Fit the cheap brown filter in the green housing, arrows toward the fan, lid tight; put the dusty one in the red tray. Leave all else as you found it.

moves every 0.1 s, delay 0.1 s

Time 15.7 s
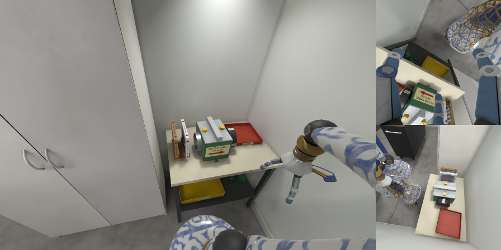C538 R594627326500600500403500475142t500418647i571541647m429541647e566545252

hold
B503499500
B510497500
B521495500
B531493500
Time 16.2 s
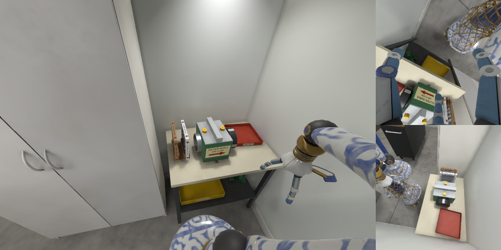C538 R594627326500600500403500475142t500418647i571541647m429541647e566545251

B538491500
B542490500
B544489501
B544489501
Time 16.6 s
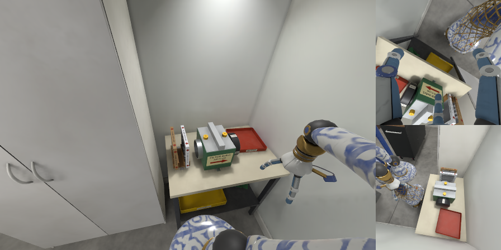C538 R594627326500600500403500475142t500418647i571541647m429541647e566545250

B541490500
B536492500
B528494500
B518496500
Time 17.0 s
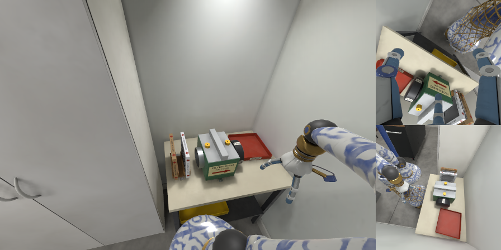C538 R594627326500600499403500475142t500418647i571541647m429541647e566545250

B508498500
hold
hold
hold
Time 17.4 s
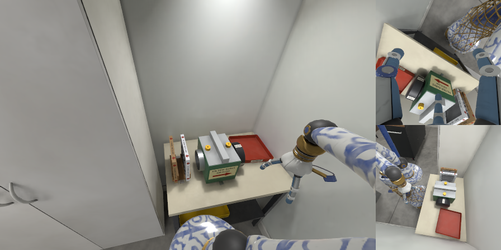C538 R594627326500600500403500475142t500418647i571541647m429541647e566545252

hold
R498500505500510500500t500505500i496498500m504498500
R495501511500522500500t500510500i491495500m509495500
R491502518500534501500t500511500i490494500m510494500
R489503523500545501500t500510500i491495500m509495500
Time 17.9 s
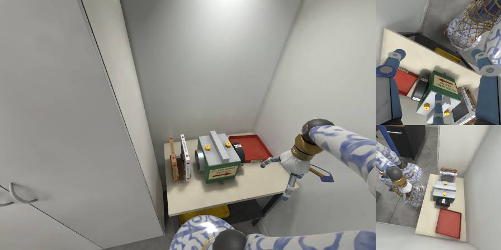C538 R593627328500600499401500490137t500424647i566538647m434538647e564543255

R488503526499551500500t500507500i491495500m509495500
R487502527499553500500t500505500i491495500m509495500
R487503527500555501500t500505500i491495500m509495500
R487503527500555501500t500506500i491495500m509495500
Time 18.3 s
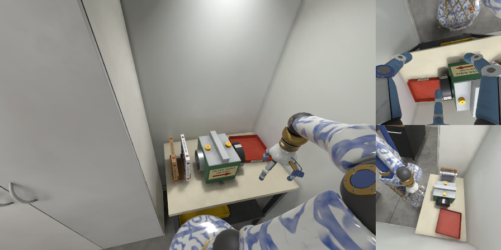C538 R587629339499600498419500558111t500435647i554531647m446531647e558540269

R487503527499554501500t500507500i491494500m509494500e500502523
R487503528499555501500t500508500i491494500m509494500e501503523
R487504528499555500500t500508500i490494500m510494500e502504522
R487504527499554500500t500508500i490494500m510494500e507506520
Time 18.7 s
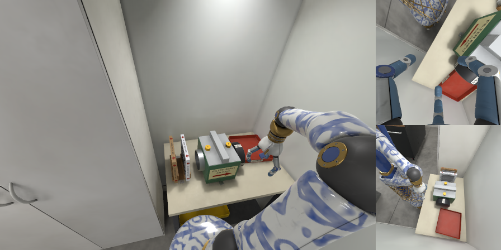C538 R581630350497600499487501599089t500443647i543525647m456525647e558540279

R486503527499554501500t500508500i489494500m511494500e510508518
R486503528498555501500t500509500i489494500m511494500e514510518
R487504528498555501500t500512499i495497499m505497499e514511519
R486504528498555500500t500512499i495497499m505497499e512512520
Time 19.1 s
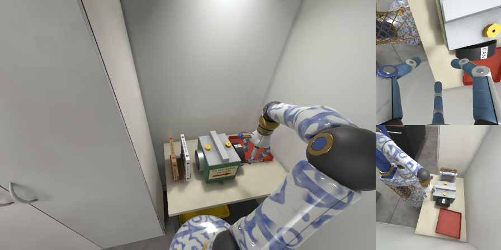C538 R576632362495600498563504578063t500453647i531518647m469518647e562544287

R486504527498555500500t500512500e511513520
R486503527498556500500t500503499i493496498m507496498e509513521
R487503528498555501500t500513496i480488492m520489492e508513522
R487503528497555501500t500503500i500500501m500500501e506514523
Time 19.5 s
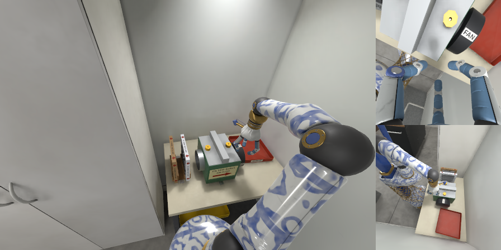C538 R570633374494600498600506507046t500467646i526515646m474515646e567549297

R487504527497554500500t500510498i492496497m508496497e504515523
R486504526497554500500t500497502i510506504m490506504e502515523
R487503525497552500500e496511523
R489503524497548500500e490508522
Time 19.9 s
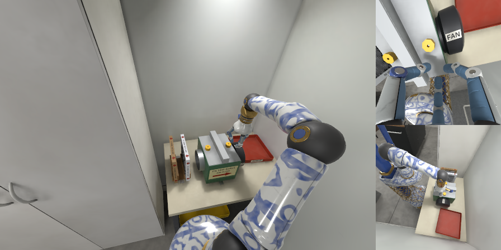C538 R564635386493600498573504432028t500475645i518510644m482510644e569556307

R491502519498538500500e489505517
R494502512499526500500
R497500506499514500500
hold
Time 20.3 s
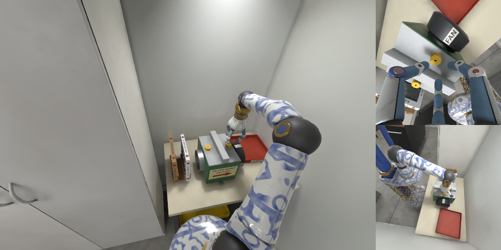C538 R560636394492600498525500403043t500470646i525515647m474515647e565559315

R500500500
hold
R500501500
R499507501
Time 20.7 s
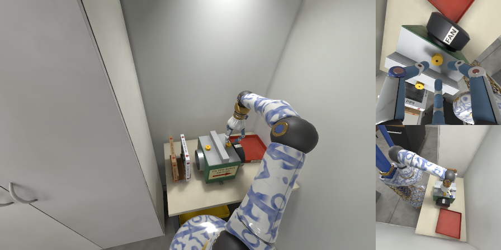C538 R559636394491600498521500402044t500470646i526515647m474515647e565559316

R499514501
R498521501
R498523501
R498521501
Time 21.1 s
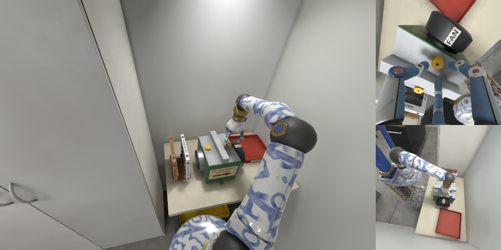C538 R559642395492600498521500402044t500470646i526515647m474515647e566561317

R498517501
R499509500
R499503500
hold
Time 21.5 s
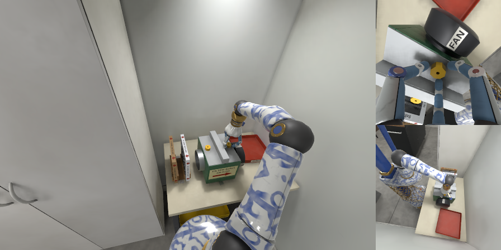C538 R558649395491600498521500402043t500470646i526515647m476515646e567563318

Rm497500500
Rt500502500i497498500m501498500
Rt500508500i492496500m506495500
Rt500511500i490494500m508494500
Rt500503499i495497498m504497499
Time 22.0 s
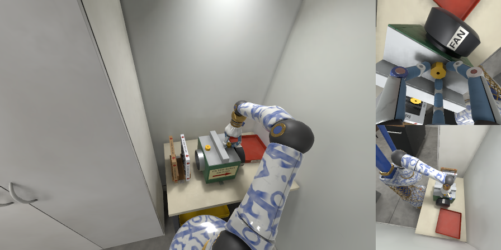C538 R558649395491600498521500402033t500475646i521512647m479512647e567563319

Rt500512495i483490491m516491492
Rt500521489i473484482m524486484
Rt500523488i471483480m525485482
Rt500523487i470482478m526485481
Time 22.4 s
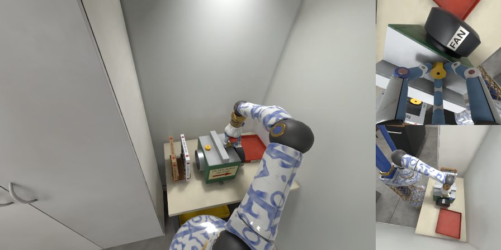C538 R558649395492600498521500402025t500478645i519511646m484509645e567563318

Rt500526485i467481475m529484478
Rt500528483i464479471m532483474
Rt500529482i463478469m534482472
hold
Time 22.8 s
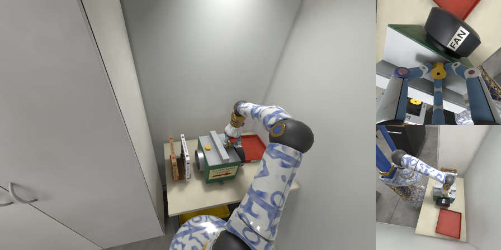C538 R558649395492600498521500402025t500479645i518511646m484509645e567563318

hold
R501497499
R501496499
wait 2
R501496499502482500500
R501496500504463500500
R501496500504450501500i465476469m536484472
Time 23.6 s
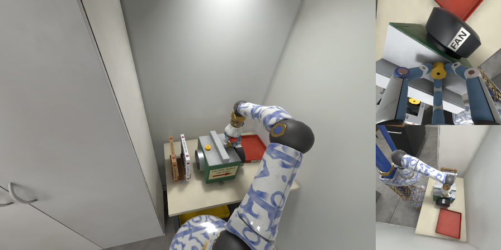C538 R558649395492600498531501405024t500479645i517512645m483508645e568564318

R500496500504444501500
R500497501505441501500
R500497501505441501500e511508498
R499497500505441502500i466475469m536485472
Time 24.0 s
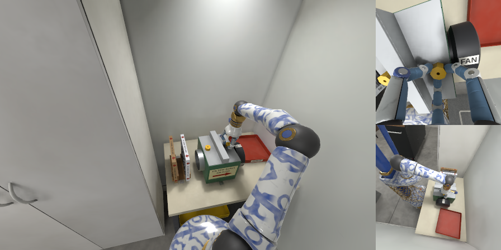C538 R559649395492600498590506456024t500479645i517512645m483508644e573568318

R499497501505440502500
R499497501505439502500
R498496501505440502500m535486474
R498496500505441502500
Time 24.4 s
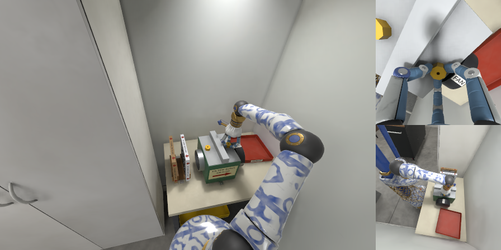C538 R559649395493600498590508543024t500479645i517511646m484508644e578573318

R497497500505440502500
R497497500505439502500i465475468
R496496500505439502500
R496497500504440502500
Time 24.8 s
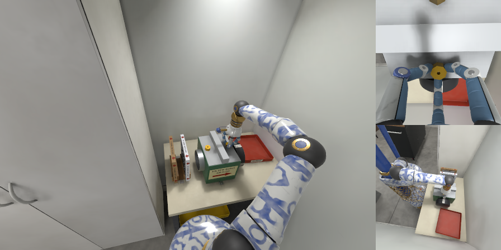C538 R559649395493600498512502599024t500479645i518511646m484509644e584580318

R496497499504441502500
R496496499504440502500i464475466m534486475
R496496498504440502500
R496497498504440502500
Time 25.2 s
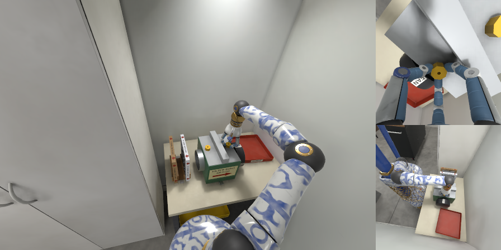C538 R559649396493600498440497580024t500480645i519511647m485509644e586585318

R496497498505439502500
R496496498505439502500
R497496498504439502500e501503500
R497497498504439501500e500501500
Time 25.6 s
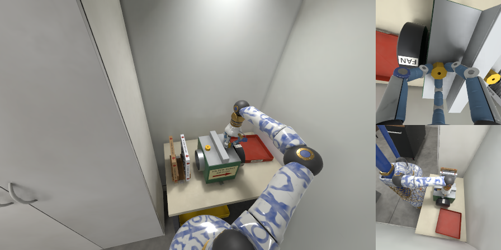C538 R559649396492600499400493503024t500480644i519511646m485509644e589590319

R498497497505440501500e500498499
R498496498504441502500
R498496498504441501500e499497499
R499497498504447501500e499496500
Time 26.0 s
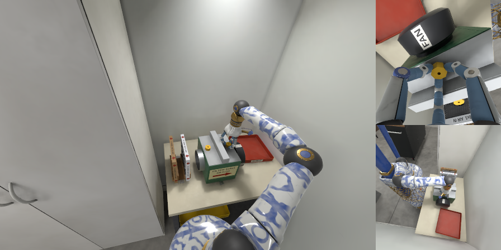C538 R559649396492600498435494424024t500480644i519511646m485510644e589590319

R499497498504456501500
R499497499502474501500
R499497499501490500500
hold
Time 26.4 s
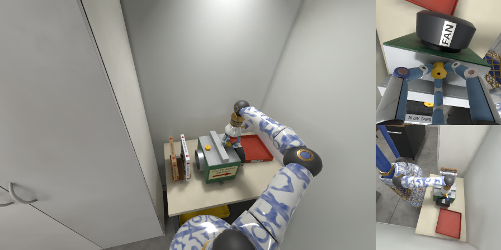C538 R559649395491600498491497400024t500480644i519511646m484509645e589591319

hold
R499496499t500515493i479485487m520492489
R499494500500503500500t500501500i499500500m501500500
R500489500500514500500t500499500i500501500m499500500
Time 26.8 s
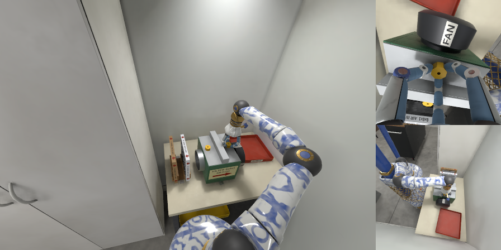C538 R559649395492600498491497400026t500479645i520512647m484510646e589590319

R501484499499528500500t500499499i500500499m499500499
R501484499497543500500t500499499i500500499m499500499
R501491500495552499500t500498500i502501499m496502500
R501497500495555499500t500497501i503502500m494503501
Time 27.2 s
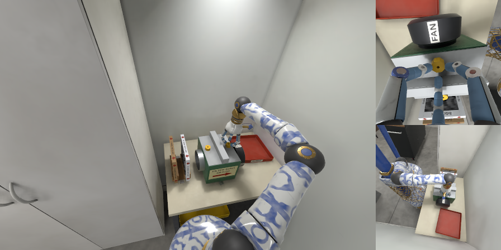C538 R559643396492600498438494422030t500477644i521512646m482511645e587584318

R500499500496556499500t500497501
R500499500496557500500t500497501m496502501
R500499500495557500500t500498501
R501499500495557499500
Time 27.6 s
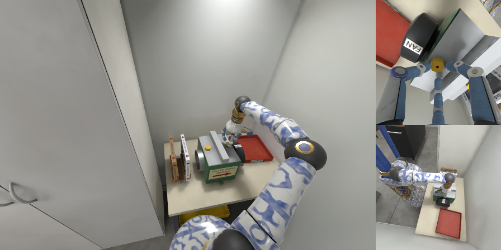C538 R559643396492600499402492484037t500474646i523514646m477513646e585580318

R501500499495556499500t500499501
R500500500496556500500
R500499500496557500500
R500499500496557499500
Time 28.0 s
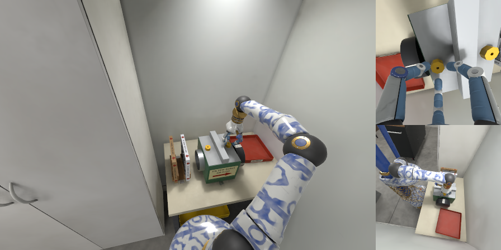C538 R559643396492600499423494563038t500473647i523514646m477513646e581575317

R500500500495557499500
R500500500495556500500
R501499500496556500500
R501499499496557499500
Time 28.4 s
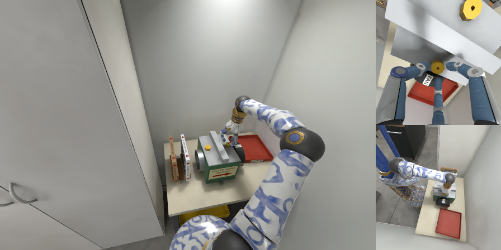C538 R559643396491600498496502600038t500473647i523514646m477513646e576570317

R500499500496556499500e485487500
R500499500496555499500
R500499500496556499500e494495500
R500500499496557500500e502501500
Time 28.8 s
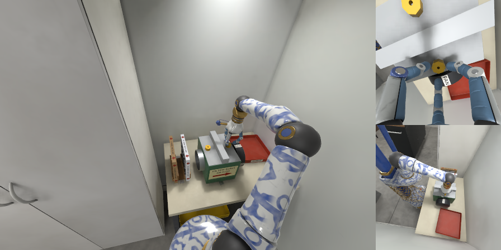C538 R559643396492600499572507569038t500473647i523514646m477513646e571564317

R501500500496556500500e503502500
R500500500495556500500
R500500500495556499500e499499500
R500499500496556499500e502500499
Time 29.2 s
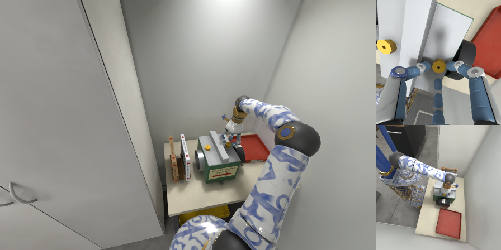C538 R559643396491600498599508492038t500473647i523514646m477513646e571564317

R500500500496556499500e500500499
R500505500496557499500
R500509500496555499500
R500511500497547500500
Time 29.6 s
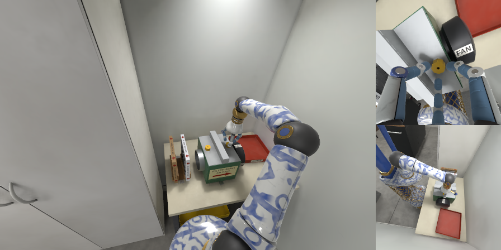C538 R559644396492600499561504420038t500473647i523514646m477513646e570564317

R500512499497536500500
R500508500498520500500
hold
hold
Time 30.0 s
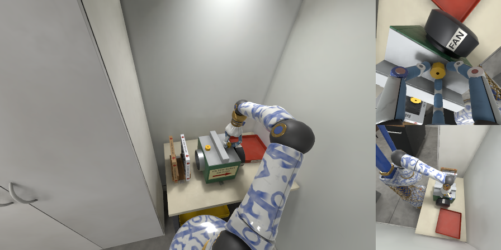C538 R559648396492600498521500402038t500473647i523514646m477513646e567563318

hold
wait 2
R500501500
hold
hold
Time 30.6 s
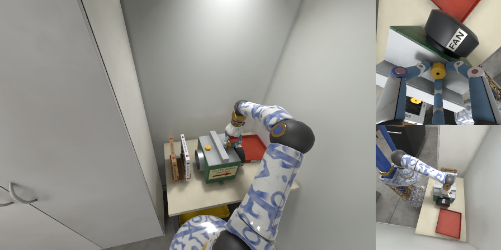C538 R559649396492600498521500402038t500473647i523514646m477513646e567563318

hold
R499500500500498500500t500505500i496497501m504498501
R499500500501493500500i492495501m508495501
R500500500502479500500t500505500i496497500m504498500
R500499500503464500500t500505500i497498500m502499500
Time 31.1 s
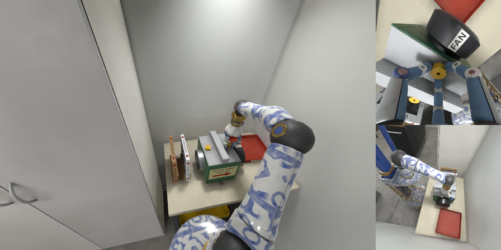C538 R559649396492600499529501404030t500477647i520512648m480511647e568564318

R500500500504452501500t500501500i497498499m503499499
R500500500504444501500t500512494i483489491m518491491
R500500499504442501500t500522488i470482480m530483480
R499500500505440501500t500527484i465479474m534481475
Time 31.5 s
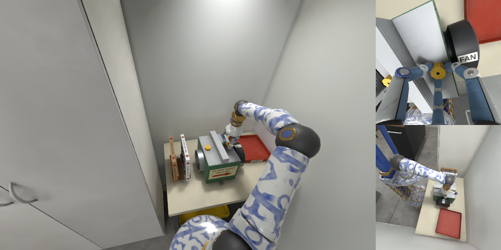C538 R559649396492600498586506449026t500479646i518511647m482510647e573567318

R499499500505440501500e511510499
R499499500505441501500t500527484i466479473m533481475
R499499500504441501500
R499499500505440501500i466478473m534481475
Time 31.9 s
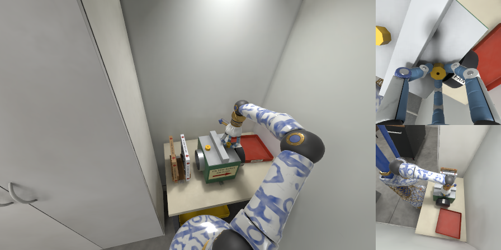C538 R559649396492600498593508535025t500480646i517512647m483510646e578572317

R499499500505441501500
R499499500505441501500t500528483i465477471m534480474
R498499500505441501500
R498499500504441502500
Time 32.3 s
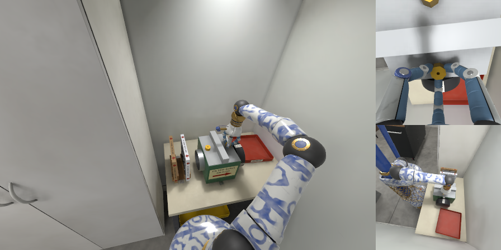C538 R559648396493600498532504595024t500480646i517511647m483510646e583578318

R498499500504441502500
R498499500505441502500
R498498500505441502500
R498498500505440502500t500528483i464477469
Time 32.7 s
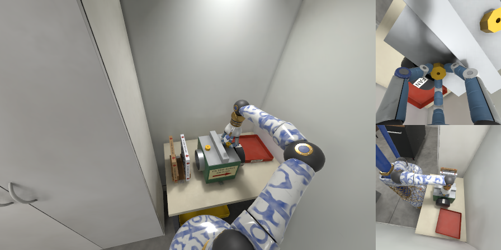C538 R559648396493600498447497585024t500480645i517511647m483510646e586583318

R498499500505440502500i464476468m535479473
R498498500505440502500t500529483i463476468
R498498500504441501500t500529482i463476466m536478471e502506501
R498498500504441501500
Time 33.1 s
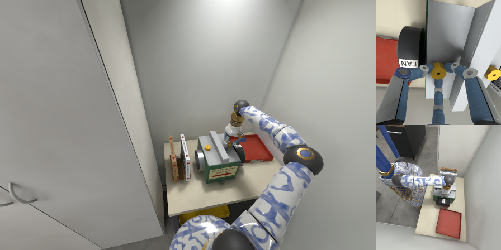C538 R559648396493600499401493513024t500480645i517511647m483510646e588589319

R498498500504440502500e501502499
R498498500504440502500e499498500
R498498500505440502500i462476466m536477470
R498498500505442502500e500498499
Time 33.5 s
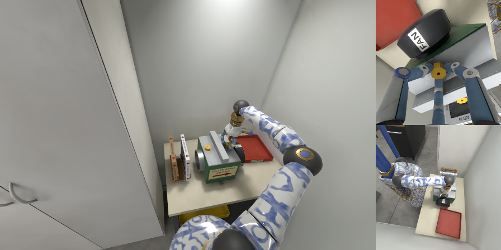C538 R559648396493600498428494431024t500480645i518511647m483510646e589590319

R498498500504449501500
R498498500503458501500
R498498500502476501500
R498498500501491501500
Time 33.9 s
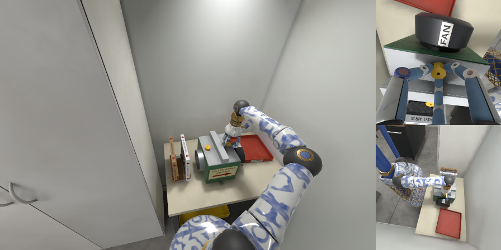C538 R559648396492600498489497401024t500480645i517511647m483510647e589591319

hold
Rt500528483i463476467m535477470
Rt500522489i470480478m528481480
R498497500t500508497i489493495m511493495
R498496500500503500500t500499500i500500501m500501500
R499491500499515500500i500501500m499501500
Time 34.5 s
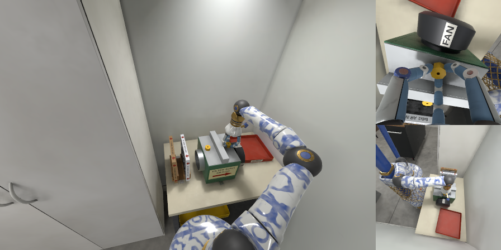C538 R559648396492600498493498400026t500479646i518512647m483511647e589591319

R499486500498530500500t500499499i500501499m499500499
R500487500497543500500t500499499i500501498m498500499
R500492500496552500500t500496500i504502499m495502500
R500496500495556500500t500496501i505502500m495503500
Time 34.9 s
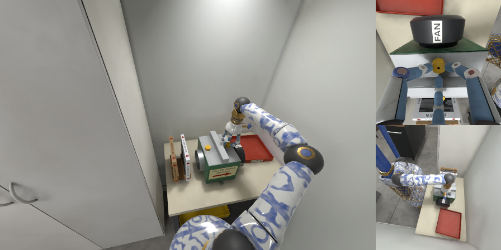C538 R559644396492600499455495411029t500478645i519513647m482511647e588587319

R500498500495556499500i504501500m496502500
R501500500495556499500t500498501
R501500500496556499500
R501499500496556499500
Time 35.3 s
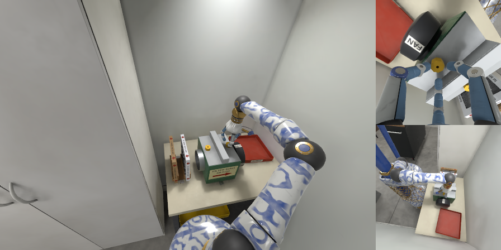C538 R559643396492600498404492475038t500474646i524514647m477514647e585581318

R500499500496557500500
R500500500496556500500
R501500499495556499500
R500500500495557499500
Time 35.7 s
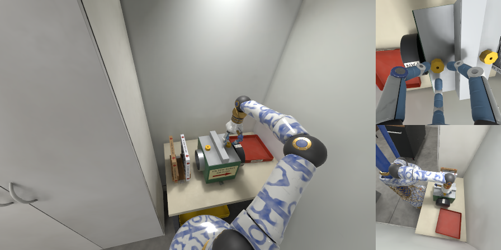C538 R559643396492600499417494555039t500473646i524514647m476514647e581575317

R500499500496557500500
R501499500496556500500
R501499499496557499500
R500500500495556499500
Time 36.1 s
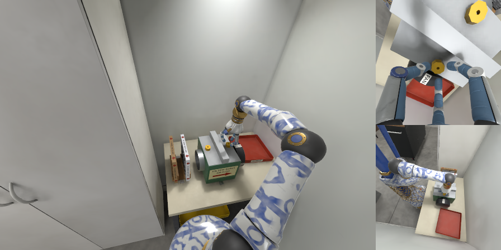C538 R559643396491600498486500599039t500473646i524514647m476514647e577570317

R500499500496556499500e485488501
R501499500496556499500
R500499500496556500500e494494500
R500500500496557500500e500499500
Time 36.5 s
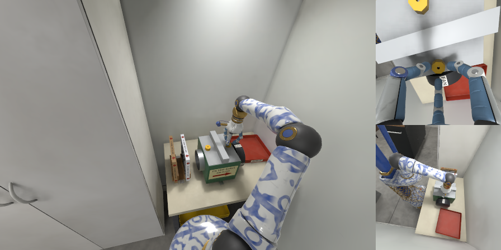C538 R559643396492600498564506576039t500473646i524514647m476514647e571565317

R501500500496556499500e501500500
R500500499496556499500e500500500
R500500500496556500500e501501500
R500500500496557500500e499499500
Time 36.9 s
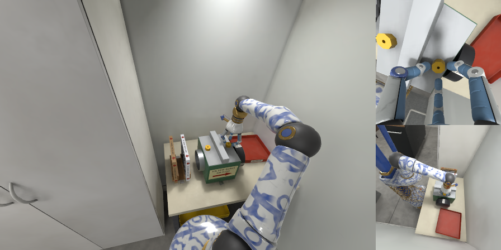C538 R559643396492600499600508503039t500473646i524514647m476514647e571565317

R500500500495556499500e499499500
R499504499495556499500
R500509500496555499500
R500512500497547499500
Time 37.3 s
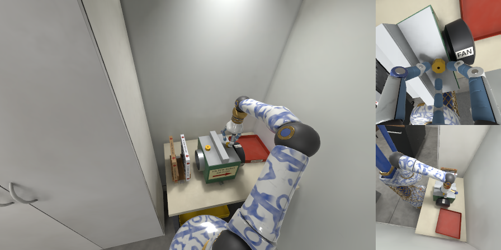C538 R559644396492600498568504427039t500473646i524514647m476514647e570564317

R500512500498536500500
R500507500499519500500
R500502500499507500500
hold
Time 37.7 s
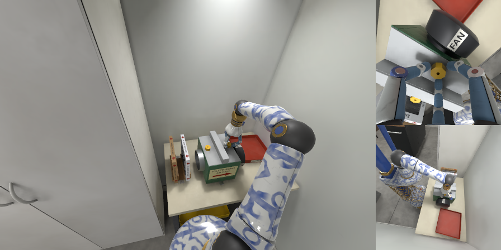C538 R559648396492600499522501402039t500473646i524514647m476514647e568563318

R500500500
Rt500502500i497498500m502498500
R500500500501497500500t500507500i495497500m504497500
R500500500501493500500t500504500
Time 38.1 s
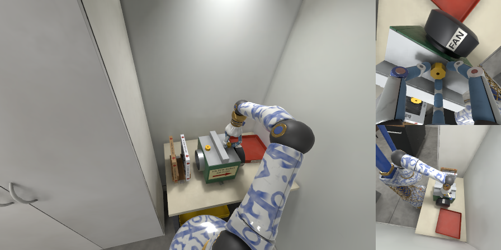C538 R559649396492600498521500402037t500474646i523513647m477513647e567564318

R500500500502479500500t500504500i495497500m504497500
R500500499502464500500t500499500i495497500m505498500
R500500499503451501500t500506498i492495497m508496497
R500500500504444501500t500520491i478487486m523488486
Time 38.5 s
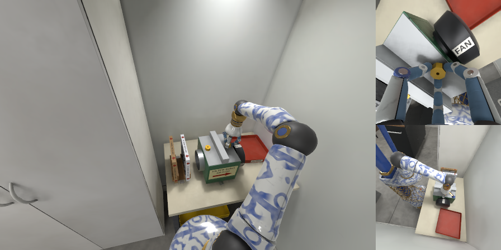C538 R559648396492600498557503418029t500476647i519510647m480511647e570565318

R500500500505441501500t500531482i465481472m535481473
R499499500505441501500t500533479i463480468m537480469
R500499499505440501500t500532480i464480470m536480471
R500499499505440501500i463479469m536479470
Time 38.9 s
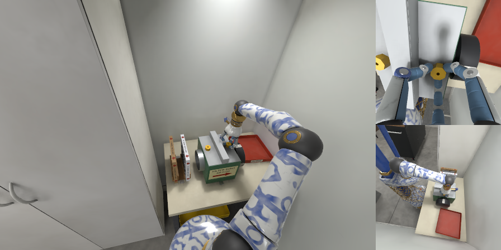C538 R559649396492600498599508491025t500479646i517510646m482510645e576570318

R500499500504441501500t500532480i463479468
R500499500504441501500
R499498500505441501500
R499498500505441502500
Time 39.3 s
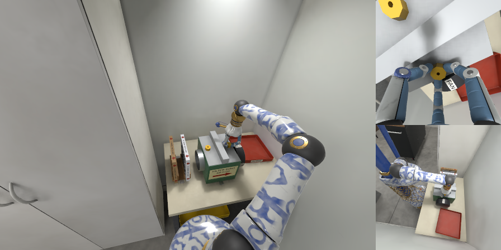C538 R559649396492600498569507572025t500479646i517510646m482509645e581576318

R499498500505441502500
R499499500505440502500
R499498500505441501500i463477467m536482472
R499498500505440501500
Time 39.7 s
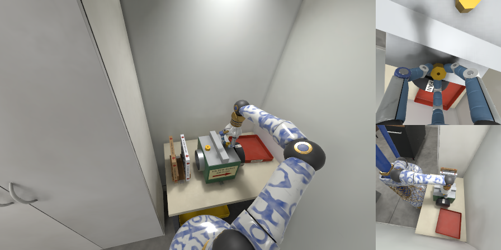C538 R559649396492600498488501599024t500480645i517511646m482508645e585582318

R499498500505441502500
R498498500505441502500
R498498500505440502500
R498498500505440502500t500530481i463476465m537481471
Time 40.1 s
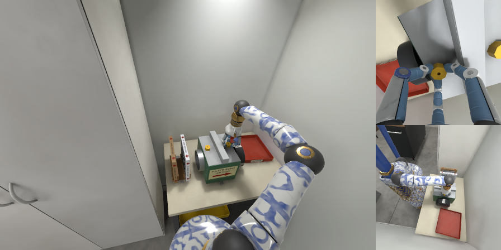C538 R559648395493600498416495555024t500480645i517511647m482509645e588587319

R498498500505440501500e502505500
R498498500505440501500
R497498500504440502500e499501501
R498498500504441502500e499498500
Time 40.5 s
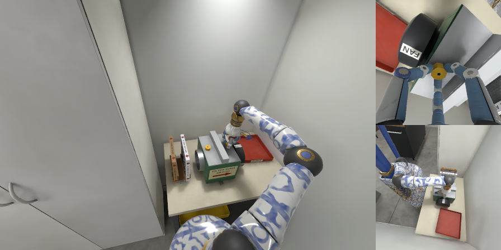C538 R559648396493600499405493469024t500481645i517511647m482509645e589590319

R497498499505440501500
R498498499504442502500t500529482i464475465m538482470e500498499
R498498499504448502500
R498498499503458501500
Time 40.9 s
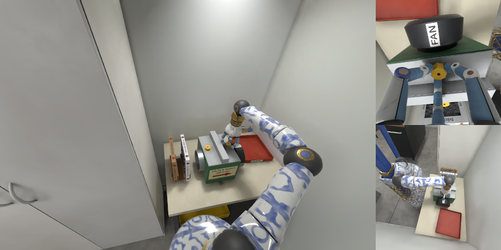C538 R559648396492600498463496407024t500480645i517511646m482509646e589590319

R498498499502475501500
hold
hold
hold
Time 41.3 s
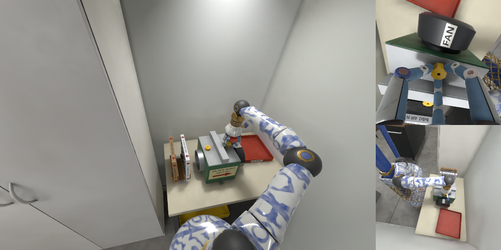C538 R559648396492600499492498400024t500480645i517511646m482510646e589591319

R498497499t500516493i479485487m522490488
R498495499499502501500t500499500i499500500m501500500
R498490499499515500500i501500500m499500500
R499485499498530500500t500499499i500501499m499500499
R500486499496543500500t500499499i499501499m498500499
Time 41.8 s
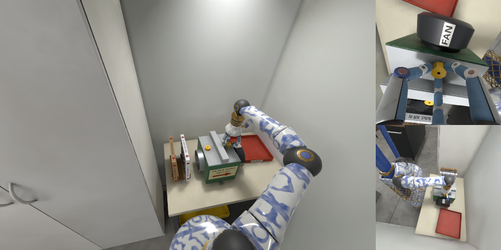C538 R559647396492600499484497401029t500478646i520512647m481511647e589590319

R500492500495552500500t500498500i501502499m497502500
R500496501495556499500t500497501i504502500m496503500
R500498500496556499500t500497501m497503500
R500500500496556499500t500497501i503501500m498502500
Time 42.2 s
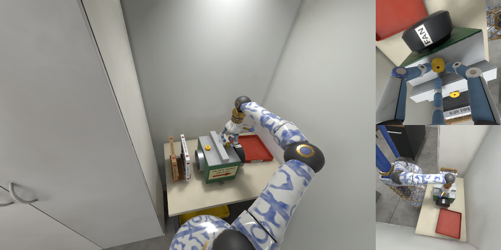C538 R559643396492600498423493437033t500476645i521513646m479512646e586584318

R501500500496556500500m499501501
R500500500495556500500t500498501
R500500499495556499500
R501499500495557499500
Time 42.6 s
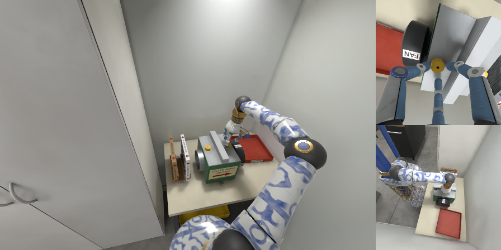C538 R559643396492600498402492515038t500473646i523514646m476514647e583578318

R501499500496557499500
R500500500496557499500i500500501
R500500499496557500500
R501499500496556500500
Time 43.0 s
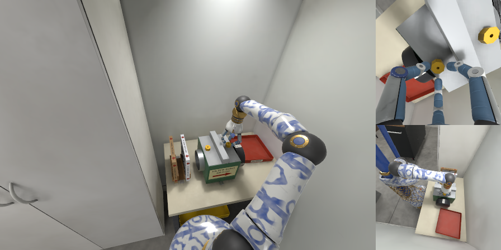C538 R559643396492600498447497584039t500472647i524514646m476514647e579573317

R501499500495556499500
R500499500495557499500
R500499500496557499500
R500500500496556499500
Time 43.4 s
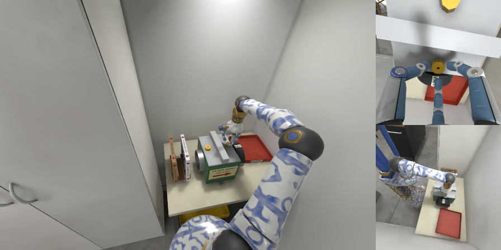C538 R559643396492600498528504596039t500472647i524514647m476514647e575568317

R500500500496556500500
R500499500496556500500e496496499
R501499499496557499500e499499499
R501500500496556499500e501501499
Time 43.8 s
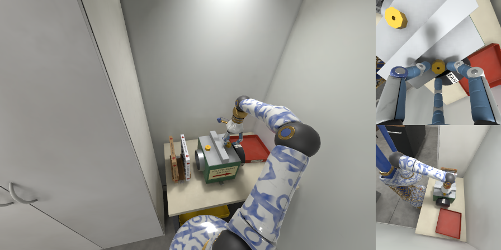C538 R559643396491600498590508543039t500472647i524514647m476514647e571565317

R499500500496556499500e501501500
R500500500496556500500e500500500
R500501499496556500500e500500500
R500504499495557499500
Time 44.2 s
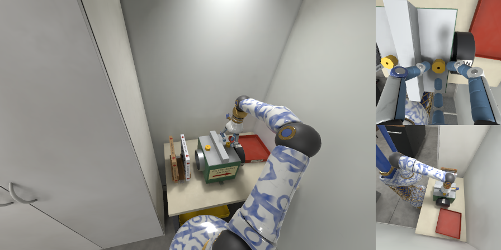C538 R559643396492600499592507461039t500472647i524514647m476514647e571565317

R500509500495555499500
R500511501497546499500
R500512500498536500500
R500508499499520500500
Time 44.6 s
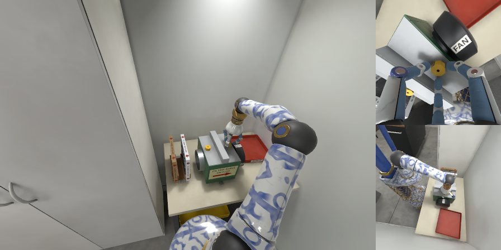C538 R559647396492600499532501405039t500472647i524514647m476514647e568563318

hold
hold
R500499500
Rt500503500i497498500m503499500
R500500500500498500500t500505500i495497500m505497500
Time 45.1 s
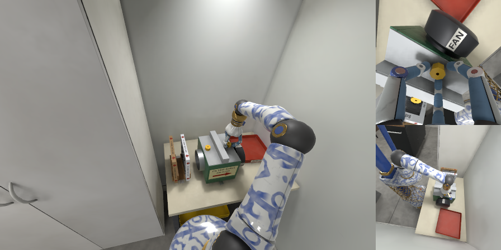C538 R559648396492600499521501402039t500472647i524514647m476514647e567563318

R500500500500493500500t500505500i495496500
R500500500501479500500t500505500i495496500m505497500
R500500500503464500500t500505500i496497500m501500500
R500499500504451501500t500511495i486492493m514493493
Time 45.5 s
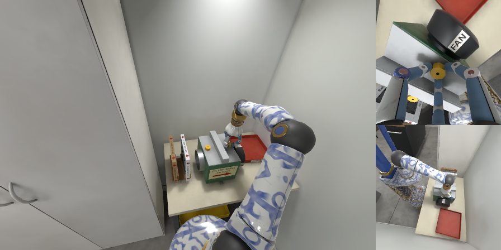C538 R559648396492600498535501406029t500477647i519511647m480511647e568564318

R499500500504443501500t500521488i474484482m527485482
R499500500504441501500t500528483i466480473m534481474
R499499500505441501500t500526485i469481476m532481477
R499498500505441501500t500529482i466479472m533480474
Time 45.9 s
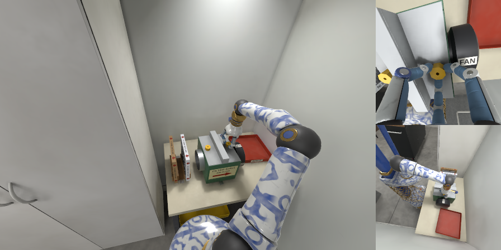C538 R559648396492600498591506460025t500479646i517510646m483511645e574568318

R499498499505440501500t500529482i465478471m534479473
R499498499504441501500i465478470
R499498499504440501500
R499497499505441502500t500530481i464478469m534478473
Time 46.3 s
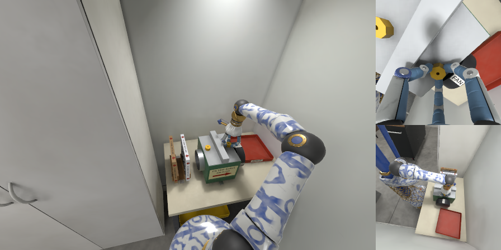C538 R559648396493600498589507545024t500479646i517510646m483511645e580574317

R499497499505441502500
R499497499505441501500i464477468
R499497499505440501500t500530481m534477472
R499497499504441502500i463477467
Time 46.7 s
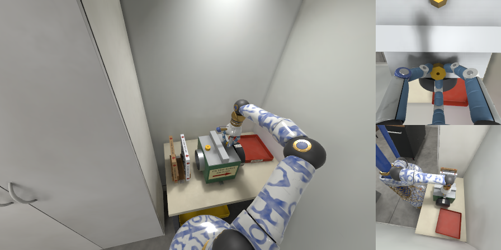C538 R559648396493600499511502599024t500480646i517511647m483511645e585581318

R499497500504440502500
R499499500505440502500
R499500500505441501500t500531480i463477467m535477471
R499500500504441501500
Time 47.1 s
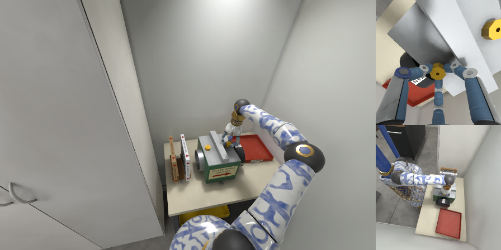C538 R559647396492600499429495570024t500479646i516510646m483510645e588587318

R499500500504441501500
R499499500505441501500e501503501
R499499500505441501500
R499499500505441500500e500499500
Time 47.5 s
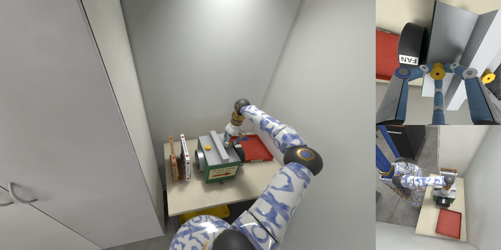C538 R559647396492600498400492501024t500479646i516510646m483510645e588589319

R499500501505441501500e500499500
R499499500505440501500e500499500
R499499501505442501500e499499500
R499499501504448501500
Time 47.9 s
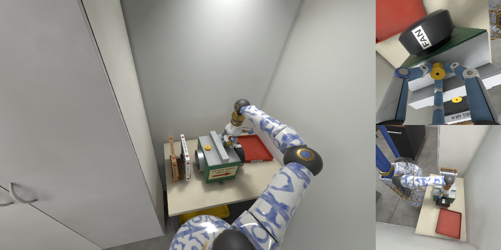C538 R559647396492600498436493423024t500479646i516510646m483510645e589590319

R498499500503458500500
R498500500502476500500
Rt500532480i463476466m534477472
R498500501501499501500
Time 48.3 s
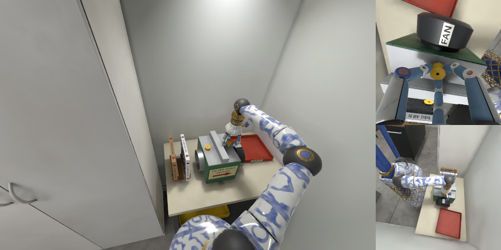C538 R559647395493600498491497400024t500479646i516510646m483510645e589590319

hold
hold
R498490500
R499480499500502500500
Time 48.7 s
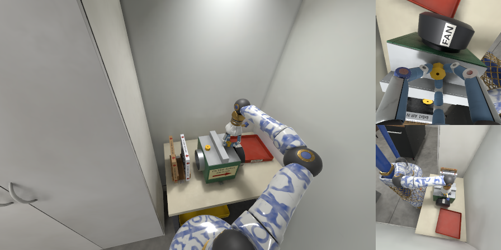C538 R559647396492600499493498400024t500479646i517510646m483511645e589591319

R502474492499512499500
R506475482498524498500
R510483471498539498500
R512493463498549497500
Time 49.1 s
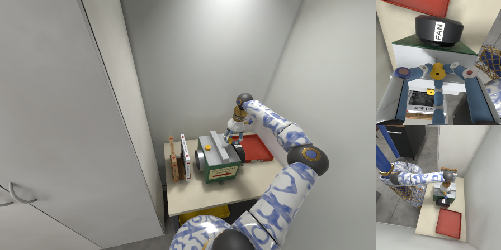C538 R560637392493600499475497403024t500479646i516510646m483510645e589584315

R513499460497554497500
R513500459498555497500
R513500459499556497500
R513500459499556498500
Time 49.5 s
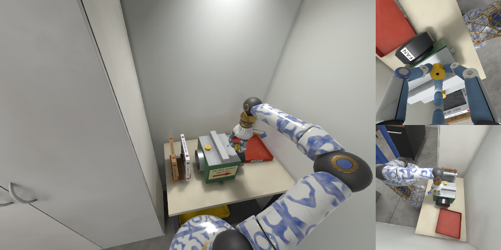C538 R566635376498600500415499448024t500479646i516510646m483510645e592572298

R513502459500555498500i464476466m534476472e490473459
R513507460501554498500
R511522466501546498500
R508538473501536499500
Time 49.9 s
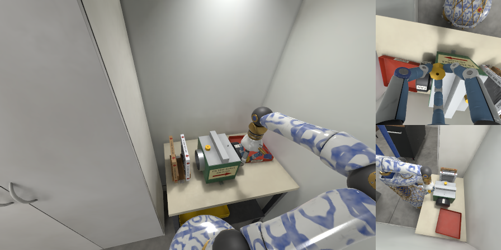C538 R571637358503600501404502527024t500479646i516510646m483510645e587560280

R504548485500520500500
R502554494500508500500
R500556499
R499556500
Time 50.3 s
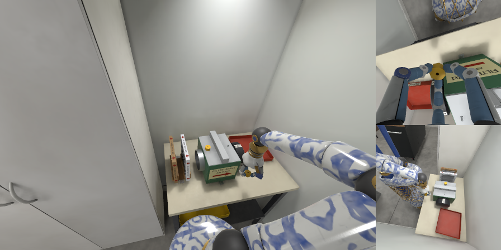C538 R574657351505600501419503558024t500479646i516510646m483510645e587559279

R499555500
R500554500
R500546499
R499537499
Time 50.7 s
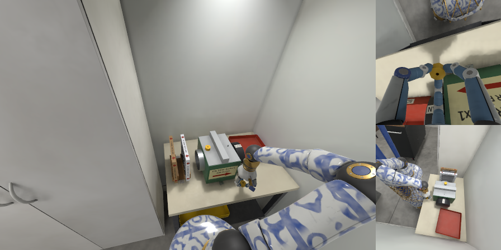C538 R574681351505600501419503559024t500479646i516510646m483510645e594570289

R499526500
R500516500
R500507500m534476473
R500502500
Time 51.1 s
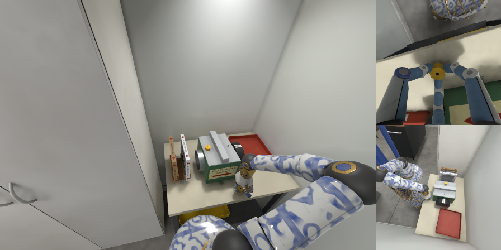C538 R574694351505600501419503558024t500479646i516510646m483510645e596577295

hold
hold
R500499500t500518492i480485487m519486489
Rt500499500i499500500m501500500
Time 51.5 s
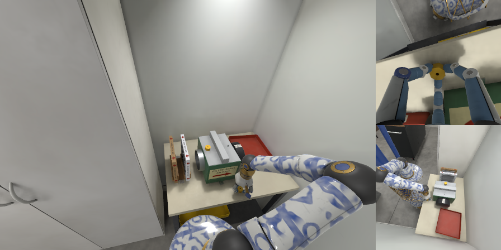C538 R574694351505600501419503558024t500479646i516510646m482510646e596577295

R500499500i501500500m499500500
Rt500499500i501501500m499501500
R500499500t500499499i501501499m499501499
R500497500t500498499i501501499m499501499
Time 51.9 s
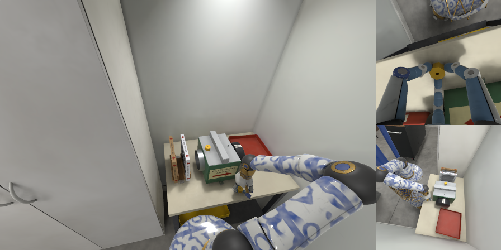C538 R574694351505600501419503558030t500476646i518512647m480511646e596577295

R500489500t500493500i508504500m494503500
R500479500500501500500
R500466500500506501500t500497501i506502501
R500456501500510501500
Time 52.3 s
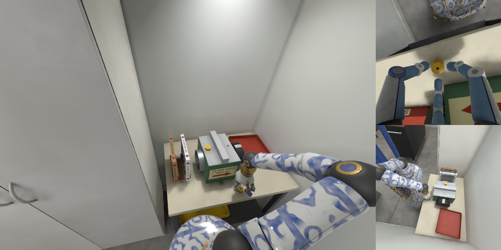C538 R574685351505600501421503561043t500470646i525515646m475514646e594571291

R501450501500513501500i501500500m499501500
R501447501500514502500
R501445501500515502500
R500445501500515502500t500499500
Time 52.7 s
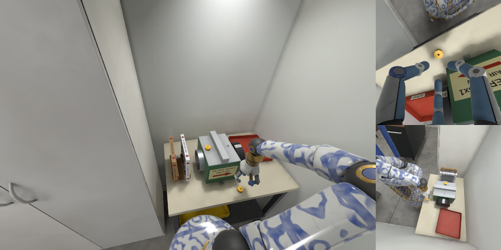C538 R574665351503600501433501574044t500470647i526515647m474515646e589563283

R498446502500518502500
R496447505500525502500
R489455511500537501500
R482466516500548501500
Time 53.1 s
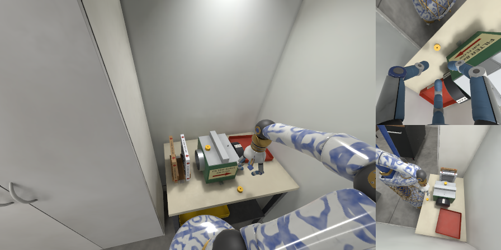C538 R572642352501600501460500592045t500470647i526515647m474515646e580552276

R478479520500554500500
R477488521501556500500
R475495521502555500500
R474499521502556499500
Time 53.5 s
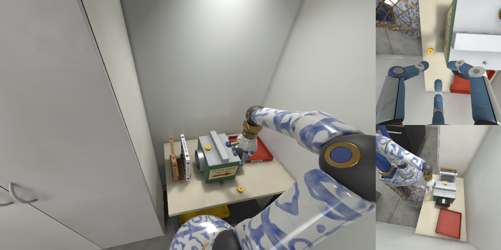C538 R561635361502600500547499588045t500470647i526515647m474515646e562543285

R474501522502556499500
R474502522503556499500
R474501522503556499500
R473501522503557500500
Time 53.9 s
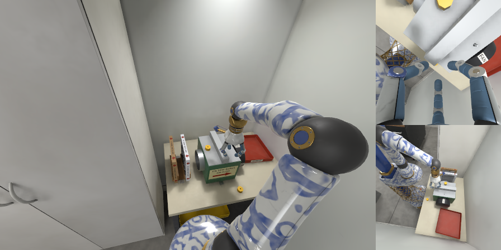C538 R551635370504600500594496534045t500470647i526515647m474515646e556543292

R474502522504556500500e498507521
R474502521504556499500e502510522
R474502522504556499500e496509523
R474502521504554500500
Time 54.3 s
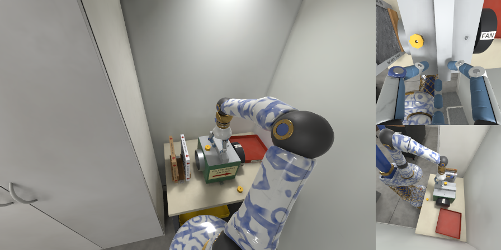C538 R539636379506600501588495453045t500470647i526515647m474515646e554546302

R478502517504545500500
R484501513503535500500e475500511
R490500509503524500500e468495504
R495498505502512500500e478495500
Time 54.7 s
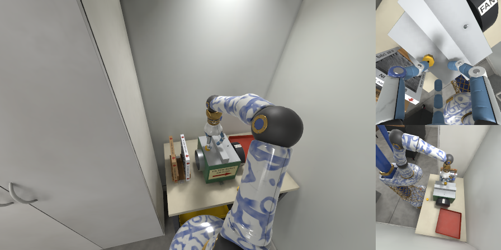C538 R531637386507600501545497411045t500470647i526515647m474515646e547548310

hold
hold
hold
hold
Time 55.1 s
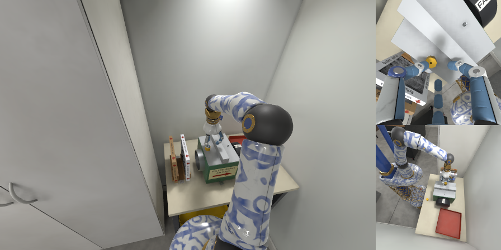C538 R530637386507600501539498408045t500470647i526515647m474515646e542547310

R499507501
R498513503500499501500
R499509503
R500503501
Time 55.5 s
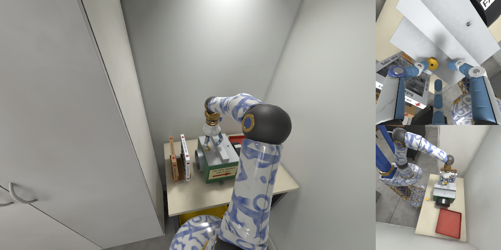C538 R530640387506600501540499408045t500470647i526515647m474515646e542548312

hold
hold
hold
Rt500506500i495497500m504498500
Rt500511500i490495500m509495500
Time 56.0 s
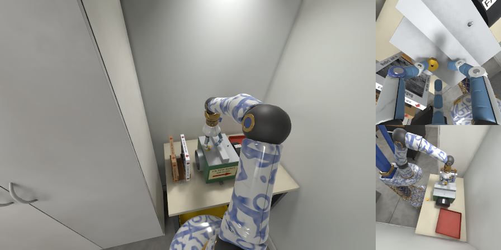C538 R530640387506600501540499408044t500470647i526515647m474515646e542548312

Rt500512500i490494500m510495500
Rt500504499i495497498m505497499
Rt500514493i482489490m518490491
Rt500501500i498499500m502498500
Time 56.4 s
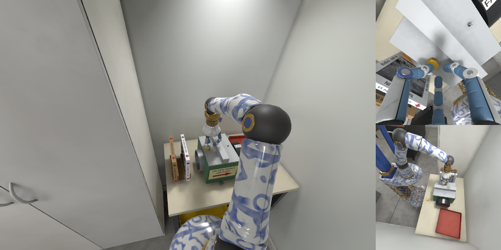C538 R530640387506600501540499408022t500481646i516509645m483510646e542548312

Rt500508497i491495496m509495496
Rt500495503i507504504m494503504
Rt500503499i496498498m504498498
Rt500495503i506504504m494503504
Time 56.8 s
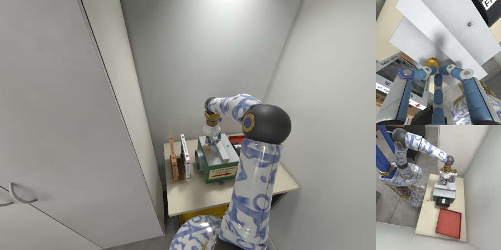C538 R530640387506600501540499408010t500486645i510506644m489506644e542548312

hold
Rm495503503
hold
R499501500499490500500e506502501
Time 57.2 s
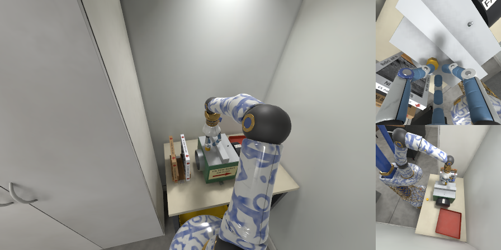C538 R530640387506600501540499408018t500483647i514509646m485508647e542548312

R498502502498473499500i501500500e519508505
R498503503497458499500e530514508
R497503504497448499500
R497503503497444499500
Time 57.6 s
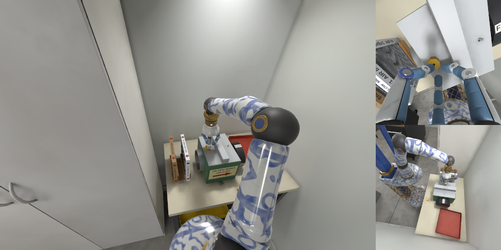C538 R529641388507600501577496436019t500482647i515509647m485509647e549551314

R498503501496442499500
R500504500496442499500
R500504500496442499500
R499504499496442499500
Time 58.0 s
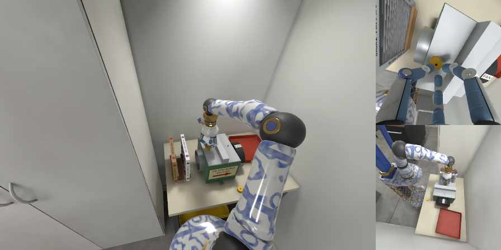C538 R528642389507600502598493517019t500482647i515509647m485509647e557556317

R499504500496441499500
R500503500496442499500
R500503500495443499500
R500504500495441499500
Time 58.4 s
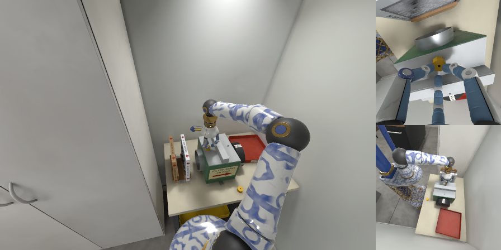C538 R529644389507600502550495587019t500482647i515509647m485509647e565562319

R500504500496442499500e508510505
R500504499496442499500
R499503500496441498500
R499504500495441498500
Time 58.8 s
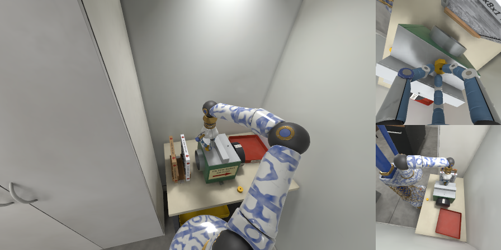C538 R529645389507600501466501594019t500482647i514510646m485509647e569568322

R500505499495442499500
R500506499495442499500i504497502
R500508498495442498500i505497502
R500509498495442498500i505498502
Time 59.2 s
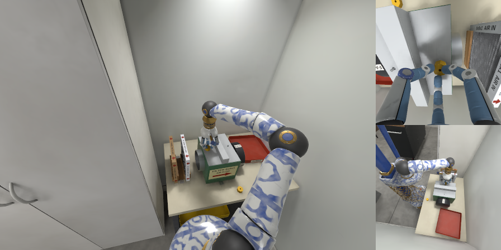C538 R528645390507600502406506534018t500482647i512509645m483508646e573574324

R501511498494440498500i506499503m502501501
R501512498494445498500i507500503
R502513498494453497500i508502503m504502502
R503513498496467497500m503504503
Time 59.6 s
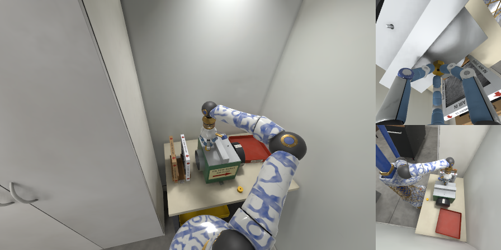C538 R528645390507600503412507454016t500482647i512504645m485506644e576580326

R502512499497485498500i508506505e503510503
R502511499498496499500i509507506m496505505
Ri510509506m494506505
Ri511510506m493507506
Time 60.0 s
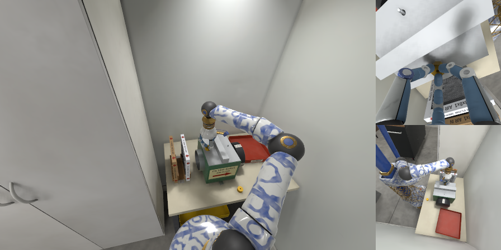C538 R528646389508600502424507435012t500482647i513502644m490506644e577583327

Rt500494500i517514506m487510506
Rt500489500i523519505m480514506
R502506499500510499500t500491500i525520505m477515506
R501500500501524500500i523519505m475516506
R500495501503539500500i499501499m474516507
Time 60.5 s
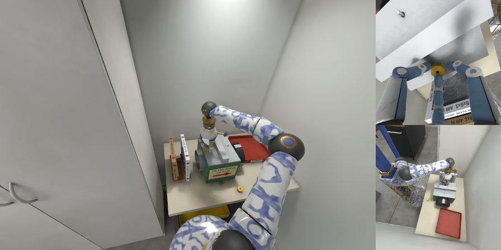C538 R529646389508600502421507439034t500473647i529516648m487508643e577582327

R499494501504552500500i490494498m476514505
R499495500505559501500i490492498m498500500
R500497500505560501500i494495499m510493498e493486495
R501499500505560501500m512491498
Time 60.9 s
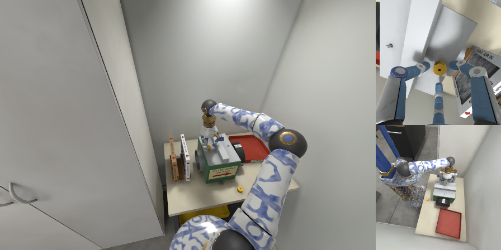C538 R529643389508600501400508505052t500472647i527516647m463523649e574576325

R501500500505560501500m508494498
R500499500505560501500
R500499500505559502500
R500500500505560502500
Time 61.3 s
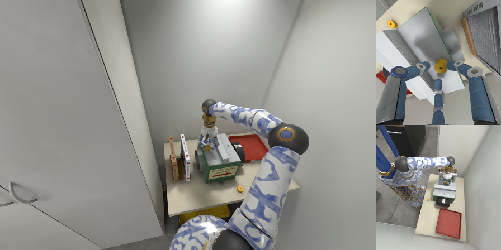C538 R529643389508600501441504581040t500472647i524514647m475514647e570569323

R501500500505560501500
R500500500505559501500
R500499500505560501500
R501499500505560501500
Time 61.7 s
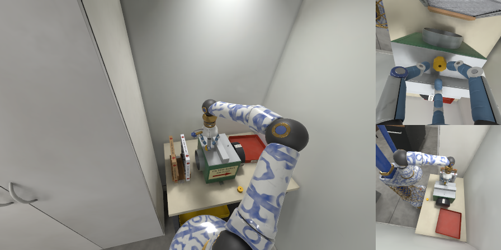C538 R529643389508600501525497597040t500472647i524514647m476514647e564563320

R500500500505559501500
R500500500505559501500
R500499500505559501500
R501499500505560501500e489492496
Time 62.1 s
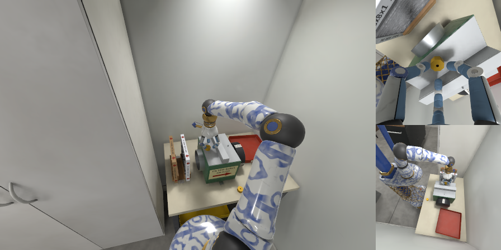C538 R528643389508600501591492540040t500472647i524514647m476514647e558558318

R501500500505559501500e493494497
R500502500505559501500
R499506500505559501500
R500510500505554501500e484494499
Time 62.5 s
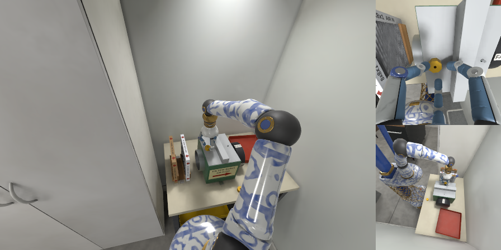C538 R528644389508600501589494454040t500472647i524514647m476514647e553555317

R502512499504541501500e470490498
R503507500502522501500e473491498
R503506500500508501500i503506501
Ri505506502
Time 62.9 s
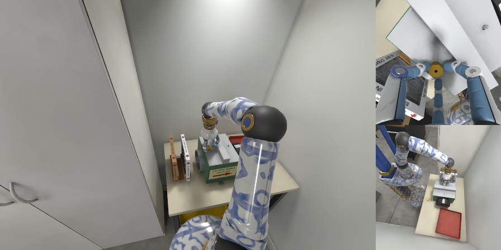C538 R529647389508600502547498412036t500472647i520510645m476514647e544551317

Ri508506502
Ri510507503
Ri511508503
R503498500500497500500t500499500i513509503m499500500
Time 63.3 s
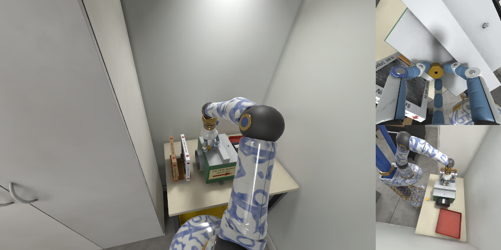C538 R528648389508600502545498411035t500472647i518510645m476514647e543551317

R502492500499492500500i515510503e507500497
R502489500498482500500t500499500i516509503e517503498
R501491500497469500500i513506502e527508501
R500493501497462500500e525509502
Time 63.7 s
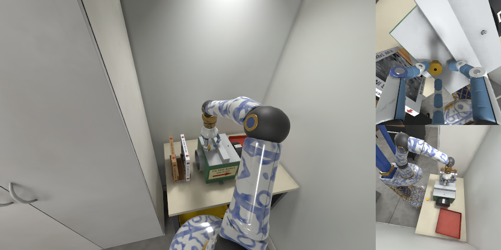C538 R528644389508600502561496421044t500471647i527518647m475514647e546551316

R499495501497460500500i507501501
R499496501497463500500i504500501
R499497500497473500500i498498500
R499499500498483500500i493496499
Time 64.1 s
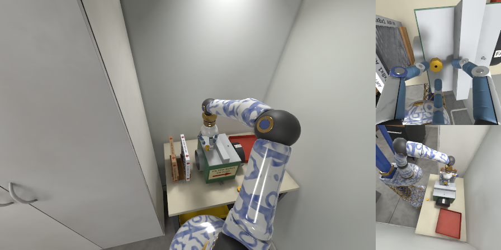C538 R528642389508600502593493464049t500471647i534519648m475514647e553554317

Ri492496499
R500500500500498500500i494497499
hold
hold
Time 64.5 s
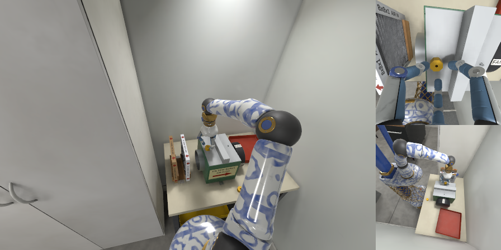C538 R528642389508600501596493474043t500471647i526515647m475514647e555555317

R499507500
R499514501
R499516501
R500514501
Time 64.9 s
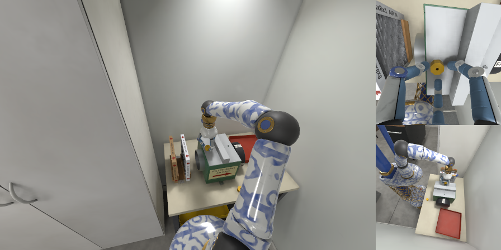C538 R527647390508600501596493474042t500471647i525515647m475514647e555557319

R500509500
hold
hold
hold
Rt500506500i495497500m505497500
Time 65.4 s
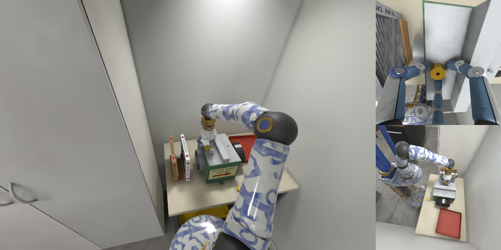C538 R527649390508600501596493474042t500471647i525515647m475514647e555558320

Rt500511500i490494500m510495500
Rt500509497i489493496m511494496
Rt500519491i476486486m524487486
Rt500527483i468482475m532481475
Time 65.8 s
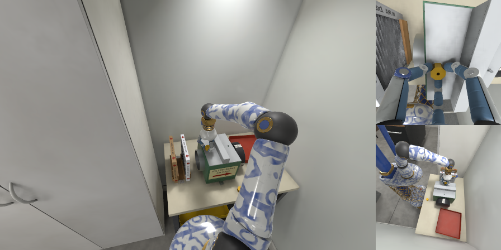C538 R527649390508600501596493474027t500478647i518510646m481511646e555558320

R500499500t500522488i475486483m526485482
hold
Rm526484482
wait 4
R501497500
hold
Rt500523488i473486482m528483480
Rt500526485i470484478m531481476
Rt500529483i467482474m534479472
R501497500500497500500t500530481i466482472m535478470
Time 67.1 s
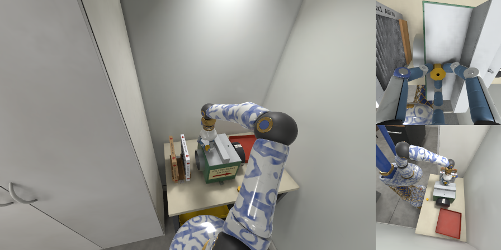C538 R528649390508600501596493474025t500479645i517509645m482510645e555558320

R500497499499483499500
R500497499497466499500m536479470
R500497499496453499500
R500497499496445499500
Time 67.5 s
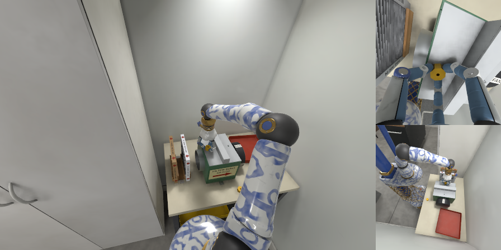C538 R527649390508600501599492508024t500479645i516509645m482510645e557559320

R501497499495442499500
R501497499495443499500
R501497498495443499500
R501497498495442498500
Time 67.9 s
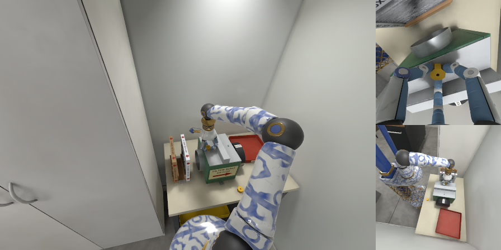C538 R527649390508600501560494579024t500479645i516509644m481510646e564565322

R501497499495441498500
R501497499495442498500i467482475m536478469
R501496499495442498500
R501496499495442498500
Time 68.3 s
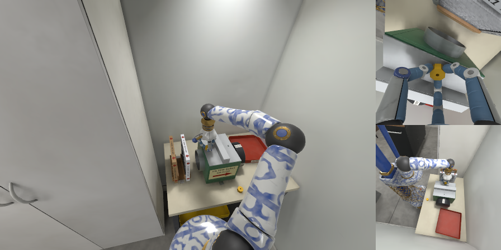C538 R527649390508600502478500598024t500479645i516509644m481509646e569570324

R502496500495443498500
R502496500495442498500
R501496500495442498500
R501496501495441498500
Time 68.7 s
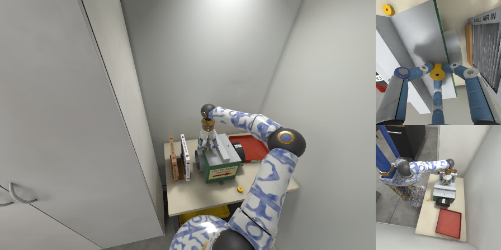C538 R527649389507600502412506548024t500479645i516509644m481509645e574576325

R501496501495442498500
R500496501496442497500
R500496501496442497500i468483476
R500496501496442498500e503513505
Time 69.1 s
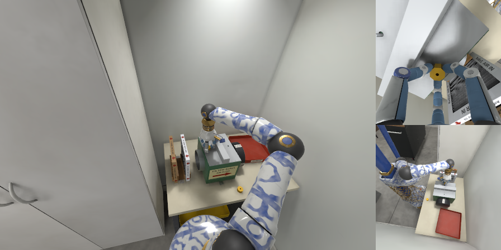C538 R528649389507600502407507464024t500479646i516509644m482509645e576582327

R499496501496442498500e503513505
R499496501496443498500e501508504
R499496501497449498500e497495500
R498496501498459499500
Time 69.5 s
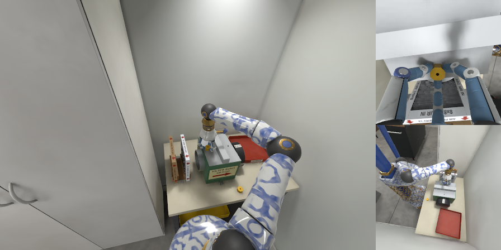C538 R528649389507600501464503407024t500479645i517509645m482509645e578588328

R498496501499476499500
R498496501500491499500i466483474m535479471
hold
hold
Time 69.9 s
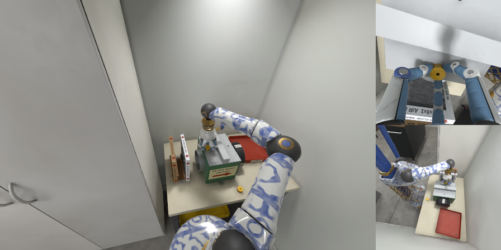C538 R528649389508600501493501400024t500479645i517509645m482510645e578587329

R498495500t500524487i473486482m528482480
R498493500502502500500t500509496i490495495m511493495
R498488501503515500500t500499500i500501500m500500501
R499483501503531500500t500499500i500501500m499500500
R499483500504545501500t500498500i500500499m499499499
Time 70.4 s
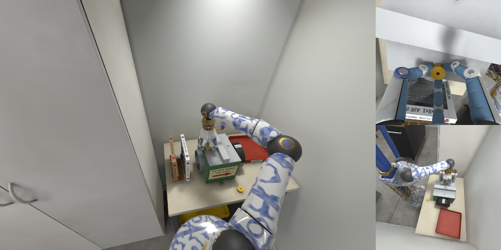C538 R528648389508600502484503401028t500478646i519510646m481512646e577585328

R500490499505554501500t500497500i502501499m498500499
R501496500505558501500t500496500i504503500m496502500
R500498500504558501500i504503501m496503501e494487495
R500500500504558501500t500498501
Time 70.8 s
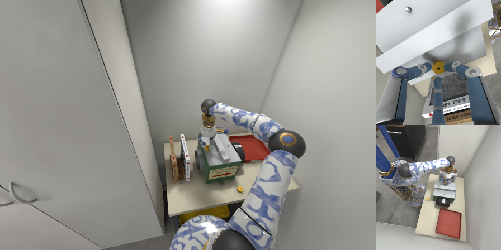C538 R528643390508600502421508439032t500475646i520511645m479511645e574578325

R500500500505558501500i502502501
R500499500505559501500t500499501
R500499500505558501500
R500499500505558501500
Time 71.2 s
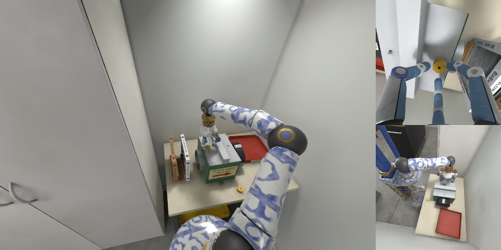C538 R528643390509600502406508533038t500473647i523514646m477513646e569570323

R500499500505558501500
R501499500505558501500
R501500500505558502500
R501500500505559502500
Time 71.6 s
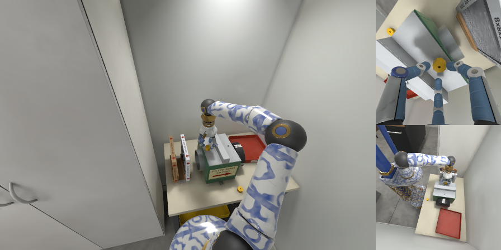C538 R528643390509600502454503589038t500473647i523514646m477513646e565565321

R500499500505559501500
R500499500505558501500
R500499500505558501500
R500499499505558501500
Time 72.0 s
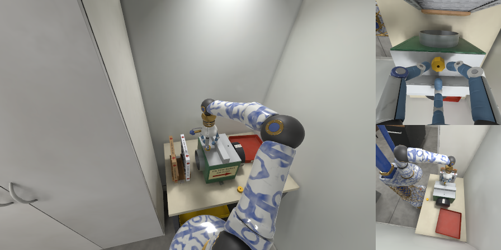C538 R528643390509600501538495592038t500473647i523514646m477513646e560560319

R500500500505557501500
R501504500505558502500e494496499
R500508500505557502500e500501501
R501512500504548501500e502503503
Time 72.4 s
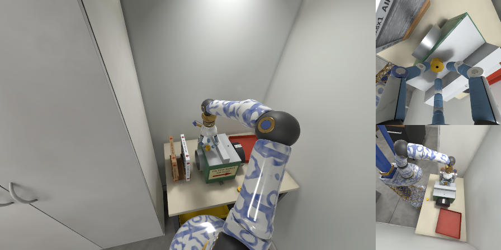C538 R528644390508600501595492529038t500473647i523514646m477513646e555556318

R500513500503537500500
R500508499502521500500
R500502499501507500500
hold
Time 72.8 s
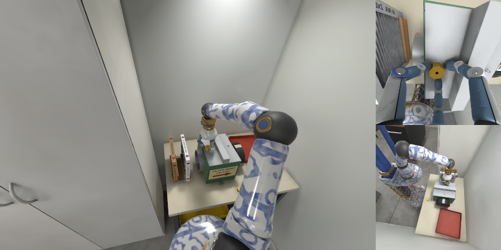C538 R528649390508600501597493475038t500473647i523514646m477513646e555557319

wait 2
R500500500
R499501500
hold
R500501500
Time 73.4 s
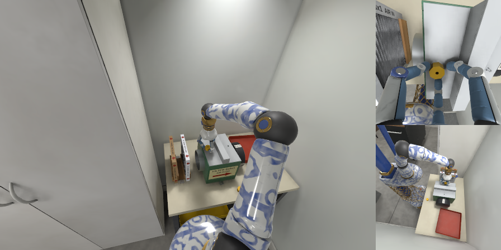C538 R528649390508600502596493474038t500473647i523514646m477513646e554557319

hold
hold
hold
R500499500500498500500t500506499i496497500m504498500
R500499500499493500500m508495500
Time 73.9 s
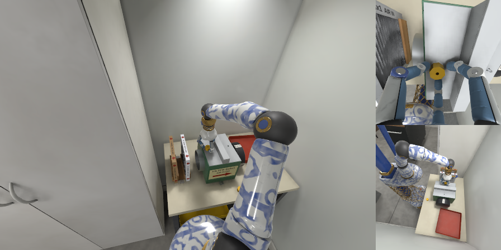C538 R528649390508600502596493474038t500473647i523514646m477513646e555557320

R500500500498480500500t500505500m503498500
R500500500497467500500t500499500i496498500m504498500
R500500500496455499500t500499500i496498500m499500500
R500500500496447499500t500502500i499500500m501500500
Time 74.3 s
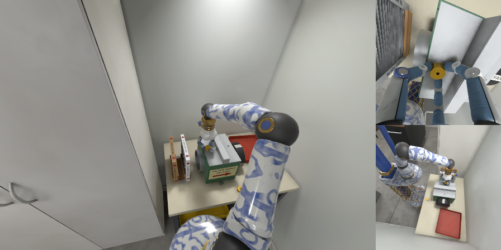C538 R528649390508600501600492502030t500476647i520511647m481511647e557559320

R500500500496444499500t500516494i485491492m516491492
R500500499495443499500t500528486i471482479m531483479
R500500499495444499500t500535478i462477467m538478467
R500500500495443499500t500533479m537478468
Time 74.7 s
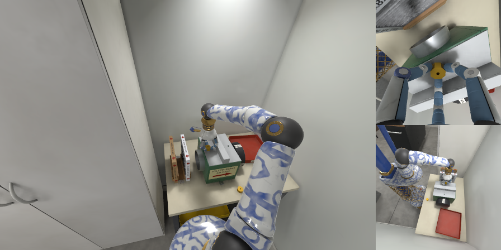C538 R528649390508600501567494574026t500478646i518510646m483510646e563564322

R501499499495444499500t500532480i463479469
R501499499495444499500
R501499499495444499500m537477468
R501499499495444498500
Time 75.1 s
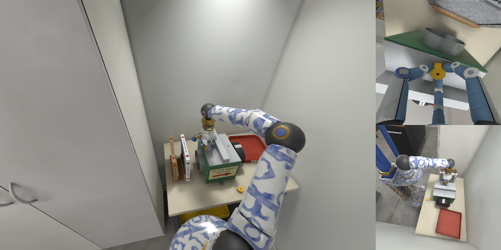C538 R528649390508600502489499599025t500479646i517510645m483511646e569570323

R501499499495444498500
R501499500495443498500
R501499500495444498500
R501499500495444498500
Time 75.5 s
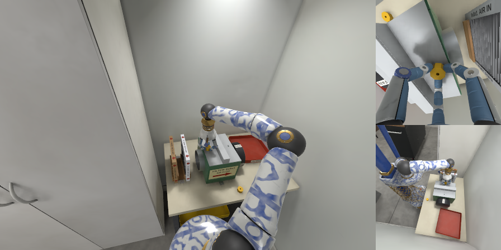C538 R528649390508600502413506550024t500479646i517510645m483510645e574577326

R501499500495444498500
R501498500495444498500t500533479i464480471
R501498500495444498500
R501498500495443497500e503513505
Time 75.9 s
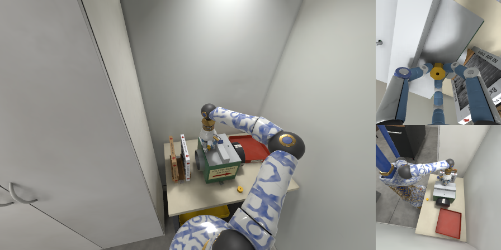C538 R528649390507600502403507479024t500479646i517509645m483510645e576581327

R500498500496443497500m536478470
R500498501496445498500
R500498501497451498500
R500498501498460498500i462480470m535478471e497495500
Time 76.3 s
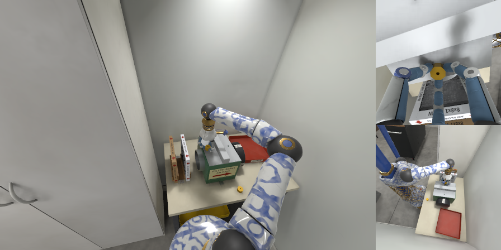C538 R528649390507600501450505413024t500479646i518509645m484510645e578587328

R500498500499478498500
hold
R500498501500499499500
Ri461480468
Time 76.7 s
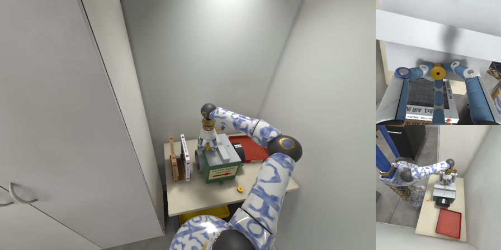C538 R528649389507600502486503401024t500479646i518509646m484510645e578586328

hold
Rt500525485i469484478m527481480
Rt500509496i488494495m511493495
R500496501501503500500t500499500i500500501m500500501
R500491501502515500500t500499500i501500500m499500500
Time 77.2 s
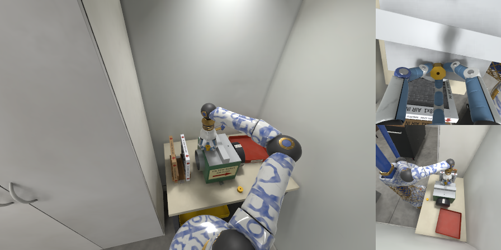C538 R528648390507600501486502401026t500478646i519510647m484511645e578586328

R500486500503530500500t500499500i501500499m499500500
R500487500504544500500t500498500i501501499m499499499
R500492500504553500500t500496500i503502499m498501499
R500496500504557501500i503503500m496502500
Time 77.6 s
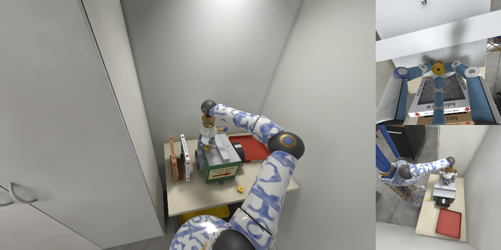C538 R528644390508600502440507421030t500476646i521511646m482512645e576581327

R500498500505558501500m496502501
R501499500505558501500t500499500m497501501
R500500500505557501500t500499500i501501500m498500501
R500500500505557501500
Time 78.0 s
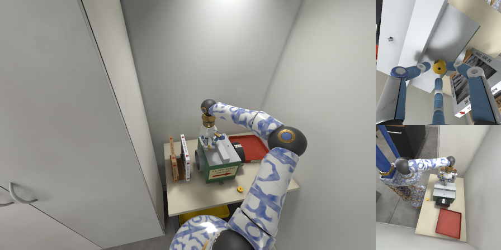C538 R528643390508600502401509495037t500473646i523513646m478514646e572574324

R500499500504557501500m499500500e492489496
R501499500504558501500
R501500500505558501500
R500499500505558501500
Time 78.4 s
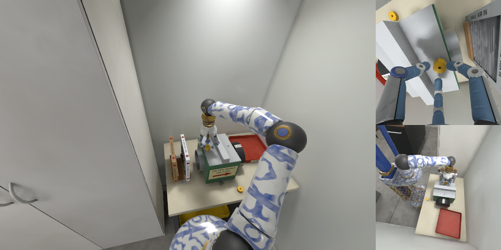C538 R528643390509600501431505572039t500472646i524513646m477514646e568568323

R500499500505558501500
R501500500505557501500
R500500500505557501500
R500499500505558501500
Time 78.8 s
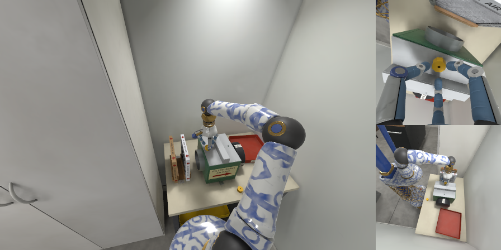C538 R528643390509600501509498600039t500472646i524513646m477514646e563562321

R500499500505558501500
R500499500505558501500
R500500500505557501500
R501504500505558501500e493494497
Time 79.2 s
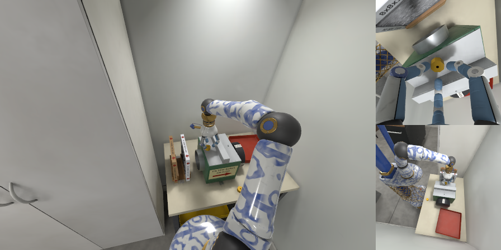C538 R528643390508600501582493557039t500472646i524513646m477514646e557558319

R500509499505556501500e501501501
R501512500505548501500e503503502
R500513500504536501500e505505503
R499508499502520501500e505505503
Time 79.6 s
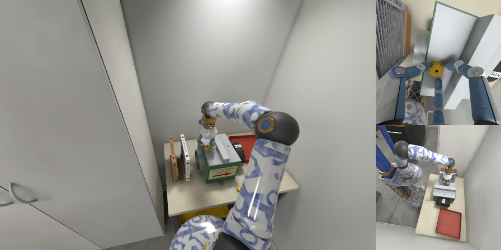C538 R528647390508600502599492485039t500472646i524513646m477514646e555557319

R500502500500507500500
hold
R500500500
Rt500502500i498499500m502499500
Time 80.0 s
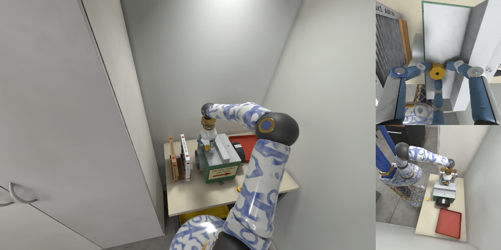C538 R528649390508600501596493474039t500472646i524513646m477514646e557559320

R500500500500498500500t500508500i493497500m506496500
R500500500500493500500t500503499i496498499m503498499
R500500500499480500500t500513494i484491492m516491492
R500499499497466499500t500524487i472484481m528484481
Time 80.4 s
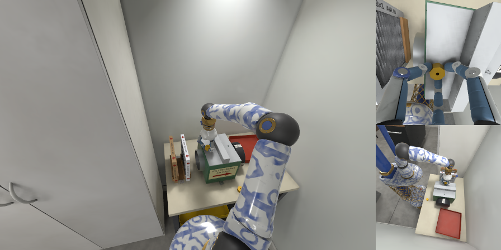C538 R528649390508600502598493482030t500476646i519511646m480511646e557559320

R500499499496455499500t500531481i465480472m536480471
R500498499495448499500m533480473
R500498499495445499500i467480473
R500498499495444499500m531478473
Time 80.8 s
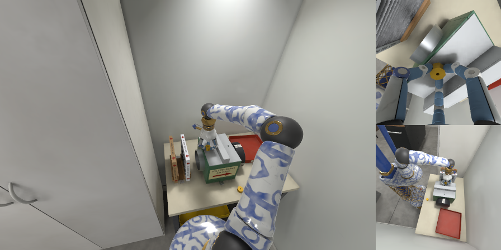C538 R528649390508600501587493549024t500479645i517510644m484511644e562563321

R500497499495444499500t500529483
R501497499495444499500
R501497498495443499500
R501497498495444498500
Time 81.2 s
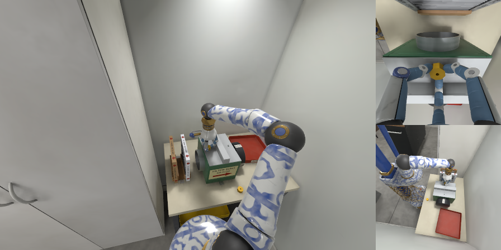C538 R528649390508600501522497597024t500478645i516510644m484511644e568568323

R501497498495444498500
R501497498495445498500t500529482i468481475
R502497498495443498500
R502496499495443498500
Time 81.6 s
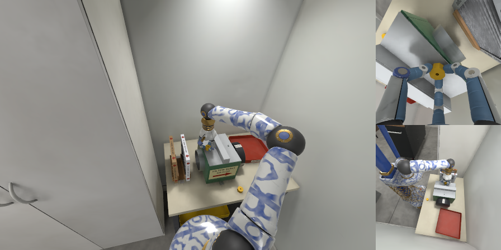C538 R527649390508600502434504575024t500478645i516510643m484510644e573576325

R502496499495444498500
R502496499495444498500
R502496500496443498500i469480476m532478473
R502496500496444498500e505513504
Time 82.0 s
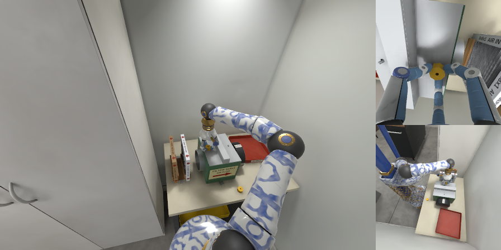C538 R527649389507600502401507512024t500478645i516510643m484510644e575580326

R502495500496444498500e504513505
R502495501496444497500e503511504
R502495501496444497500e502510504
R501495501497446498500e499500501
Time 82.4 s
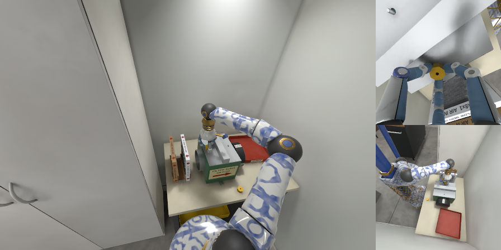C538 R528648389507600501425506434024t500478645i517509644m484510644e578586328

R501495502497452498500t500530481i468481475m530477474e497493499
R501495501498461498500
R500495502499477499500
R500495502
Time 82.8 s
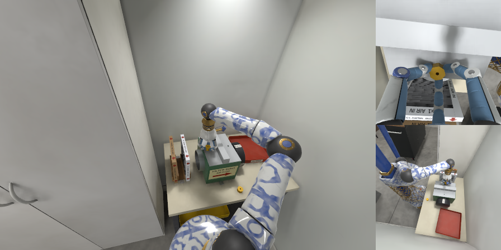C538 R528649389507600501480502402024t500478645i517510644m484510644e578587328

hold
hold
R500494502t500516492i482489489m517487489
R500493502502503499500t500499500i499500500m501500500
R500488502503515499500i501500500m499500500
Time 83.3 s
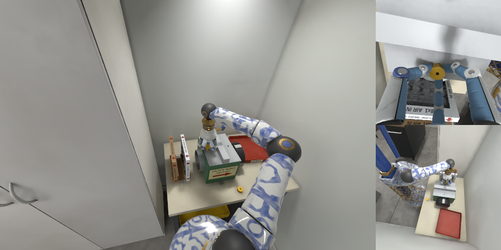C538 R528648389507600501483502402025t500478645i517510645m484511644e578587328

R500483501504530500500t500498500i501500500m499500500
R500486500504544501500i500500499
R501492500504554501500i502501500m498500500
R500496500504557501500t500498501i504502501m496501501e493487496
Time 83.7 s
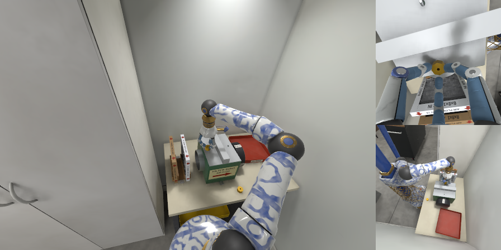C538 R528643390508600502437506422029t500476645i518511645m482512644e576582327

R500499500505557501500t500497501i504502502m495502502e494488496
R500500500505557501500i504502502
R500499500504557501500
R500499500504557501500m498501500
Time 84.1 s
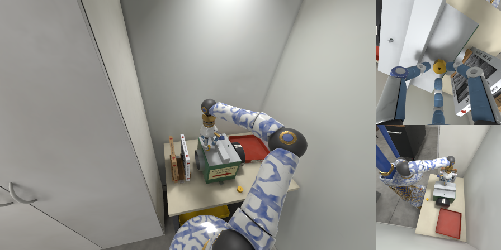C538 R528643390508600502400508497037t500473646i523513647m478513646e574576325

R501499500505557501500
R500500500505556501500m499500500
R500500500504556501500
R501499500504557501500
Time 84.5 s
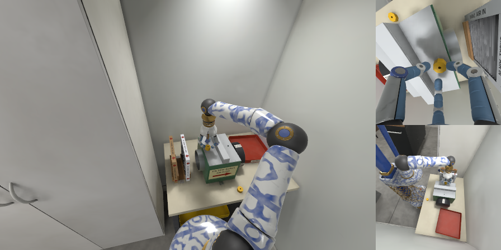C538 R528643390509600502432505573039t500473646i523513647m476514646e569569323

R501499500505558501500
R500499500505558501500
R500499500505558501500
R501499500505558501500
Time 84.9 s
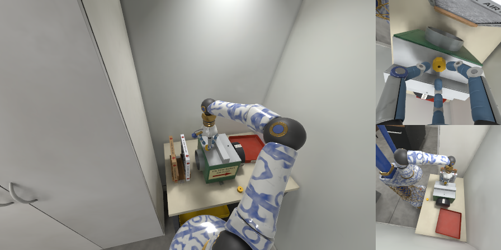C538 R528643390509600501511498599039t500473646i523513647m476514646e564563321

R501499500505557501500
R500499500505557501500
R500500500505557501500
R500505500505557501500
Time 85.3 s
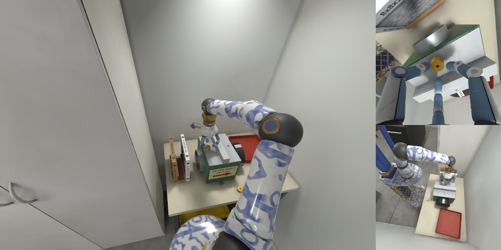C538 R528643390508600501582493556039t500473646i523513647m476514646e558558319

R501510500505555501500e495498500
R500513500504547501500e503504503
R500513500503536501500e505506504
R500508500502520500500e503503503
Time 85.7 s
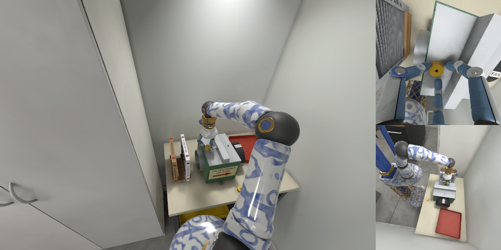C538 R528647390508600501599493485039t500473646i523513647m476514646e556557319

hold
R500500500500501500500
hold
Rt500502500i497499500m502499500
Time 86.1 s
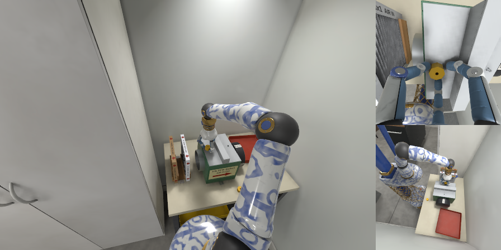C538 R528649390508600501596493474039t500473646i523513647m476514646e556558320

R500499499500497500500t500508500i495497500m507496500
R500499499500493500500t500504500m508495500
R500500500498480500500t500499500i495497500m504498500
R500500500497465499500t500501500i498499500m501500500
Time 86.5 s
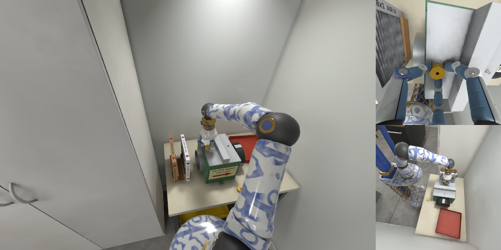C538 R528648390508600501599493488029t500475647i519511647m481511647e558559320

R500500500496452499500t500515494i484491492m515492492
R500500499495444499500t500528486i471483479m529483480
R500500499495442499500t500535478i462477466m537478467
R500499499495443499500t500533479i464477468m535478469
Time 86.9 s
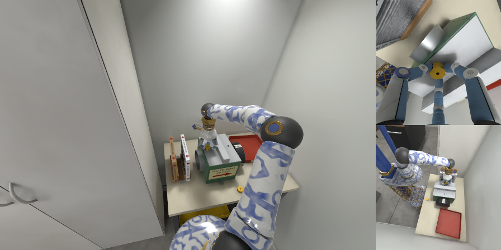C538 R528649390508600501585493553024t500478646i517510646m484510646e562563321

R500498499495442499500
R501498499495442499500t500532480m534477469
R501498498495442499500
R501498498495442498500
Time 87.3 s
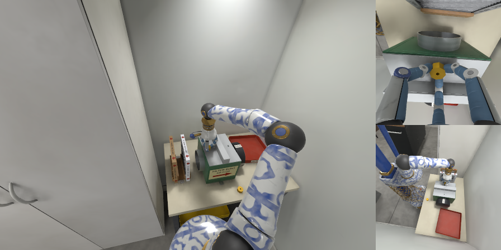C538 R528649390508600501514497599024t500479646i516511645m485511645e568569323

R501497498495442498500
R501497498495441498500
R502497498495442498500
R502497498494442498500i466476471
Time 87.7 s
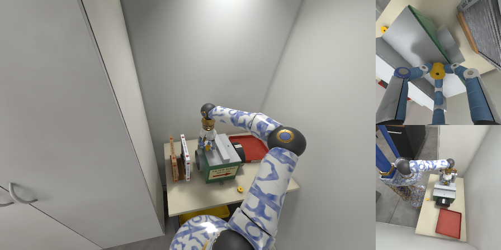C538 R528648390508600502434503575024t500478646i515511645m484510645e573574324

R502497499494442498500
R502496499495442498500
R502496499496442497500
R502496499496442497500e504513504
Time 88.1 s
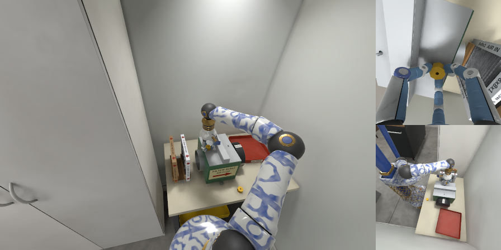C538 R527648390507600502400507497024t500478646i516510645m485510645e576580326

R502496500495442497500t500533479m533477471e504514505
R502496500496443498500e503511504
R502495500497450498500e502508503
R502495501497459498500e499501501
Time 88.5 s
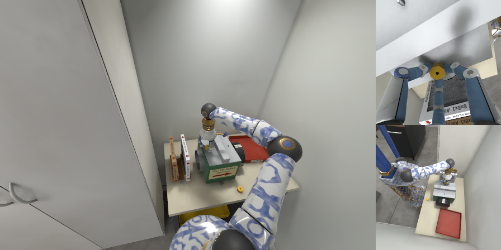C538 R528648389507600502436505423024t500478646i516510645m485510644e578586328

R502497501498476498500e497496500
R502499501
hold
hold
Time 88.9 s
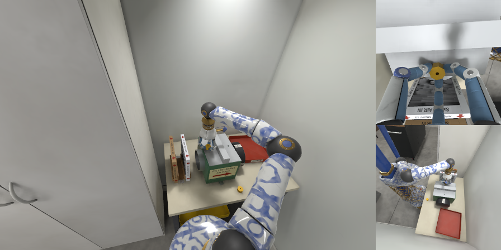C538 R528647389507600501462504408024t500478646i516510645m485510644e578587329

R502489501
R503479499
R508473490501503500500i466476470m532476472
R514474479501506501500t500529483i471479477m527479479
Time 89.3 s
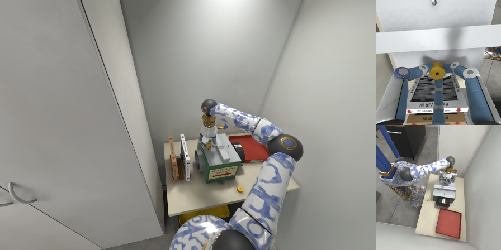C538 R529642389508600502461504408024t500478646i516509645m485510644e577585327

R523483466500510501500t500525487i476482483m522481484
R529493456499512502500t500529483i472480479m525480480e531492459
R531499452499513502500t500533480i469479474m529478476e533497454
R532500452499513502500t500535478i466477471m532477472e530498450
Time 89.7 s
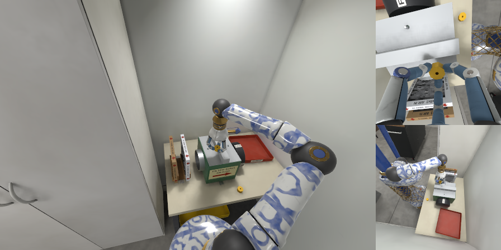C538 R539636373506600502448505415024t500477646i517509645m485509645e587579314

R533501451499513502500e527499447
R532506452499513502500e524503446
R526521461499511502500e519510457
R519538471498508501500e516516470
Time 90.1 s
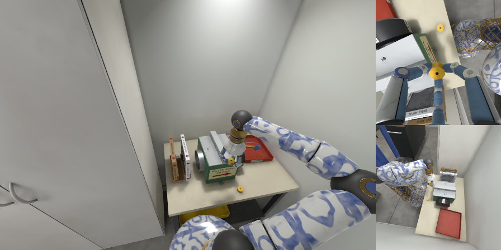C538 R552638354504600502433504426024t500477646i516509645m485509645e599579291

R510550484498505500500
R503555493499502500500e504508499
R500556498e503508506
R500556499m531476473e501507511
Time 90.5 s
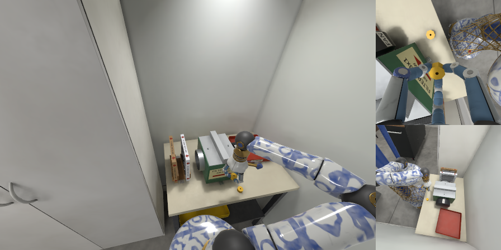C538 R556660348503600500429502430024t500477646i516509645m485509645e604585284

R500557499e500507515
R500554499e498506518
R500547499e497505518
R500538499e498509515
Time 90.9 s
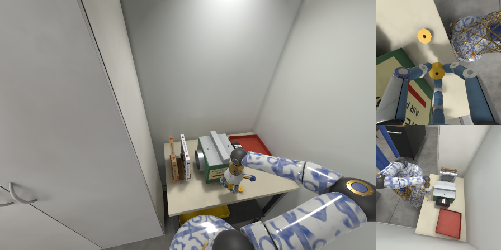C538 R556684347503600499429502430024t500477646i516509645m484509645e604589291

R500527500e499508511
R500516500e499502507
R500507500e499499504
Rt500533480i469478475m528477476e499499501
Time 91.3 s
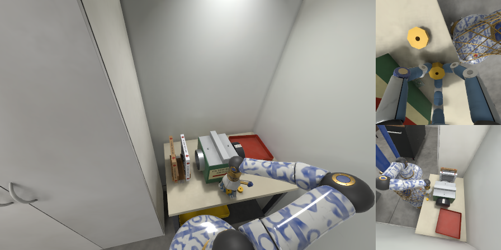C538 R556695347503600500429502430024t500477646i516509645m485509644e603591296

Rt500534479i469478474
Rt500535478i467477472m530476474
Rt500528485i474482481m525483482
Rt500510496i490493495m509493495
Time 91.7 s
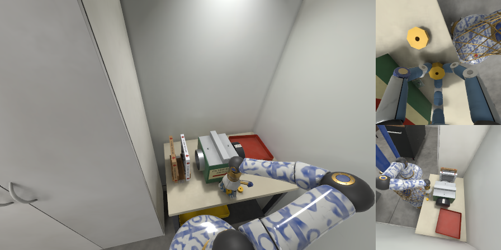C538 R556694347503600500429503430024t500477646i516509645m484509644e603591296

R500500500t500499500i500500501m500500501
Rt500499500i501500500m499500500
R500500500t500499500i501501500m499500500
R500499500t500499499i501501499m498501499
R500497500t500495500i506504500m494503501
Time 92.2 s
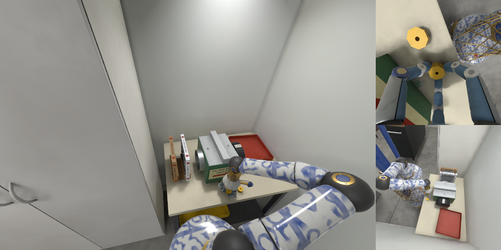C538 R556694347503600500429502430029t500474647i519510646m483510645e603591296

R500489500t500488499i513508500m486508501
R500478501500502500500t500485500i516509501m483509502
R500464501500506501500t500490500m488507501
R500454500500510501500
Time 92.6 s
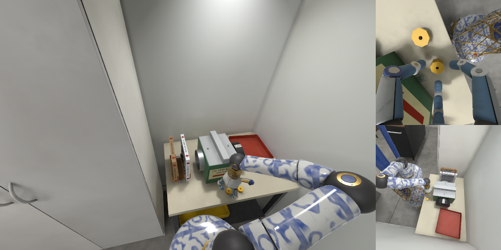C538 R556687347503600500427502431058t500461646i532518646m469518646e602587294

R500448500500513501500m497502500
R501444501500515501500i501501500e491472477
R501443501500515501500e490475477
R500443501500515501500e488476479
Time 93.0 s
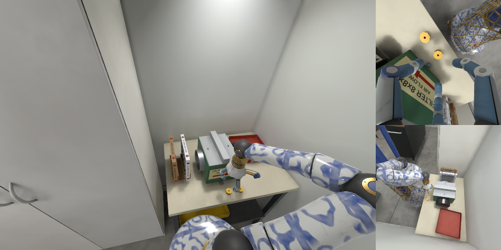C538 R556665347502600501416502447066t500459647i535520646m465520647e598575285

R499444505500515501500e486478485
R497446510500515501500e485479493
R493453523500514501500
R488465536499511501500
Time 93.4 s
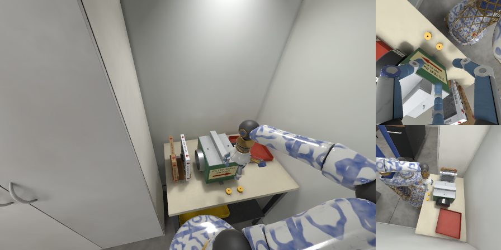C538 R555641350501600501406501466066t500459647i536520646m464520647e592565278

R484480547499508501500
R482491552500505500500
R482497553501504500500
R482500553501503500500
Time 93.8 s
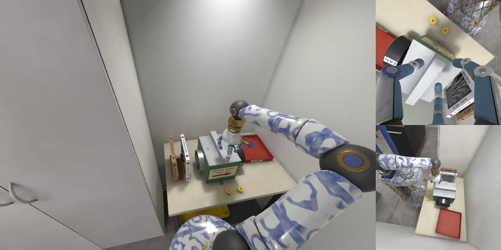C538 R548634370500600499403500476066t500459647i536520646m464520647e585562295

R483505549501503499500
R485511542
R490520528501501500500
R496526515501501500500
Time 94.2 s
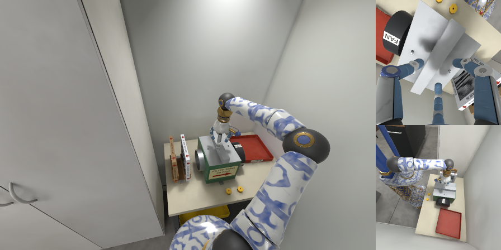C538 R541637389500600499402500480066t500459647i536520646m464520647e577568315

R499526506
R499522501
R500513500
R501504500501500500500
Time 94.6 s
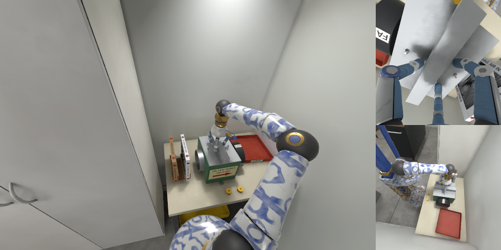C538 R541647392500600499402500481066t500459647i536520646m464520647e577573320

hold
hold
Rt500503500i498499500m502499500
Rt500508500i493496500m507496500
Rt500512500i490494500m510494500
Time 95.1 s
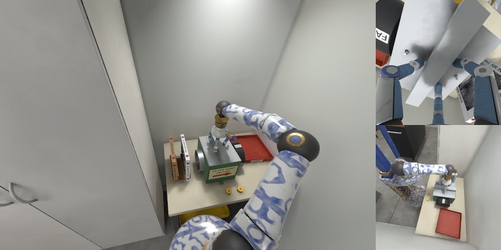C538 R541647392500600500402500481066t500459647i535520646m465520647e577573320

Rt500512500i490494500m510494500
Rt500498500i490494500m510494500
Rt500503499i497498499m503498499
Rt500509496i492495496m507495496
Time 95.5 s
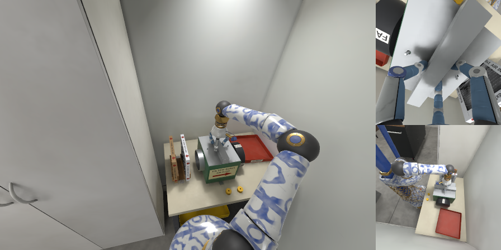C538 R541647392500600500402500481046t500466647i525515647m475515647e577573320

Rt500517494i489493494m511493494
R500498500i489492495
R499489500t500516495i489490495m511491495
R499479499m510490495
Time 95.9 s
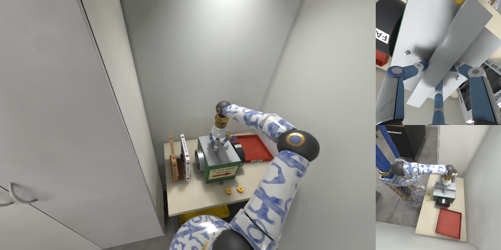C538 R541647392500600500402500481041t500468646i523515645m477515645e577573320

R497471497500502500500t500515496i491490496m509491496
R494469493500506500500m507491496
R485476482500515500500
R476487470500525500500t500516495i493490496m505490497
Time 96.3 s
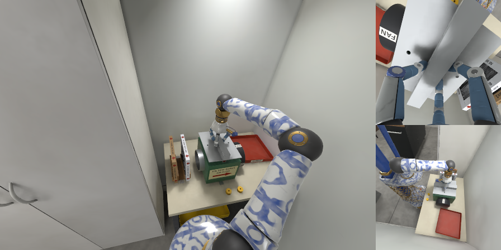C538 R540637390500600500401500485039t500468647i521514645m480514645e575569317

R470494463500531500500i489492494m510492495
R468498461499533500500
R468499461499533501500
R468499461499534501500
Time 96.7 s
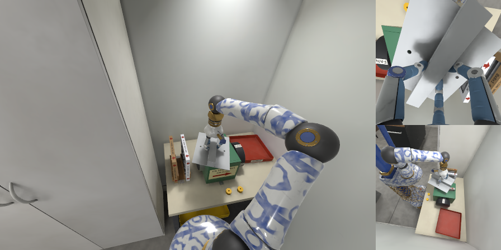C538 R528633376501600501404501526038t500468647i520514645m480514645e570557308

R468499460499534501500
R468499460499534500500
R468499460499534501500
R467498461500533501500
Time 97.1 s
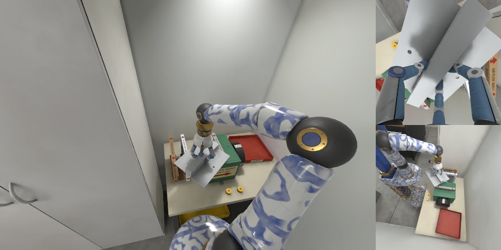C538 R512634357501600500433501574038t500468647i520515645m480514645e555543293

R468500461500533501500t500515495i491490496e465482468
R469505463499532501500e469487474
R478523473499523501500
R488540485499513501500i490492495e474497507
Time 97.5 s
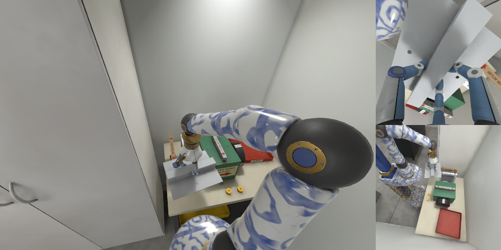C538 R500635343501600501469500595038t500468647i521514645m480514645e543537283

R496549494500506501500e499507532
R499553498e514515549
R500556500e509520554
R499555499499499500500e500523551
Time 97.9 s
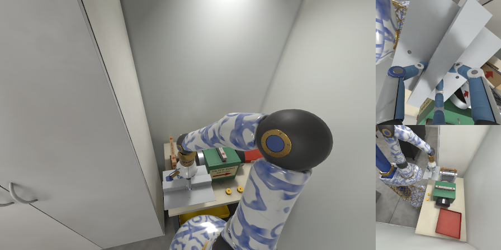C538 R497655339500600500482500598038t500469647i520515645m480514645e540539294

R499553498e500527550
R500548498e503530547
R500537499e504527538
R500525499e503520525
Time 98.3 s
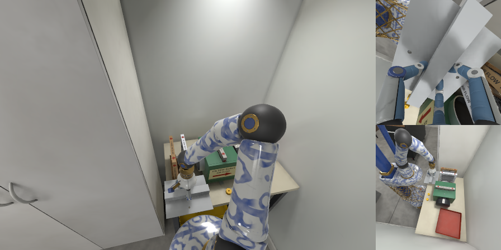C538 R497678338500600499481501598038t500469647i520515645m480514645e541550316

R500512499e502511512
Re501504503
hold
hold
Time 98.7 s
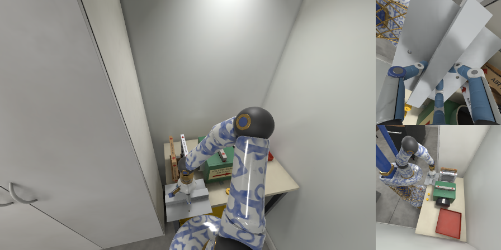C538 R497685338500600500481500598038t500469647i520515645m480514645e542556323

R500508500e501508508
R500516500e503516516
R500516500i491490495e503516515
R500512499e502512511
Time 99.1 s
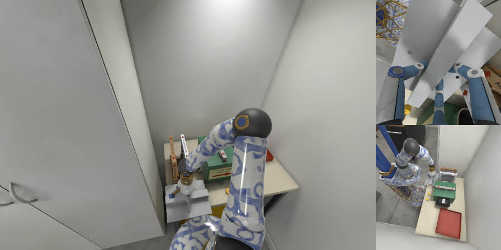C538 R497689338500600500481500598038t500469647i520515645m480514645e543561328

R500506499
Ri490491495
hold
hold
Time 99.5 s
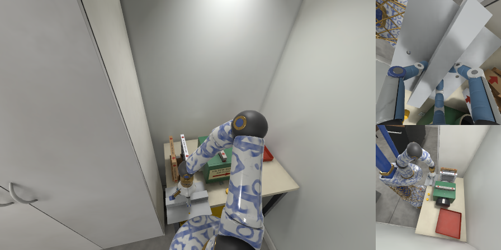C538 R497692338500600500481500598038t500469647i520515645m480515645e543563329

Rt500507498i495495498m505495498
R500498500t500499500i500499500m501500500e507503501
R500491500i501500500m499500500e515502498
R500482500500500500500t500499500i501501500m499501500e519499492
R500473500500502500500t500499500i502501500m498501500e520493486
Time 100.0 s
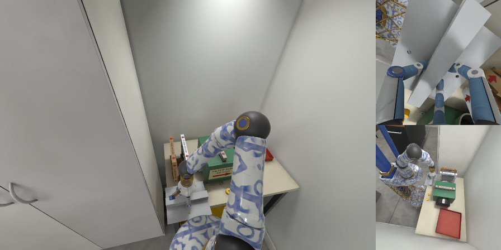C538 R497690338500600500481500598041t500466647i521515645m480516645e546563329

R500465501500504500500t500498500i503501500m497501500e517485479
R500456501500508500500t500493500i510504501m490504501e514477469
R500449501500511500500t500495500i510504501m489503501
R500446500500513500500i509503501
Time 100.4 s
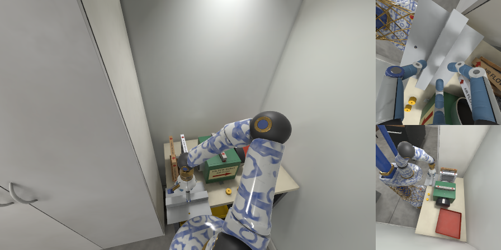C538 R497675338500600500487500599048t500464647i525517646m476517645e554557320

R500444501499514500500m495501500
R501444502499514500500i503500500m497501500e509483464
R504447505499515500500e509488469
R512453515499520500500e507492474
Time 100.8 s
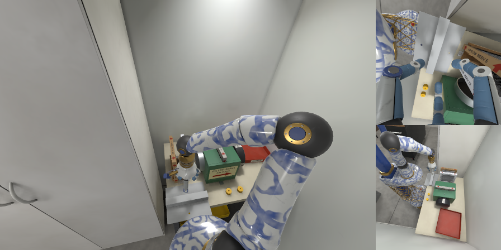C538 R497651339500600500507500600062t500461647i533520647m467520646e557547303

R521462525499525500500e504495482
R530477535500527500500e502498491
R535491540500527500500e501501501
R537497543500527500500e501504509
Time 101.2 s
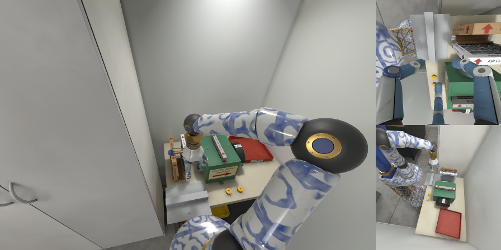C538 R505635348500600500539501592063t500461647i534520646m466520646e560545294

R538499543500527499500e502506514
R538500543501526499500
R538500542501526499500
R538500543501526499500
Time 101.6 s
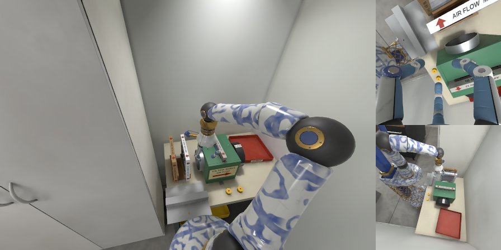C538 R521634366499600499572501570063t500461647i534520646m466520646e561548300

R538500543501527499500
R536501541501525499500
R532501536501522499500
R525500528501518499500
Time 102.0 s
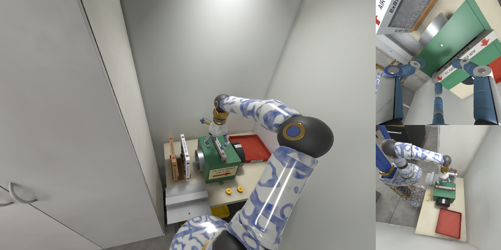C538 R536634383499600499593502538063t500461647i534520646m466520646e564554309

R518500520501512499500
R509500510501506499500
hold
R500500500
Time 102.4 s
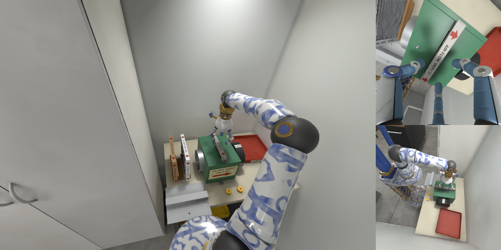C538 R544634392499600499598501520063t500461647i534520646m466520646e565559315

hold
R500502501t500504499i498499500m502499500
R500507500t500506499i496498500m504498500
R500515500
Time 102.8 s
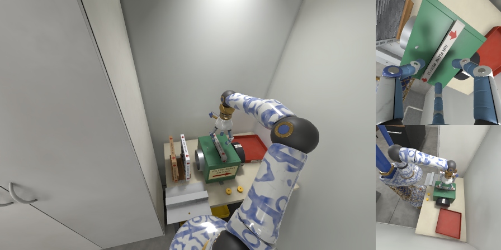C538 R544635392500600500598500519062t500461647i534520646m466520646e564559315

R500521499t500503500i496498500m503498500
R500524499t500500501i499499500m500499500
R500521499t500504499i494497498m505497499
R500517500t500501500i499499500m501499500
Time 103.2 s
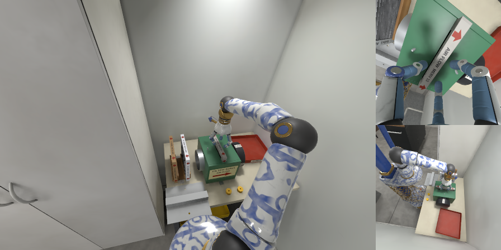C538 R545643392500600499598500519053t500466646i530517646m470518646e566561316

R500509500t500503499i496498499m503498499
Rt500507498i492495498m508495498
Rt500499501i501500501m500500501
R500500500t500497501
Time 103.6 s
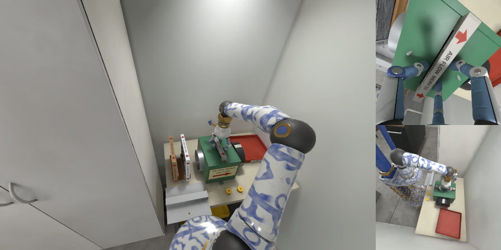C538 R544648392500600500598500519043t500471645i525514645m474515645e567562317

Rt500499502i501501502m499501502
Rt500508500i493496500m506497500
Rt500512500i489494500m510494500
Rt500511500i490494500m510494500
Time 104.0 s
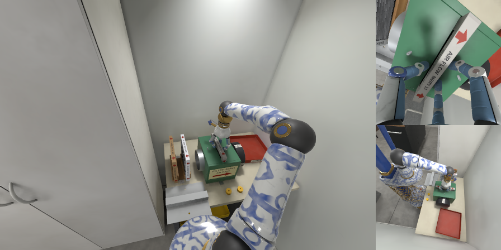C538 R544648392500600500598500519037t500474647i523513647m476514647e567562317

Rt500503498i496498498m504497498
Rt500506496i492495495m507496495
Rt500511494i487492492m512493493
Ri489492494
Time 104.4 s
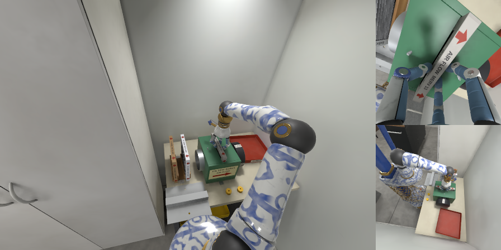C538 R544648392500600500598500519025t500478646i516511645m483511645e567562317

R500497500t500512495m508493496
R500489500t500513495i493492496m506493497
R500478500
R500464500i494491496m505492497
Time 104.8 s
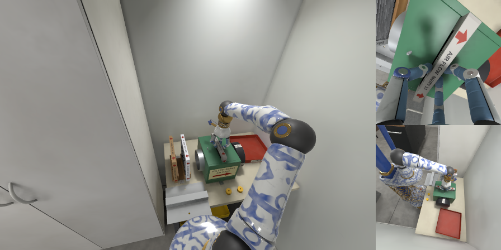C538 R544647392500600499598500519022t500478646i514510645m486510644e567562317

R500456499
R500448500
R499446500i494490495m505491495
R499448500
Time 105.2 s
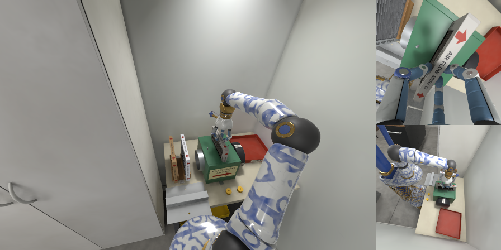C538 R545630392500600500598500520022t500478647i514510645m486510645e564558314

R500450499
R500450499i495490496m504491496
R502453500500502500500
R512462503502509500500
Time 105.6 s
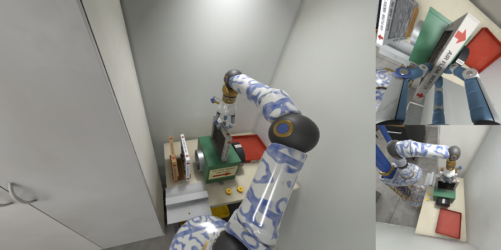C538 R544610392499600500598501520022t500478647i514509645m486509645e560555312

R524471506504516500500
R536486509505524501500i497490496m503492497
R544503511506530503500e509501495
R547507512507532504500
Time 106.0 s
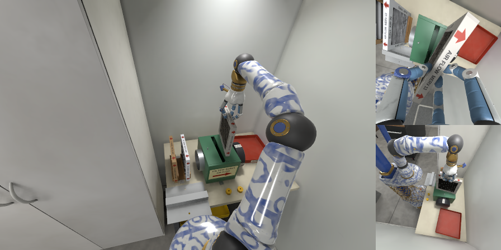C538 R554597395499600505600501497021t500477647i514509645m486509644e560554313

R548504512508532504500m502491498
R547502513508532504500
R547502512508532505500e518512501
R546502512508531507500t500513495i491494495m509495495e519514503
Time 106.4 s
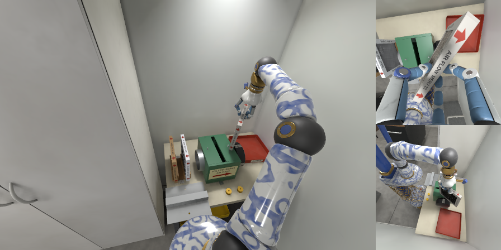C538 R574600401498599517587510451021t500477647i514509645m486509645e565557312

R547503512508531508500e517515505
R547507513508531509500e519517504
R546513513509530509500e521518501
R543522513511528510500
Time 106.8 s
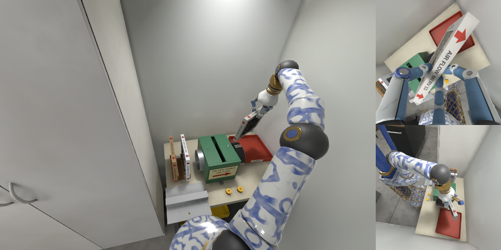C538 R594601407496596529553526420020t500478647i513510644m487510644e573564314

R538531513512525511500m506493496
R530541511513519509500
R521548509513513507500
R511553506513507505500
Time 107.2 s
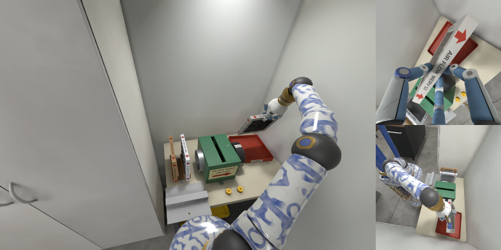C538 R610614413495589545516545412020t500478647i513510644m488510644e583570310

R504555505512503503500
R499553505511500501500e516511485
R498548504511499500500e514513489
R498537502508499500500
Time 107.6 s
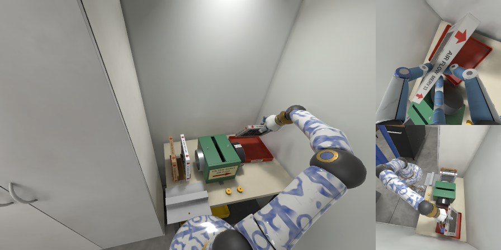C538 R614637416494580560507560420020t500478647i513510644m487510644e592575302

R497526501505499500500
R498514500503500500500
hold
hold
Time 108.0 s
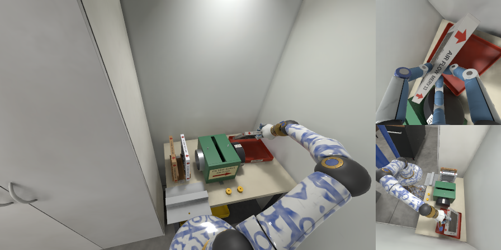C538 R613648417494574567507567426020t500478647i513510644m488510644e596579300

hold
R499508502500499500500
R499517503
R499523503
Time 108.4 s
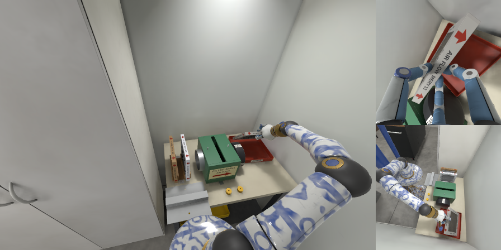C538 R613650418493574567507567426020t500478647i513510644m488510644e596581301

R499524502
R499519501
R500514500500499500500
R500507500
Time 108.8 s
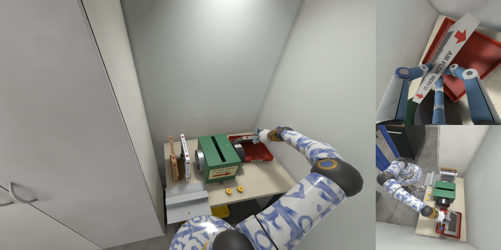C538 R613659419493574567507567426020t500478647i512510644m488510644e597585302

R500503500500500500500m507494495
hold
hold
R500502499499500500500t500509496i495494497m505495497
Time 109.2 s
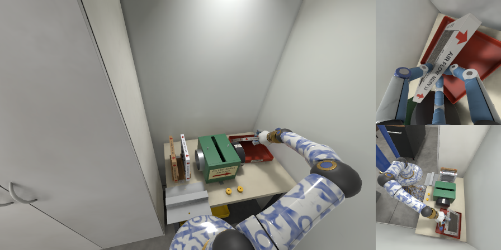C538 R613661419493574567508567426020t500479646i512510644m488510644e598586303

R500504498498500500500t500503499i498498499m502498499
R500507496496500499500t500499500i501500500m499500500
R501510494496500499500t500498500i501500500m499500500
R501513493495500500500t500498500i501500500m498500500
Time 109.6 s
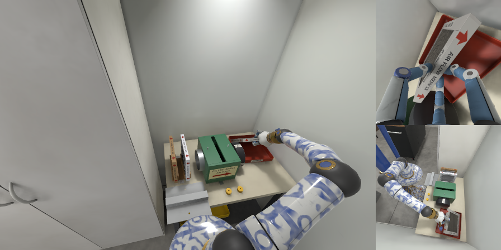C538 R613663418493576565508565425022t500478646i513512645m487512644e598586303

R501515493495500500500t500498500i502500500m498500500
R500516494495500499500t500495500i507503500m494502500
R500517494494500499500t500488500i515506501m485506501
R500518495494500499500t500482500i521509501m478509502
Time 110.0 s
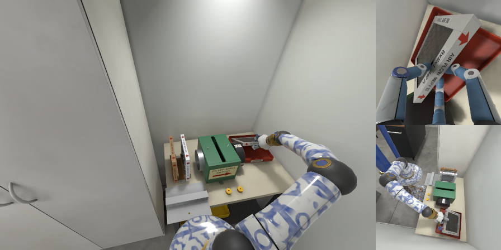C538 R613669414494580560509560420028t500474647i516513645m484513644e597587305

R501519496494500499500t500483500i520509501m480509502
R500520498494500500500t500486500i516508501m484508501
R500520499494500500500
R500519500495500499500i505502500
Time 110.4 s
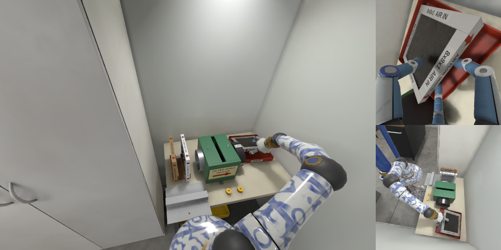C538 R614678413494585552509553415074t500454647i538523647m462523647e596590309

R500518500495500499500
R499517501495500499500
R500516502496500499500m499500500
R500513503497500500500i501499500
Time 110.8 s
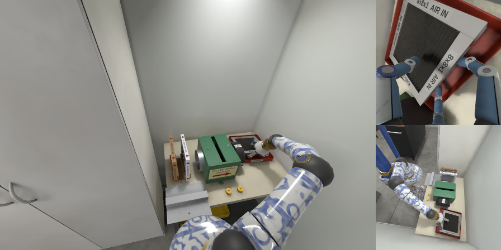C538 R614687413495589545510545411083t500450647i543526647m457525647e594596315

R500510502497500500500i501499500
R499506501498500499500
R500502498498500499500i501499500
R501499496497500500500
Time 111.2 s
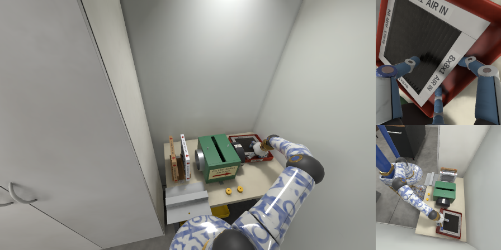C538 R614691413495591542510542410084t500450647i543526647m457525647e593598317

R501497495496500500500
R500496494496500499500
R500493494497500499500
R500489494497500500500i499501500
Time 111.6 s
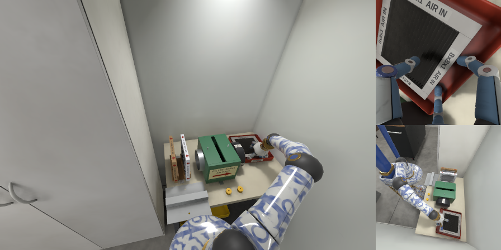C538 R614690411496593537510537408084t500450647i544524647m457524647e592596318

R500484495m500501500
R500477495499500500500
R501471494
R501473495
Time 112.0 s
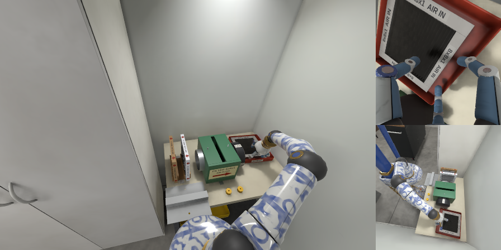C538 R614683409496594535510535407084t500450647i543525647m457525647e592591316

R500480497
R500489500
R500496500
hold
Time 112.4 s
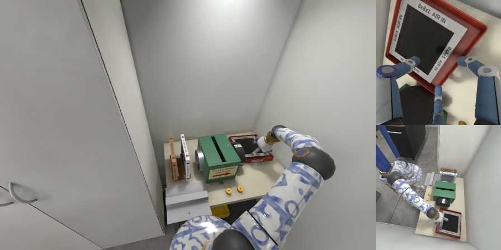C538 R614674407496594535510535407084t500450647i543526647m457525647e591586314

hold
R498491500498498499500t500506500i495497500m505497500
R495481500497495498500t500511500i491494500m510494500e499495498
R492469499495492497500t500512500i490494500m510494500e498492498
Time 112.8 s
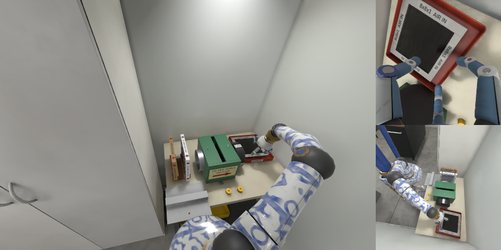C538 R613672407496594533513533406078t500453647i541524647m459524647e590585314

R489459498493489496500t500504500i497498500m503498500e492487501
R483450499492486495500t500505499i494496499m506497499e488486504
R478444499491483495500t500503500i498499500m502499500e485485506
R469447497491481496500t500504500i496497500m504498500e482483507
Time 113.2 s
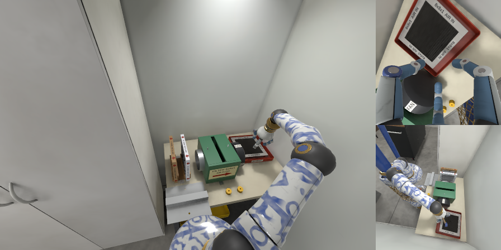C538 R608653406498597523531522408060t500463646i533519646m467519646e588580314

R460453495491479496500t500504499i495497499m505497499
R450464494493479496500t500501500i499499500m501499500
R444474493494479497500t500503499i496498499m504498499
R440485493495480498500t500499501i501500501m499500501
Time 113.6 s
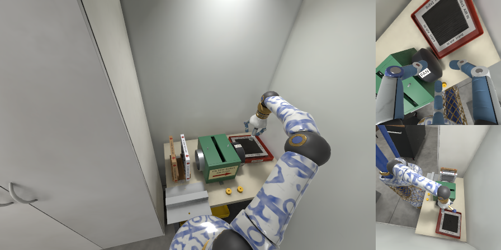C538 R590635403499599512558510420052t500466646i530517646m471517646e580571315

R438493493497481499500
R437498492498482499500
R437499492498482500500
R437500493498482500500
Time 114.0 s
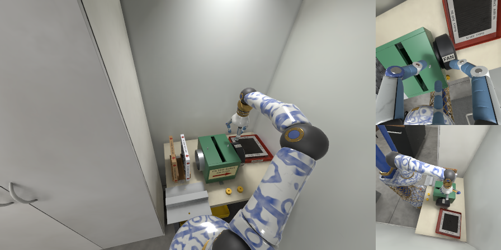C538 R564632400500600508579505439053t500465647i530517647m470517647e573564314

R437501493498482500500
R438501492498483499500
R438500492498483499500
R438500493498483500500
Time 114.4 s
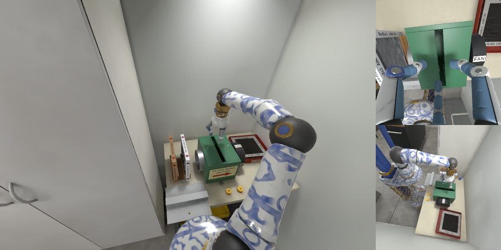C538 R537633396500600505592502461053t500465647i530517647m470517647e565560316

R438501493498483500500
R438501492499483500500
R437500492499482500500
R437500492498482500500
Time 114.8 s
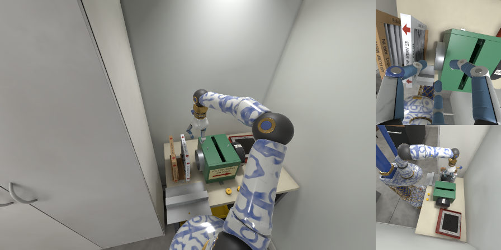C538 R510633393500600503599500486053t500465647i530517647m470517647e556560322

R440501493498483500500
R445501494499485501500
R454500494499487501500
R465500495499490500500
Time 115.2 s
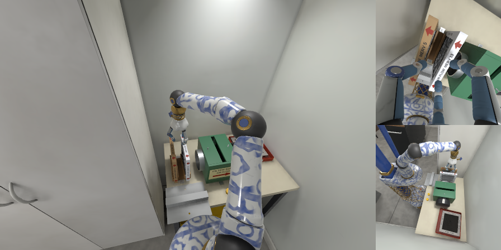C538 R485633389500600500599500511053t500465647i530517647m470517647e543564330

R477500497500494500500
R489500499
R497499500500499501500
hold
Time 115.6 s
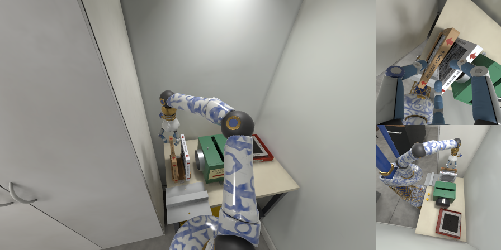C538 R476633388500600500598500518053t500465647i530517647m470517647e536566334

R500500500
R500502500t500501500i499500500m501500500
R501508499t500505499i494497499m506497499
R501516499t500501500i499500500m501500500
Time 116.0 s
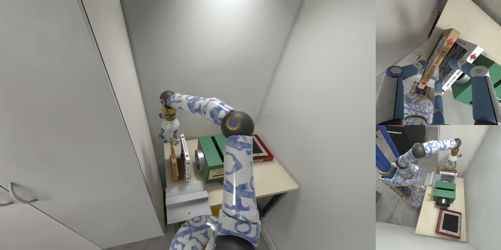C538 R476634388500600499598500519052t500466647i530517647m471517647e537566334

R501522498t500501500i499500500
R501525498500499500500i501501500
R501522498m499500500
R501518499
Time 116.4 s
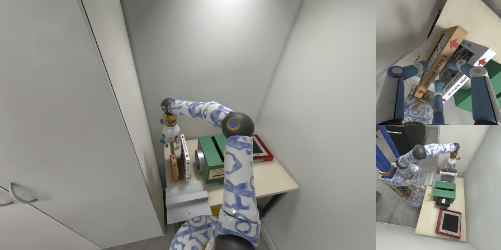C538 R477643388500600499598500520049t500468647i528516647m472517647e538568335

R501510499
R501503500
R500500500
hold
Rt500503500i498499500m503499500
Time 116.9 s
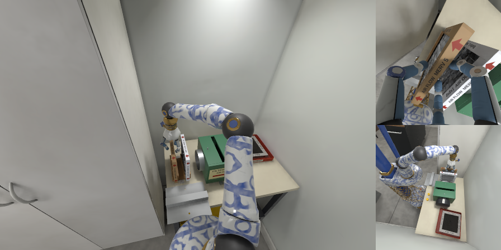C538 R477647387500600499598500520049t500468647i528516647m472516647e538570336

Rt500509500i493496500m508496500
Rt500512500i490494500m511494500
Rt500512500i490494500m511494500
Rt500505500i495497500m505497500
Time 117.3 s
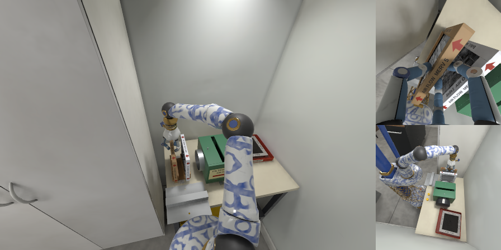C538 R477647387500600499598500520032t500477647i521512647m479512647e538570336

Rt500499499i495497499m500499499
Rt500506497i494496497m506496497
Rt500512495i489493494m512492494
Rt500517494i485490492m517490492
Rt500516493i486489492m515489492
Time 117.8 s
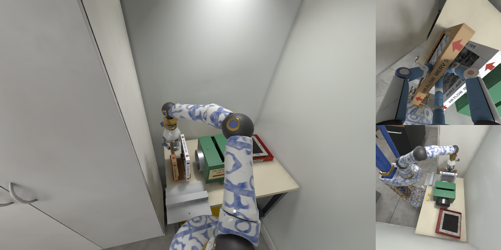C538 R477647387500600499598500520024t500479647i517511646m484511646e538570336

R500498500i488489493m513489492
R500490500t500514494m511488493
R500479500i489488493m510488493
R500464500
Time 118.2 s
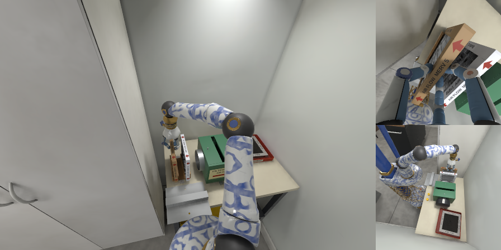C538 R477644387500600500598501520022t500480647i515511646m486511646e538569336

R500453500
R500447500t500515493i490488493m510488493
R500445500
R499444501
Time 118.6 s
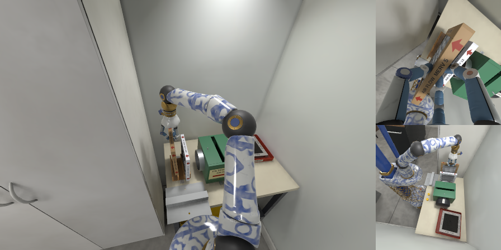C538 R477621387499600500598501520022t500479647i515510645m486510645e536563331

R500444501i491488494m509487494
R500445500
R502447500500497499500
R512462500501482499500
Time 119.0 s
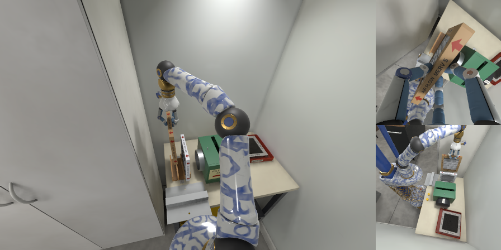C538 R477600388499600499598501520022t500479647i515510645m486510646e530560329

R523480500500466499500i492488495m508488494
R530493501500459499500
R531499501500457498500
R532500501500456498500
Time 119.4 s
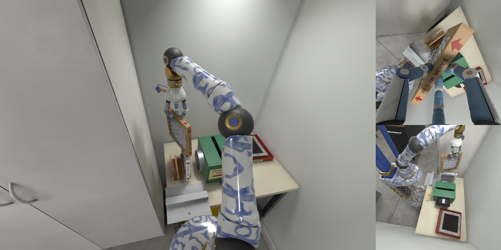C538 R487592388500600500577500564022t500478647i515510646m486509646e532559328

R532500501499456499500
R531500501499456499500t500517492i493488494m507487494
R530500500499456498500
R531500500499456498500e518500495
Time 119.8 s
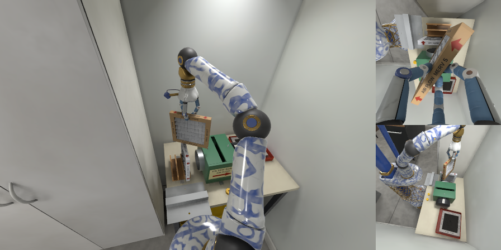C538 R502592388502600501514499599022t500478647i515509646m486509646e545560326

R531500501499457499500e518499493
R531500501499457499500i494488494m506488494e516497491
R531500501499456498500e515498492
R531499501499455498500e514498491
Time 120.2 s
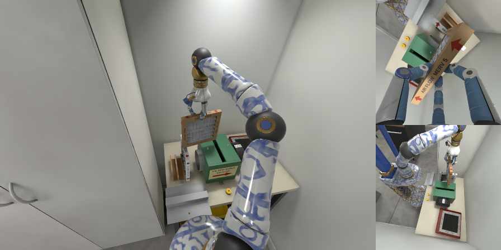C538 R514592389502600501459500591022t500478647i515509645m486509646e551559324

R531500500499456498500e514499492
R531500500498456498500e513498491
R531500501498456498500e513500493
R531500501499456499500e514502494
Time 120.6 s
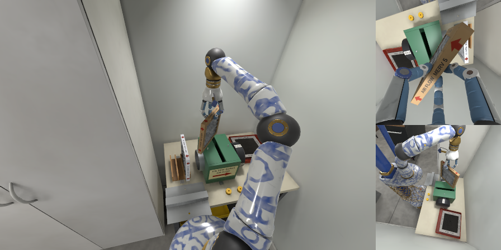C538 R528593389504600501411503546022t500478647i515509645m486509645e557559320

R530502500499458499500t500518492i495488495m505488495e513502493
R527510500499462498500e515504494
R521520500499470498500e518507496
R512524500499483499500e517508497
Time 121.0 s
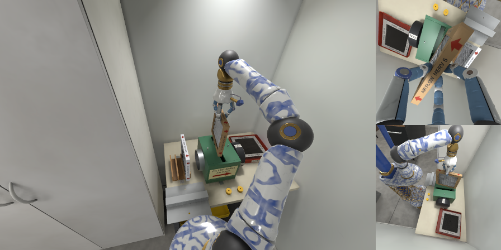C538 R540595389504600502401504490022t500478647i515509645m486509645e564560317

R504520500e511505498
R500512500500499500500
hold
hold
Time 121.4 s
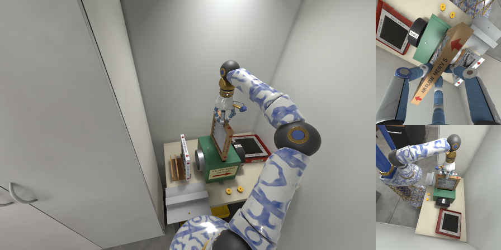C538 R542603389504600502402505480022t500478647i515509645m486509645e569563316

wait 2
R500504500500501499500
R500507501500501498500
R500507501
R499506500
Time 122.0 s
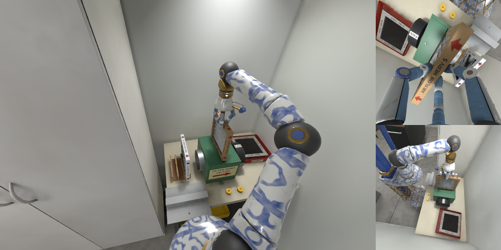C538 R542604390506600502402506481022t500478647i515509645m486509645e569563316

R500506500
R500506500
R500507500
R500507500t500519491i495488496
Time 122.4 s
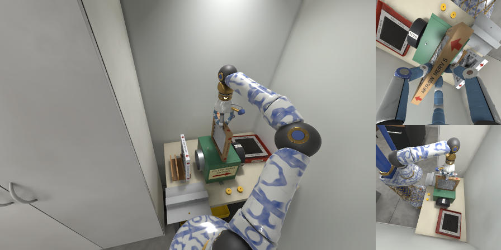C538 R542607390506600502402506481022t500478647i516509645m486509645e570563316

hold
hold
hold
R500512500
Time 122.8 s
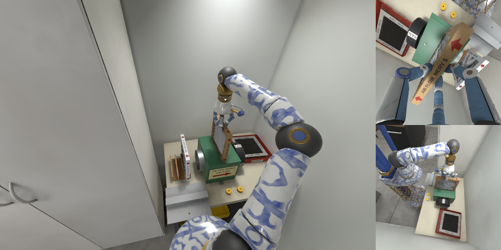C538 R541608390506600502402506481022t500478647i516509646m486509645e570564316

R500523500
R501534501
R501543500
R500548500
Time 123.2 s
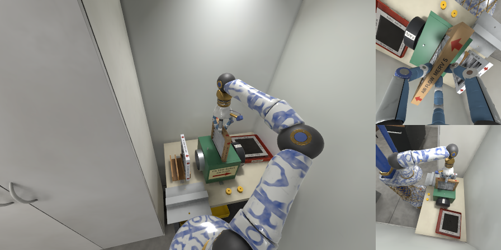C538 R541616390506600502402507481022t500478647i516509646m486509645e573566316

R500548500
R500547500
R500545500
R500537500
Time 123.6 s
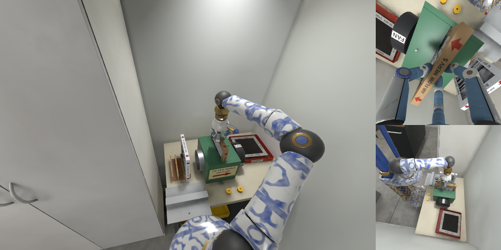C538 R541636390507600502402507481022t500478647i516509646m486509645e578571318

R499527500
R499519500
R499514500
R499509500
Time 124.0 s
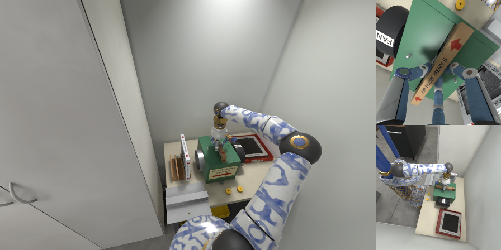C538 R542647390507600502402507481022t500478647i516509646m486509645e579575319

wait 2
Rt500510496i497495498m503495498
R500502500t500501500i499500500m501500500
R500494500500500501500t500499500i501501500m499501500
R500485500499500502500t500499500i502501500m498501500
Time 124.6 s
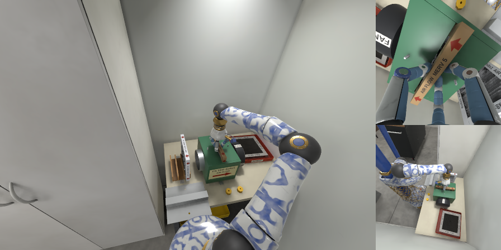C538 R542648390507600502402507481023t500476647i515509645m486509645e580576320

R500476500499500503500t500499499i503501500m497501500
R498473498499502504500t500498499i503501500m497501500
R491476489499510503500t500493500i508504501m491504501
R482481479500519502500t500488500i513507501m486507501
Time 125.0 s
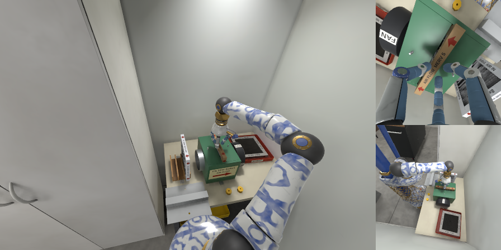C538 R541640389502600501402502482028t500474647i518511646m483510645e579574318

R472489468500528502500t500486500i515509501m484509501
R467496462500533501500t500491499
R464500459499536501500i507504500m493504500e487473480
R464500458499537501500t500499500e483473480
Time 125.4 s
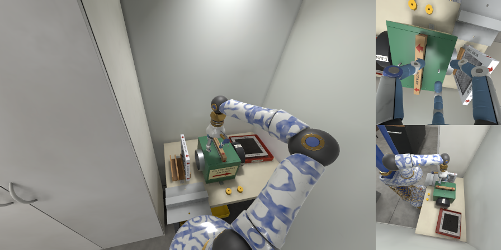C538 R530634377501600501402501519061t500460647i532519647m468519647e576563310

R464500459499537501500
R464500459499536501500
R464500459499536501500
R465501459499537501500
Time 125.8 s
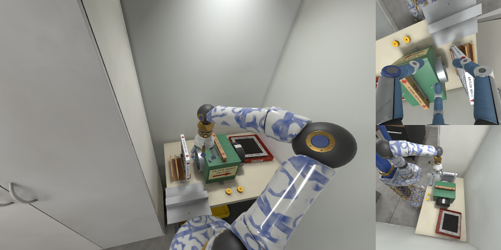C538 R515635359501600501426500567066t500459647i536521647m465520647e567551300

R466509462500535501500
R469520465500532501500
R477533475499522501500
R486545484499514501500e480500516
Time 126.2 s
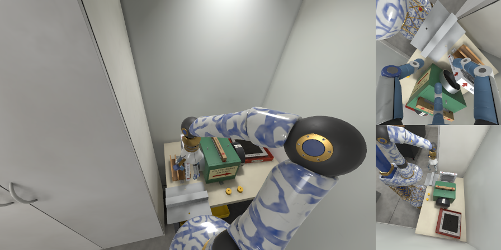C538 R500641342501600501472500596066t500459647i536521647m465520647e548540291

R493552493
R498552498
R500551499500500501500
R500547499
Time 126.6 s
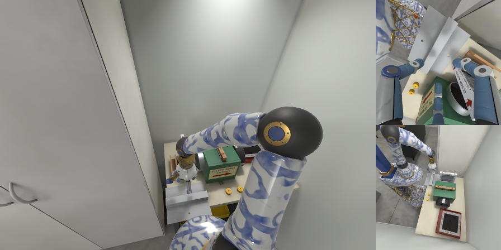C538 R497660339501600499481501598066t500459647i536521647m465520647e544543302

R500536499e496517531
R500524499e501515523
R500512499
hold
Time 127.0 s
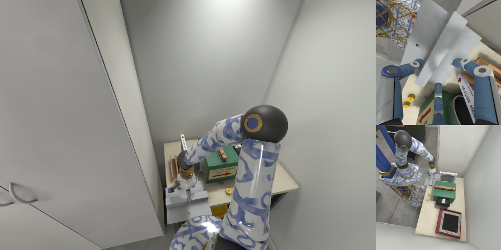C538 R497676338501600499481501598066t500459647i536521647m465520647e543551316

hold
hold
hold
hold
R500508500e503507509
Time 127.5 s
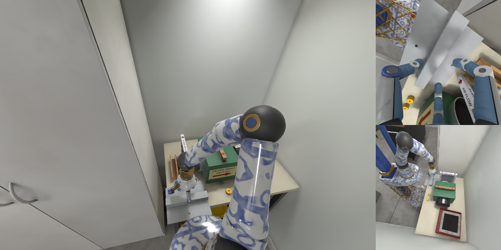C538 R497677338500600500481500598066t500459647i536521647m465520647e543551316

R501517500e505515518
R501523499e504520522
R501525498e503521522
R501523498500499500500e504521521
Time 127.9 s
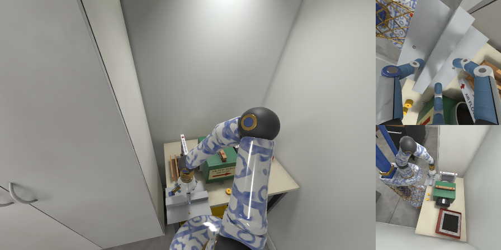C538 R497685338500600500481500598066t500459647i536521647m465520647e545559325

R500518499e505519517
R500510500500500500500
hold
hold
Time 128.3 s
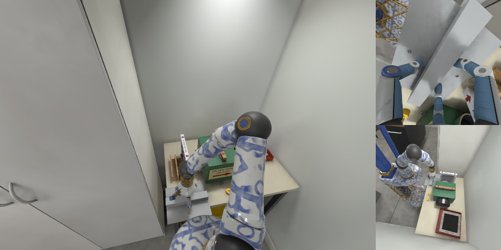C538 R497691338500600500480500598066t500459647i536521647m465520647e546564330

hold
Rt500506500i495497500m505497500
Rt500512500i490494500m510494500
Rt500513500i489494500m510494500
Rt500513500i489494500m511494500
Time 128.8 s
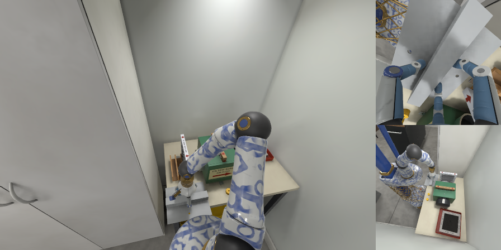C538 R497691338500600500480500598056t500465647i532518647m469518647e546564330

Rt500503499i497498499m503498499
Rt500507496i491494496m508494496
Rt500512494i485489492m514490493
Rt500514494i485489493m515490493
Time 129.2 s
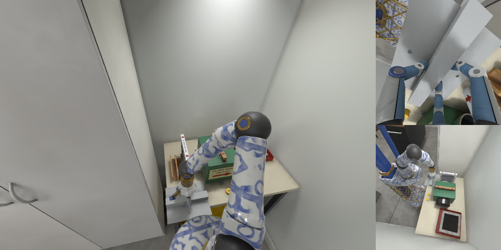C538 R497691338500600500480500598045t500469647i526516647m474516646e546564330

R500494500t500516495m514490494e506499497
R500484500e515497492
R500469500t500515495i489489495m511489495e519489483
R500456500i486490494m513490494
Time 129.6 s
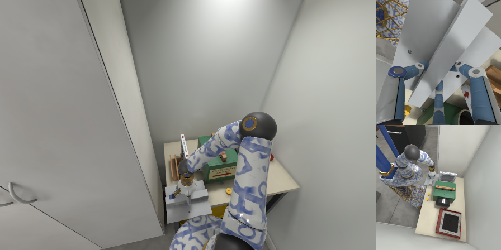C538 R497686338500600500480500598042t500470647i524516646m477516645e549563328

R500447501
R500442501e512473458
R500442501
R500443500
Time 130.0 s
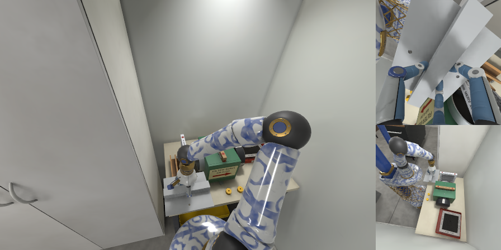C538 R497663338501600500480500598040t500470647i522516645m478515645e556553313

R500442501i489489495e514490469
R500442502e515495476
R507451510500493500500e518503488
R519468524500480500500e524515505
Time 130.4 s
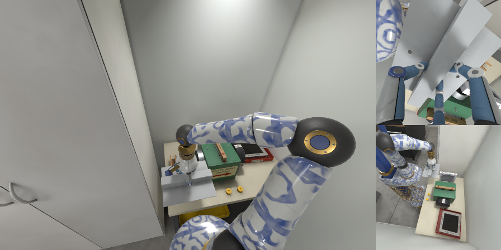C538 R498639339500600500479500598040t500470647i521516645m478515645e562548299

R529484536499471500500i488490494
R533494541500467500500
R534499543500465499500
R534500542500465499500e521531523
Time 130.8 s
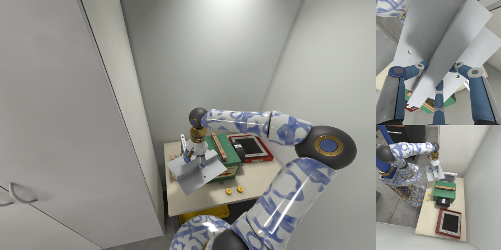C538 R510632353499600500440500580040t500470647i521516645m478515645e573556303

R534501543501464499500e519532522
R534501543501465499500e514530519
R533501542501465499500
R534501543501465499500
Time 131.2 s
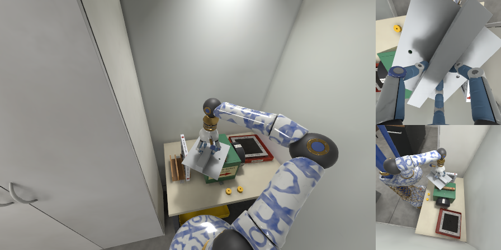C538 R526632374500600499406500533040t500470647i521516645m478515645e582572314

R533501541501466499500
R530501538501468499500
R524504531501475499500
R517507521501483499500
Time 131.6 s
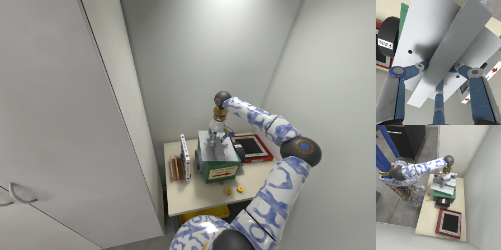C538 R538633388499600499400499492040t500470647i521516645m478516645e582579320

R508507511501491499500
R503503504
hold
R500499500
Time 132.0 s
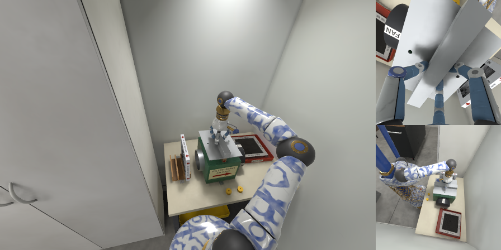C538 R541635392500600500402500481040t500470647i521516645m478515645e582583322

hold
R500503501500500499500
R501510501500500497500
R501515501500500496500
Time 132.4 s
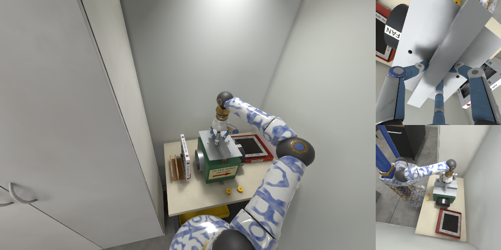C538 R541636392501600500402501481040t500470647i521516645m478515645e582583323

R500517500
R500516500e504510503
R500513500
R499511499
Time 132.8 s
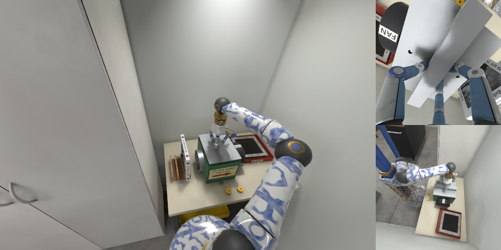C538 R542644393504600500402504481040t500470647i521516645m478515645e582586324

R499509499
R500506499
hold
R500501500
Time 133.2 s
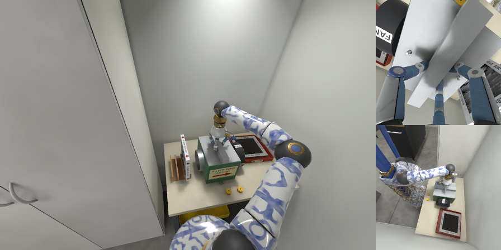C538 R541647393504600500402504481039t500470647i521516645m478515645e583588324

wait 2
Rt500507498i495495498m506495498
R500499500t500501500i500500501m501500500
R500491500500499501500t500499500i501500500m499500500
R501482499500499502500t500499500i501501500m498501500
R503476491500496503500t500499499i502501499
R506476482500491503500t500498500i503501500m497501500
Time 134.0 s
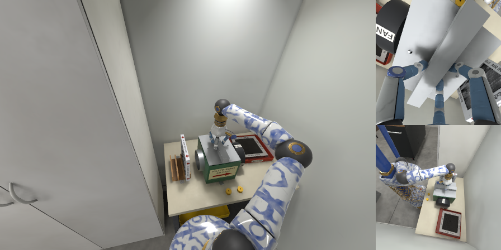C538 R541644392503600500402503480043t500467647i522517646m478517645e583587323

R511485468500484502500t500496500i507502501m494502501
R514494456500479500500i507501501m493502501
R517498449499476500500i506501501m494501501e525493456
R517500448499475500500e523495454
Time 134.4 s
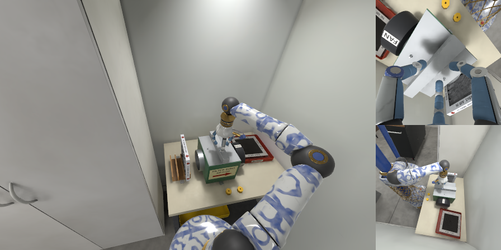C538 R546637380500600501408501460052t500464647i528518646m472518646e591583312

R515501449499475500500e523503456
R515504450499476500500i502500500m499500500e520502454
R514517456498479501500e515502458
R511531465498483501500m499500500e513509467
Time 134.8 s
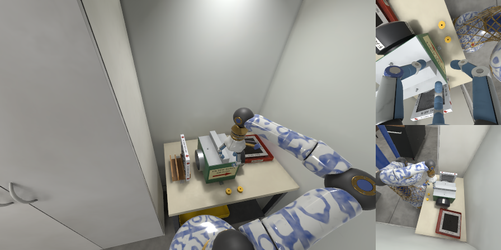C538 R553638358500600502429502430057t500463647i531519647m469518646e601583292

R507543479499489500500e507506480
R503549491e503503494
R500551497e499499504
R500552498e500505509
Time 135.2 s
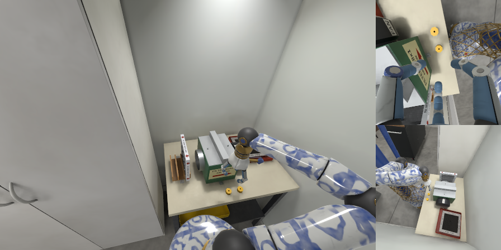C538 R556655348500600501442501419058t500463647i532519647m468518646e604585283

R500550499500500500500e502511511
R500544500e499505513
R500534500e498501511
R500522499e500504507
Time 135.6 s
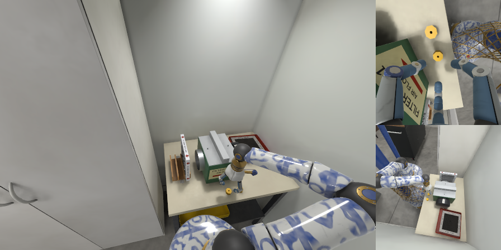C538 R556676348500600500442500418058t500463647i532519647m468518646e604587288

R500512499e501505503
Re501501500
hold
hold
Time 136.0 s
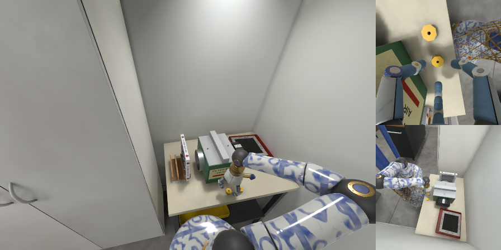C538 R556683348500600500442500418058t500463647i532519647m468518646e604589290

R500510501t500503500i498499500m502499500
R501521501t500506500i496498500m504498500e499504509
R502525501e497500511
R502522500t500505500i496498500m504498500e498502509
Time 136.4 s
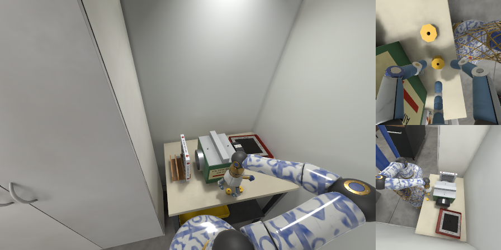C538 R556687348500600500442500419053t500466647i531518647m470518646e604590292

R502513500i496498500m504498500
R501505500t500504499i495497499m504497499
Rt500501500i499499500m501499500
Rt500499500i499499500
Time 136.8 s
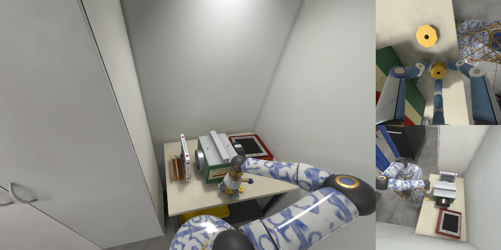C538 R557694348500600500442500419043t500471647i526515646m475515646e603591294

R500499500t500502501i499499501m501500501
Rt500508500i494496500m506497500
Rt500511500i490494500m510494500
Rt500506500i495497500
Rt500501500i500500499m504498500
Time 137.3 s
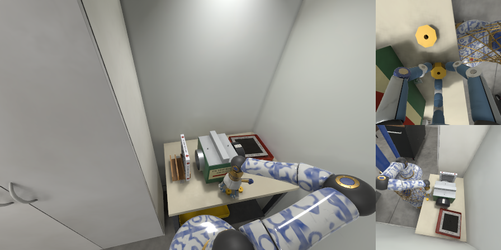C538 R557694348500600500442500419030t500478647i521512647m479512646e603591294

Rt500513494i484491492m514492493
R500499500t500522488i473485483m524486484
R500490500t500521489i475486485m523486485
R500478500t500519491i477487487
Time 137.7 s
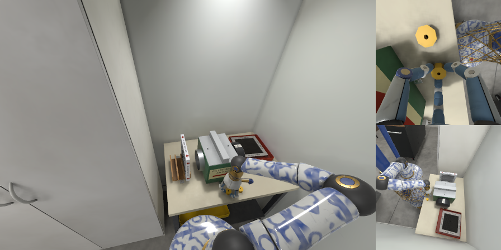C538 R557693348500600500442500419026t500481646i519510646m482511647e603591294

R500464501t500519490i477487486
R500453501t500521489i475486484m525485483
R500446500t500523487i472484481m528483480
R500445500t500526485i469482478m531482477
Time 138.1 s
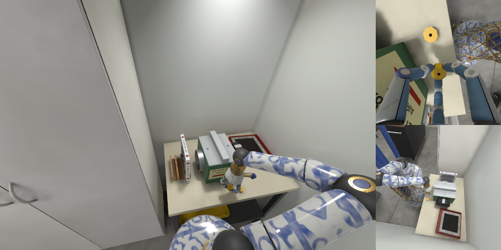C538 R557679348500600501442501419025t500481646i518510646m482511646e601582288

R500444501t500527484i467482476m533481475e493480480
R500443502
R499443504500499501500i467482476
R495446509500496500500
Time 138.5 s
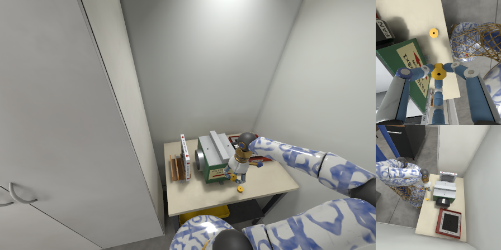C538 R557655348500600501442501418024t500481646i518510646m482511646e597572280

R486457520499491500500t500527484m533480474
R477469533499486500500
R472484542500481500500
R469495545500479500500e487510555
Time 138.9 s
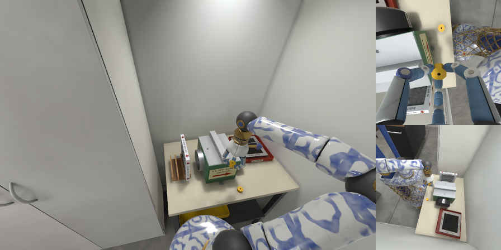C538 R551636356500600500453500412024t500482646i518510646m482511646e592567286

R468500547500479500500i466482476
R467501548501479500500
R468500545501480500500
R472500539501482500500
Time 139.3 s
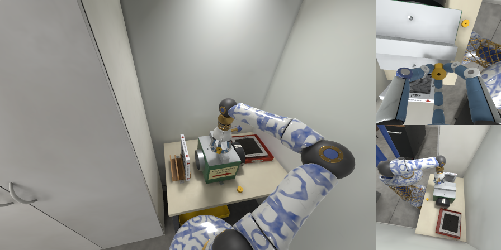C538 R538635375500600499482499402024t500481646i518510646m482511646e585571309

R480501530501486500500
R486501521501490500500
R493500511t500525486i469483479m531481477
Rt500522488i472485482m528483480
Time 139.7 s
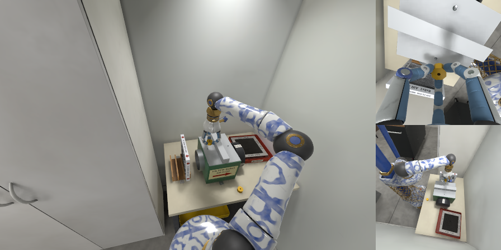C538 R528635389500600499504499400024t500481646i518510646m482511646e576576323

R500500500501500500500t500519490i476487486m525485483
R500500500501500500500
R500501500t500520490
R500507500
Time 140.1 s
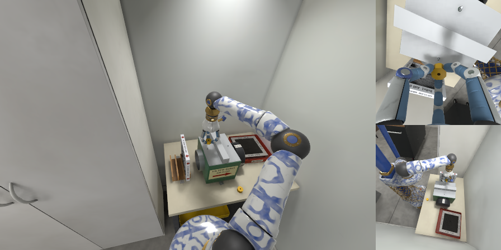C538 R528635390500600500505500400025t500481646i518510646m481511646e575576324

R501515500i475487485m526484483
R501521501
R501523501
R500519500
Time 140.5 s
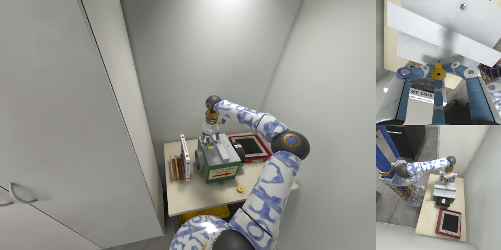C538 R528642390500600500504500400025t500481646i518510646m481511646e577579325

R500514499
R500510500
R500507500
R500504500
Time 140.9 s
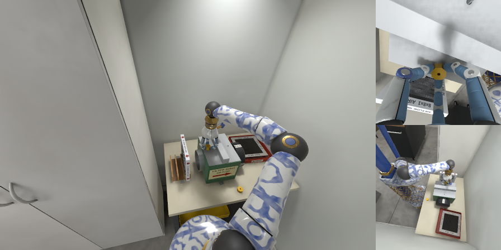C538 R528647390500600500504500400025t500481646i518510646m481511646e578581325

Rt500521489i474486485m527484482
Rt500524487i471485481m530483478
Rt500526485i468483478m533481475
R500501499500503500500t500528483i467482476m534480473
R500501500500517500500
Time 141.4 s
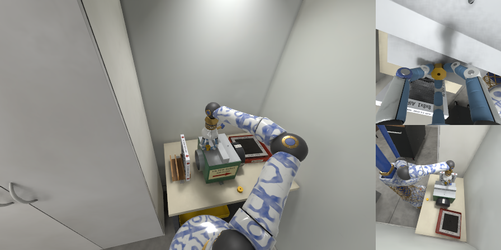C538 R528648390500600500504500400025t500481646i518510646m482511646e578581325

R500501500500533500500
R501501500500546499500
R501501500500553499500i465482475m534479472
R501501500501557500500t500528483
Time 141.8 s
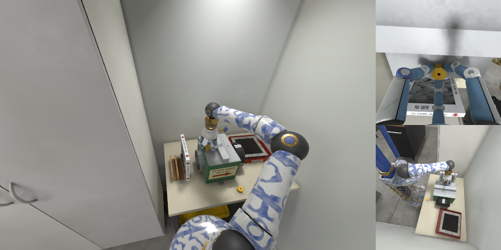C538 R528648390500600501463501407024t500482646i518510646m482511646e576578325

R502501500501557500500i465482474
R502501500501558499500
R502501500501558499500m535479472
R502501500501558500500
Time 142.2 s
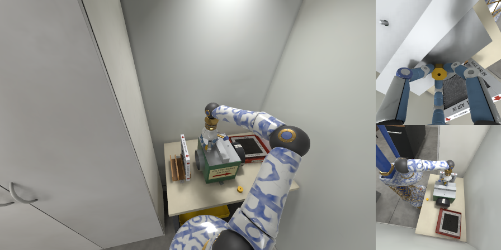C538 R528648390502600501403502477024t500482646i518510646m482511646e570569322

R502501500501557500500
R502501500501558499500
R502501500501558499500
R502500500502558499500
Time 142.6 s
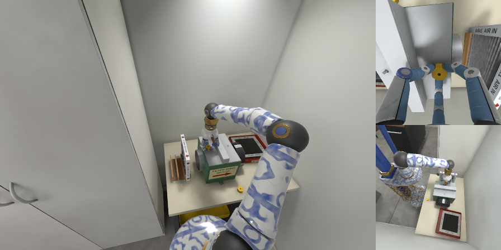C538 R528648389502600500413502549024t500482646i518510646m482512646e566565321

R502500500502557499500i464482474m534477471
R502501500502557500500
R502501500502557500500
R503500500502557499500e489493498
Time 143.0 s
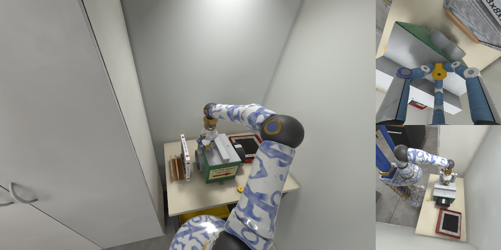C538 R528649389503600500479500598024t500482646i518510646m482511646e560560320

R502500500502558499500e496498499
R502501500503557499500e500500500
R502501500503557499500e499499500
R502501500503558499500e498499500
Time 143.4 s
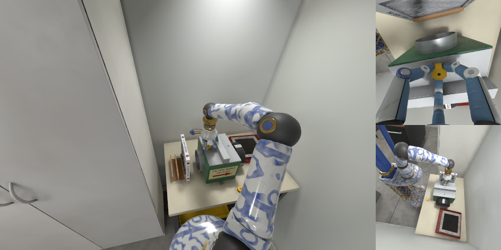C538 R527648389504600501559497581024t500482646i518510646m482511646e557558319

R503501500503558500500e499500500
R503501500503558500500e499500500
R502501500503555499500e498499500
R502501500503549499500
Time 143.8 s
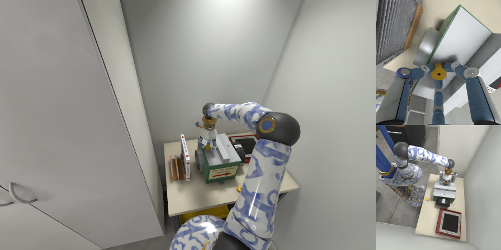C538 R527648390504600501600496508024t500482646i518510646m482511645e557558319

R502501500502540499500i463483473m535478470
R502501499501524499500
hold
R502501499
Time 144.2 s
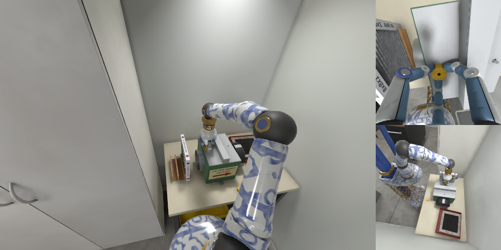C538 R527649390505600501588496452024t500482646i518510646m482511645e554557319

hold
Rt500522488i471486482m528482480
R502500499t500508497i489495496m511493495
R502498499500498499500t500499500i501500500m500500501
R501492499499486497500t500499500i501501500m499501500
R501486499498472495500t500499499i501501499
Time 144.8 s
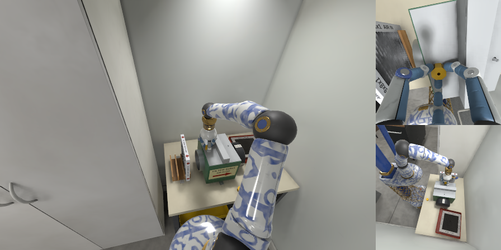C538 R527648390506600501588496453027t500479646i519510647m481511646e554557319

R500485499497457494500t500500499i501501499m499501499
R499489499495447495500t500498499i503502500m497502500
R499495500494443497500t500495500i503502500
R500499501493443498500i503502501
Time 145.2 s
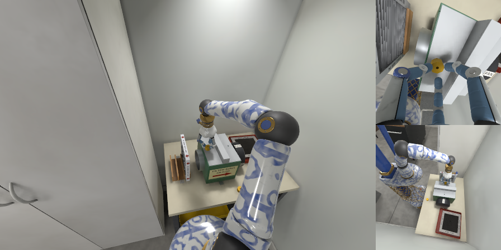C538 R527643390512599502597488520033t500476646i521512646m479512646e557558319

R500500500493443498500t500498501m498501501e511510505
R499501500492444499500t500499501
R500500499492443499500
R500500500493442499500
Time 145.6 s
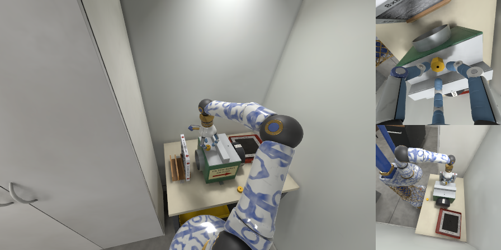C538 R527643390512599502558491581038t500473647i523513647m477514647e561562321

R500500500493442498500
R499500500493442498500
R499500500492442498500
R500501500493443498500
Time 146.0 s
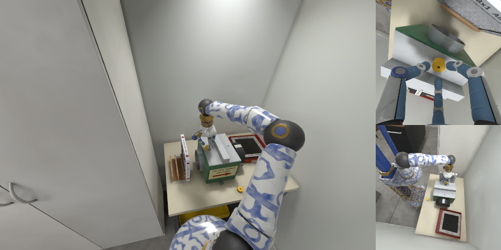C538 R527643390513599503465502594039t500473647i524513647m476514647e568569324

R500501500493443499500
R500500500492443499500
R499500500493442498500
R499500500493442498500
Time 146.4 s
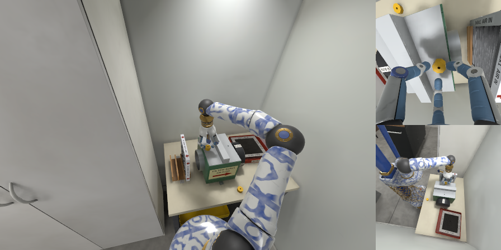C538 R527643390512599502407511534039t500473647i524513647m476514647e572575326

R500500499493443498500
R500500500493443499500
R500500500493442498500e507516505
R500501500493442498500
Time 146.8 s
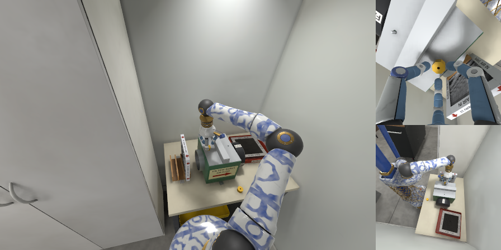C538 R527643390512599503409512461039t500473647i524513647m476514647e574579327

R499505500493442498500
R500509500493445499500
R500512500494453499500e502505502
R500512500495464499500e500500500
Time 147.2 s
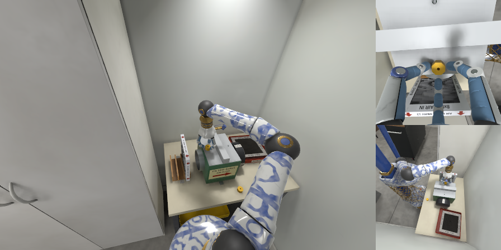C538 R527645390512599503471506405039t500473647i524513647m476514647e576585329

R500508499498479499500e500501500
R500503500
hold
hold
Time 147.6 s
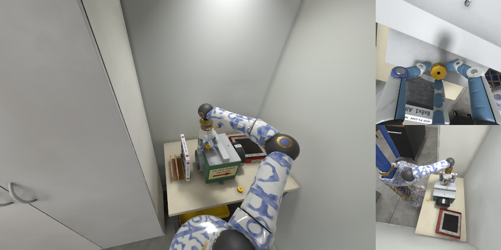C538 R527648390512599503505502400039t500473647i524513647m476514647e576585329

R500500500500502500500t500503500i497499500m503498500
R500500500500507500500t500506500i495498500m505497500
R500499500502520501500i495497500
R500499500504533501500t500506500i495497500m505497500
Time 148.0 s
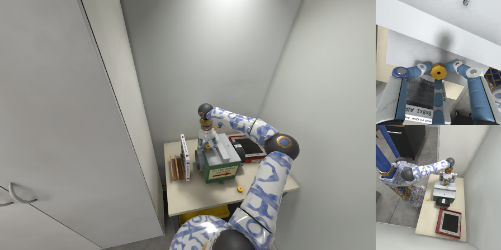C538 R527648390512599502500502400033t500476647i521513647m479512647e576585329

R500500499506545501500t500502499i497499499m502499499
R500500499507552501500t500514494i482491491m517491491
R500500499507555501500t500525486i469484479m529484480e496490497
R500500500507556502500t500530482i466481474m533481474
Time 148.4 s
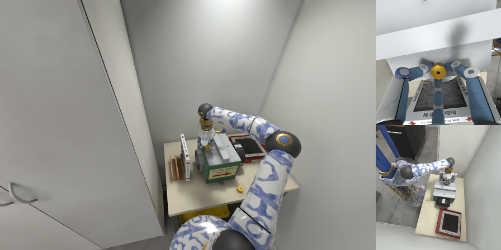C538 R527648390513599503442510419027t500478647i519510647m482510646e574581328

R500499499507556502500i467482475m532483475
R500499499507556501500t500529482i466481475m533483475
R500499499507555501500t500530481i466480474m535482473
R500499499507555501500t500531480i466479473m537482471
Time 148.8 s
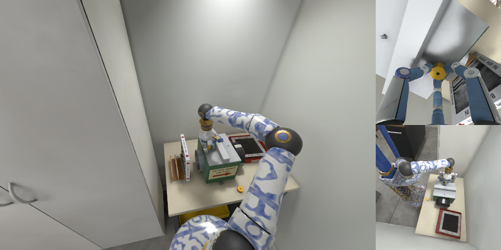C538 R527649390513599502401513489024t500479646i517510645m482508646e572576326

R500499499507556501500t500532480m538482470
R500499499508555501500i466478472m539482468
R500499500508556501500t500532479i466477472m539481467
R499499500508556501500
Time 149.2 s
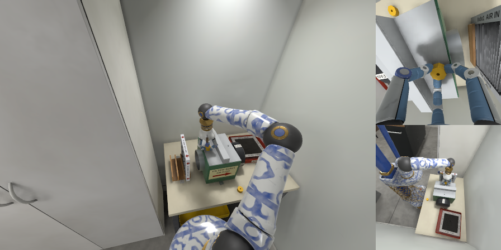C538 R527649389513599502426508566024t500480646i516511644m481508646e568570325

R499499500508556501500
R500499500508556501500t500531480m540481466
R500499501508556500500
R500498501508555500500
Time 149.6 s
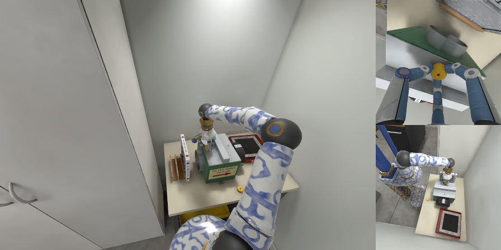C538 R527649389512599501499499600024t500481645i516512645m481509647e563565323

R500498501508555500500t500529482i466475472m541481465
R501499501508555500500
R501499501508556500500i466474470
R501499501507556500500e490493498
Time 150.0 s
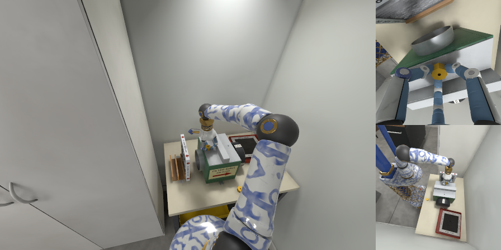C538 R527649389511599501573491568024t500482644i517512646m482510647e558560321

R501499502507555500500i464474469e493496499
R501499502507555500500e497498500
R502499501506549499500
R502499501505539499500i462475467
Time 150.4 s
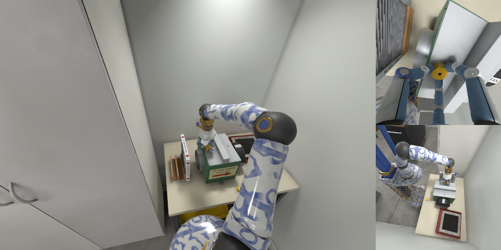C538 R527649389511599502598490482024t500482644i519511647m484511646e555558321

R502499501503522499500
hold
hold
R503498501t500522488i468481477m530482476
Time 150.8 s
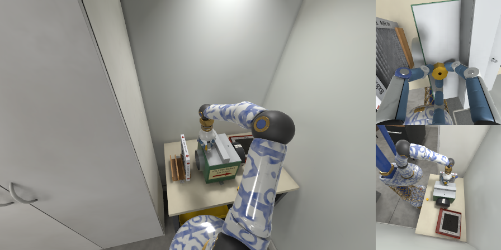C538 R527649389511599502589491456024t500482644i520511647m484511646e553557320

R503496501500497498500t500508497i488492494m512493494
R503490501498486498500t500499500i501500500m500501500
R502484501497472498500i501500500m500501500
R501483501495457498500t500500499i502501500m501502499
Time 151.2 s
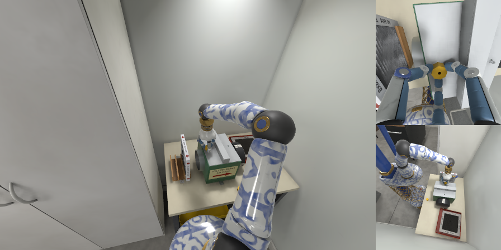C538 R527648389512599502593490463027t500479646i520511647m482511647e554557320

R500488500493447498500t500500499i503501500m501502499
R500496500492444498500t500495501i504503500m495503500
R500499500493442498500t500495501m494502500
R500500499493443499500t500495501
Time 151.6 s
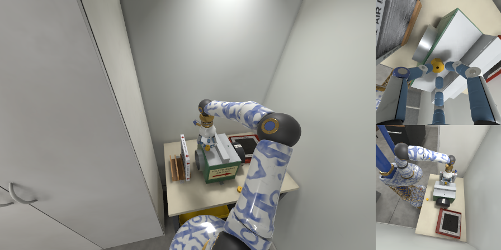C538 R527643389512599502593488534031t500478645i523512647m481513647e558559320

R500500499492443499500t500497501m498500500
R499500500492443498500
R499500500493443498500m499499500
R500500500493443499500
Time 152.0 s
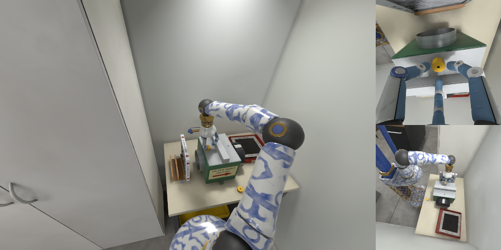C538 R527643389513599502535494593039t500473646i524514647m477514647e564565322

R500500500492443499500
R500501500493442498500
R499501500493443498500
R500500500493443498500
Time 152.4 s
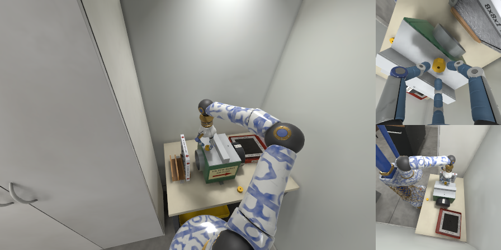C538 R527643389513599503444505583039t500473646i524514647m476513647e570572325

R499500500493442499500
R499500499492443499500e508516505
R500500500493444498500
R500500501493444498500
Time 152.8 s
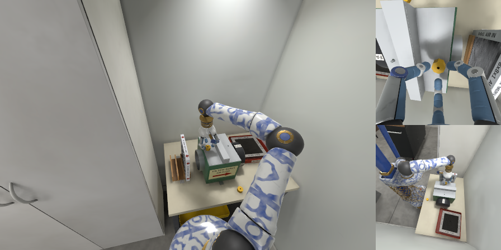C538 R527643389512599502403511521039t500473646i524514647m476513647e573577326

R500500500493442498500
R500500500493443498500e506514505
R500500499493444499500
R500505499493443499500e502505501
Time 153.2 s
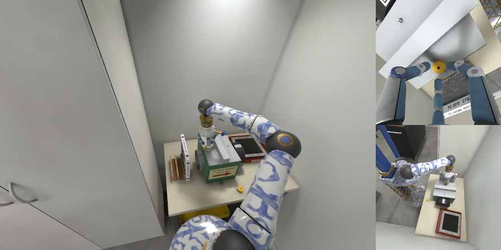C538 R527643390513599503421512440039t500473646i524514647m476513647e575582328

R500509500493445498500e500503501
R499511500495454499500
R500513500496464499500
R501508500498480499500
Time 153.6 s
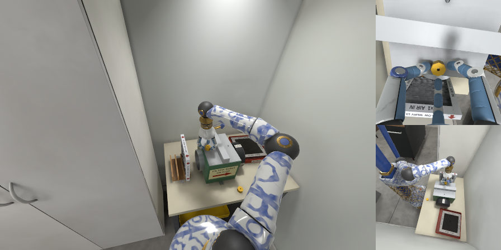C538 R527646389512599503487504401039t500473646i524514647m476513647e576586329

R499502500499493500500
hold
hold
R500500500500502500500t500502500i496498499m502499500
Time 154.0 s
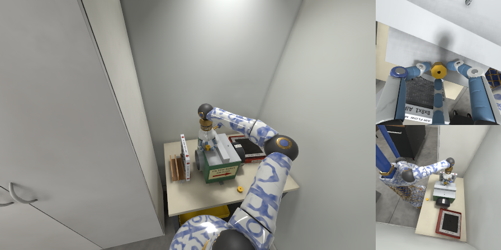C538 R527648390512599502505502400039t500473646i524514647m476513647e576587330

R501500500501507500500t500508500i495497499m507496500
R501500500503520500500t500504500m504498500
R500500500504534501500t500504500i499500500m505498500
R500500499505545501500t500501500i499500500m501500500
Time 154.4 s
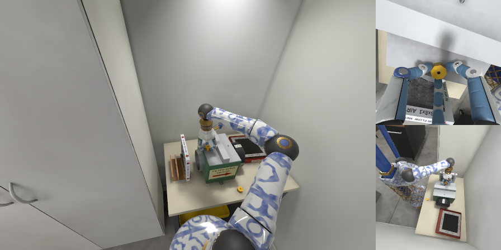C538 R527648390512599503491504400031t500477647i522512647m480511647e576586329

R500500499507552501500t500514494i483491492m516491492e497491497
R500499499507555501500t500526486i469482480m530483479
R500499500507556502500t500534478i463478469m537478468
R500499499507556502500i465479471
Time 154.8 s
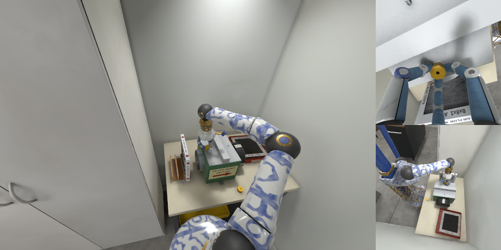C538 R527649389513599503427511433025t500478647i518511645m484510646e575582328

R501499499507556501500i466479472m535479470
R500498499507555501500i467479473
R500498499507555501500m535479469e494488496
R500498499507556501500
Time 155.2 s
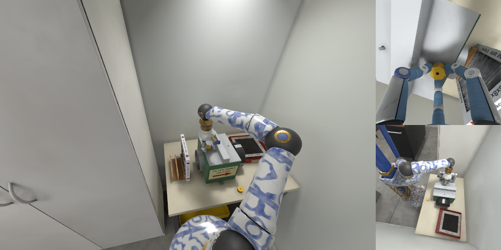C538 R527649390513599502401513510024t500479646i516511644m484509646e572576326

R500499498507555501500
R500499498508556501500i468478474
R500499498508556501500m537478467
R500499499508556500500t500532480i469476474m537478466
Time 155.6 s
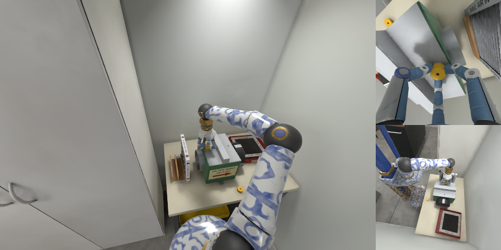C538 R527649390512599501441506581024t500480645i516512644m483510646e568571325

R499499499508555500500
R499498499508555500500
R499498499507556501500
R499499500507556501500t500530482i469474474m537476465
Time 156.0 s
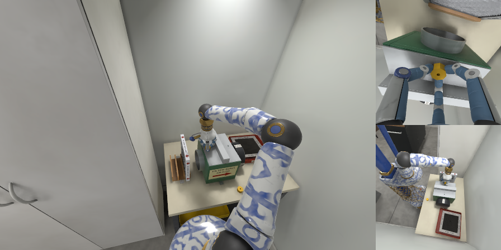C538 R527649389512599502520496598024t500481645i516513644m483511647e563566323

R500499500508556500500
R500498500508555500500i469473472
R500499500507555500500
R500499500507556500500
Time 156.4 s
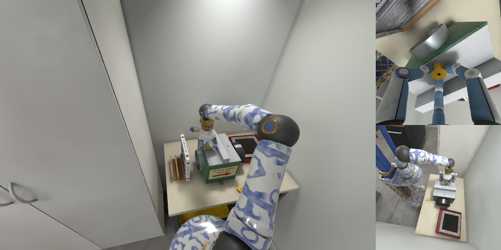C538 R527649389511599502586490551024t500481644i517513645m484511647e559561321

R500499501507555499500e492495498
R500499501506547499500
R500499501505538500500
R501499501503522499500i467474470
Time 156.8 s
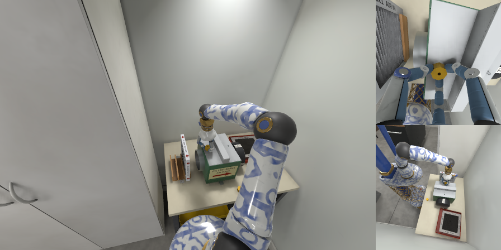C538 R527649389511599502596490474024t500481644i518512646m485512646e555558321

R501499501501508499500
hold
hold
R501498501t500516493i481485488m521485486
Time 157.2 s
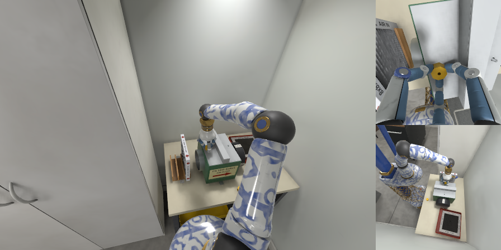C538 R527649389511599502589491455024t500481644i518512646m485512646e554557320

R501496501500497498500t500501500i499500500m501500500
R501490501499485498500t500499500i501500500m499500500
R501484501497471498500t500499499i501500499m499501499
R500485500495458498500t500499499i502500499
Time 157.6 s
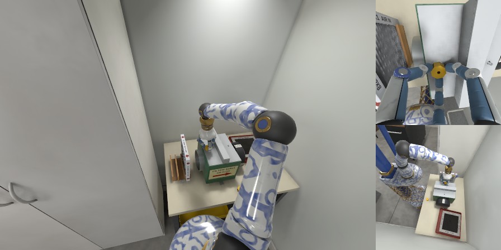C538 R527647389512599502594490468029t500478646i519513647m482513647e554557319

R500490500493448498500t500498500i503501500m498501500
R500496500492444498500t500496501i504501500m494502500
R500499500492443499500t500496501
R499500499493442499500t500497501i502500500m496501500
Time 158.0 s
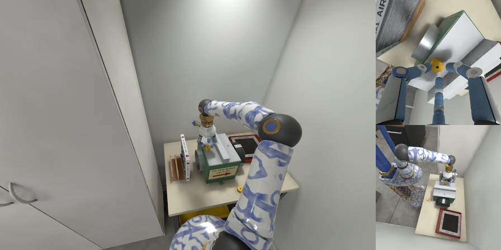C538 R527643390512599502589488544034t500476645i522514646m479514646e559560320

R500500499493444499500t500498501
R499500500493443498500
R500501501493443498500i501500501
R500501500492443498500t500499500m499499500
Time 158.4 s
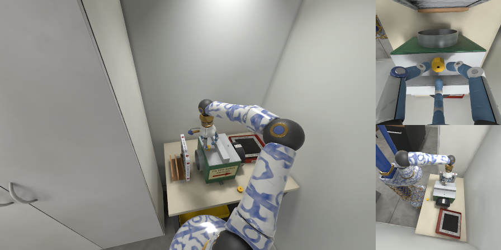C538 R527643390513599502525494597038t500473646i523514646m477514646e565565322

R500500499492443498500
R499500500493443499500
R499500500493442499500
R500500500493443498500
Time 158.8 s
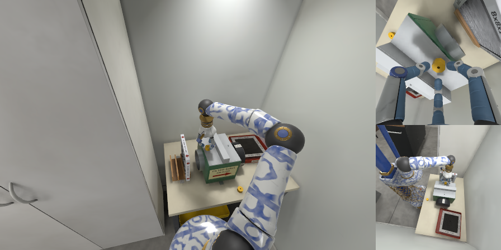C538 R527643390512599503444505583039t500472646i524514647m476513646e569571324

R500500500493443498500
R499500499493444498500
R500500499492443498500
R500500500492442498500
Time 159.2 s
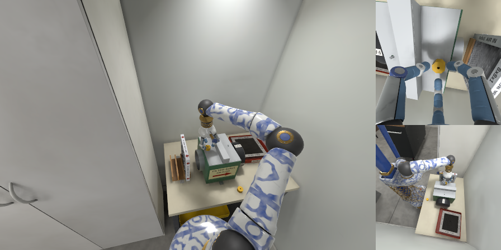C538 R527643389513599503401512511039t500472646i524514647m476513646e572576326

R500500500493443499500e507515505
R500500500493444499500
R500501500493444499500
R499505500493443498500
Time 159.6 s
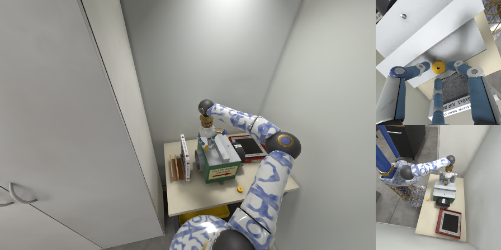C538 R527643389512599502427511432039t500472646i524514647m476513646e575582328

R500509500494445498500e501504501
R500512500494452499500
R500512499495464499500
R500508500498479500500
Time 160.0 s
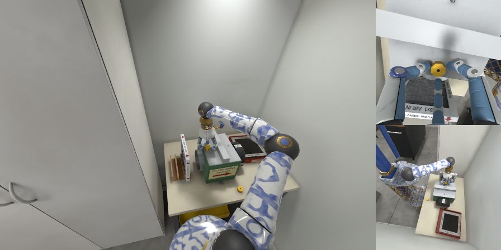C538 R527647390512599502493503400039t500472646i524514647m476513646e576585329

hold
hold
hold
R500500500500503500500t500502500i497498499m502499500
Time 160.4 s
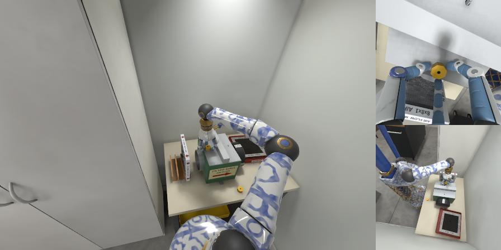C538 R527648390512599503505502400039t500472646i524514647m476513646e577587329

R500500500500507500500t500507500i495497499m507496500
R500500500502519500500t500510501i495497500m508496501
R500500500504533500500t500504500i496498500m504498500
R500500499506545501500i499500500
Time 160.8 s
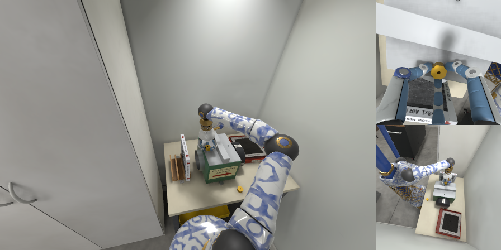C538 R527648390513599502477505403029t500477648i521512647m482510647e576585329

R500500499507552502500t500505497i495497497m504498497e498491497
R500500499507555502500t500509496i491495496m508496496
R500500499507557502500t500511495i490494495m510495495
R500500499507556501500i491495496
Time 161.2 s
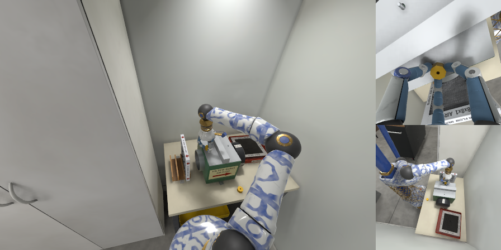C538 R527649389512599503420512441027t500477647i519511646m482509646e575582328

R500500499506556501500t500510496
R500499499507556502500i493495497e494489497
R500499499507556502500m511496495
R500499499507556501500
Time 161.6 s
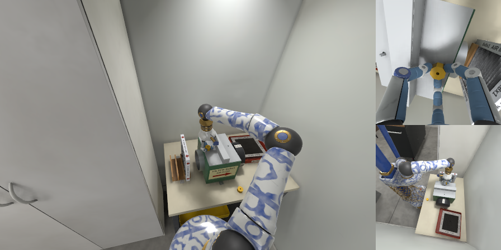C538 R527649390513599503403512520027t500478647i518511645m481509646e572576326

R499500499507556501500i494493498
R499499499507556501500
R499499499507556502500
R499500499508555501500
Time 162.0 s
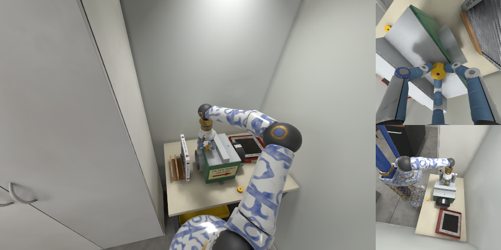C538 R527649390513599501450505586027t500479646i518512645m481510647e568571325

R499500499508556501500
R499500500507556501500i494491497m512493494
R499500500507556501500
R499500500508556501500
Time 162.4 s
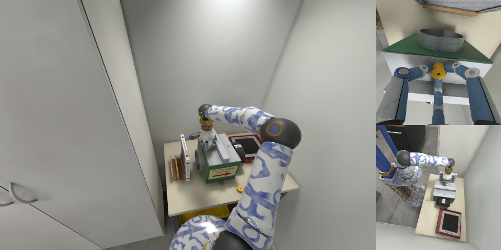C538 R527649389512599501531495595027t500479646i518512646m482511647e563565323

R500500500508556501500
R500500501507556501500
R500500501507556501500
R500500501508556501500
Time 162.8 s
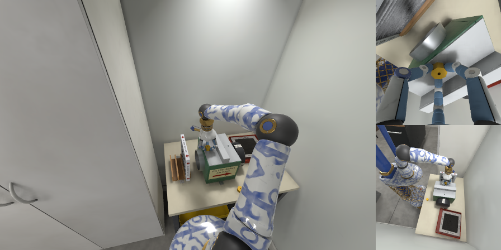C538 R527649389512599501591489540027t500480646i519511646m482511647e558560322

R500500501507554500500e493495498
R501500501506548500500i491491495
R501500501505538500500
R501500501503522500500
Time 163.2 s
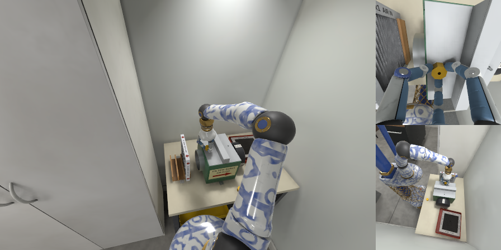C538 R527649389512599502594490466027t500479646i520511647m483510646e554558320

hold
hold
hold
R501499501t500504499i495496498m505497498
R501497501500497499500t500499500i499500500m501500500
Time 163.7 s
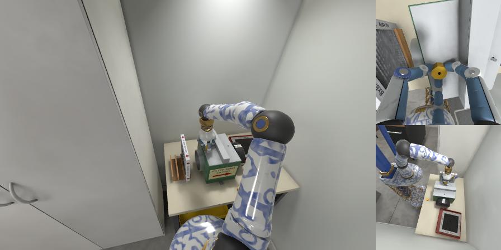C538 R527649389511599502588491454027t500479646i520511647m483510646e553557320

R501491501498486499500i501500500m499500500
R501486501496471499500t500499500i502500500m499501500
R500486500495457498500t500499499i502501499m499501499
R500490500494448498500t500496500i503502500m497502499
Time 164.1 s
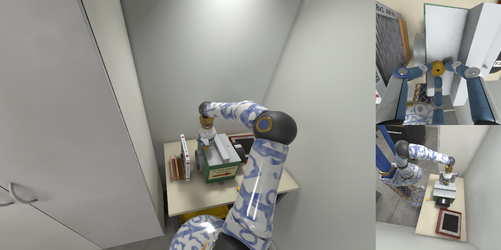C538 R527645390512599502598489482030t500478646i521512647m481511647e554557319

R500496500493445499500m496502500
R500499500492443499500t500497501
R500500500493443498500i501501500m498501500
R500500500493443498500
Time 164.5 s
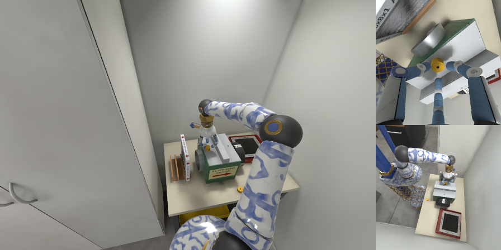C538 R527643390512599502579489561037t500474646i523513647m477513647e560561321

R499500499492442498500t500499500
R499500500492443499500
R500500500493444499500
R500501500493444499500
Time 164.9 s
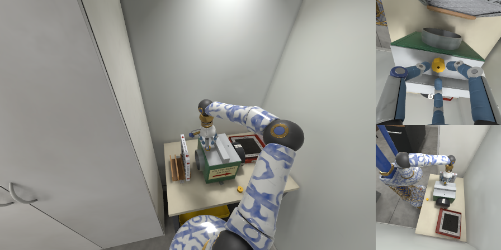C538 R527643390512599502505497600039t500473646i524514647m477514646e566567323

R500501500493443498500
R500500500493443498500
R499500500493443498500
R499500500493443499500
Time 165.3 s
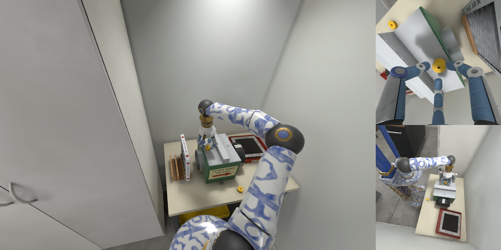C538 R527643390513599503428507569039t500472646i524514647m477514646e570572325

R499500500492442498500
R500500499493442498500
R500500500493443499500e507515505
R500500500493444499500
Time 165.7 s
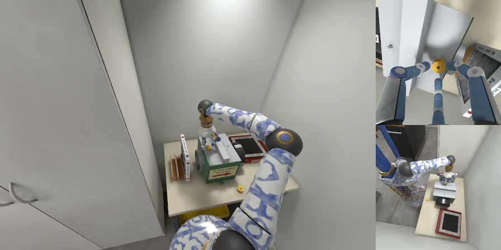C538 R527643389512599503401513491039t500472646i524514647m477514646e573578327

R500500500493442498500
R499501499493443498500
R500505500493443498500
R500509500493445499500e502506502
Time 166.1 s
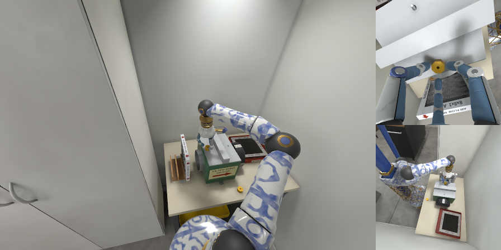C538 R527644389512599503443509418039t500472646i524514647m477514646e575583329

R500512500494452499500
R500512500496463499500
R500508500498480500500
hold
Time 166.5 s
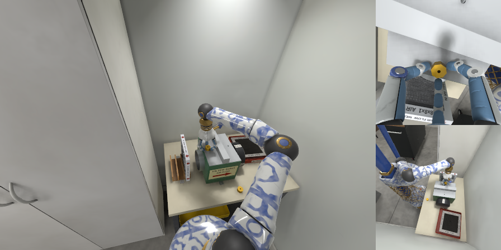C538 R527649390512599503502502400039t500472646i524514647m477514646e576587330

hold
hold
R500500500500502500500t500502500i497498500m502499500
R500500500501507500500t500508500i495497500m504498500
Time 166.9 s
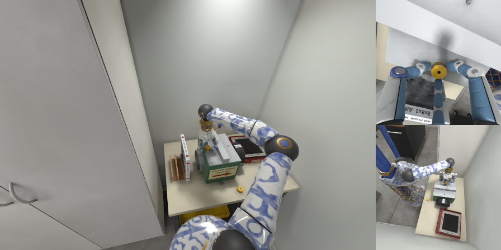C538 R527649390512599503504502400039t500472646i524514647m477514646e577587330

R500500500502520500500t500510500
R500500500504533500500t500505500i499500499m504498500
R500500500506544501500t500499499i500501499m504498500
R500500499507552502500t500498499m504498500
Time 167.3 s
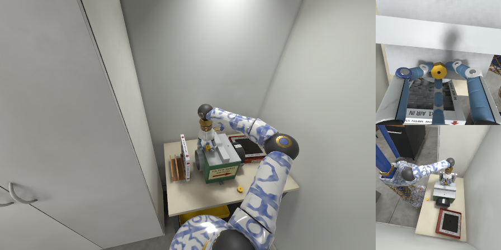C538 R527649390513599503469507405031t500478647i522512647m481511646e576585329

R501500499507555502500t500504499i497499499m501499499e497491497
R501500499506556501500t500509498i493496498m504497497
R500500499506556501500t500512496i489494496m508494495
R500499499507556502500t500512496i490494496m510494495
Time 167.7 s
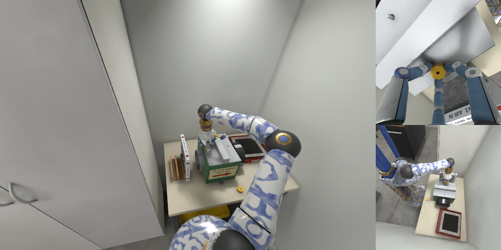C538 R527649390513599503410513459028t500477647i519512646m482511646e574581328

R500499499507555502500
R500499498507555502500
R499500498507556501500
R498500498507557501500i490496496m508491495e492489497
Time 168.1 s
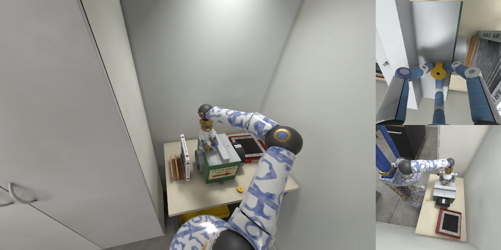C538 R527649390513599503409511540027t500479647i520509646m484514646e571575326

R499500500507555502500i489500497m506488496
R500499500507556502500i488504497m505485495
R500499500507556502500
R499500500507556501500i486507497m501482496
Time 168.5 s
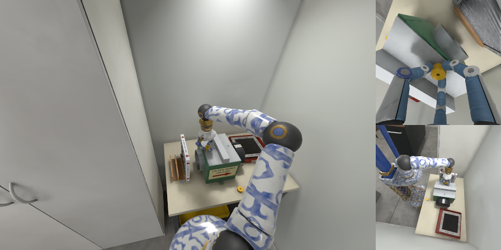C538 R527649389513599502467503594027t500479647i521505645m487518646e567570325

R499499500508557501500
R501499500508557501500t500511495i491505498m499480496
R503499499508557502500
R503499499507556501500
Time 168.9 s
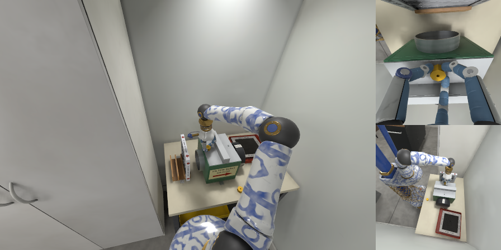C538 R527649390512599502546493588026t500480646i519505645m495523644e562564323

R503499498506551500500
R503499497506541500500
R502499497504524500500
Rt501509497i490506498
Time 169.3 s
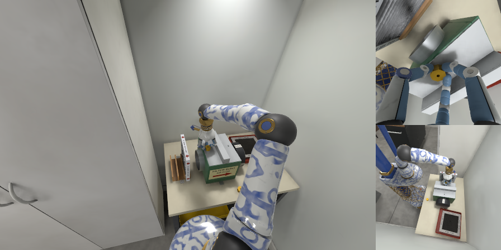C538 R527650390511599501590489542024t500481646i518506645m501522642e558561322

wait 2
Rt500505498i496501499m494491501
R502500497t500500499i500500499m499500500
Rt500499500i501501500m499500500
Rt500498500i500502500m497500500
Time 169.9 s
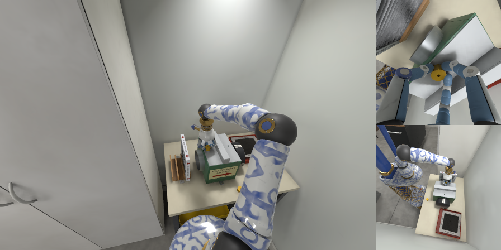C538 R527650390511599501591489539026t500480646i520505645m503523641e558560321

Rt500498500i500503500m496500501
Rt500497500i501503500m495500501
Rt500490501i507508501m482503503
Rt500486501i510511501m473501504
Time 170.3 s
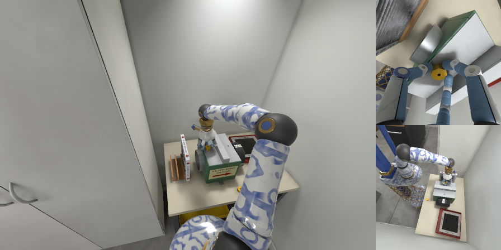C538 R527650390512599502592488538030t500478645i522505645m501524641e557560321

Rt500485501i507511501m469497504
Rt500493501i501505501m486496503
R500499500t500501501i498501501m495493502
R500498500t500504500
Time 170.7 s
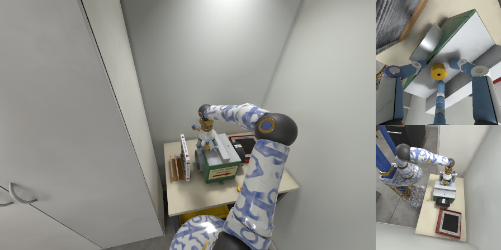C538 R527650389512599502592488538055t500463647i530517646m472521646e557560321

R500497500t500504500
R500496500
R500494500m500499500
R500493500
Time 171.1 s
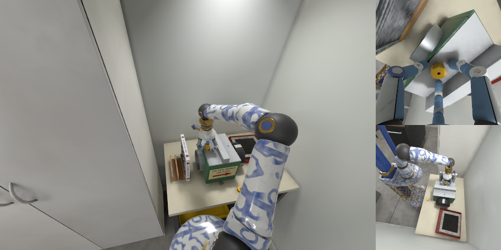C538 R527648389512599502592488538049t500468647i528516647m472517647e557559321

R500491500
R500490500
R500489500
R500489500
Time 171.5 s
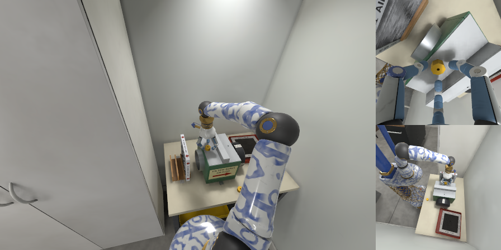C538 R527645389512599502592488538049t500468647i528516647m472516647e557558320

R500492500
hold
hold
hold
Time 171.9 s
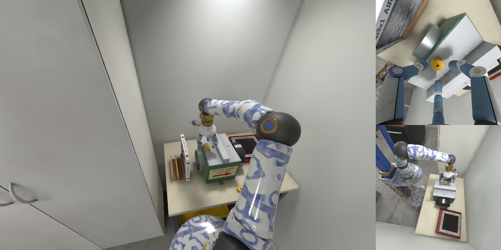C538 R527642389512599502592488538049t500468647i528516647m472516647e556558319

R500499500t500502500i498499500m502499500
R500498500500498500500t500504499i495497499m505497499
R500499500498484499500t500502500i498499500m502499500
R500500500496467499500t500502499i498499499m502499499
R500501500494454499500t500505499i494497498m506497498
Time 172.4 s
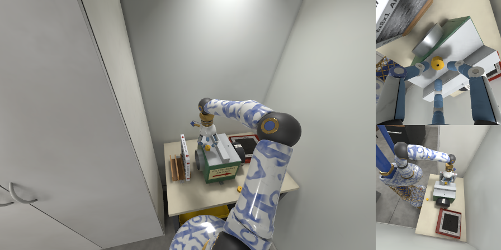C538 R527641389513599502584488553042t500471646i525514646m475515646e557558319

R500501500493447499500t500501500i499499500m501499500
R500500500493444498500t500503499i496497499m504497499
R500500500493443498500t500499501i502501501m498501501
R500500500493443499500t500499501
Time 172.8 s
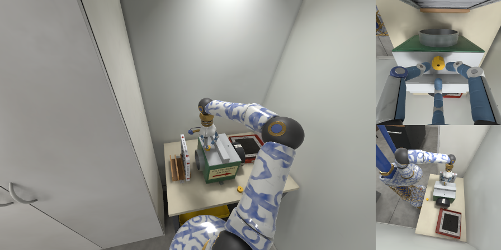C538 R527641389513599502521495598035t500474646i522512646m478512645e562563321

R500501500493443499500
R500500500493443498500
R499500500493444498500
R499500500492443498500
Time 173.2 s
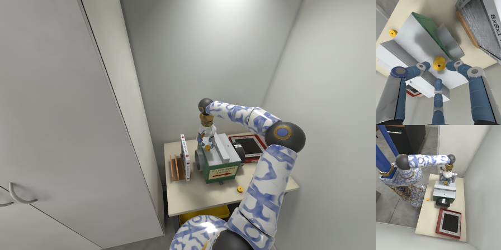C538 R527641390513599503440505580039t500473647i524513646m476514646e568569323

R500500500492444498500
R500500500493444499500
R500500500493443499500
R500500500493443498500
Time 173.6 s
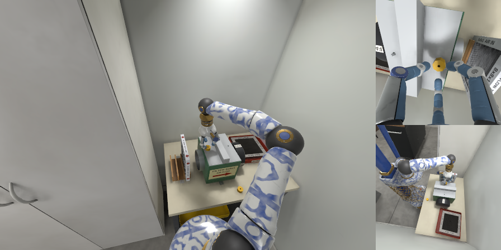C538 R527641390512599502401512508039t500473647i524513646m476514646e571574326

R499500500493443498500
R499500500493443499500
R500501499493443499500
R500508500493444498500e507517505
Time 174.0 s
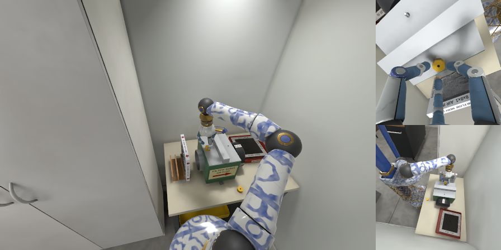C538 R527641390512599502430510430039t500473647i524513646m476514646e574580327

R500514500493446498500e507520506
R500517500495455499500e504510503
R500516499496466499500e501501499
R500509499498482500500e500498499
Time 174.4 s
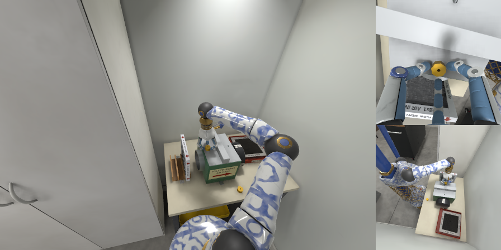C538 R527647390512599503495503400039t500473647i524513646m476514646e576586329

hold
R500500500
hold
Rt500503500i498499500m502499500
R500500500500502500500t500505500i493496500m507496500
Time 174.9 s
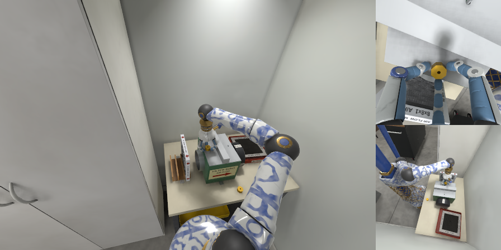C538 R527649390512599503505502400039t500473647i524513646m476514646e576586329

R500500500501506500500t500505500i492495500m508495500
R500500500502517500500t500505500i500501500m504498500
R500500500503528500500t500501499i498499499
R500500500505538501500t500513494i482491491m513492492
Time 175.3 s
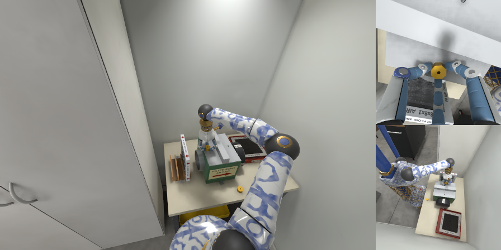C538 R527649390512599503493504400030t500477647i522511647m482510647e576585329

R500500500506544501500t500521489i471485483m523485484
R501499499505540501500t500524488i468484480m526482481
R501499499504533501500t500527485i464486476m526478479e498495498
R502499498502519501500t500530482i458488471m525475476
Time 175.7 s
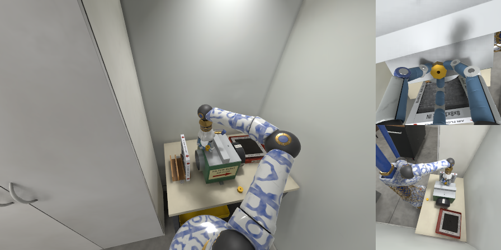C538 R527650390512599503440510421026t500478646i523505646m489513644e574581328

Rt500532480i453489467m525472474
R503498497500503500500i452491467
Rm523471474
Rt501532480i451492467m523470474
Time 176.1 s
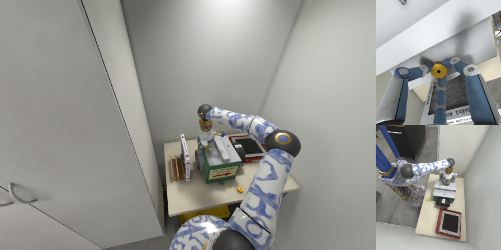C538 R527649390512599503428511431025t500479646i525503646m492513643e574580328

Rt501525487i459490475m521477480
Rt500509496i486496495m507492495
R503495496t500499500i500500501m500501500
R503488496499501503500t500499500i501501500m499500500
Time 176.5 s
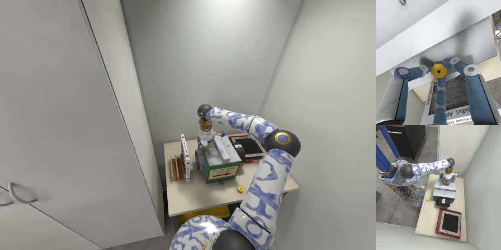C538 R527649390512599503428511432027t500478646i526503646m491514644e574580328

R504479496499501505500t500499500m499500500
R508471495499501507500t500500499i502501499m499500499
R512471491499501508500t500495500i504504500m494502500
R523482481499502506500t500493500i503508500m487502501
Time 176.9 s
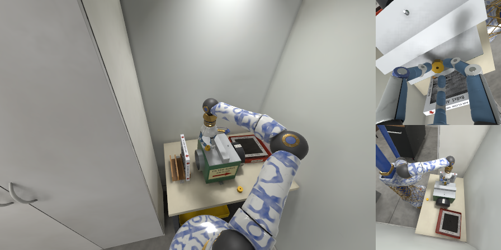C538 R529640388504600502426504433031t500476646i527504646m489515644e576578325

R535492471499503503500i501509500m487501502
R541498466499504501500i499507501m490500502e531498460
R543500464499504500500t500498500e530500457
R543500464499503500500i499502501m497500501
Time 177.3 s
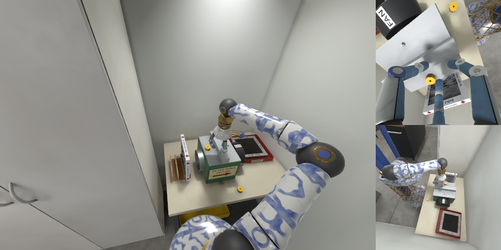C538 R543637376500600501423501436045t500469646i528514646m475516646e588576310

R542500465499503500500
R542500465499504500500i500501500
R542502465499504500500e518506454
R538513468499503500500
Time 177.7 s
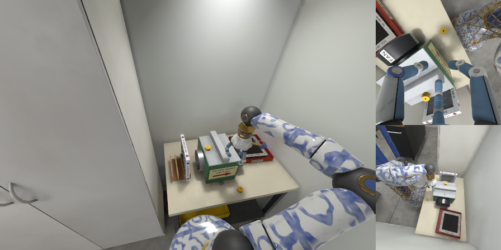C538 R562637361500600501420500441047t500468646i528515647m474516647e598576290

R532527474499502500500
R520540483
R509550492e511522495
R502554498e506515504
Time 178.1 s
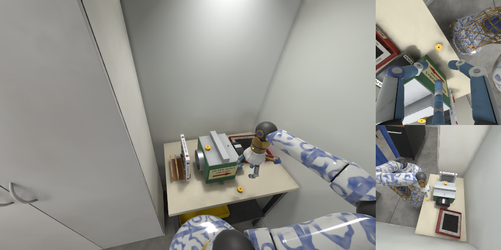C538 R573650351499600500418500443047t500468646i528515647m473516647e604583276

R500554499m499500500e502508508
R499551499e500502510
R500547499e499501512
R500536499e501506510
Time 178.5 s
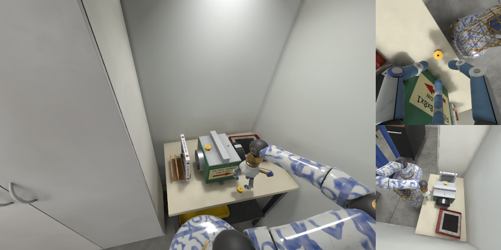C538 R574674351500600500418500443048t500468646i528515647m473516647e606588279

R500525499
R500512500
hold
hold
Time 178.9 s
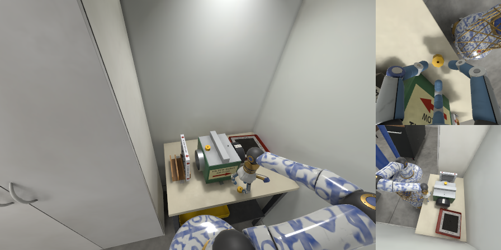C538 R574683351500600500418500443048t500468646i528515647m473516647e606591282

hold
hold
R501511500t500502501i497499500m502498500e498498505
R501522499t500502500i495498499m504497499e497498509
R501525500t500510497i485492495m514492495e499503510
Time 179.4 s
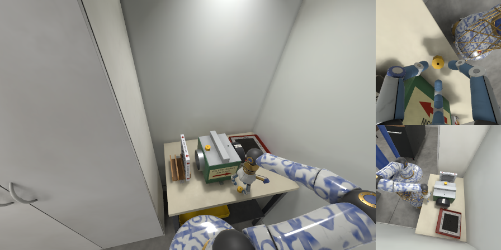C538 R574686351500600500418500443045t500469647i526515647m473515647e606590283

R502522499t500501500i499500500m501500500e502509507
R501514499t500499501i503502501m497502501
Ri507504502
hold
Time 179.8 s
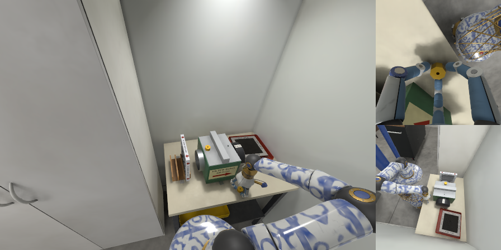C538 R574694351500600500418500443039t500472646i523514646m477514646e606593286

hold
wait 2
Rt500506500i495497500m504497500
Rt500511500i490494500m509495500
Rt500505498i494497498m505497498
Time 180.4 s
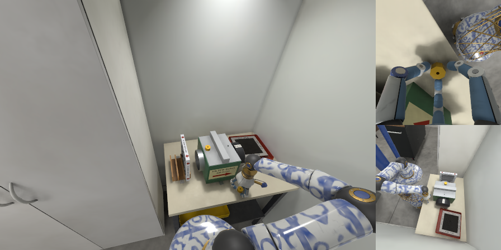C538 R574694351500600500418500443037t500474647i523514647m477513646e606593286

Rt500515493i481489490m519489490
Rt500526486i469482478m532482478
Rt500532481i463478470m538479470
R500494500t500530481i463478470m537480471
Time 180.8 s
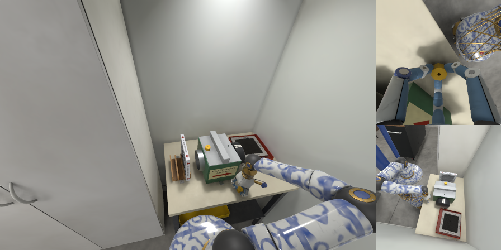C538 R574694351500600500418500443025t500481645i518511645m482510645e606593286

R500485500t500527484i465479473m534481475
R500473500500501500500t500522488i470482480m528485482
R501461501t500520490i472483482m527486484
R501452501t500522488i470482480m529485481
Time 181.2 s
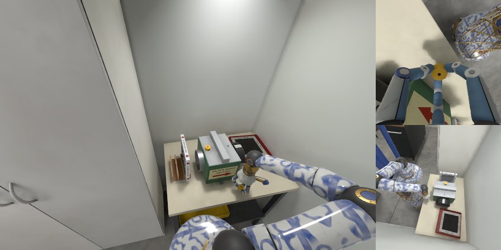C538 R574683351500600501418500443025t500481645i519511645m482510645e605586283

R500448500t500525485i467480475m532483477
R500446500t500528483i464479471m535481473
R501445501t500529482i463478469m536481471e490480486
R500446502
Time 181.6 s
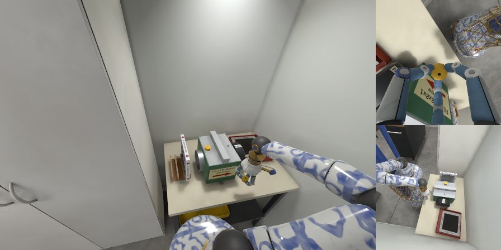C538 R574663351500600501418501443024t500481645i518511645m482510645e601577278

R500445503
R497450511500499500500
R493457524500498500500
R488470537499498500500
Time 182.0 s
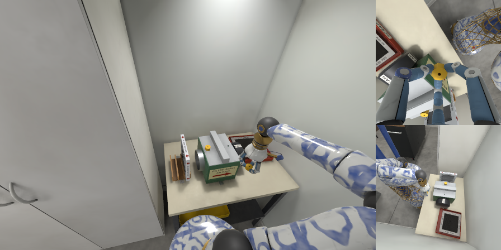C538 R573641354500600501418501443024t500481645i518511645m483510645e596569275

R484485547499497500500
R483496552500496500500
R483500552501496500500
R483501550501497499500
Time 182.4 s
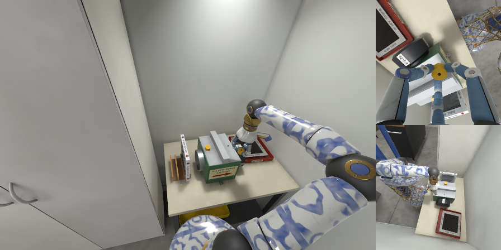C538 R567634374500600500421499438024t500481645i518511645m483510645e591569293

R484501548501497499500
R487501541
R490500530501498500500
R494500517
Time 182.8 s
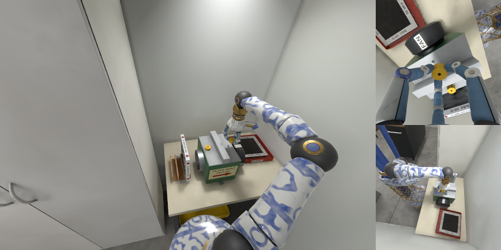C538 R560635392500600499424499436024t500481645i518511645m483510645e584574313

R498501507m537482471
hold
R501500500
hold
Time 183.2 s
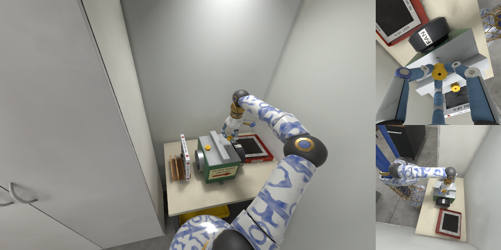C538 R559635395500600500424500435024t500481645i519511645m483510645e582576317

R500503501
R500511501
R501518501
R501523501
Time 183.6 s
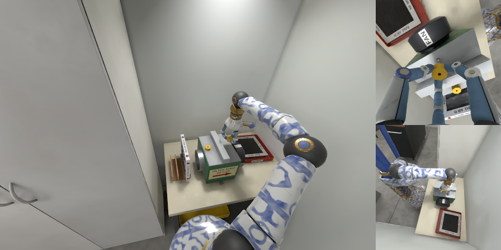C538 R559638396500600500424500435024t500481645i519511645m483510645e582576317

R501522501
R500517501
R500512500
R500509500
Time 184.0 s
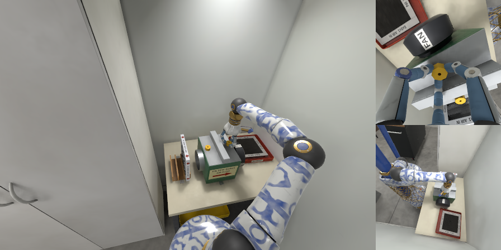C538 R559646396500600500424500435024t500481645i519511645m483510645e584580318

R500505500
R500502500
hold
hold
R501500500500517500500
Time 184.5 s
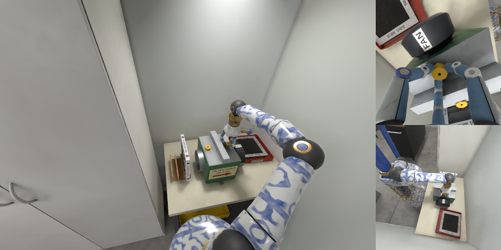C538 R559649396500600500424500435024t500482645i519511645m483510645e584581319

R501500500500535500500
R501500499500547500500
R502500499500554501500
R502500499500557501500
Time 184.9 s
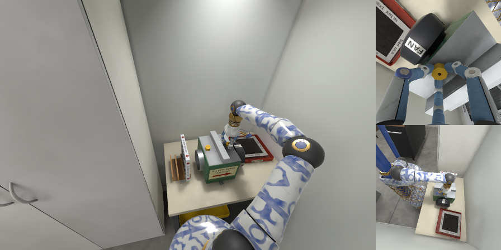C538 R560649396500600500404500473024t500482645i519511645m483510645e583578318

R502500499500557501500
R502500498499557501500
R501500498499558501500
R501500498499558500500
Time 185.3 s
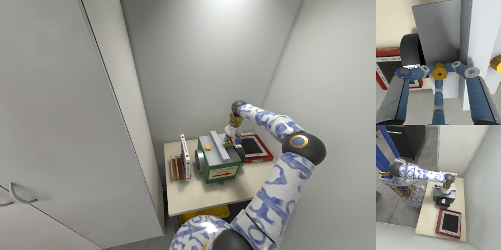C538 R560649396498600500416499554024t500482645i520510646m484512645e580573317

R499500498498558499500t501527483i457484467m531475472
R498500498498558499500t501525484i454489467m526470473
R498500498498558499500t501526484i453490467m524469474
R498500499498558500500t501526484i453490467m524469474
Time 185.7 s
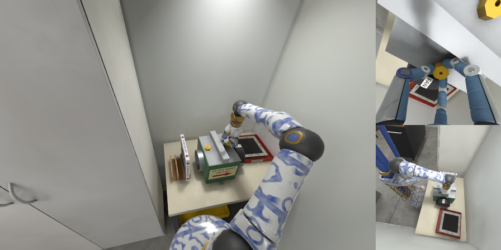C538 R560649395497600499485500599025t500483644i524504646m491517644e575569317

R498500499499557500500t501527483i453490467m525469474
R499500500498557500500t502527482i454490466m526470473e493494500
R500500500497558500500t502528482i454488465e499500501
R500501500497558500500t502528482m532474471e503503501
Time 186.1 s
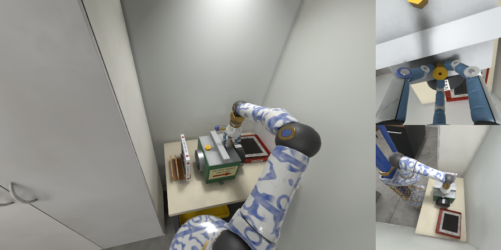C538 R559649395496600499572504569024t500482645i518512645m482509645e571565317

R501500498497557500500t502528482i461481468m536480471e502502500
R502500497497557501500t502527483i465478469m539483471e501501499
R501500497497557501500t501527483i466476469m540485471e501500499
R501500497497557500500t501528483m540485471e501499499
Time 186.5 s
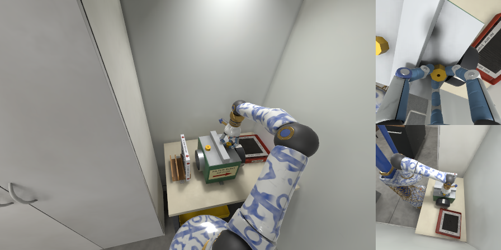C538 R558649396495600499599505491024t500482645i513514644m479505645e571566318

R501500498497556500500t501528482m540485471e502500499
R500500498497549500500
R500500498498539501500t501528482i466476469m541486470
R500500498499523501500
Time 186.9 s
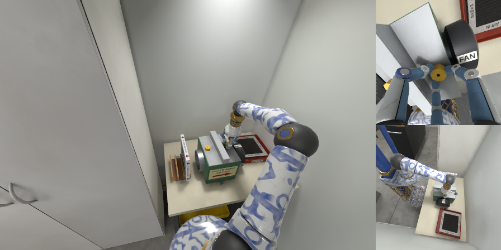C538 R559649396494600499565503424024t500482645i514514644m479505645e570565318

R499500498499509500500
Rt501528482i466476469m541487470
hold
R499500498500499501500t501522488i473480479m531486480
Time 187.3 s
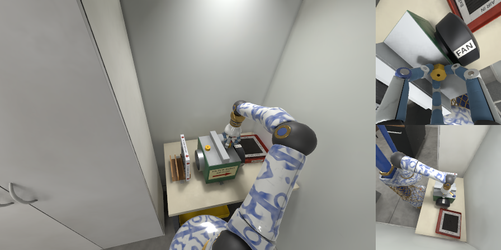C538 R559649396494600499553502415024t500481645i515513644m479506645e570565318

Rt500508497i489493495m512496495
R499498499500497501500t500499500i500501500m499500500
R500491499500485503500i500501500m499501500
R500485499501471505500t500499500i500501500m499501500
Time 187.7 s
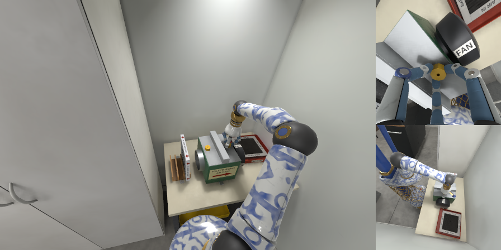C538 R559649396493600499554503416027t500479646i516513645m478507646e570565318

R501485499503458505500t500499499i500500499m499501499
R501489500505447504500t500497500i502500499m498501500
R500495501506443503500t500496500i504500500m498503500
R500498500507442502500t500496501i505500501m499504501
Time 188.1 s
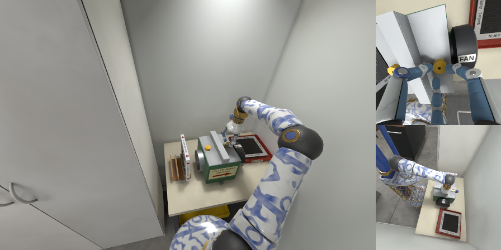C538 R559643396488599498591510460030t500478645i517514645m477508645e575568317

R499500500507442501500t500497501i504500502m500505501
R500500500507442501500t500498501i503500501
R500500500507442501500
R500500500507443501500t500499500i501500500
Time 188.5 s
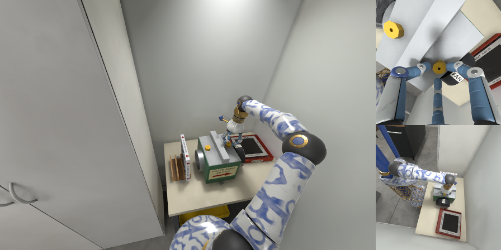C538 R559643396487599498583512554037t500473647i523514646m477513646e582575317

R499500500507442501500i501500500
R499500500506442501500
R499500500507442501500
R500500500507442501500
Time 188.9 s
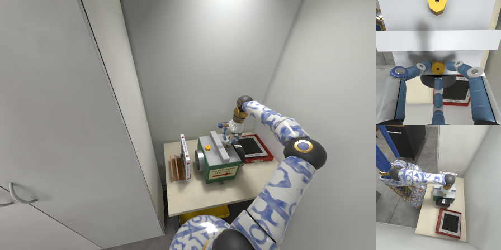C538 R559643396488599497523505597038t500473647i523514646m477513646e584580318

R500500500507442501500
R499501500507442501500
R499501500507442501500
R500500500507443501500
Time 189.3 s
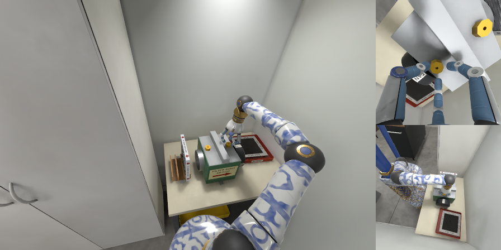C538 R559643396488599498441495580039t500473646i524514646m477513646e587585318

R500500500507442501500e502507501
R500500500507442501500
R500504500507442501500e500501501
R500509500507444501500e502502500
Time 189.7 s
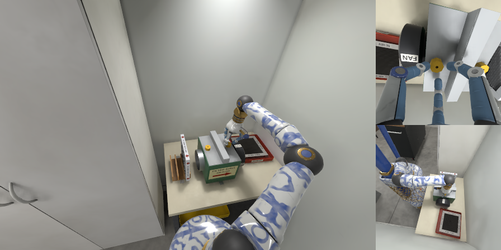C538 R559642396488599498401488507039t500473646i524514646m477513646e589589319

R499512499506452501500e502502499
R500513500505463501500e501501499
R501508500503480500500
R500502500501493500500
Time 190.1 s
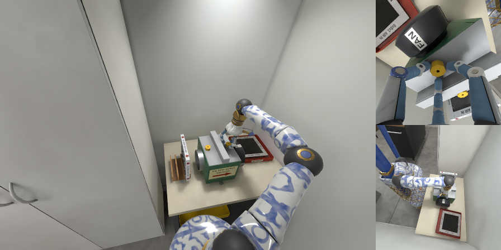C538 R559648396487599498423489437039t500473646i524514646m477513646e589590319

hold
Rm499501500
Rt500503500i498499500m502500500
R500500499500503500500t500508500i493496500m504499500
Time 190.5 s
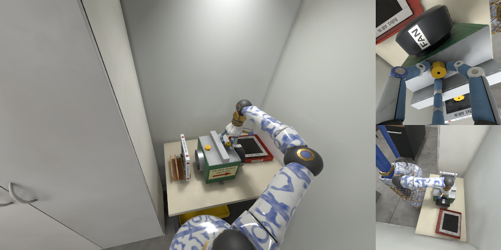C538 R559648396487599498425489435038t500473646i524514646m477513646e589590319

R500500500499507499500t500505500i492495500
R500500500497520499500t500502500i496497500m504498500
R500500500496534499500t500499500i501500500m504498501
R500500500495545499500m504498500
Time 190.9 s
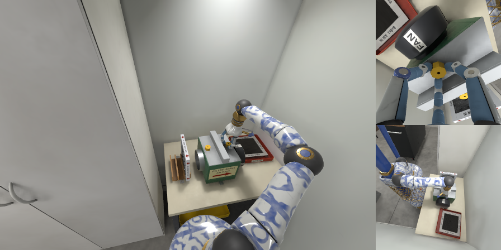C538 R559648396488599498413488452030t500477647i520511647m481511646e588589319

R500500500494553499500t500508497i490495496m507496497
R500500499493556499500t500521490i474485485m522486486
R500500499493556499500t500532481i463479471m533479472
R500499499493556499500t500534479i462477468m536478468
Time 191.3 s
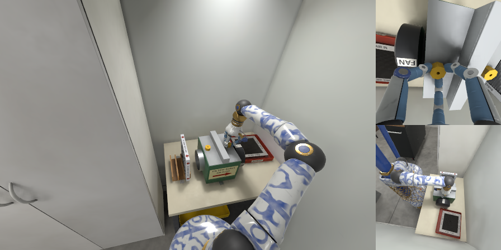C538 R559648396488599498405489529025t500478646i517511646m483510646e586583318

R500499499493556499500i464477468m535478469
R500499499493556499500i465476468
R500499499493557499500
R500499498493556499500m534478471
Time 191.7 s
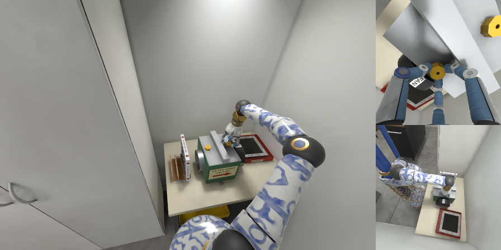C538 R559649396488599498458497591024t500478646i516511646m484510645e582578318

R500499498493556500500
R499498498493556500500
R499498498493556499500
R499499498492555499500
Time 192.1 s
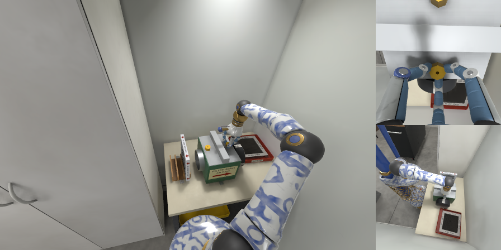C538 R559649396488599498539506592024t500478646i516510645m485509644e578572317

R498498498492557500500t500535478i465476470m533479473
R498498499493556500500
R498498499493556500500e496497501
R497498499493556500500t500536477i467477471e501501501
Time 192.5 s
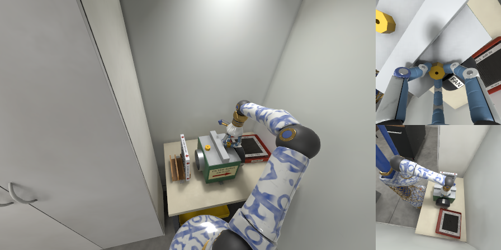C538 R559649396489599498594511531023t500477647i515509645m484509644e573568318

R497499500493556501500e503503501
R497498500493556501500i468477472e502502501
R497498501493555501500e500501501
R498499501494548501500i469476474m535479471
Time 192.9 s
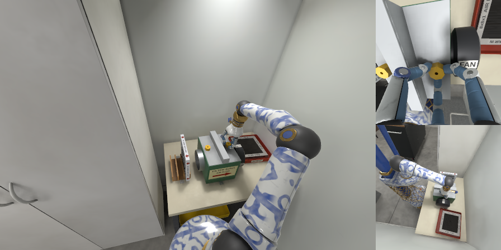C538 R559649395488599498586509450024t500477647i515509644m483508645e573568318

R498499502496538501500
R498499502498523501500
R498499502499508501500
Ri470475474m536479469
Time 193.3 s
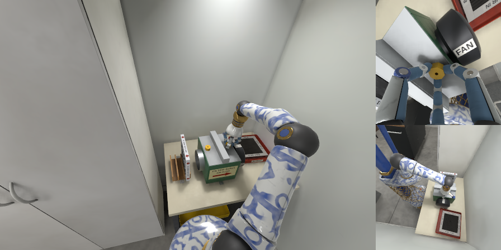C538 R559649395488599498553504416024t500477647i514510644m483508646e571566318

hold
Rt500528484i475482483m529483479
R499498502t500510496i491492496m511494495
R499496502501497501500t500499500i500500501m500500501
R498490502502485502500t500499500i501500500m499500500
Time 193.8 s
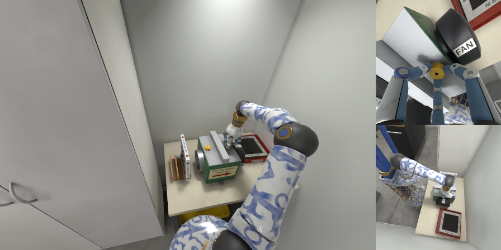C538 R559649395488599497553504416025t500477647i514511644m482508646e571566318

R498484502504471502500t500498500i502499500m500500499
R499485501505457502500t500498500i501498499m499500499
R499490500506447501500t500497500i502499499m497502500
R500496500507443501500i504501500m496503500
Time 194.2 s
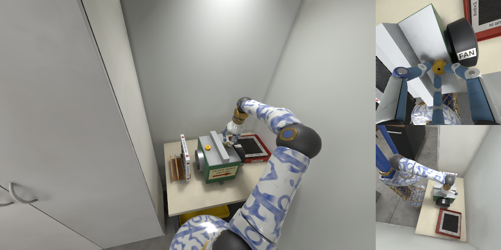C538 R559644396487599498581509443029t500475647i517511645m481509646e573567317

R500498500507441502500i505502501m497503500
R500500500507442502500i505502501m498503500
R500501501507443501500i504501501
R499500500507442501500
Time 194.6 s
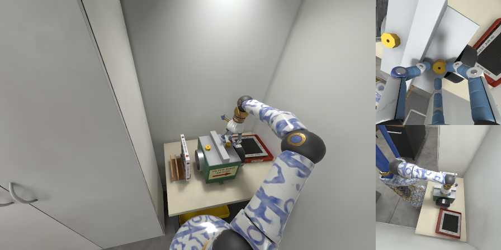C538 R559643396487599497596513525037t500473647i521513645m477513646e579572317

R499500500507442501500
R500500500507443501500
R499500500507442501500
R499500500507442501500
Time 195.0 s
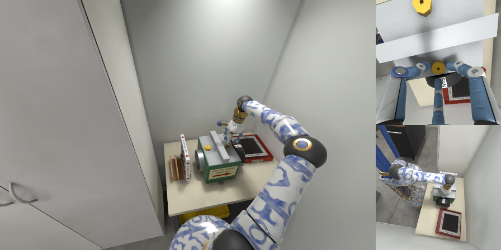C538 R559643396488599498543507590039t500473647i524513646m476514646e583578317

R500500500506443501500
R500500500506443501500
R499500500507442501500
R499500500507441501500
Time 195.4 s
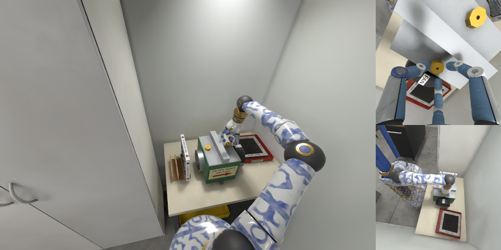C538 R559643396488599497460498592039t500473647i524513646m476514646e586583318

R500500500507442501500
R499500500507443501500
R500501500507442501500e502505500
R500505500507442501500
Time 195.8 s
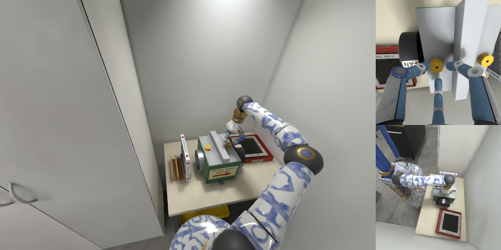C538 R559643396488599498405489529039t500473647i524513646m476514646e588589319

R500508500507444501500e501501499
R500512500506452501500e502503499
R500512499505463501500e502502500
R500508500502480501500
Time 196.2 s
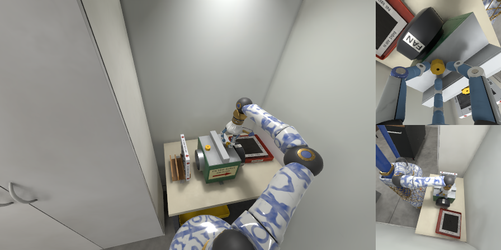C538 R559646396488599498414488450039t500473647i524513646m476514646e589590319

R500502500501493500500
hold
hold
R500500500500502500500t500504500i499500501m502500501
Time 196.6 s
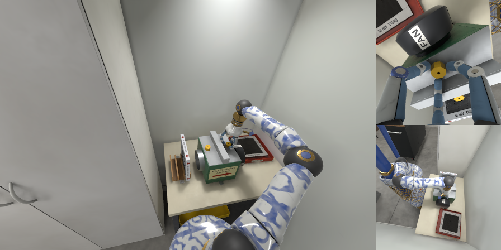C538 R559648396488599498425489435038t500473647i524513646m477513646e589591319

R500500500499507500500t500506500i494497501m506497501
R500500499497520500500t500506499i492495500m504498500
R500500499496534499500t500503500i495497500m505497500
R500500499494546499500t500507497i492496496m508495496
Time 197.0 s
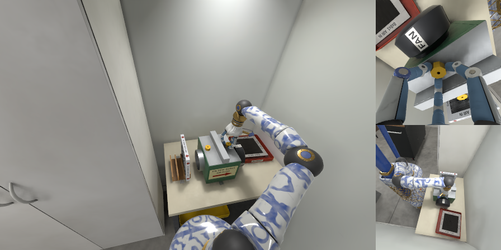C538 R559648396487599498417488446030t500477647i520511647m481511647e589590319

R500500500493553499500t500520490i478487486m523487486
R500500500493555499500t500531482i466480474m534481474
R500499499493556499500t500532480i464478470m535479471
R500499499493556499500t500533480i463477469m535478470
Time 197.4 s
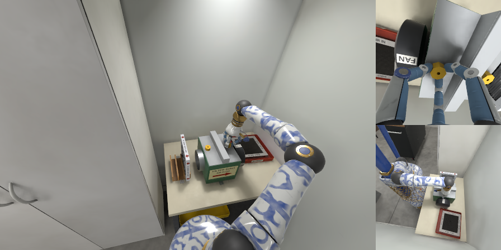C538 R559649396488599498402488518025t500479646i518511646m484510645e587584318

R499499499493556499500i464477468m535477470
R499498499493556499500
R499498499493557499500m534477471
R499498498493556499500
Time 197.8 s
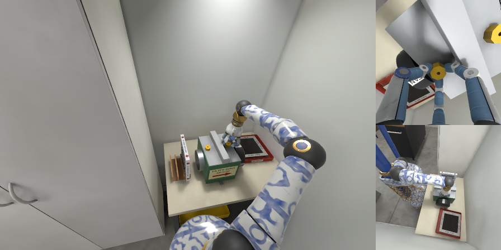C538 R559649396488599498449496586024t500479646i517511646m485511644e583579318

R499498498493556499500
R499498498492556500500t500533479m533477473
R499498499492556500500
R498498499492557500500
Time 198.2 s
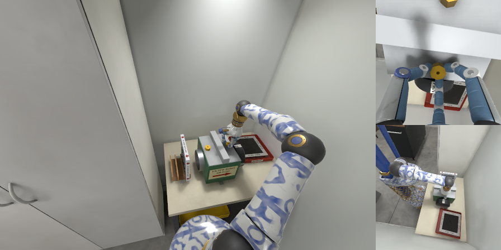C538 R559649396488599498529505596024t500479646i518510646m486510644e579573317

R498498499493556500500
R498498499493556500500
R498498499493556500500t500535477i465478470m532477473e493495501
R498498500492557500500e498500501
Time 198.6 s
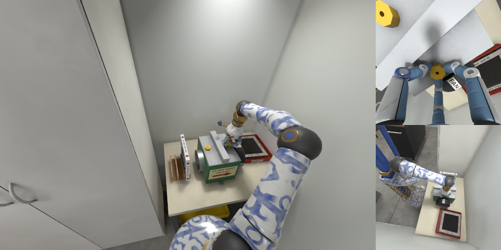C538 R559649396488599498590511542024t500478647i517509645m485509644e574568318

R498498500493557500500e500501501
R498498500493556500500i466479472e500500500
R498498501494555501500
R498499501494549501500
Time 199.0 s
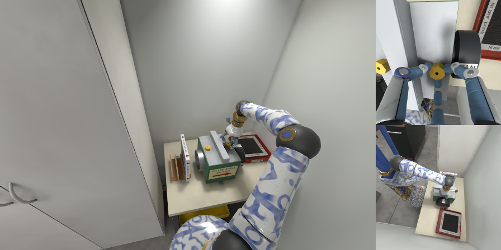C538 R559649395489599498591509459024t500478647i516509644m484508645e573568318

R499498501495539501500i468477473m535478471
R499498501497522501500
hold
R499499502500501501500
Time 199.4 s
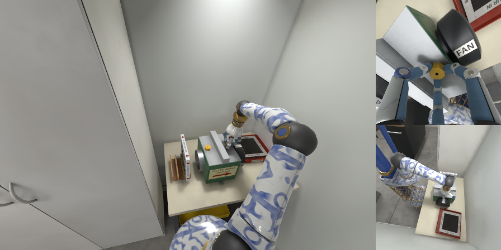C538 R559649395488599497554504416024t500478647i515510644m483508646e570565319

Ri469476474m536478470
hold
Rt500528484i475482482m529482479
R499498501t500510496i491493496m511493495
R499496501501497501500t500499500i500500501m500500501
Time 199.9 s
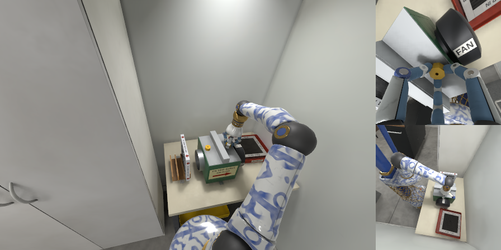C538 R559649395488599497553504415024t500478647i515511644m482508646e570565319

R499490502502485501500t500499500i501500500m499500500
R499484501504471502500t500499499i501500499m499500499
R499485501506456502500t500498500i501499499m499500499
R500490500506446501500t500496500i502500499m497502499
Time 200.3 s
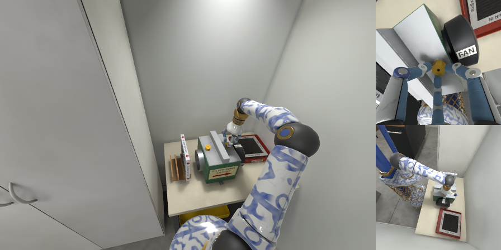C538 R559645396487599498575508434028t500476646i517512645m481509646e571566318

R500495500506442501500i504501501m496503500
R499498500507441502500i505501502m497503501
R500500500507442502500i504501502m498503501
R500501500507442501500
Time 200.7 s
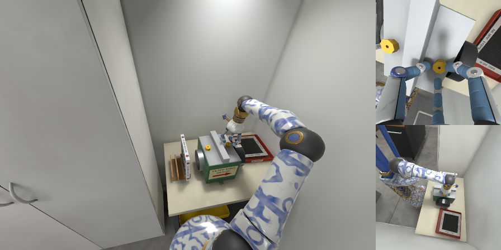C538 R559643396487599497598513514036t500472647i522513646m477512646e576570317

R499501501507442501500
R499500500507443501500
R500500500507443501500i501500500
R500500500507443501500
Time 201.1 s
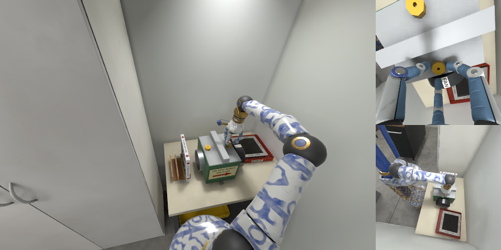C538 R559643396488599498552508585038t500472647i523513646m477513647e581575317

R499500500506442501500
R499500500506442501500
R500500500507442501500
R500500500507442501500
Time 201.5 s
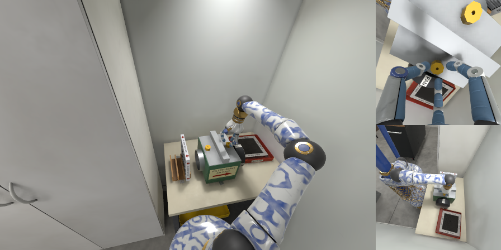C538 R559643396488599497469499595039t500472647i524513646m477514647e585581318

R500500500507442501500
R499500500507443501500
R499500500507442501500
R500501500507442501500
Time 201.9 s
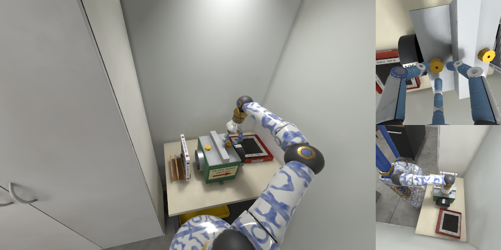C538 R559643396488599498408490538039t500472647i524513646m477514647e588587319

R500504500507443501500e503506500
R500509499506445501500e501500499
R500512499506453501500e501499499
R500513500505463501500
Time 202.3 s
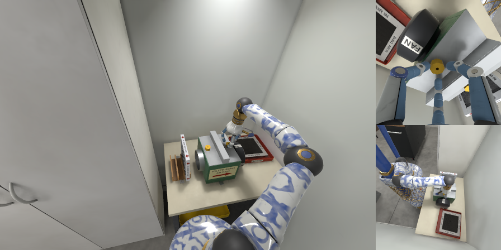C538 R559646396488599498411488457039t500472647i524513646m477514647e589590319

R500507500503479500500
R500502500
R499500500500499500500
hold
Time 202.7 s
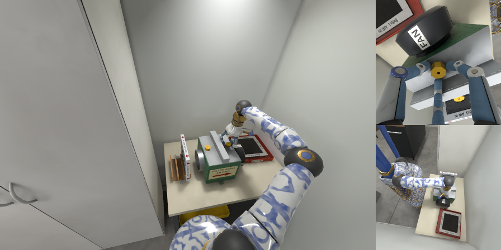C538 R559648396488599498425490435038t500472647i524513646m477513647e590591319

Rt500503500i498499500m503499500
R500500500500502500500t500505500i496498500m504498500
R500500500499507500500t500505500i496498500m505498500
R500500500497520500500i496498500m505498500
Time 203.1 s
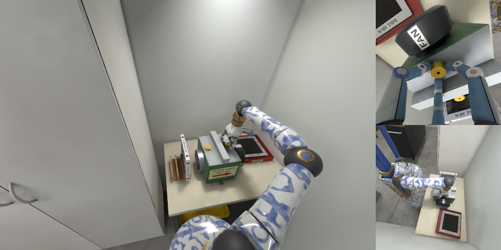C538 R559649396488599498423489437033t500475647i522512647m479511647e590591319

R500500500496534499500t500499500i500501500m505498500
R500500499495545498500t500504498i495498498m503498498
R500500499494553499500t500508497i491496496m506496496
R501500500493556499500t500509497i491494496m507494496
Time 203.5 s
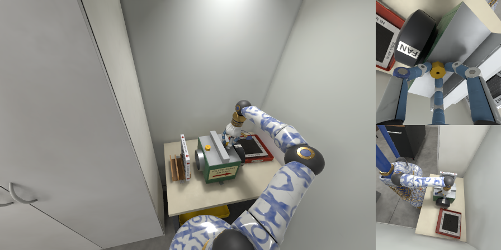C538 R559649396488599498401488497028t500476647i518511646m483511646e588586318

R501499500493556499500t500509497m508494496
R500499499493556499500t500509497i492494496m508493496
R500499499493556499500
R500500499493556499500
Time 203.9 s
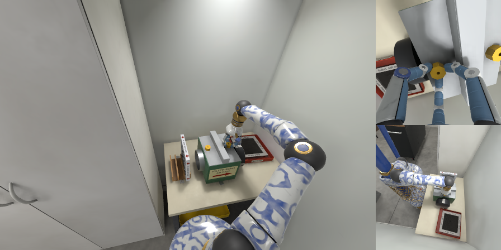C538 R559649396488599498425492566026t500478647i518511646m484511646e585582318

R499500499493556499500
R499499498493556499500
R499499498493557499500
R499500499493556499500
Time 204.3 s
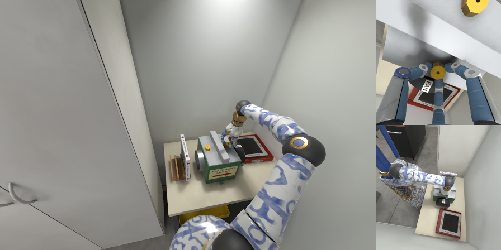C538 R559649396488599498498502600026t500478647i518511646m484511645e581576318

R499500499493557499500t500509496m506492497
R499499499493556500500
R499499499493556500500
R499500499493556500500
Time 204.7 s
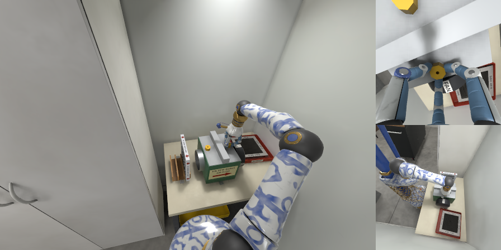C538 R559649396488599498573510568026t500477647i518511645m484510645e577571318

R498499499493556499500e492494501
R498499499493556499500e497498501
R498500500493557500500e498499501
R498500500493556500500e500501501
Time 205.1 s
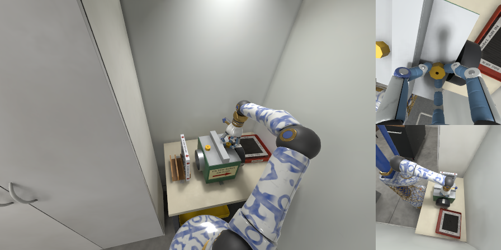C538 R559649396488599498599512490026t500477647i517511645m483510646e574568318

R499500500493555500500t500510495i495495498
R499500501494549500500
R499499501496539500500
R499499501498523500500
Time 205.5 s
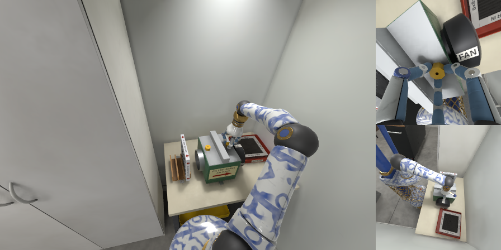C538 R559649396487599497564506423026t500477647i516511644m482510646e572567318

Ri496494499m509492495
hold
hold
Rt500505498i498497499m505496498
R500497501500497501500t500501500i499500500m501500500
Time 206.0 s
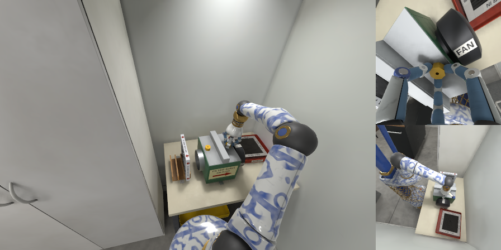C538 R559649395488599498553505415026t500477647i516511645m482510646e570565318

R499491501502485501500t500499500i501500500m499500500
R499485501504471501500t500498500i502500500m499500500
R499485500505457501500i502500499m498501499
R500490500506447501500t500497500i503501500m496502500
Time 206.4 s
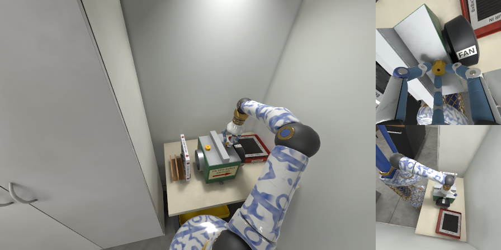C538 R559645396487599498576508435030t500475647i518512645m481510647e571566318

R500496500507443501500i503501501m496503500
R499499500507442501500t500498500i504501501
R500500500507442501500i503500501
R500500500506442501500
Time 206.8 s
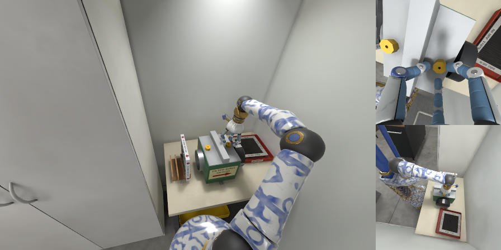C538 R559643396488599498596512525038t500473647i522513646m477513647e578571317

R500500500506442501500
R499501500507442501500i501500501
R499501500507443502500
R500500500507442502500
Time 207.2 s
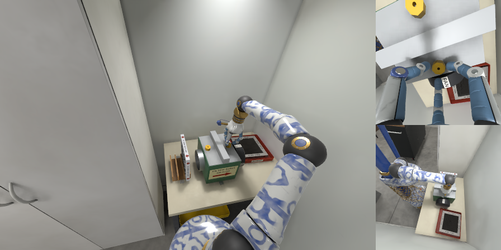C538 R559643396488599498553508585039t500472647i523513647m476514647e581575317

R500500500507442501500
R499500500507442501500
R499500500507443501500
R500500500507443501500
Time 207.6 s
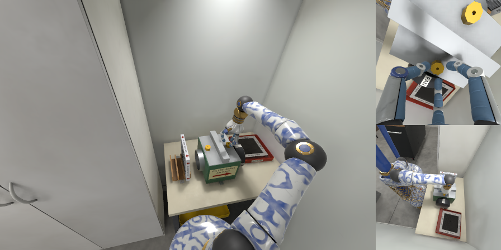C538 R559643396488599498469498595039t500472647i524513647m476514647e585581318

R500500500507442501500
R499500500507442501500
R499500500507442501500
R500501500507441501500e503508501
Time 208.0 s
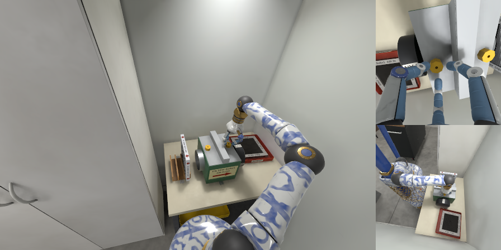C538 R559643396487599498409489539039t500472647i524513647m476514647e588587318

R500504500507441501500e502505501
R500509500507445500500e501500499
R500512500506453501500e501502499
R500512500505463501500
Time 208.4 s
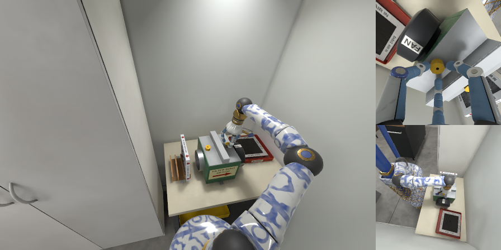C538 R559646396488599498411488457039t500472647i524513647m476514647e589589319

R500508500503480500500
R500502500501493500500
hold
hold
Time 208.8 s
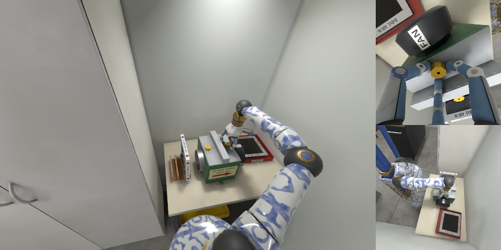C538 R559648396487599498425489435038t500472647i524513647m477513647e590591319

R499500499500503500500t500503500i497498500m503500500
R499500499499507500500t500506500i495497500m505498500
R500500500497521499500i495497500
R500500500496536499500t500501500i495497500m504497500
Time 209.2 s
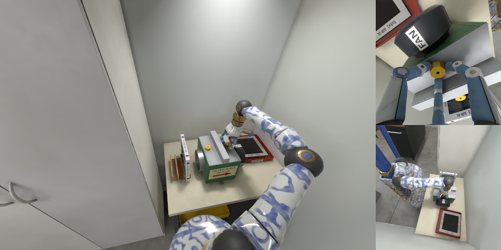C538 R559648396487599498420489442032t500475647i521512647m480512647e590591319

R500500500494548499500i499500499m504497500
R500500500493556499500t500505498i494497497m503498498
R501500500493558499500t500510496i491496496m507496496
R501500499493559499500t500512496i488494495m509494495
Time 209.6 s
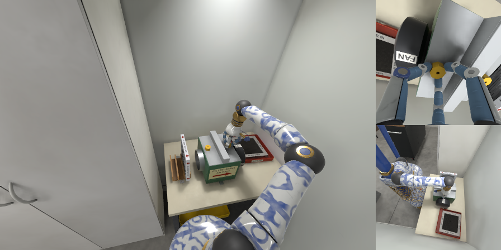C538 R559649396488599498401488511028t500476647i519510647m483510646e588586318

R500500499492559499500
R500499499492559499500i490493495
R500500499493558499500t500509496
R499500499493558498500m508492495
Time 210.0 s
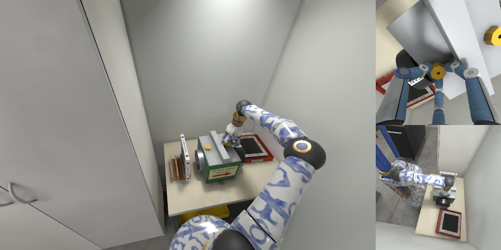C538 R559649396487599498446495584026t500478647i518511647m483511646e584580318

R499499499492559498500
R499499499492559499500
R500499499493558499500m507492497
R499499499493559499500
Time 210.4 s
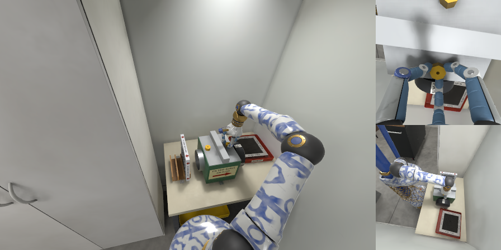C538 R559649396488599497530506595026t500478647i519509646m484512645e580574318

R499499499493559499500
R498499499493559500500i487498495m503488497
R498499500493559500500i485501496
R498500501493560499500i484503496m500485498e494495502
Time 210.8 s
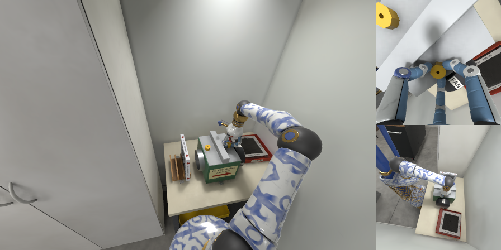C538 R559649395488599498592512538027t500477647i522505646m488515644e575569318

R499500501492560499500t500511496i484506496m501484497e500500501
R500500499493558500500e502501500
R500500499494553499500e500500499
R500500498494543499500
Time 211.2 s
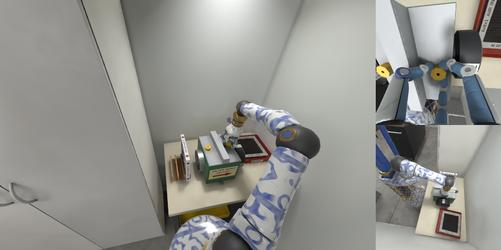C538 R559649396487599498588510454025t500480646i519497644m491520644e574568318

R500499497497526500500
R500499497499510500500
hold
hold
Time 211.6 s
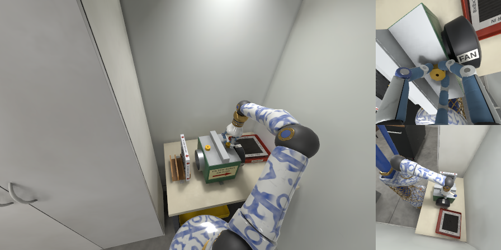C538 R559649396487599498570508429023t500479646i517498644m495520643e573568318

Rt500504498i495505500m499493499
Rt500499500i500499500m500500499
Ri501501500m499500500
Rt500499500i501502500m497500501
Rt500498500i501503500m496500501
Rt500497500i501503500m495501501
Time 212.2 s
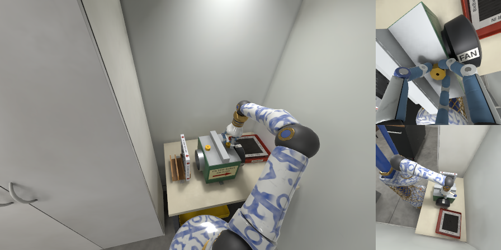C538 R559649396487599498570508429028t500477647i521497644m496522643e573567318

R499500499t500492500i508509501m485501502
Rt500492500i509517502m480498503
Ri508517502m485498502
Ri502510502m491496502
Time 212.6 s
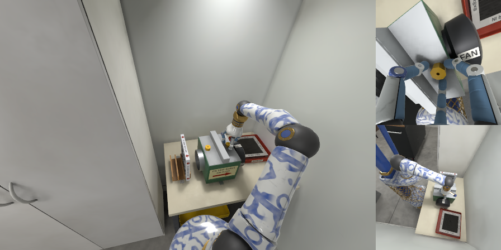C538 R559649396487599498570507429044t500469647i528509645m479521646e573567318

Ri500505501m496496501
Ri499501501
Ri499500500m499498500
R500498500m499499500
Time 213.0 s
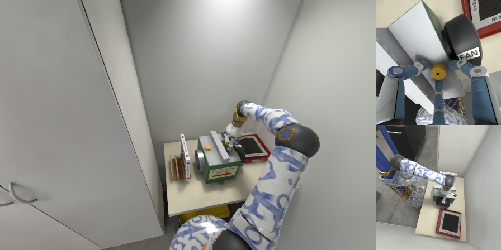C538 R559649396487599498570507429048t500468647i528516647m473517647e573567318

R500497500
R500496500
R500495500
R500493500
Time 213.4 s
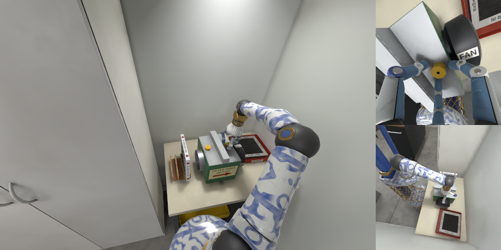C538 R559648396487599498570507429048t500468647i528516647m472516647e572567318

R500491500
R500489500
R500488500
R500489500
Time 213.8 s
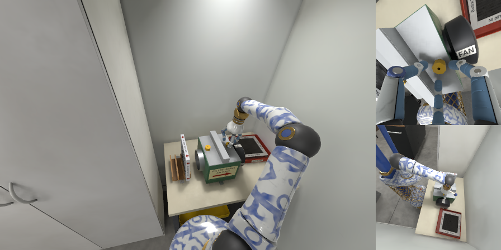C538 R559644396487599498570507429048t500468647i528516647m472516647e572566317

R500492500
hold
R500499500
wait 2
R500499500t500504500i496498500m504498500
R500499500500498500500t500504499i496498499m505497499
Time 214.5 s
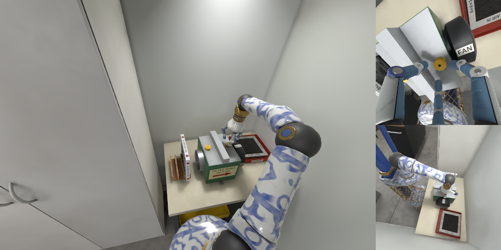C538 R559641396487599498570507429048t500468647i528516647m472516647e571565317

R500499500502484500500t500502500i499499500m502499500
R500500500504468501500t500502500i498499500m502499500
R500501500505456501500t500505499i494497498m505497498
R500501500506449501500t500501500i499500500m501499500
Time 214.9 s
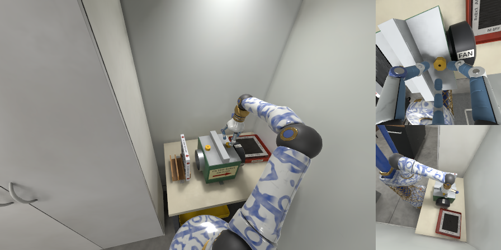C538 R559641396487599498585510448041t500471646i525514646m476514646e573566317

R499501500506446501500i500500501m499500501
R499500500507444501500
R500500500507445501500
R500500500507444501500
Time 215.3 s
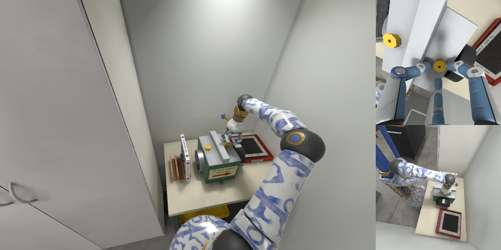C538 R559641396488599498593512535038t500473646i524514647m477513647e579572317

R500500500506446501500
R499500500506445501500
R499500500506445501500
R499500500506445501500
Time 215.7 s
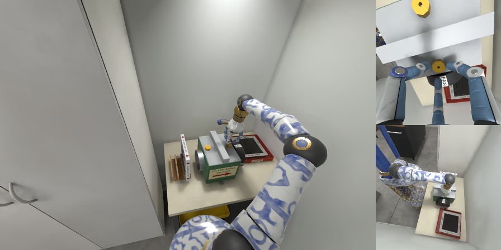C538 R559641396488599498547508588039t500473646i524514647m476513647e582576317

R500500500507444501500
R500500500507445501500
R500500500506446501500
R499500500506445501500
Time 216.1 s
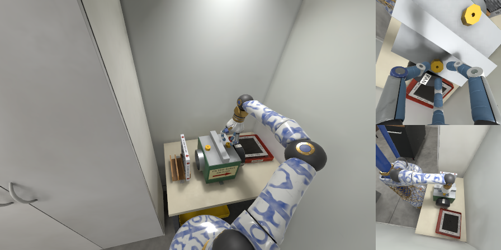C538 R559641396488599498467498594039t500473646i524514647m476513647e586582318

R499500500506445501500
R499500500507444501500
R499500500507445501500
R500501500507445501500e502503500
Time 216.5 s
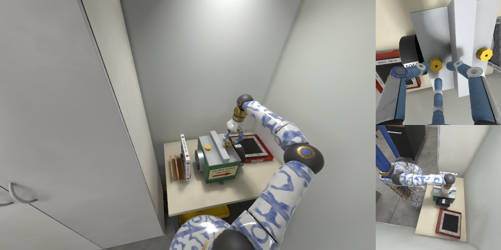C538 R559641396488599498409490540039t500473646i524514647m476513647e588587319

R500507500506445501500
R500514500506447501500e501502500
R500518500505456501500
R500515499504469500500e503505499
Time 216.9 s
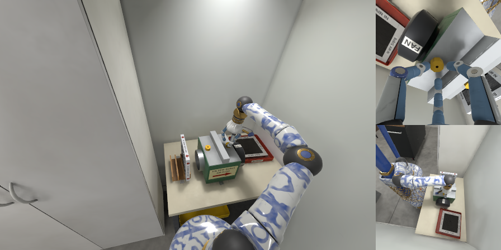C538 R559645396487599498409488460039t500473646i524514647m476513647e589589319

R500509500503483500500e502502498
hold
hold
Rm499502499
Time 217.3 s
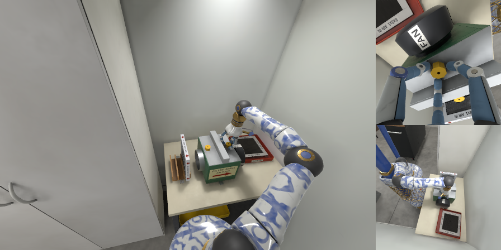C538 R559649396488599498425490435038t500473646i524514647m477512647e589590319

Rt500502500i497498500m504500500
R500500499499502500500t500508500i495497500m505499500
R500500499499506500500t500505500
R500500500498517500500t500502500i495497500m504497500
R500499500497528499500t500502499i498499499m501499499
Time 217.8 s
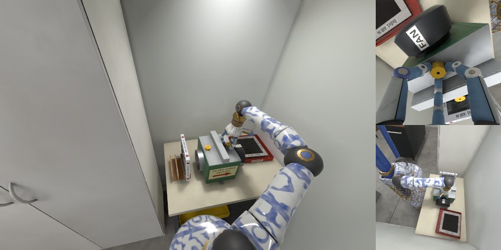C538 R559649396488599498422489438030t500477647i520512647m481511647e589590319

R500500500495538499500t500515494i483491491m516490492
R500500499494544499500t500527486i468484478m529483479
R500500499495540499500t500535478i458481466m535478469
R499499498496531500500i458484467m533475470
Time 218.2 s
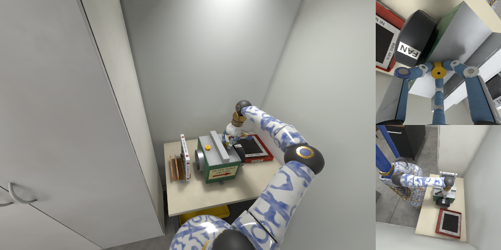C538 R559649396488599498402488486026t500479646i521506646m486512645e587586318

R499498498498519500500t500531481i455488467m529473472
R498498497499508500500i454490466m526470472
Ri453493467m524468472
hold
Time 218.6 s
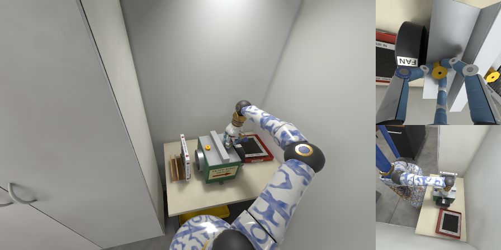C538 R559649396488599498402489516025t500481645i524501645m491516644e586584318

Rt501523487i459492474m522474478
R498497496t500508497i486496495m508491495
R498495496t500499500i500500501m500501500
R498488496t500499500i501501500m499501500
R499481497t500499499m499500499
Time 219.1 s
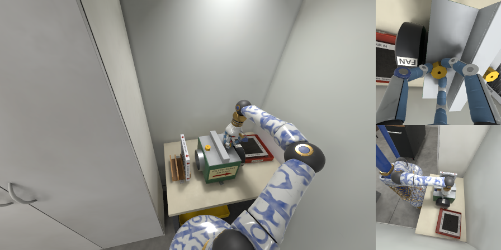C538 R559648396488599498402489516029t500478646i525501646m489517645e586584318

R499474498t500500499i502502500m500500499
R500472496500500499500t500495499i505505500m493502500
R503469486500500497500t500488501i507511501m484503502
R504466475501500495500t500483501i510515500m479504502
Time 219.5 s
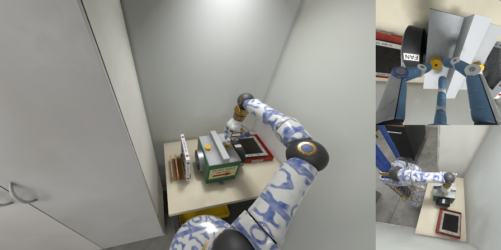C538 R559637394489599498402490516035t500475645i527504646m486518644e585580317

R505467469501500494500t500481502i512515501m478505502
R505470469501500494500t500486501i511512500m483505501
R504477476500500495500i507507500
R503484483500500497500i503504500m495502500
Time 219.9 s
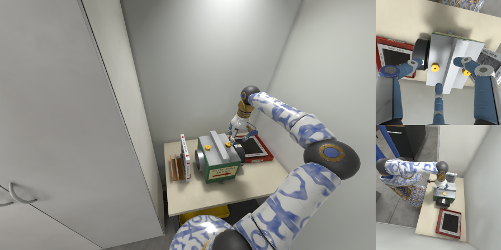C538 R561624382498600501401498516074t500454647i540521647m462523647e585568305

R501492492
hold
R500500500m499500500
hold
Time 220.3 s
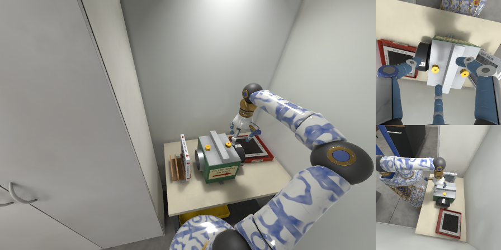C538 R562621378500600501401500516079t500453647i541524647m459524647e585565300

hold
hold
hold
hold
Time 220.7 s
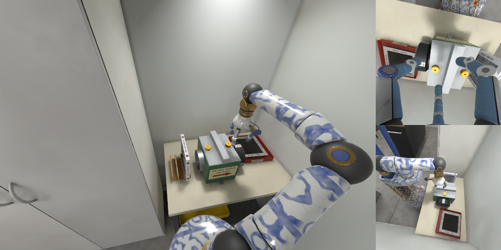C538 R562621378500600500401500516079t500453647i541524647m459524647e585565300

hold
hold
hold
hold
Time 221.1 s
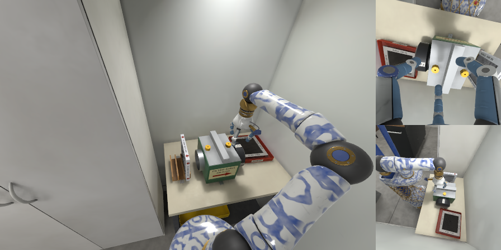C538 R562621378500600500401500516079t500453647i541524647m459524647e585565300

done
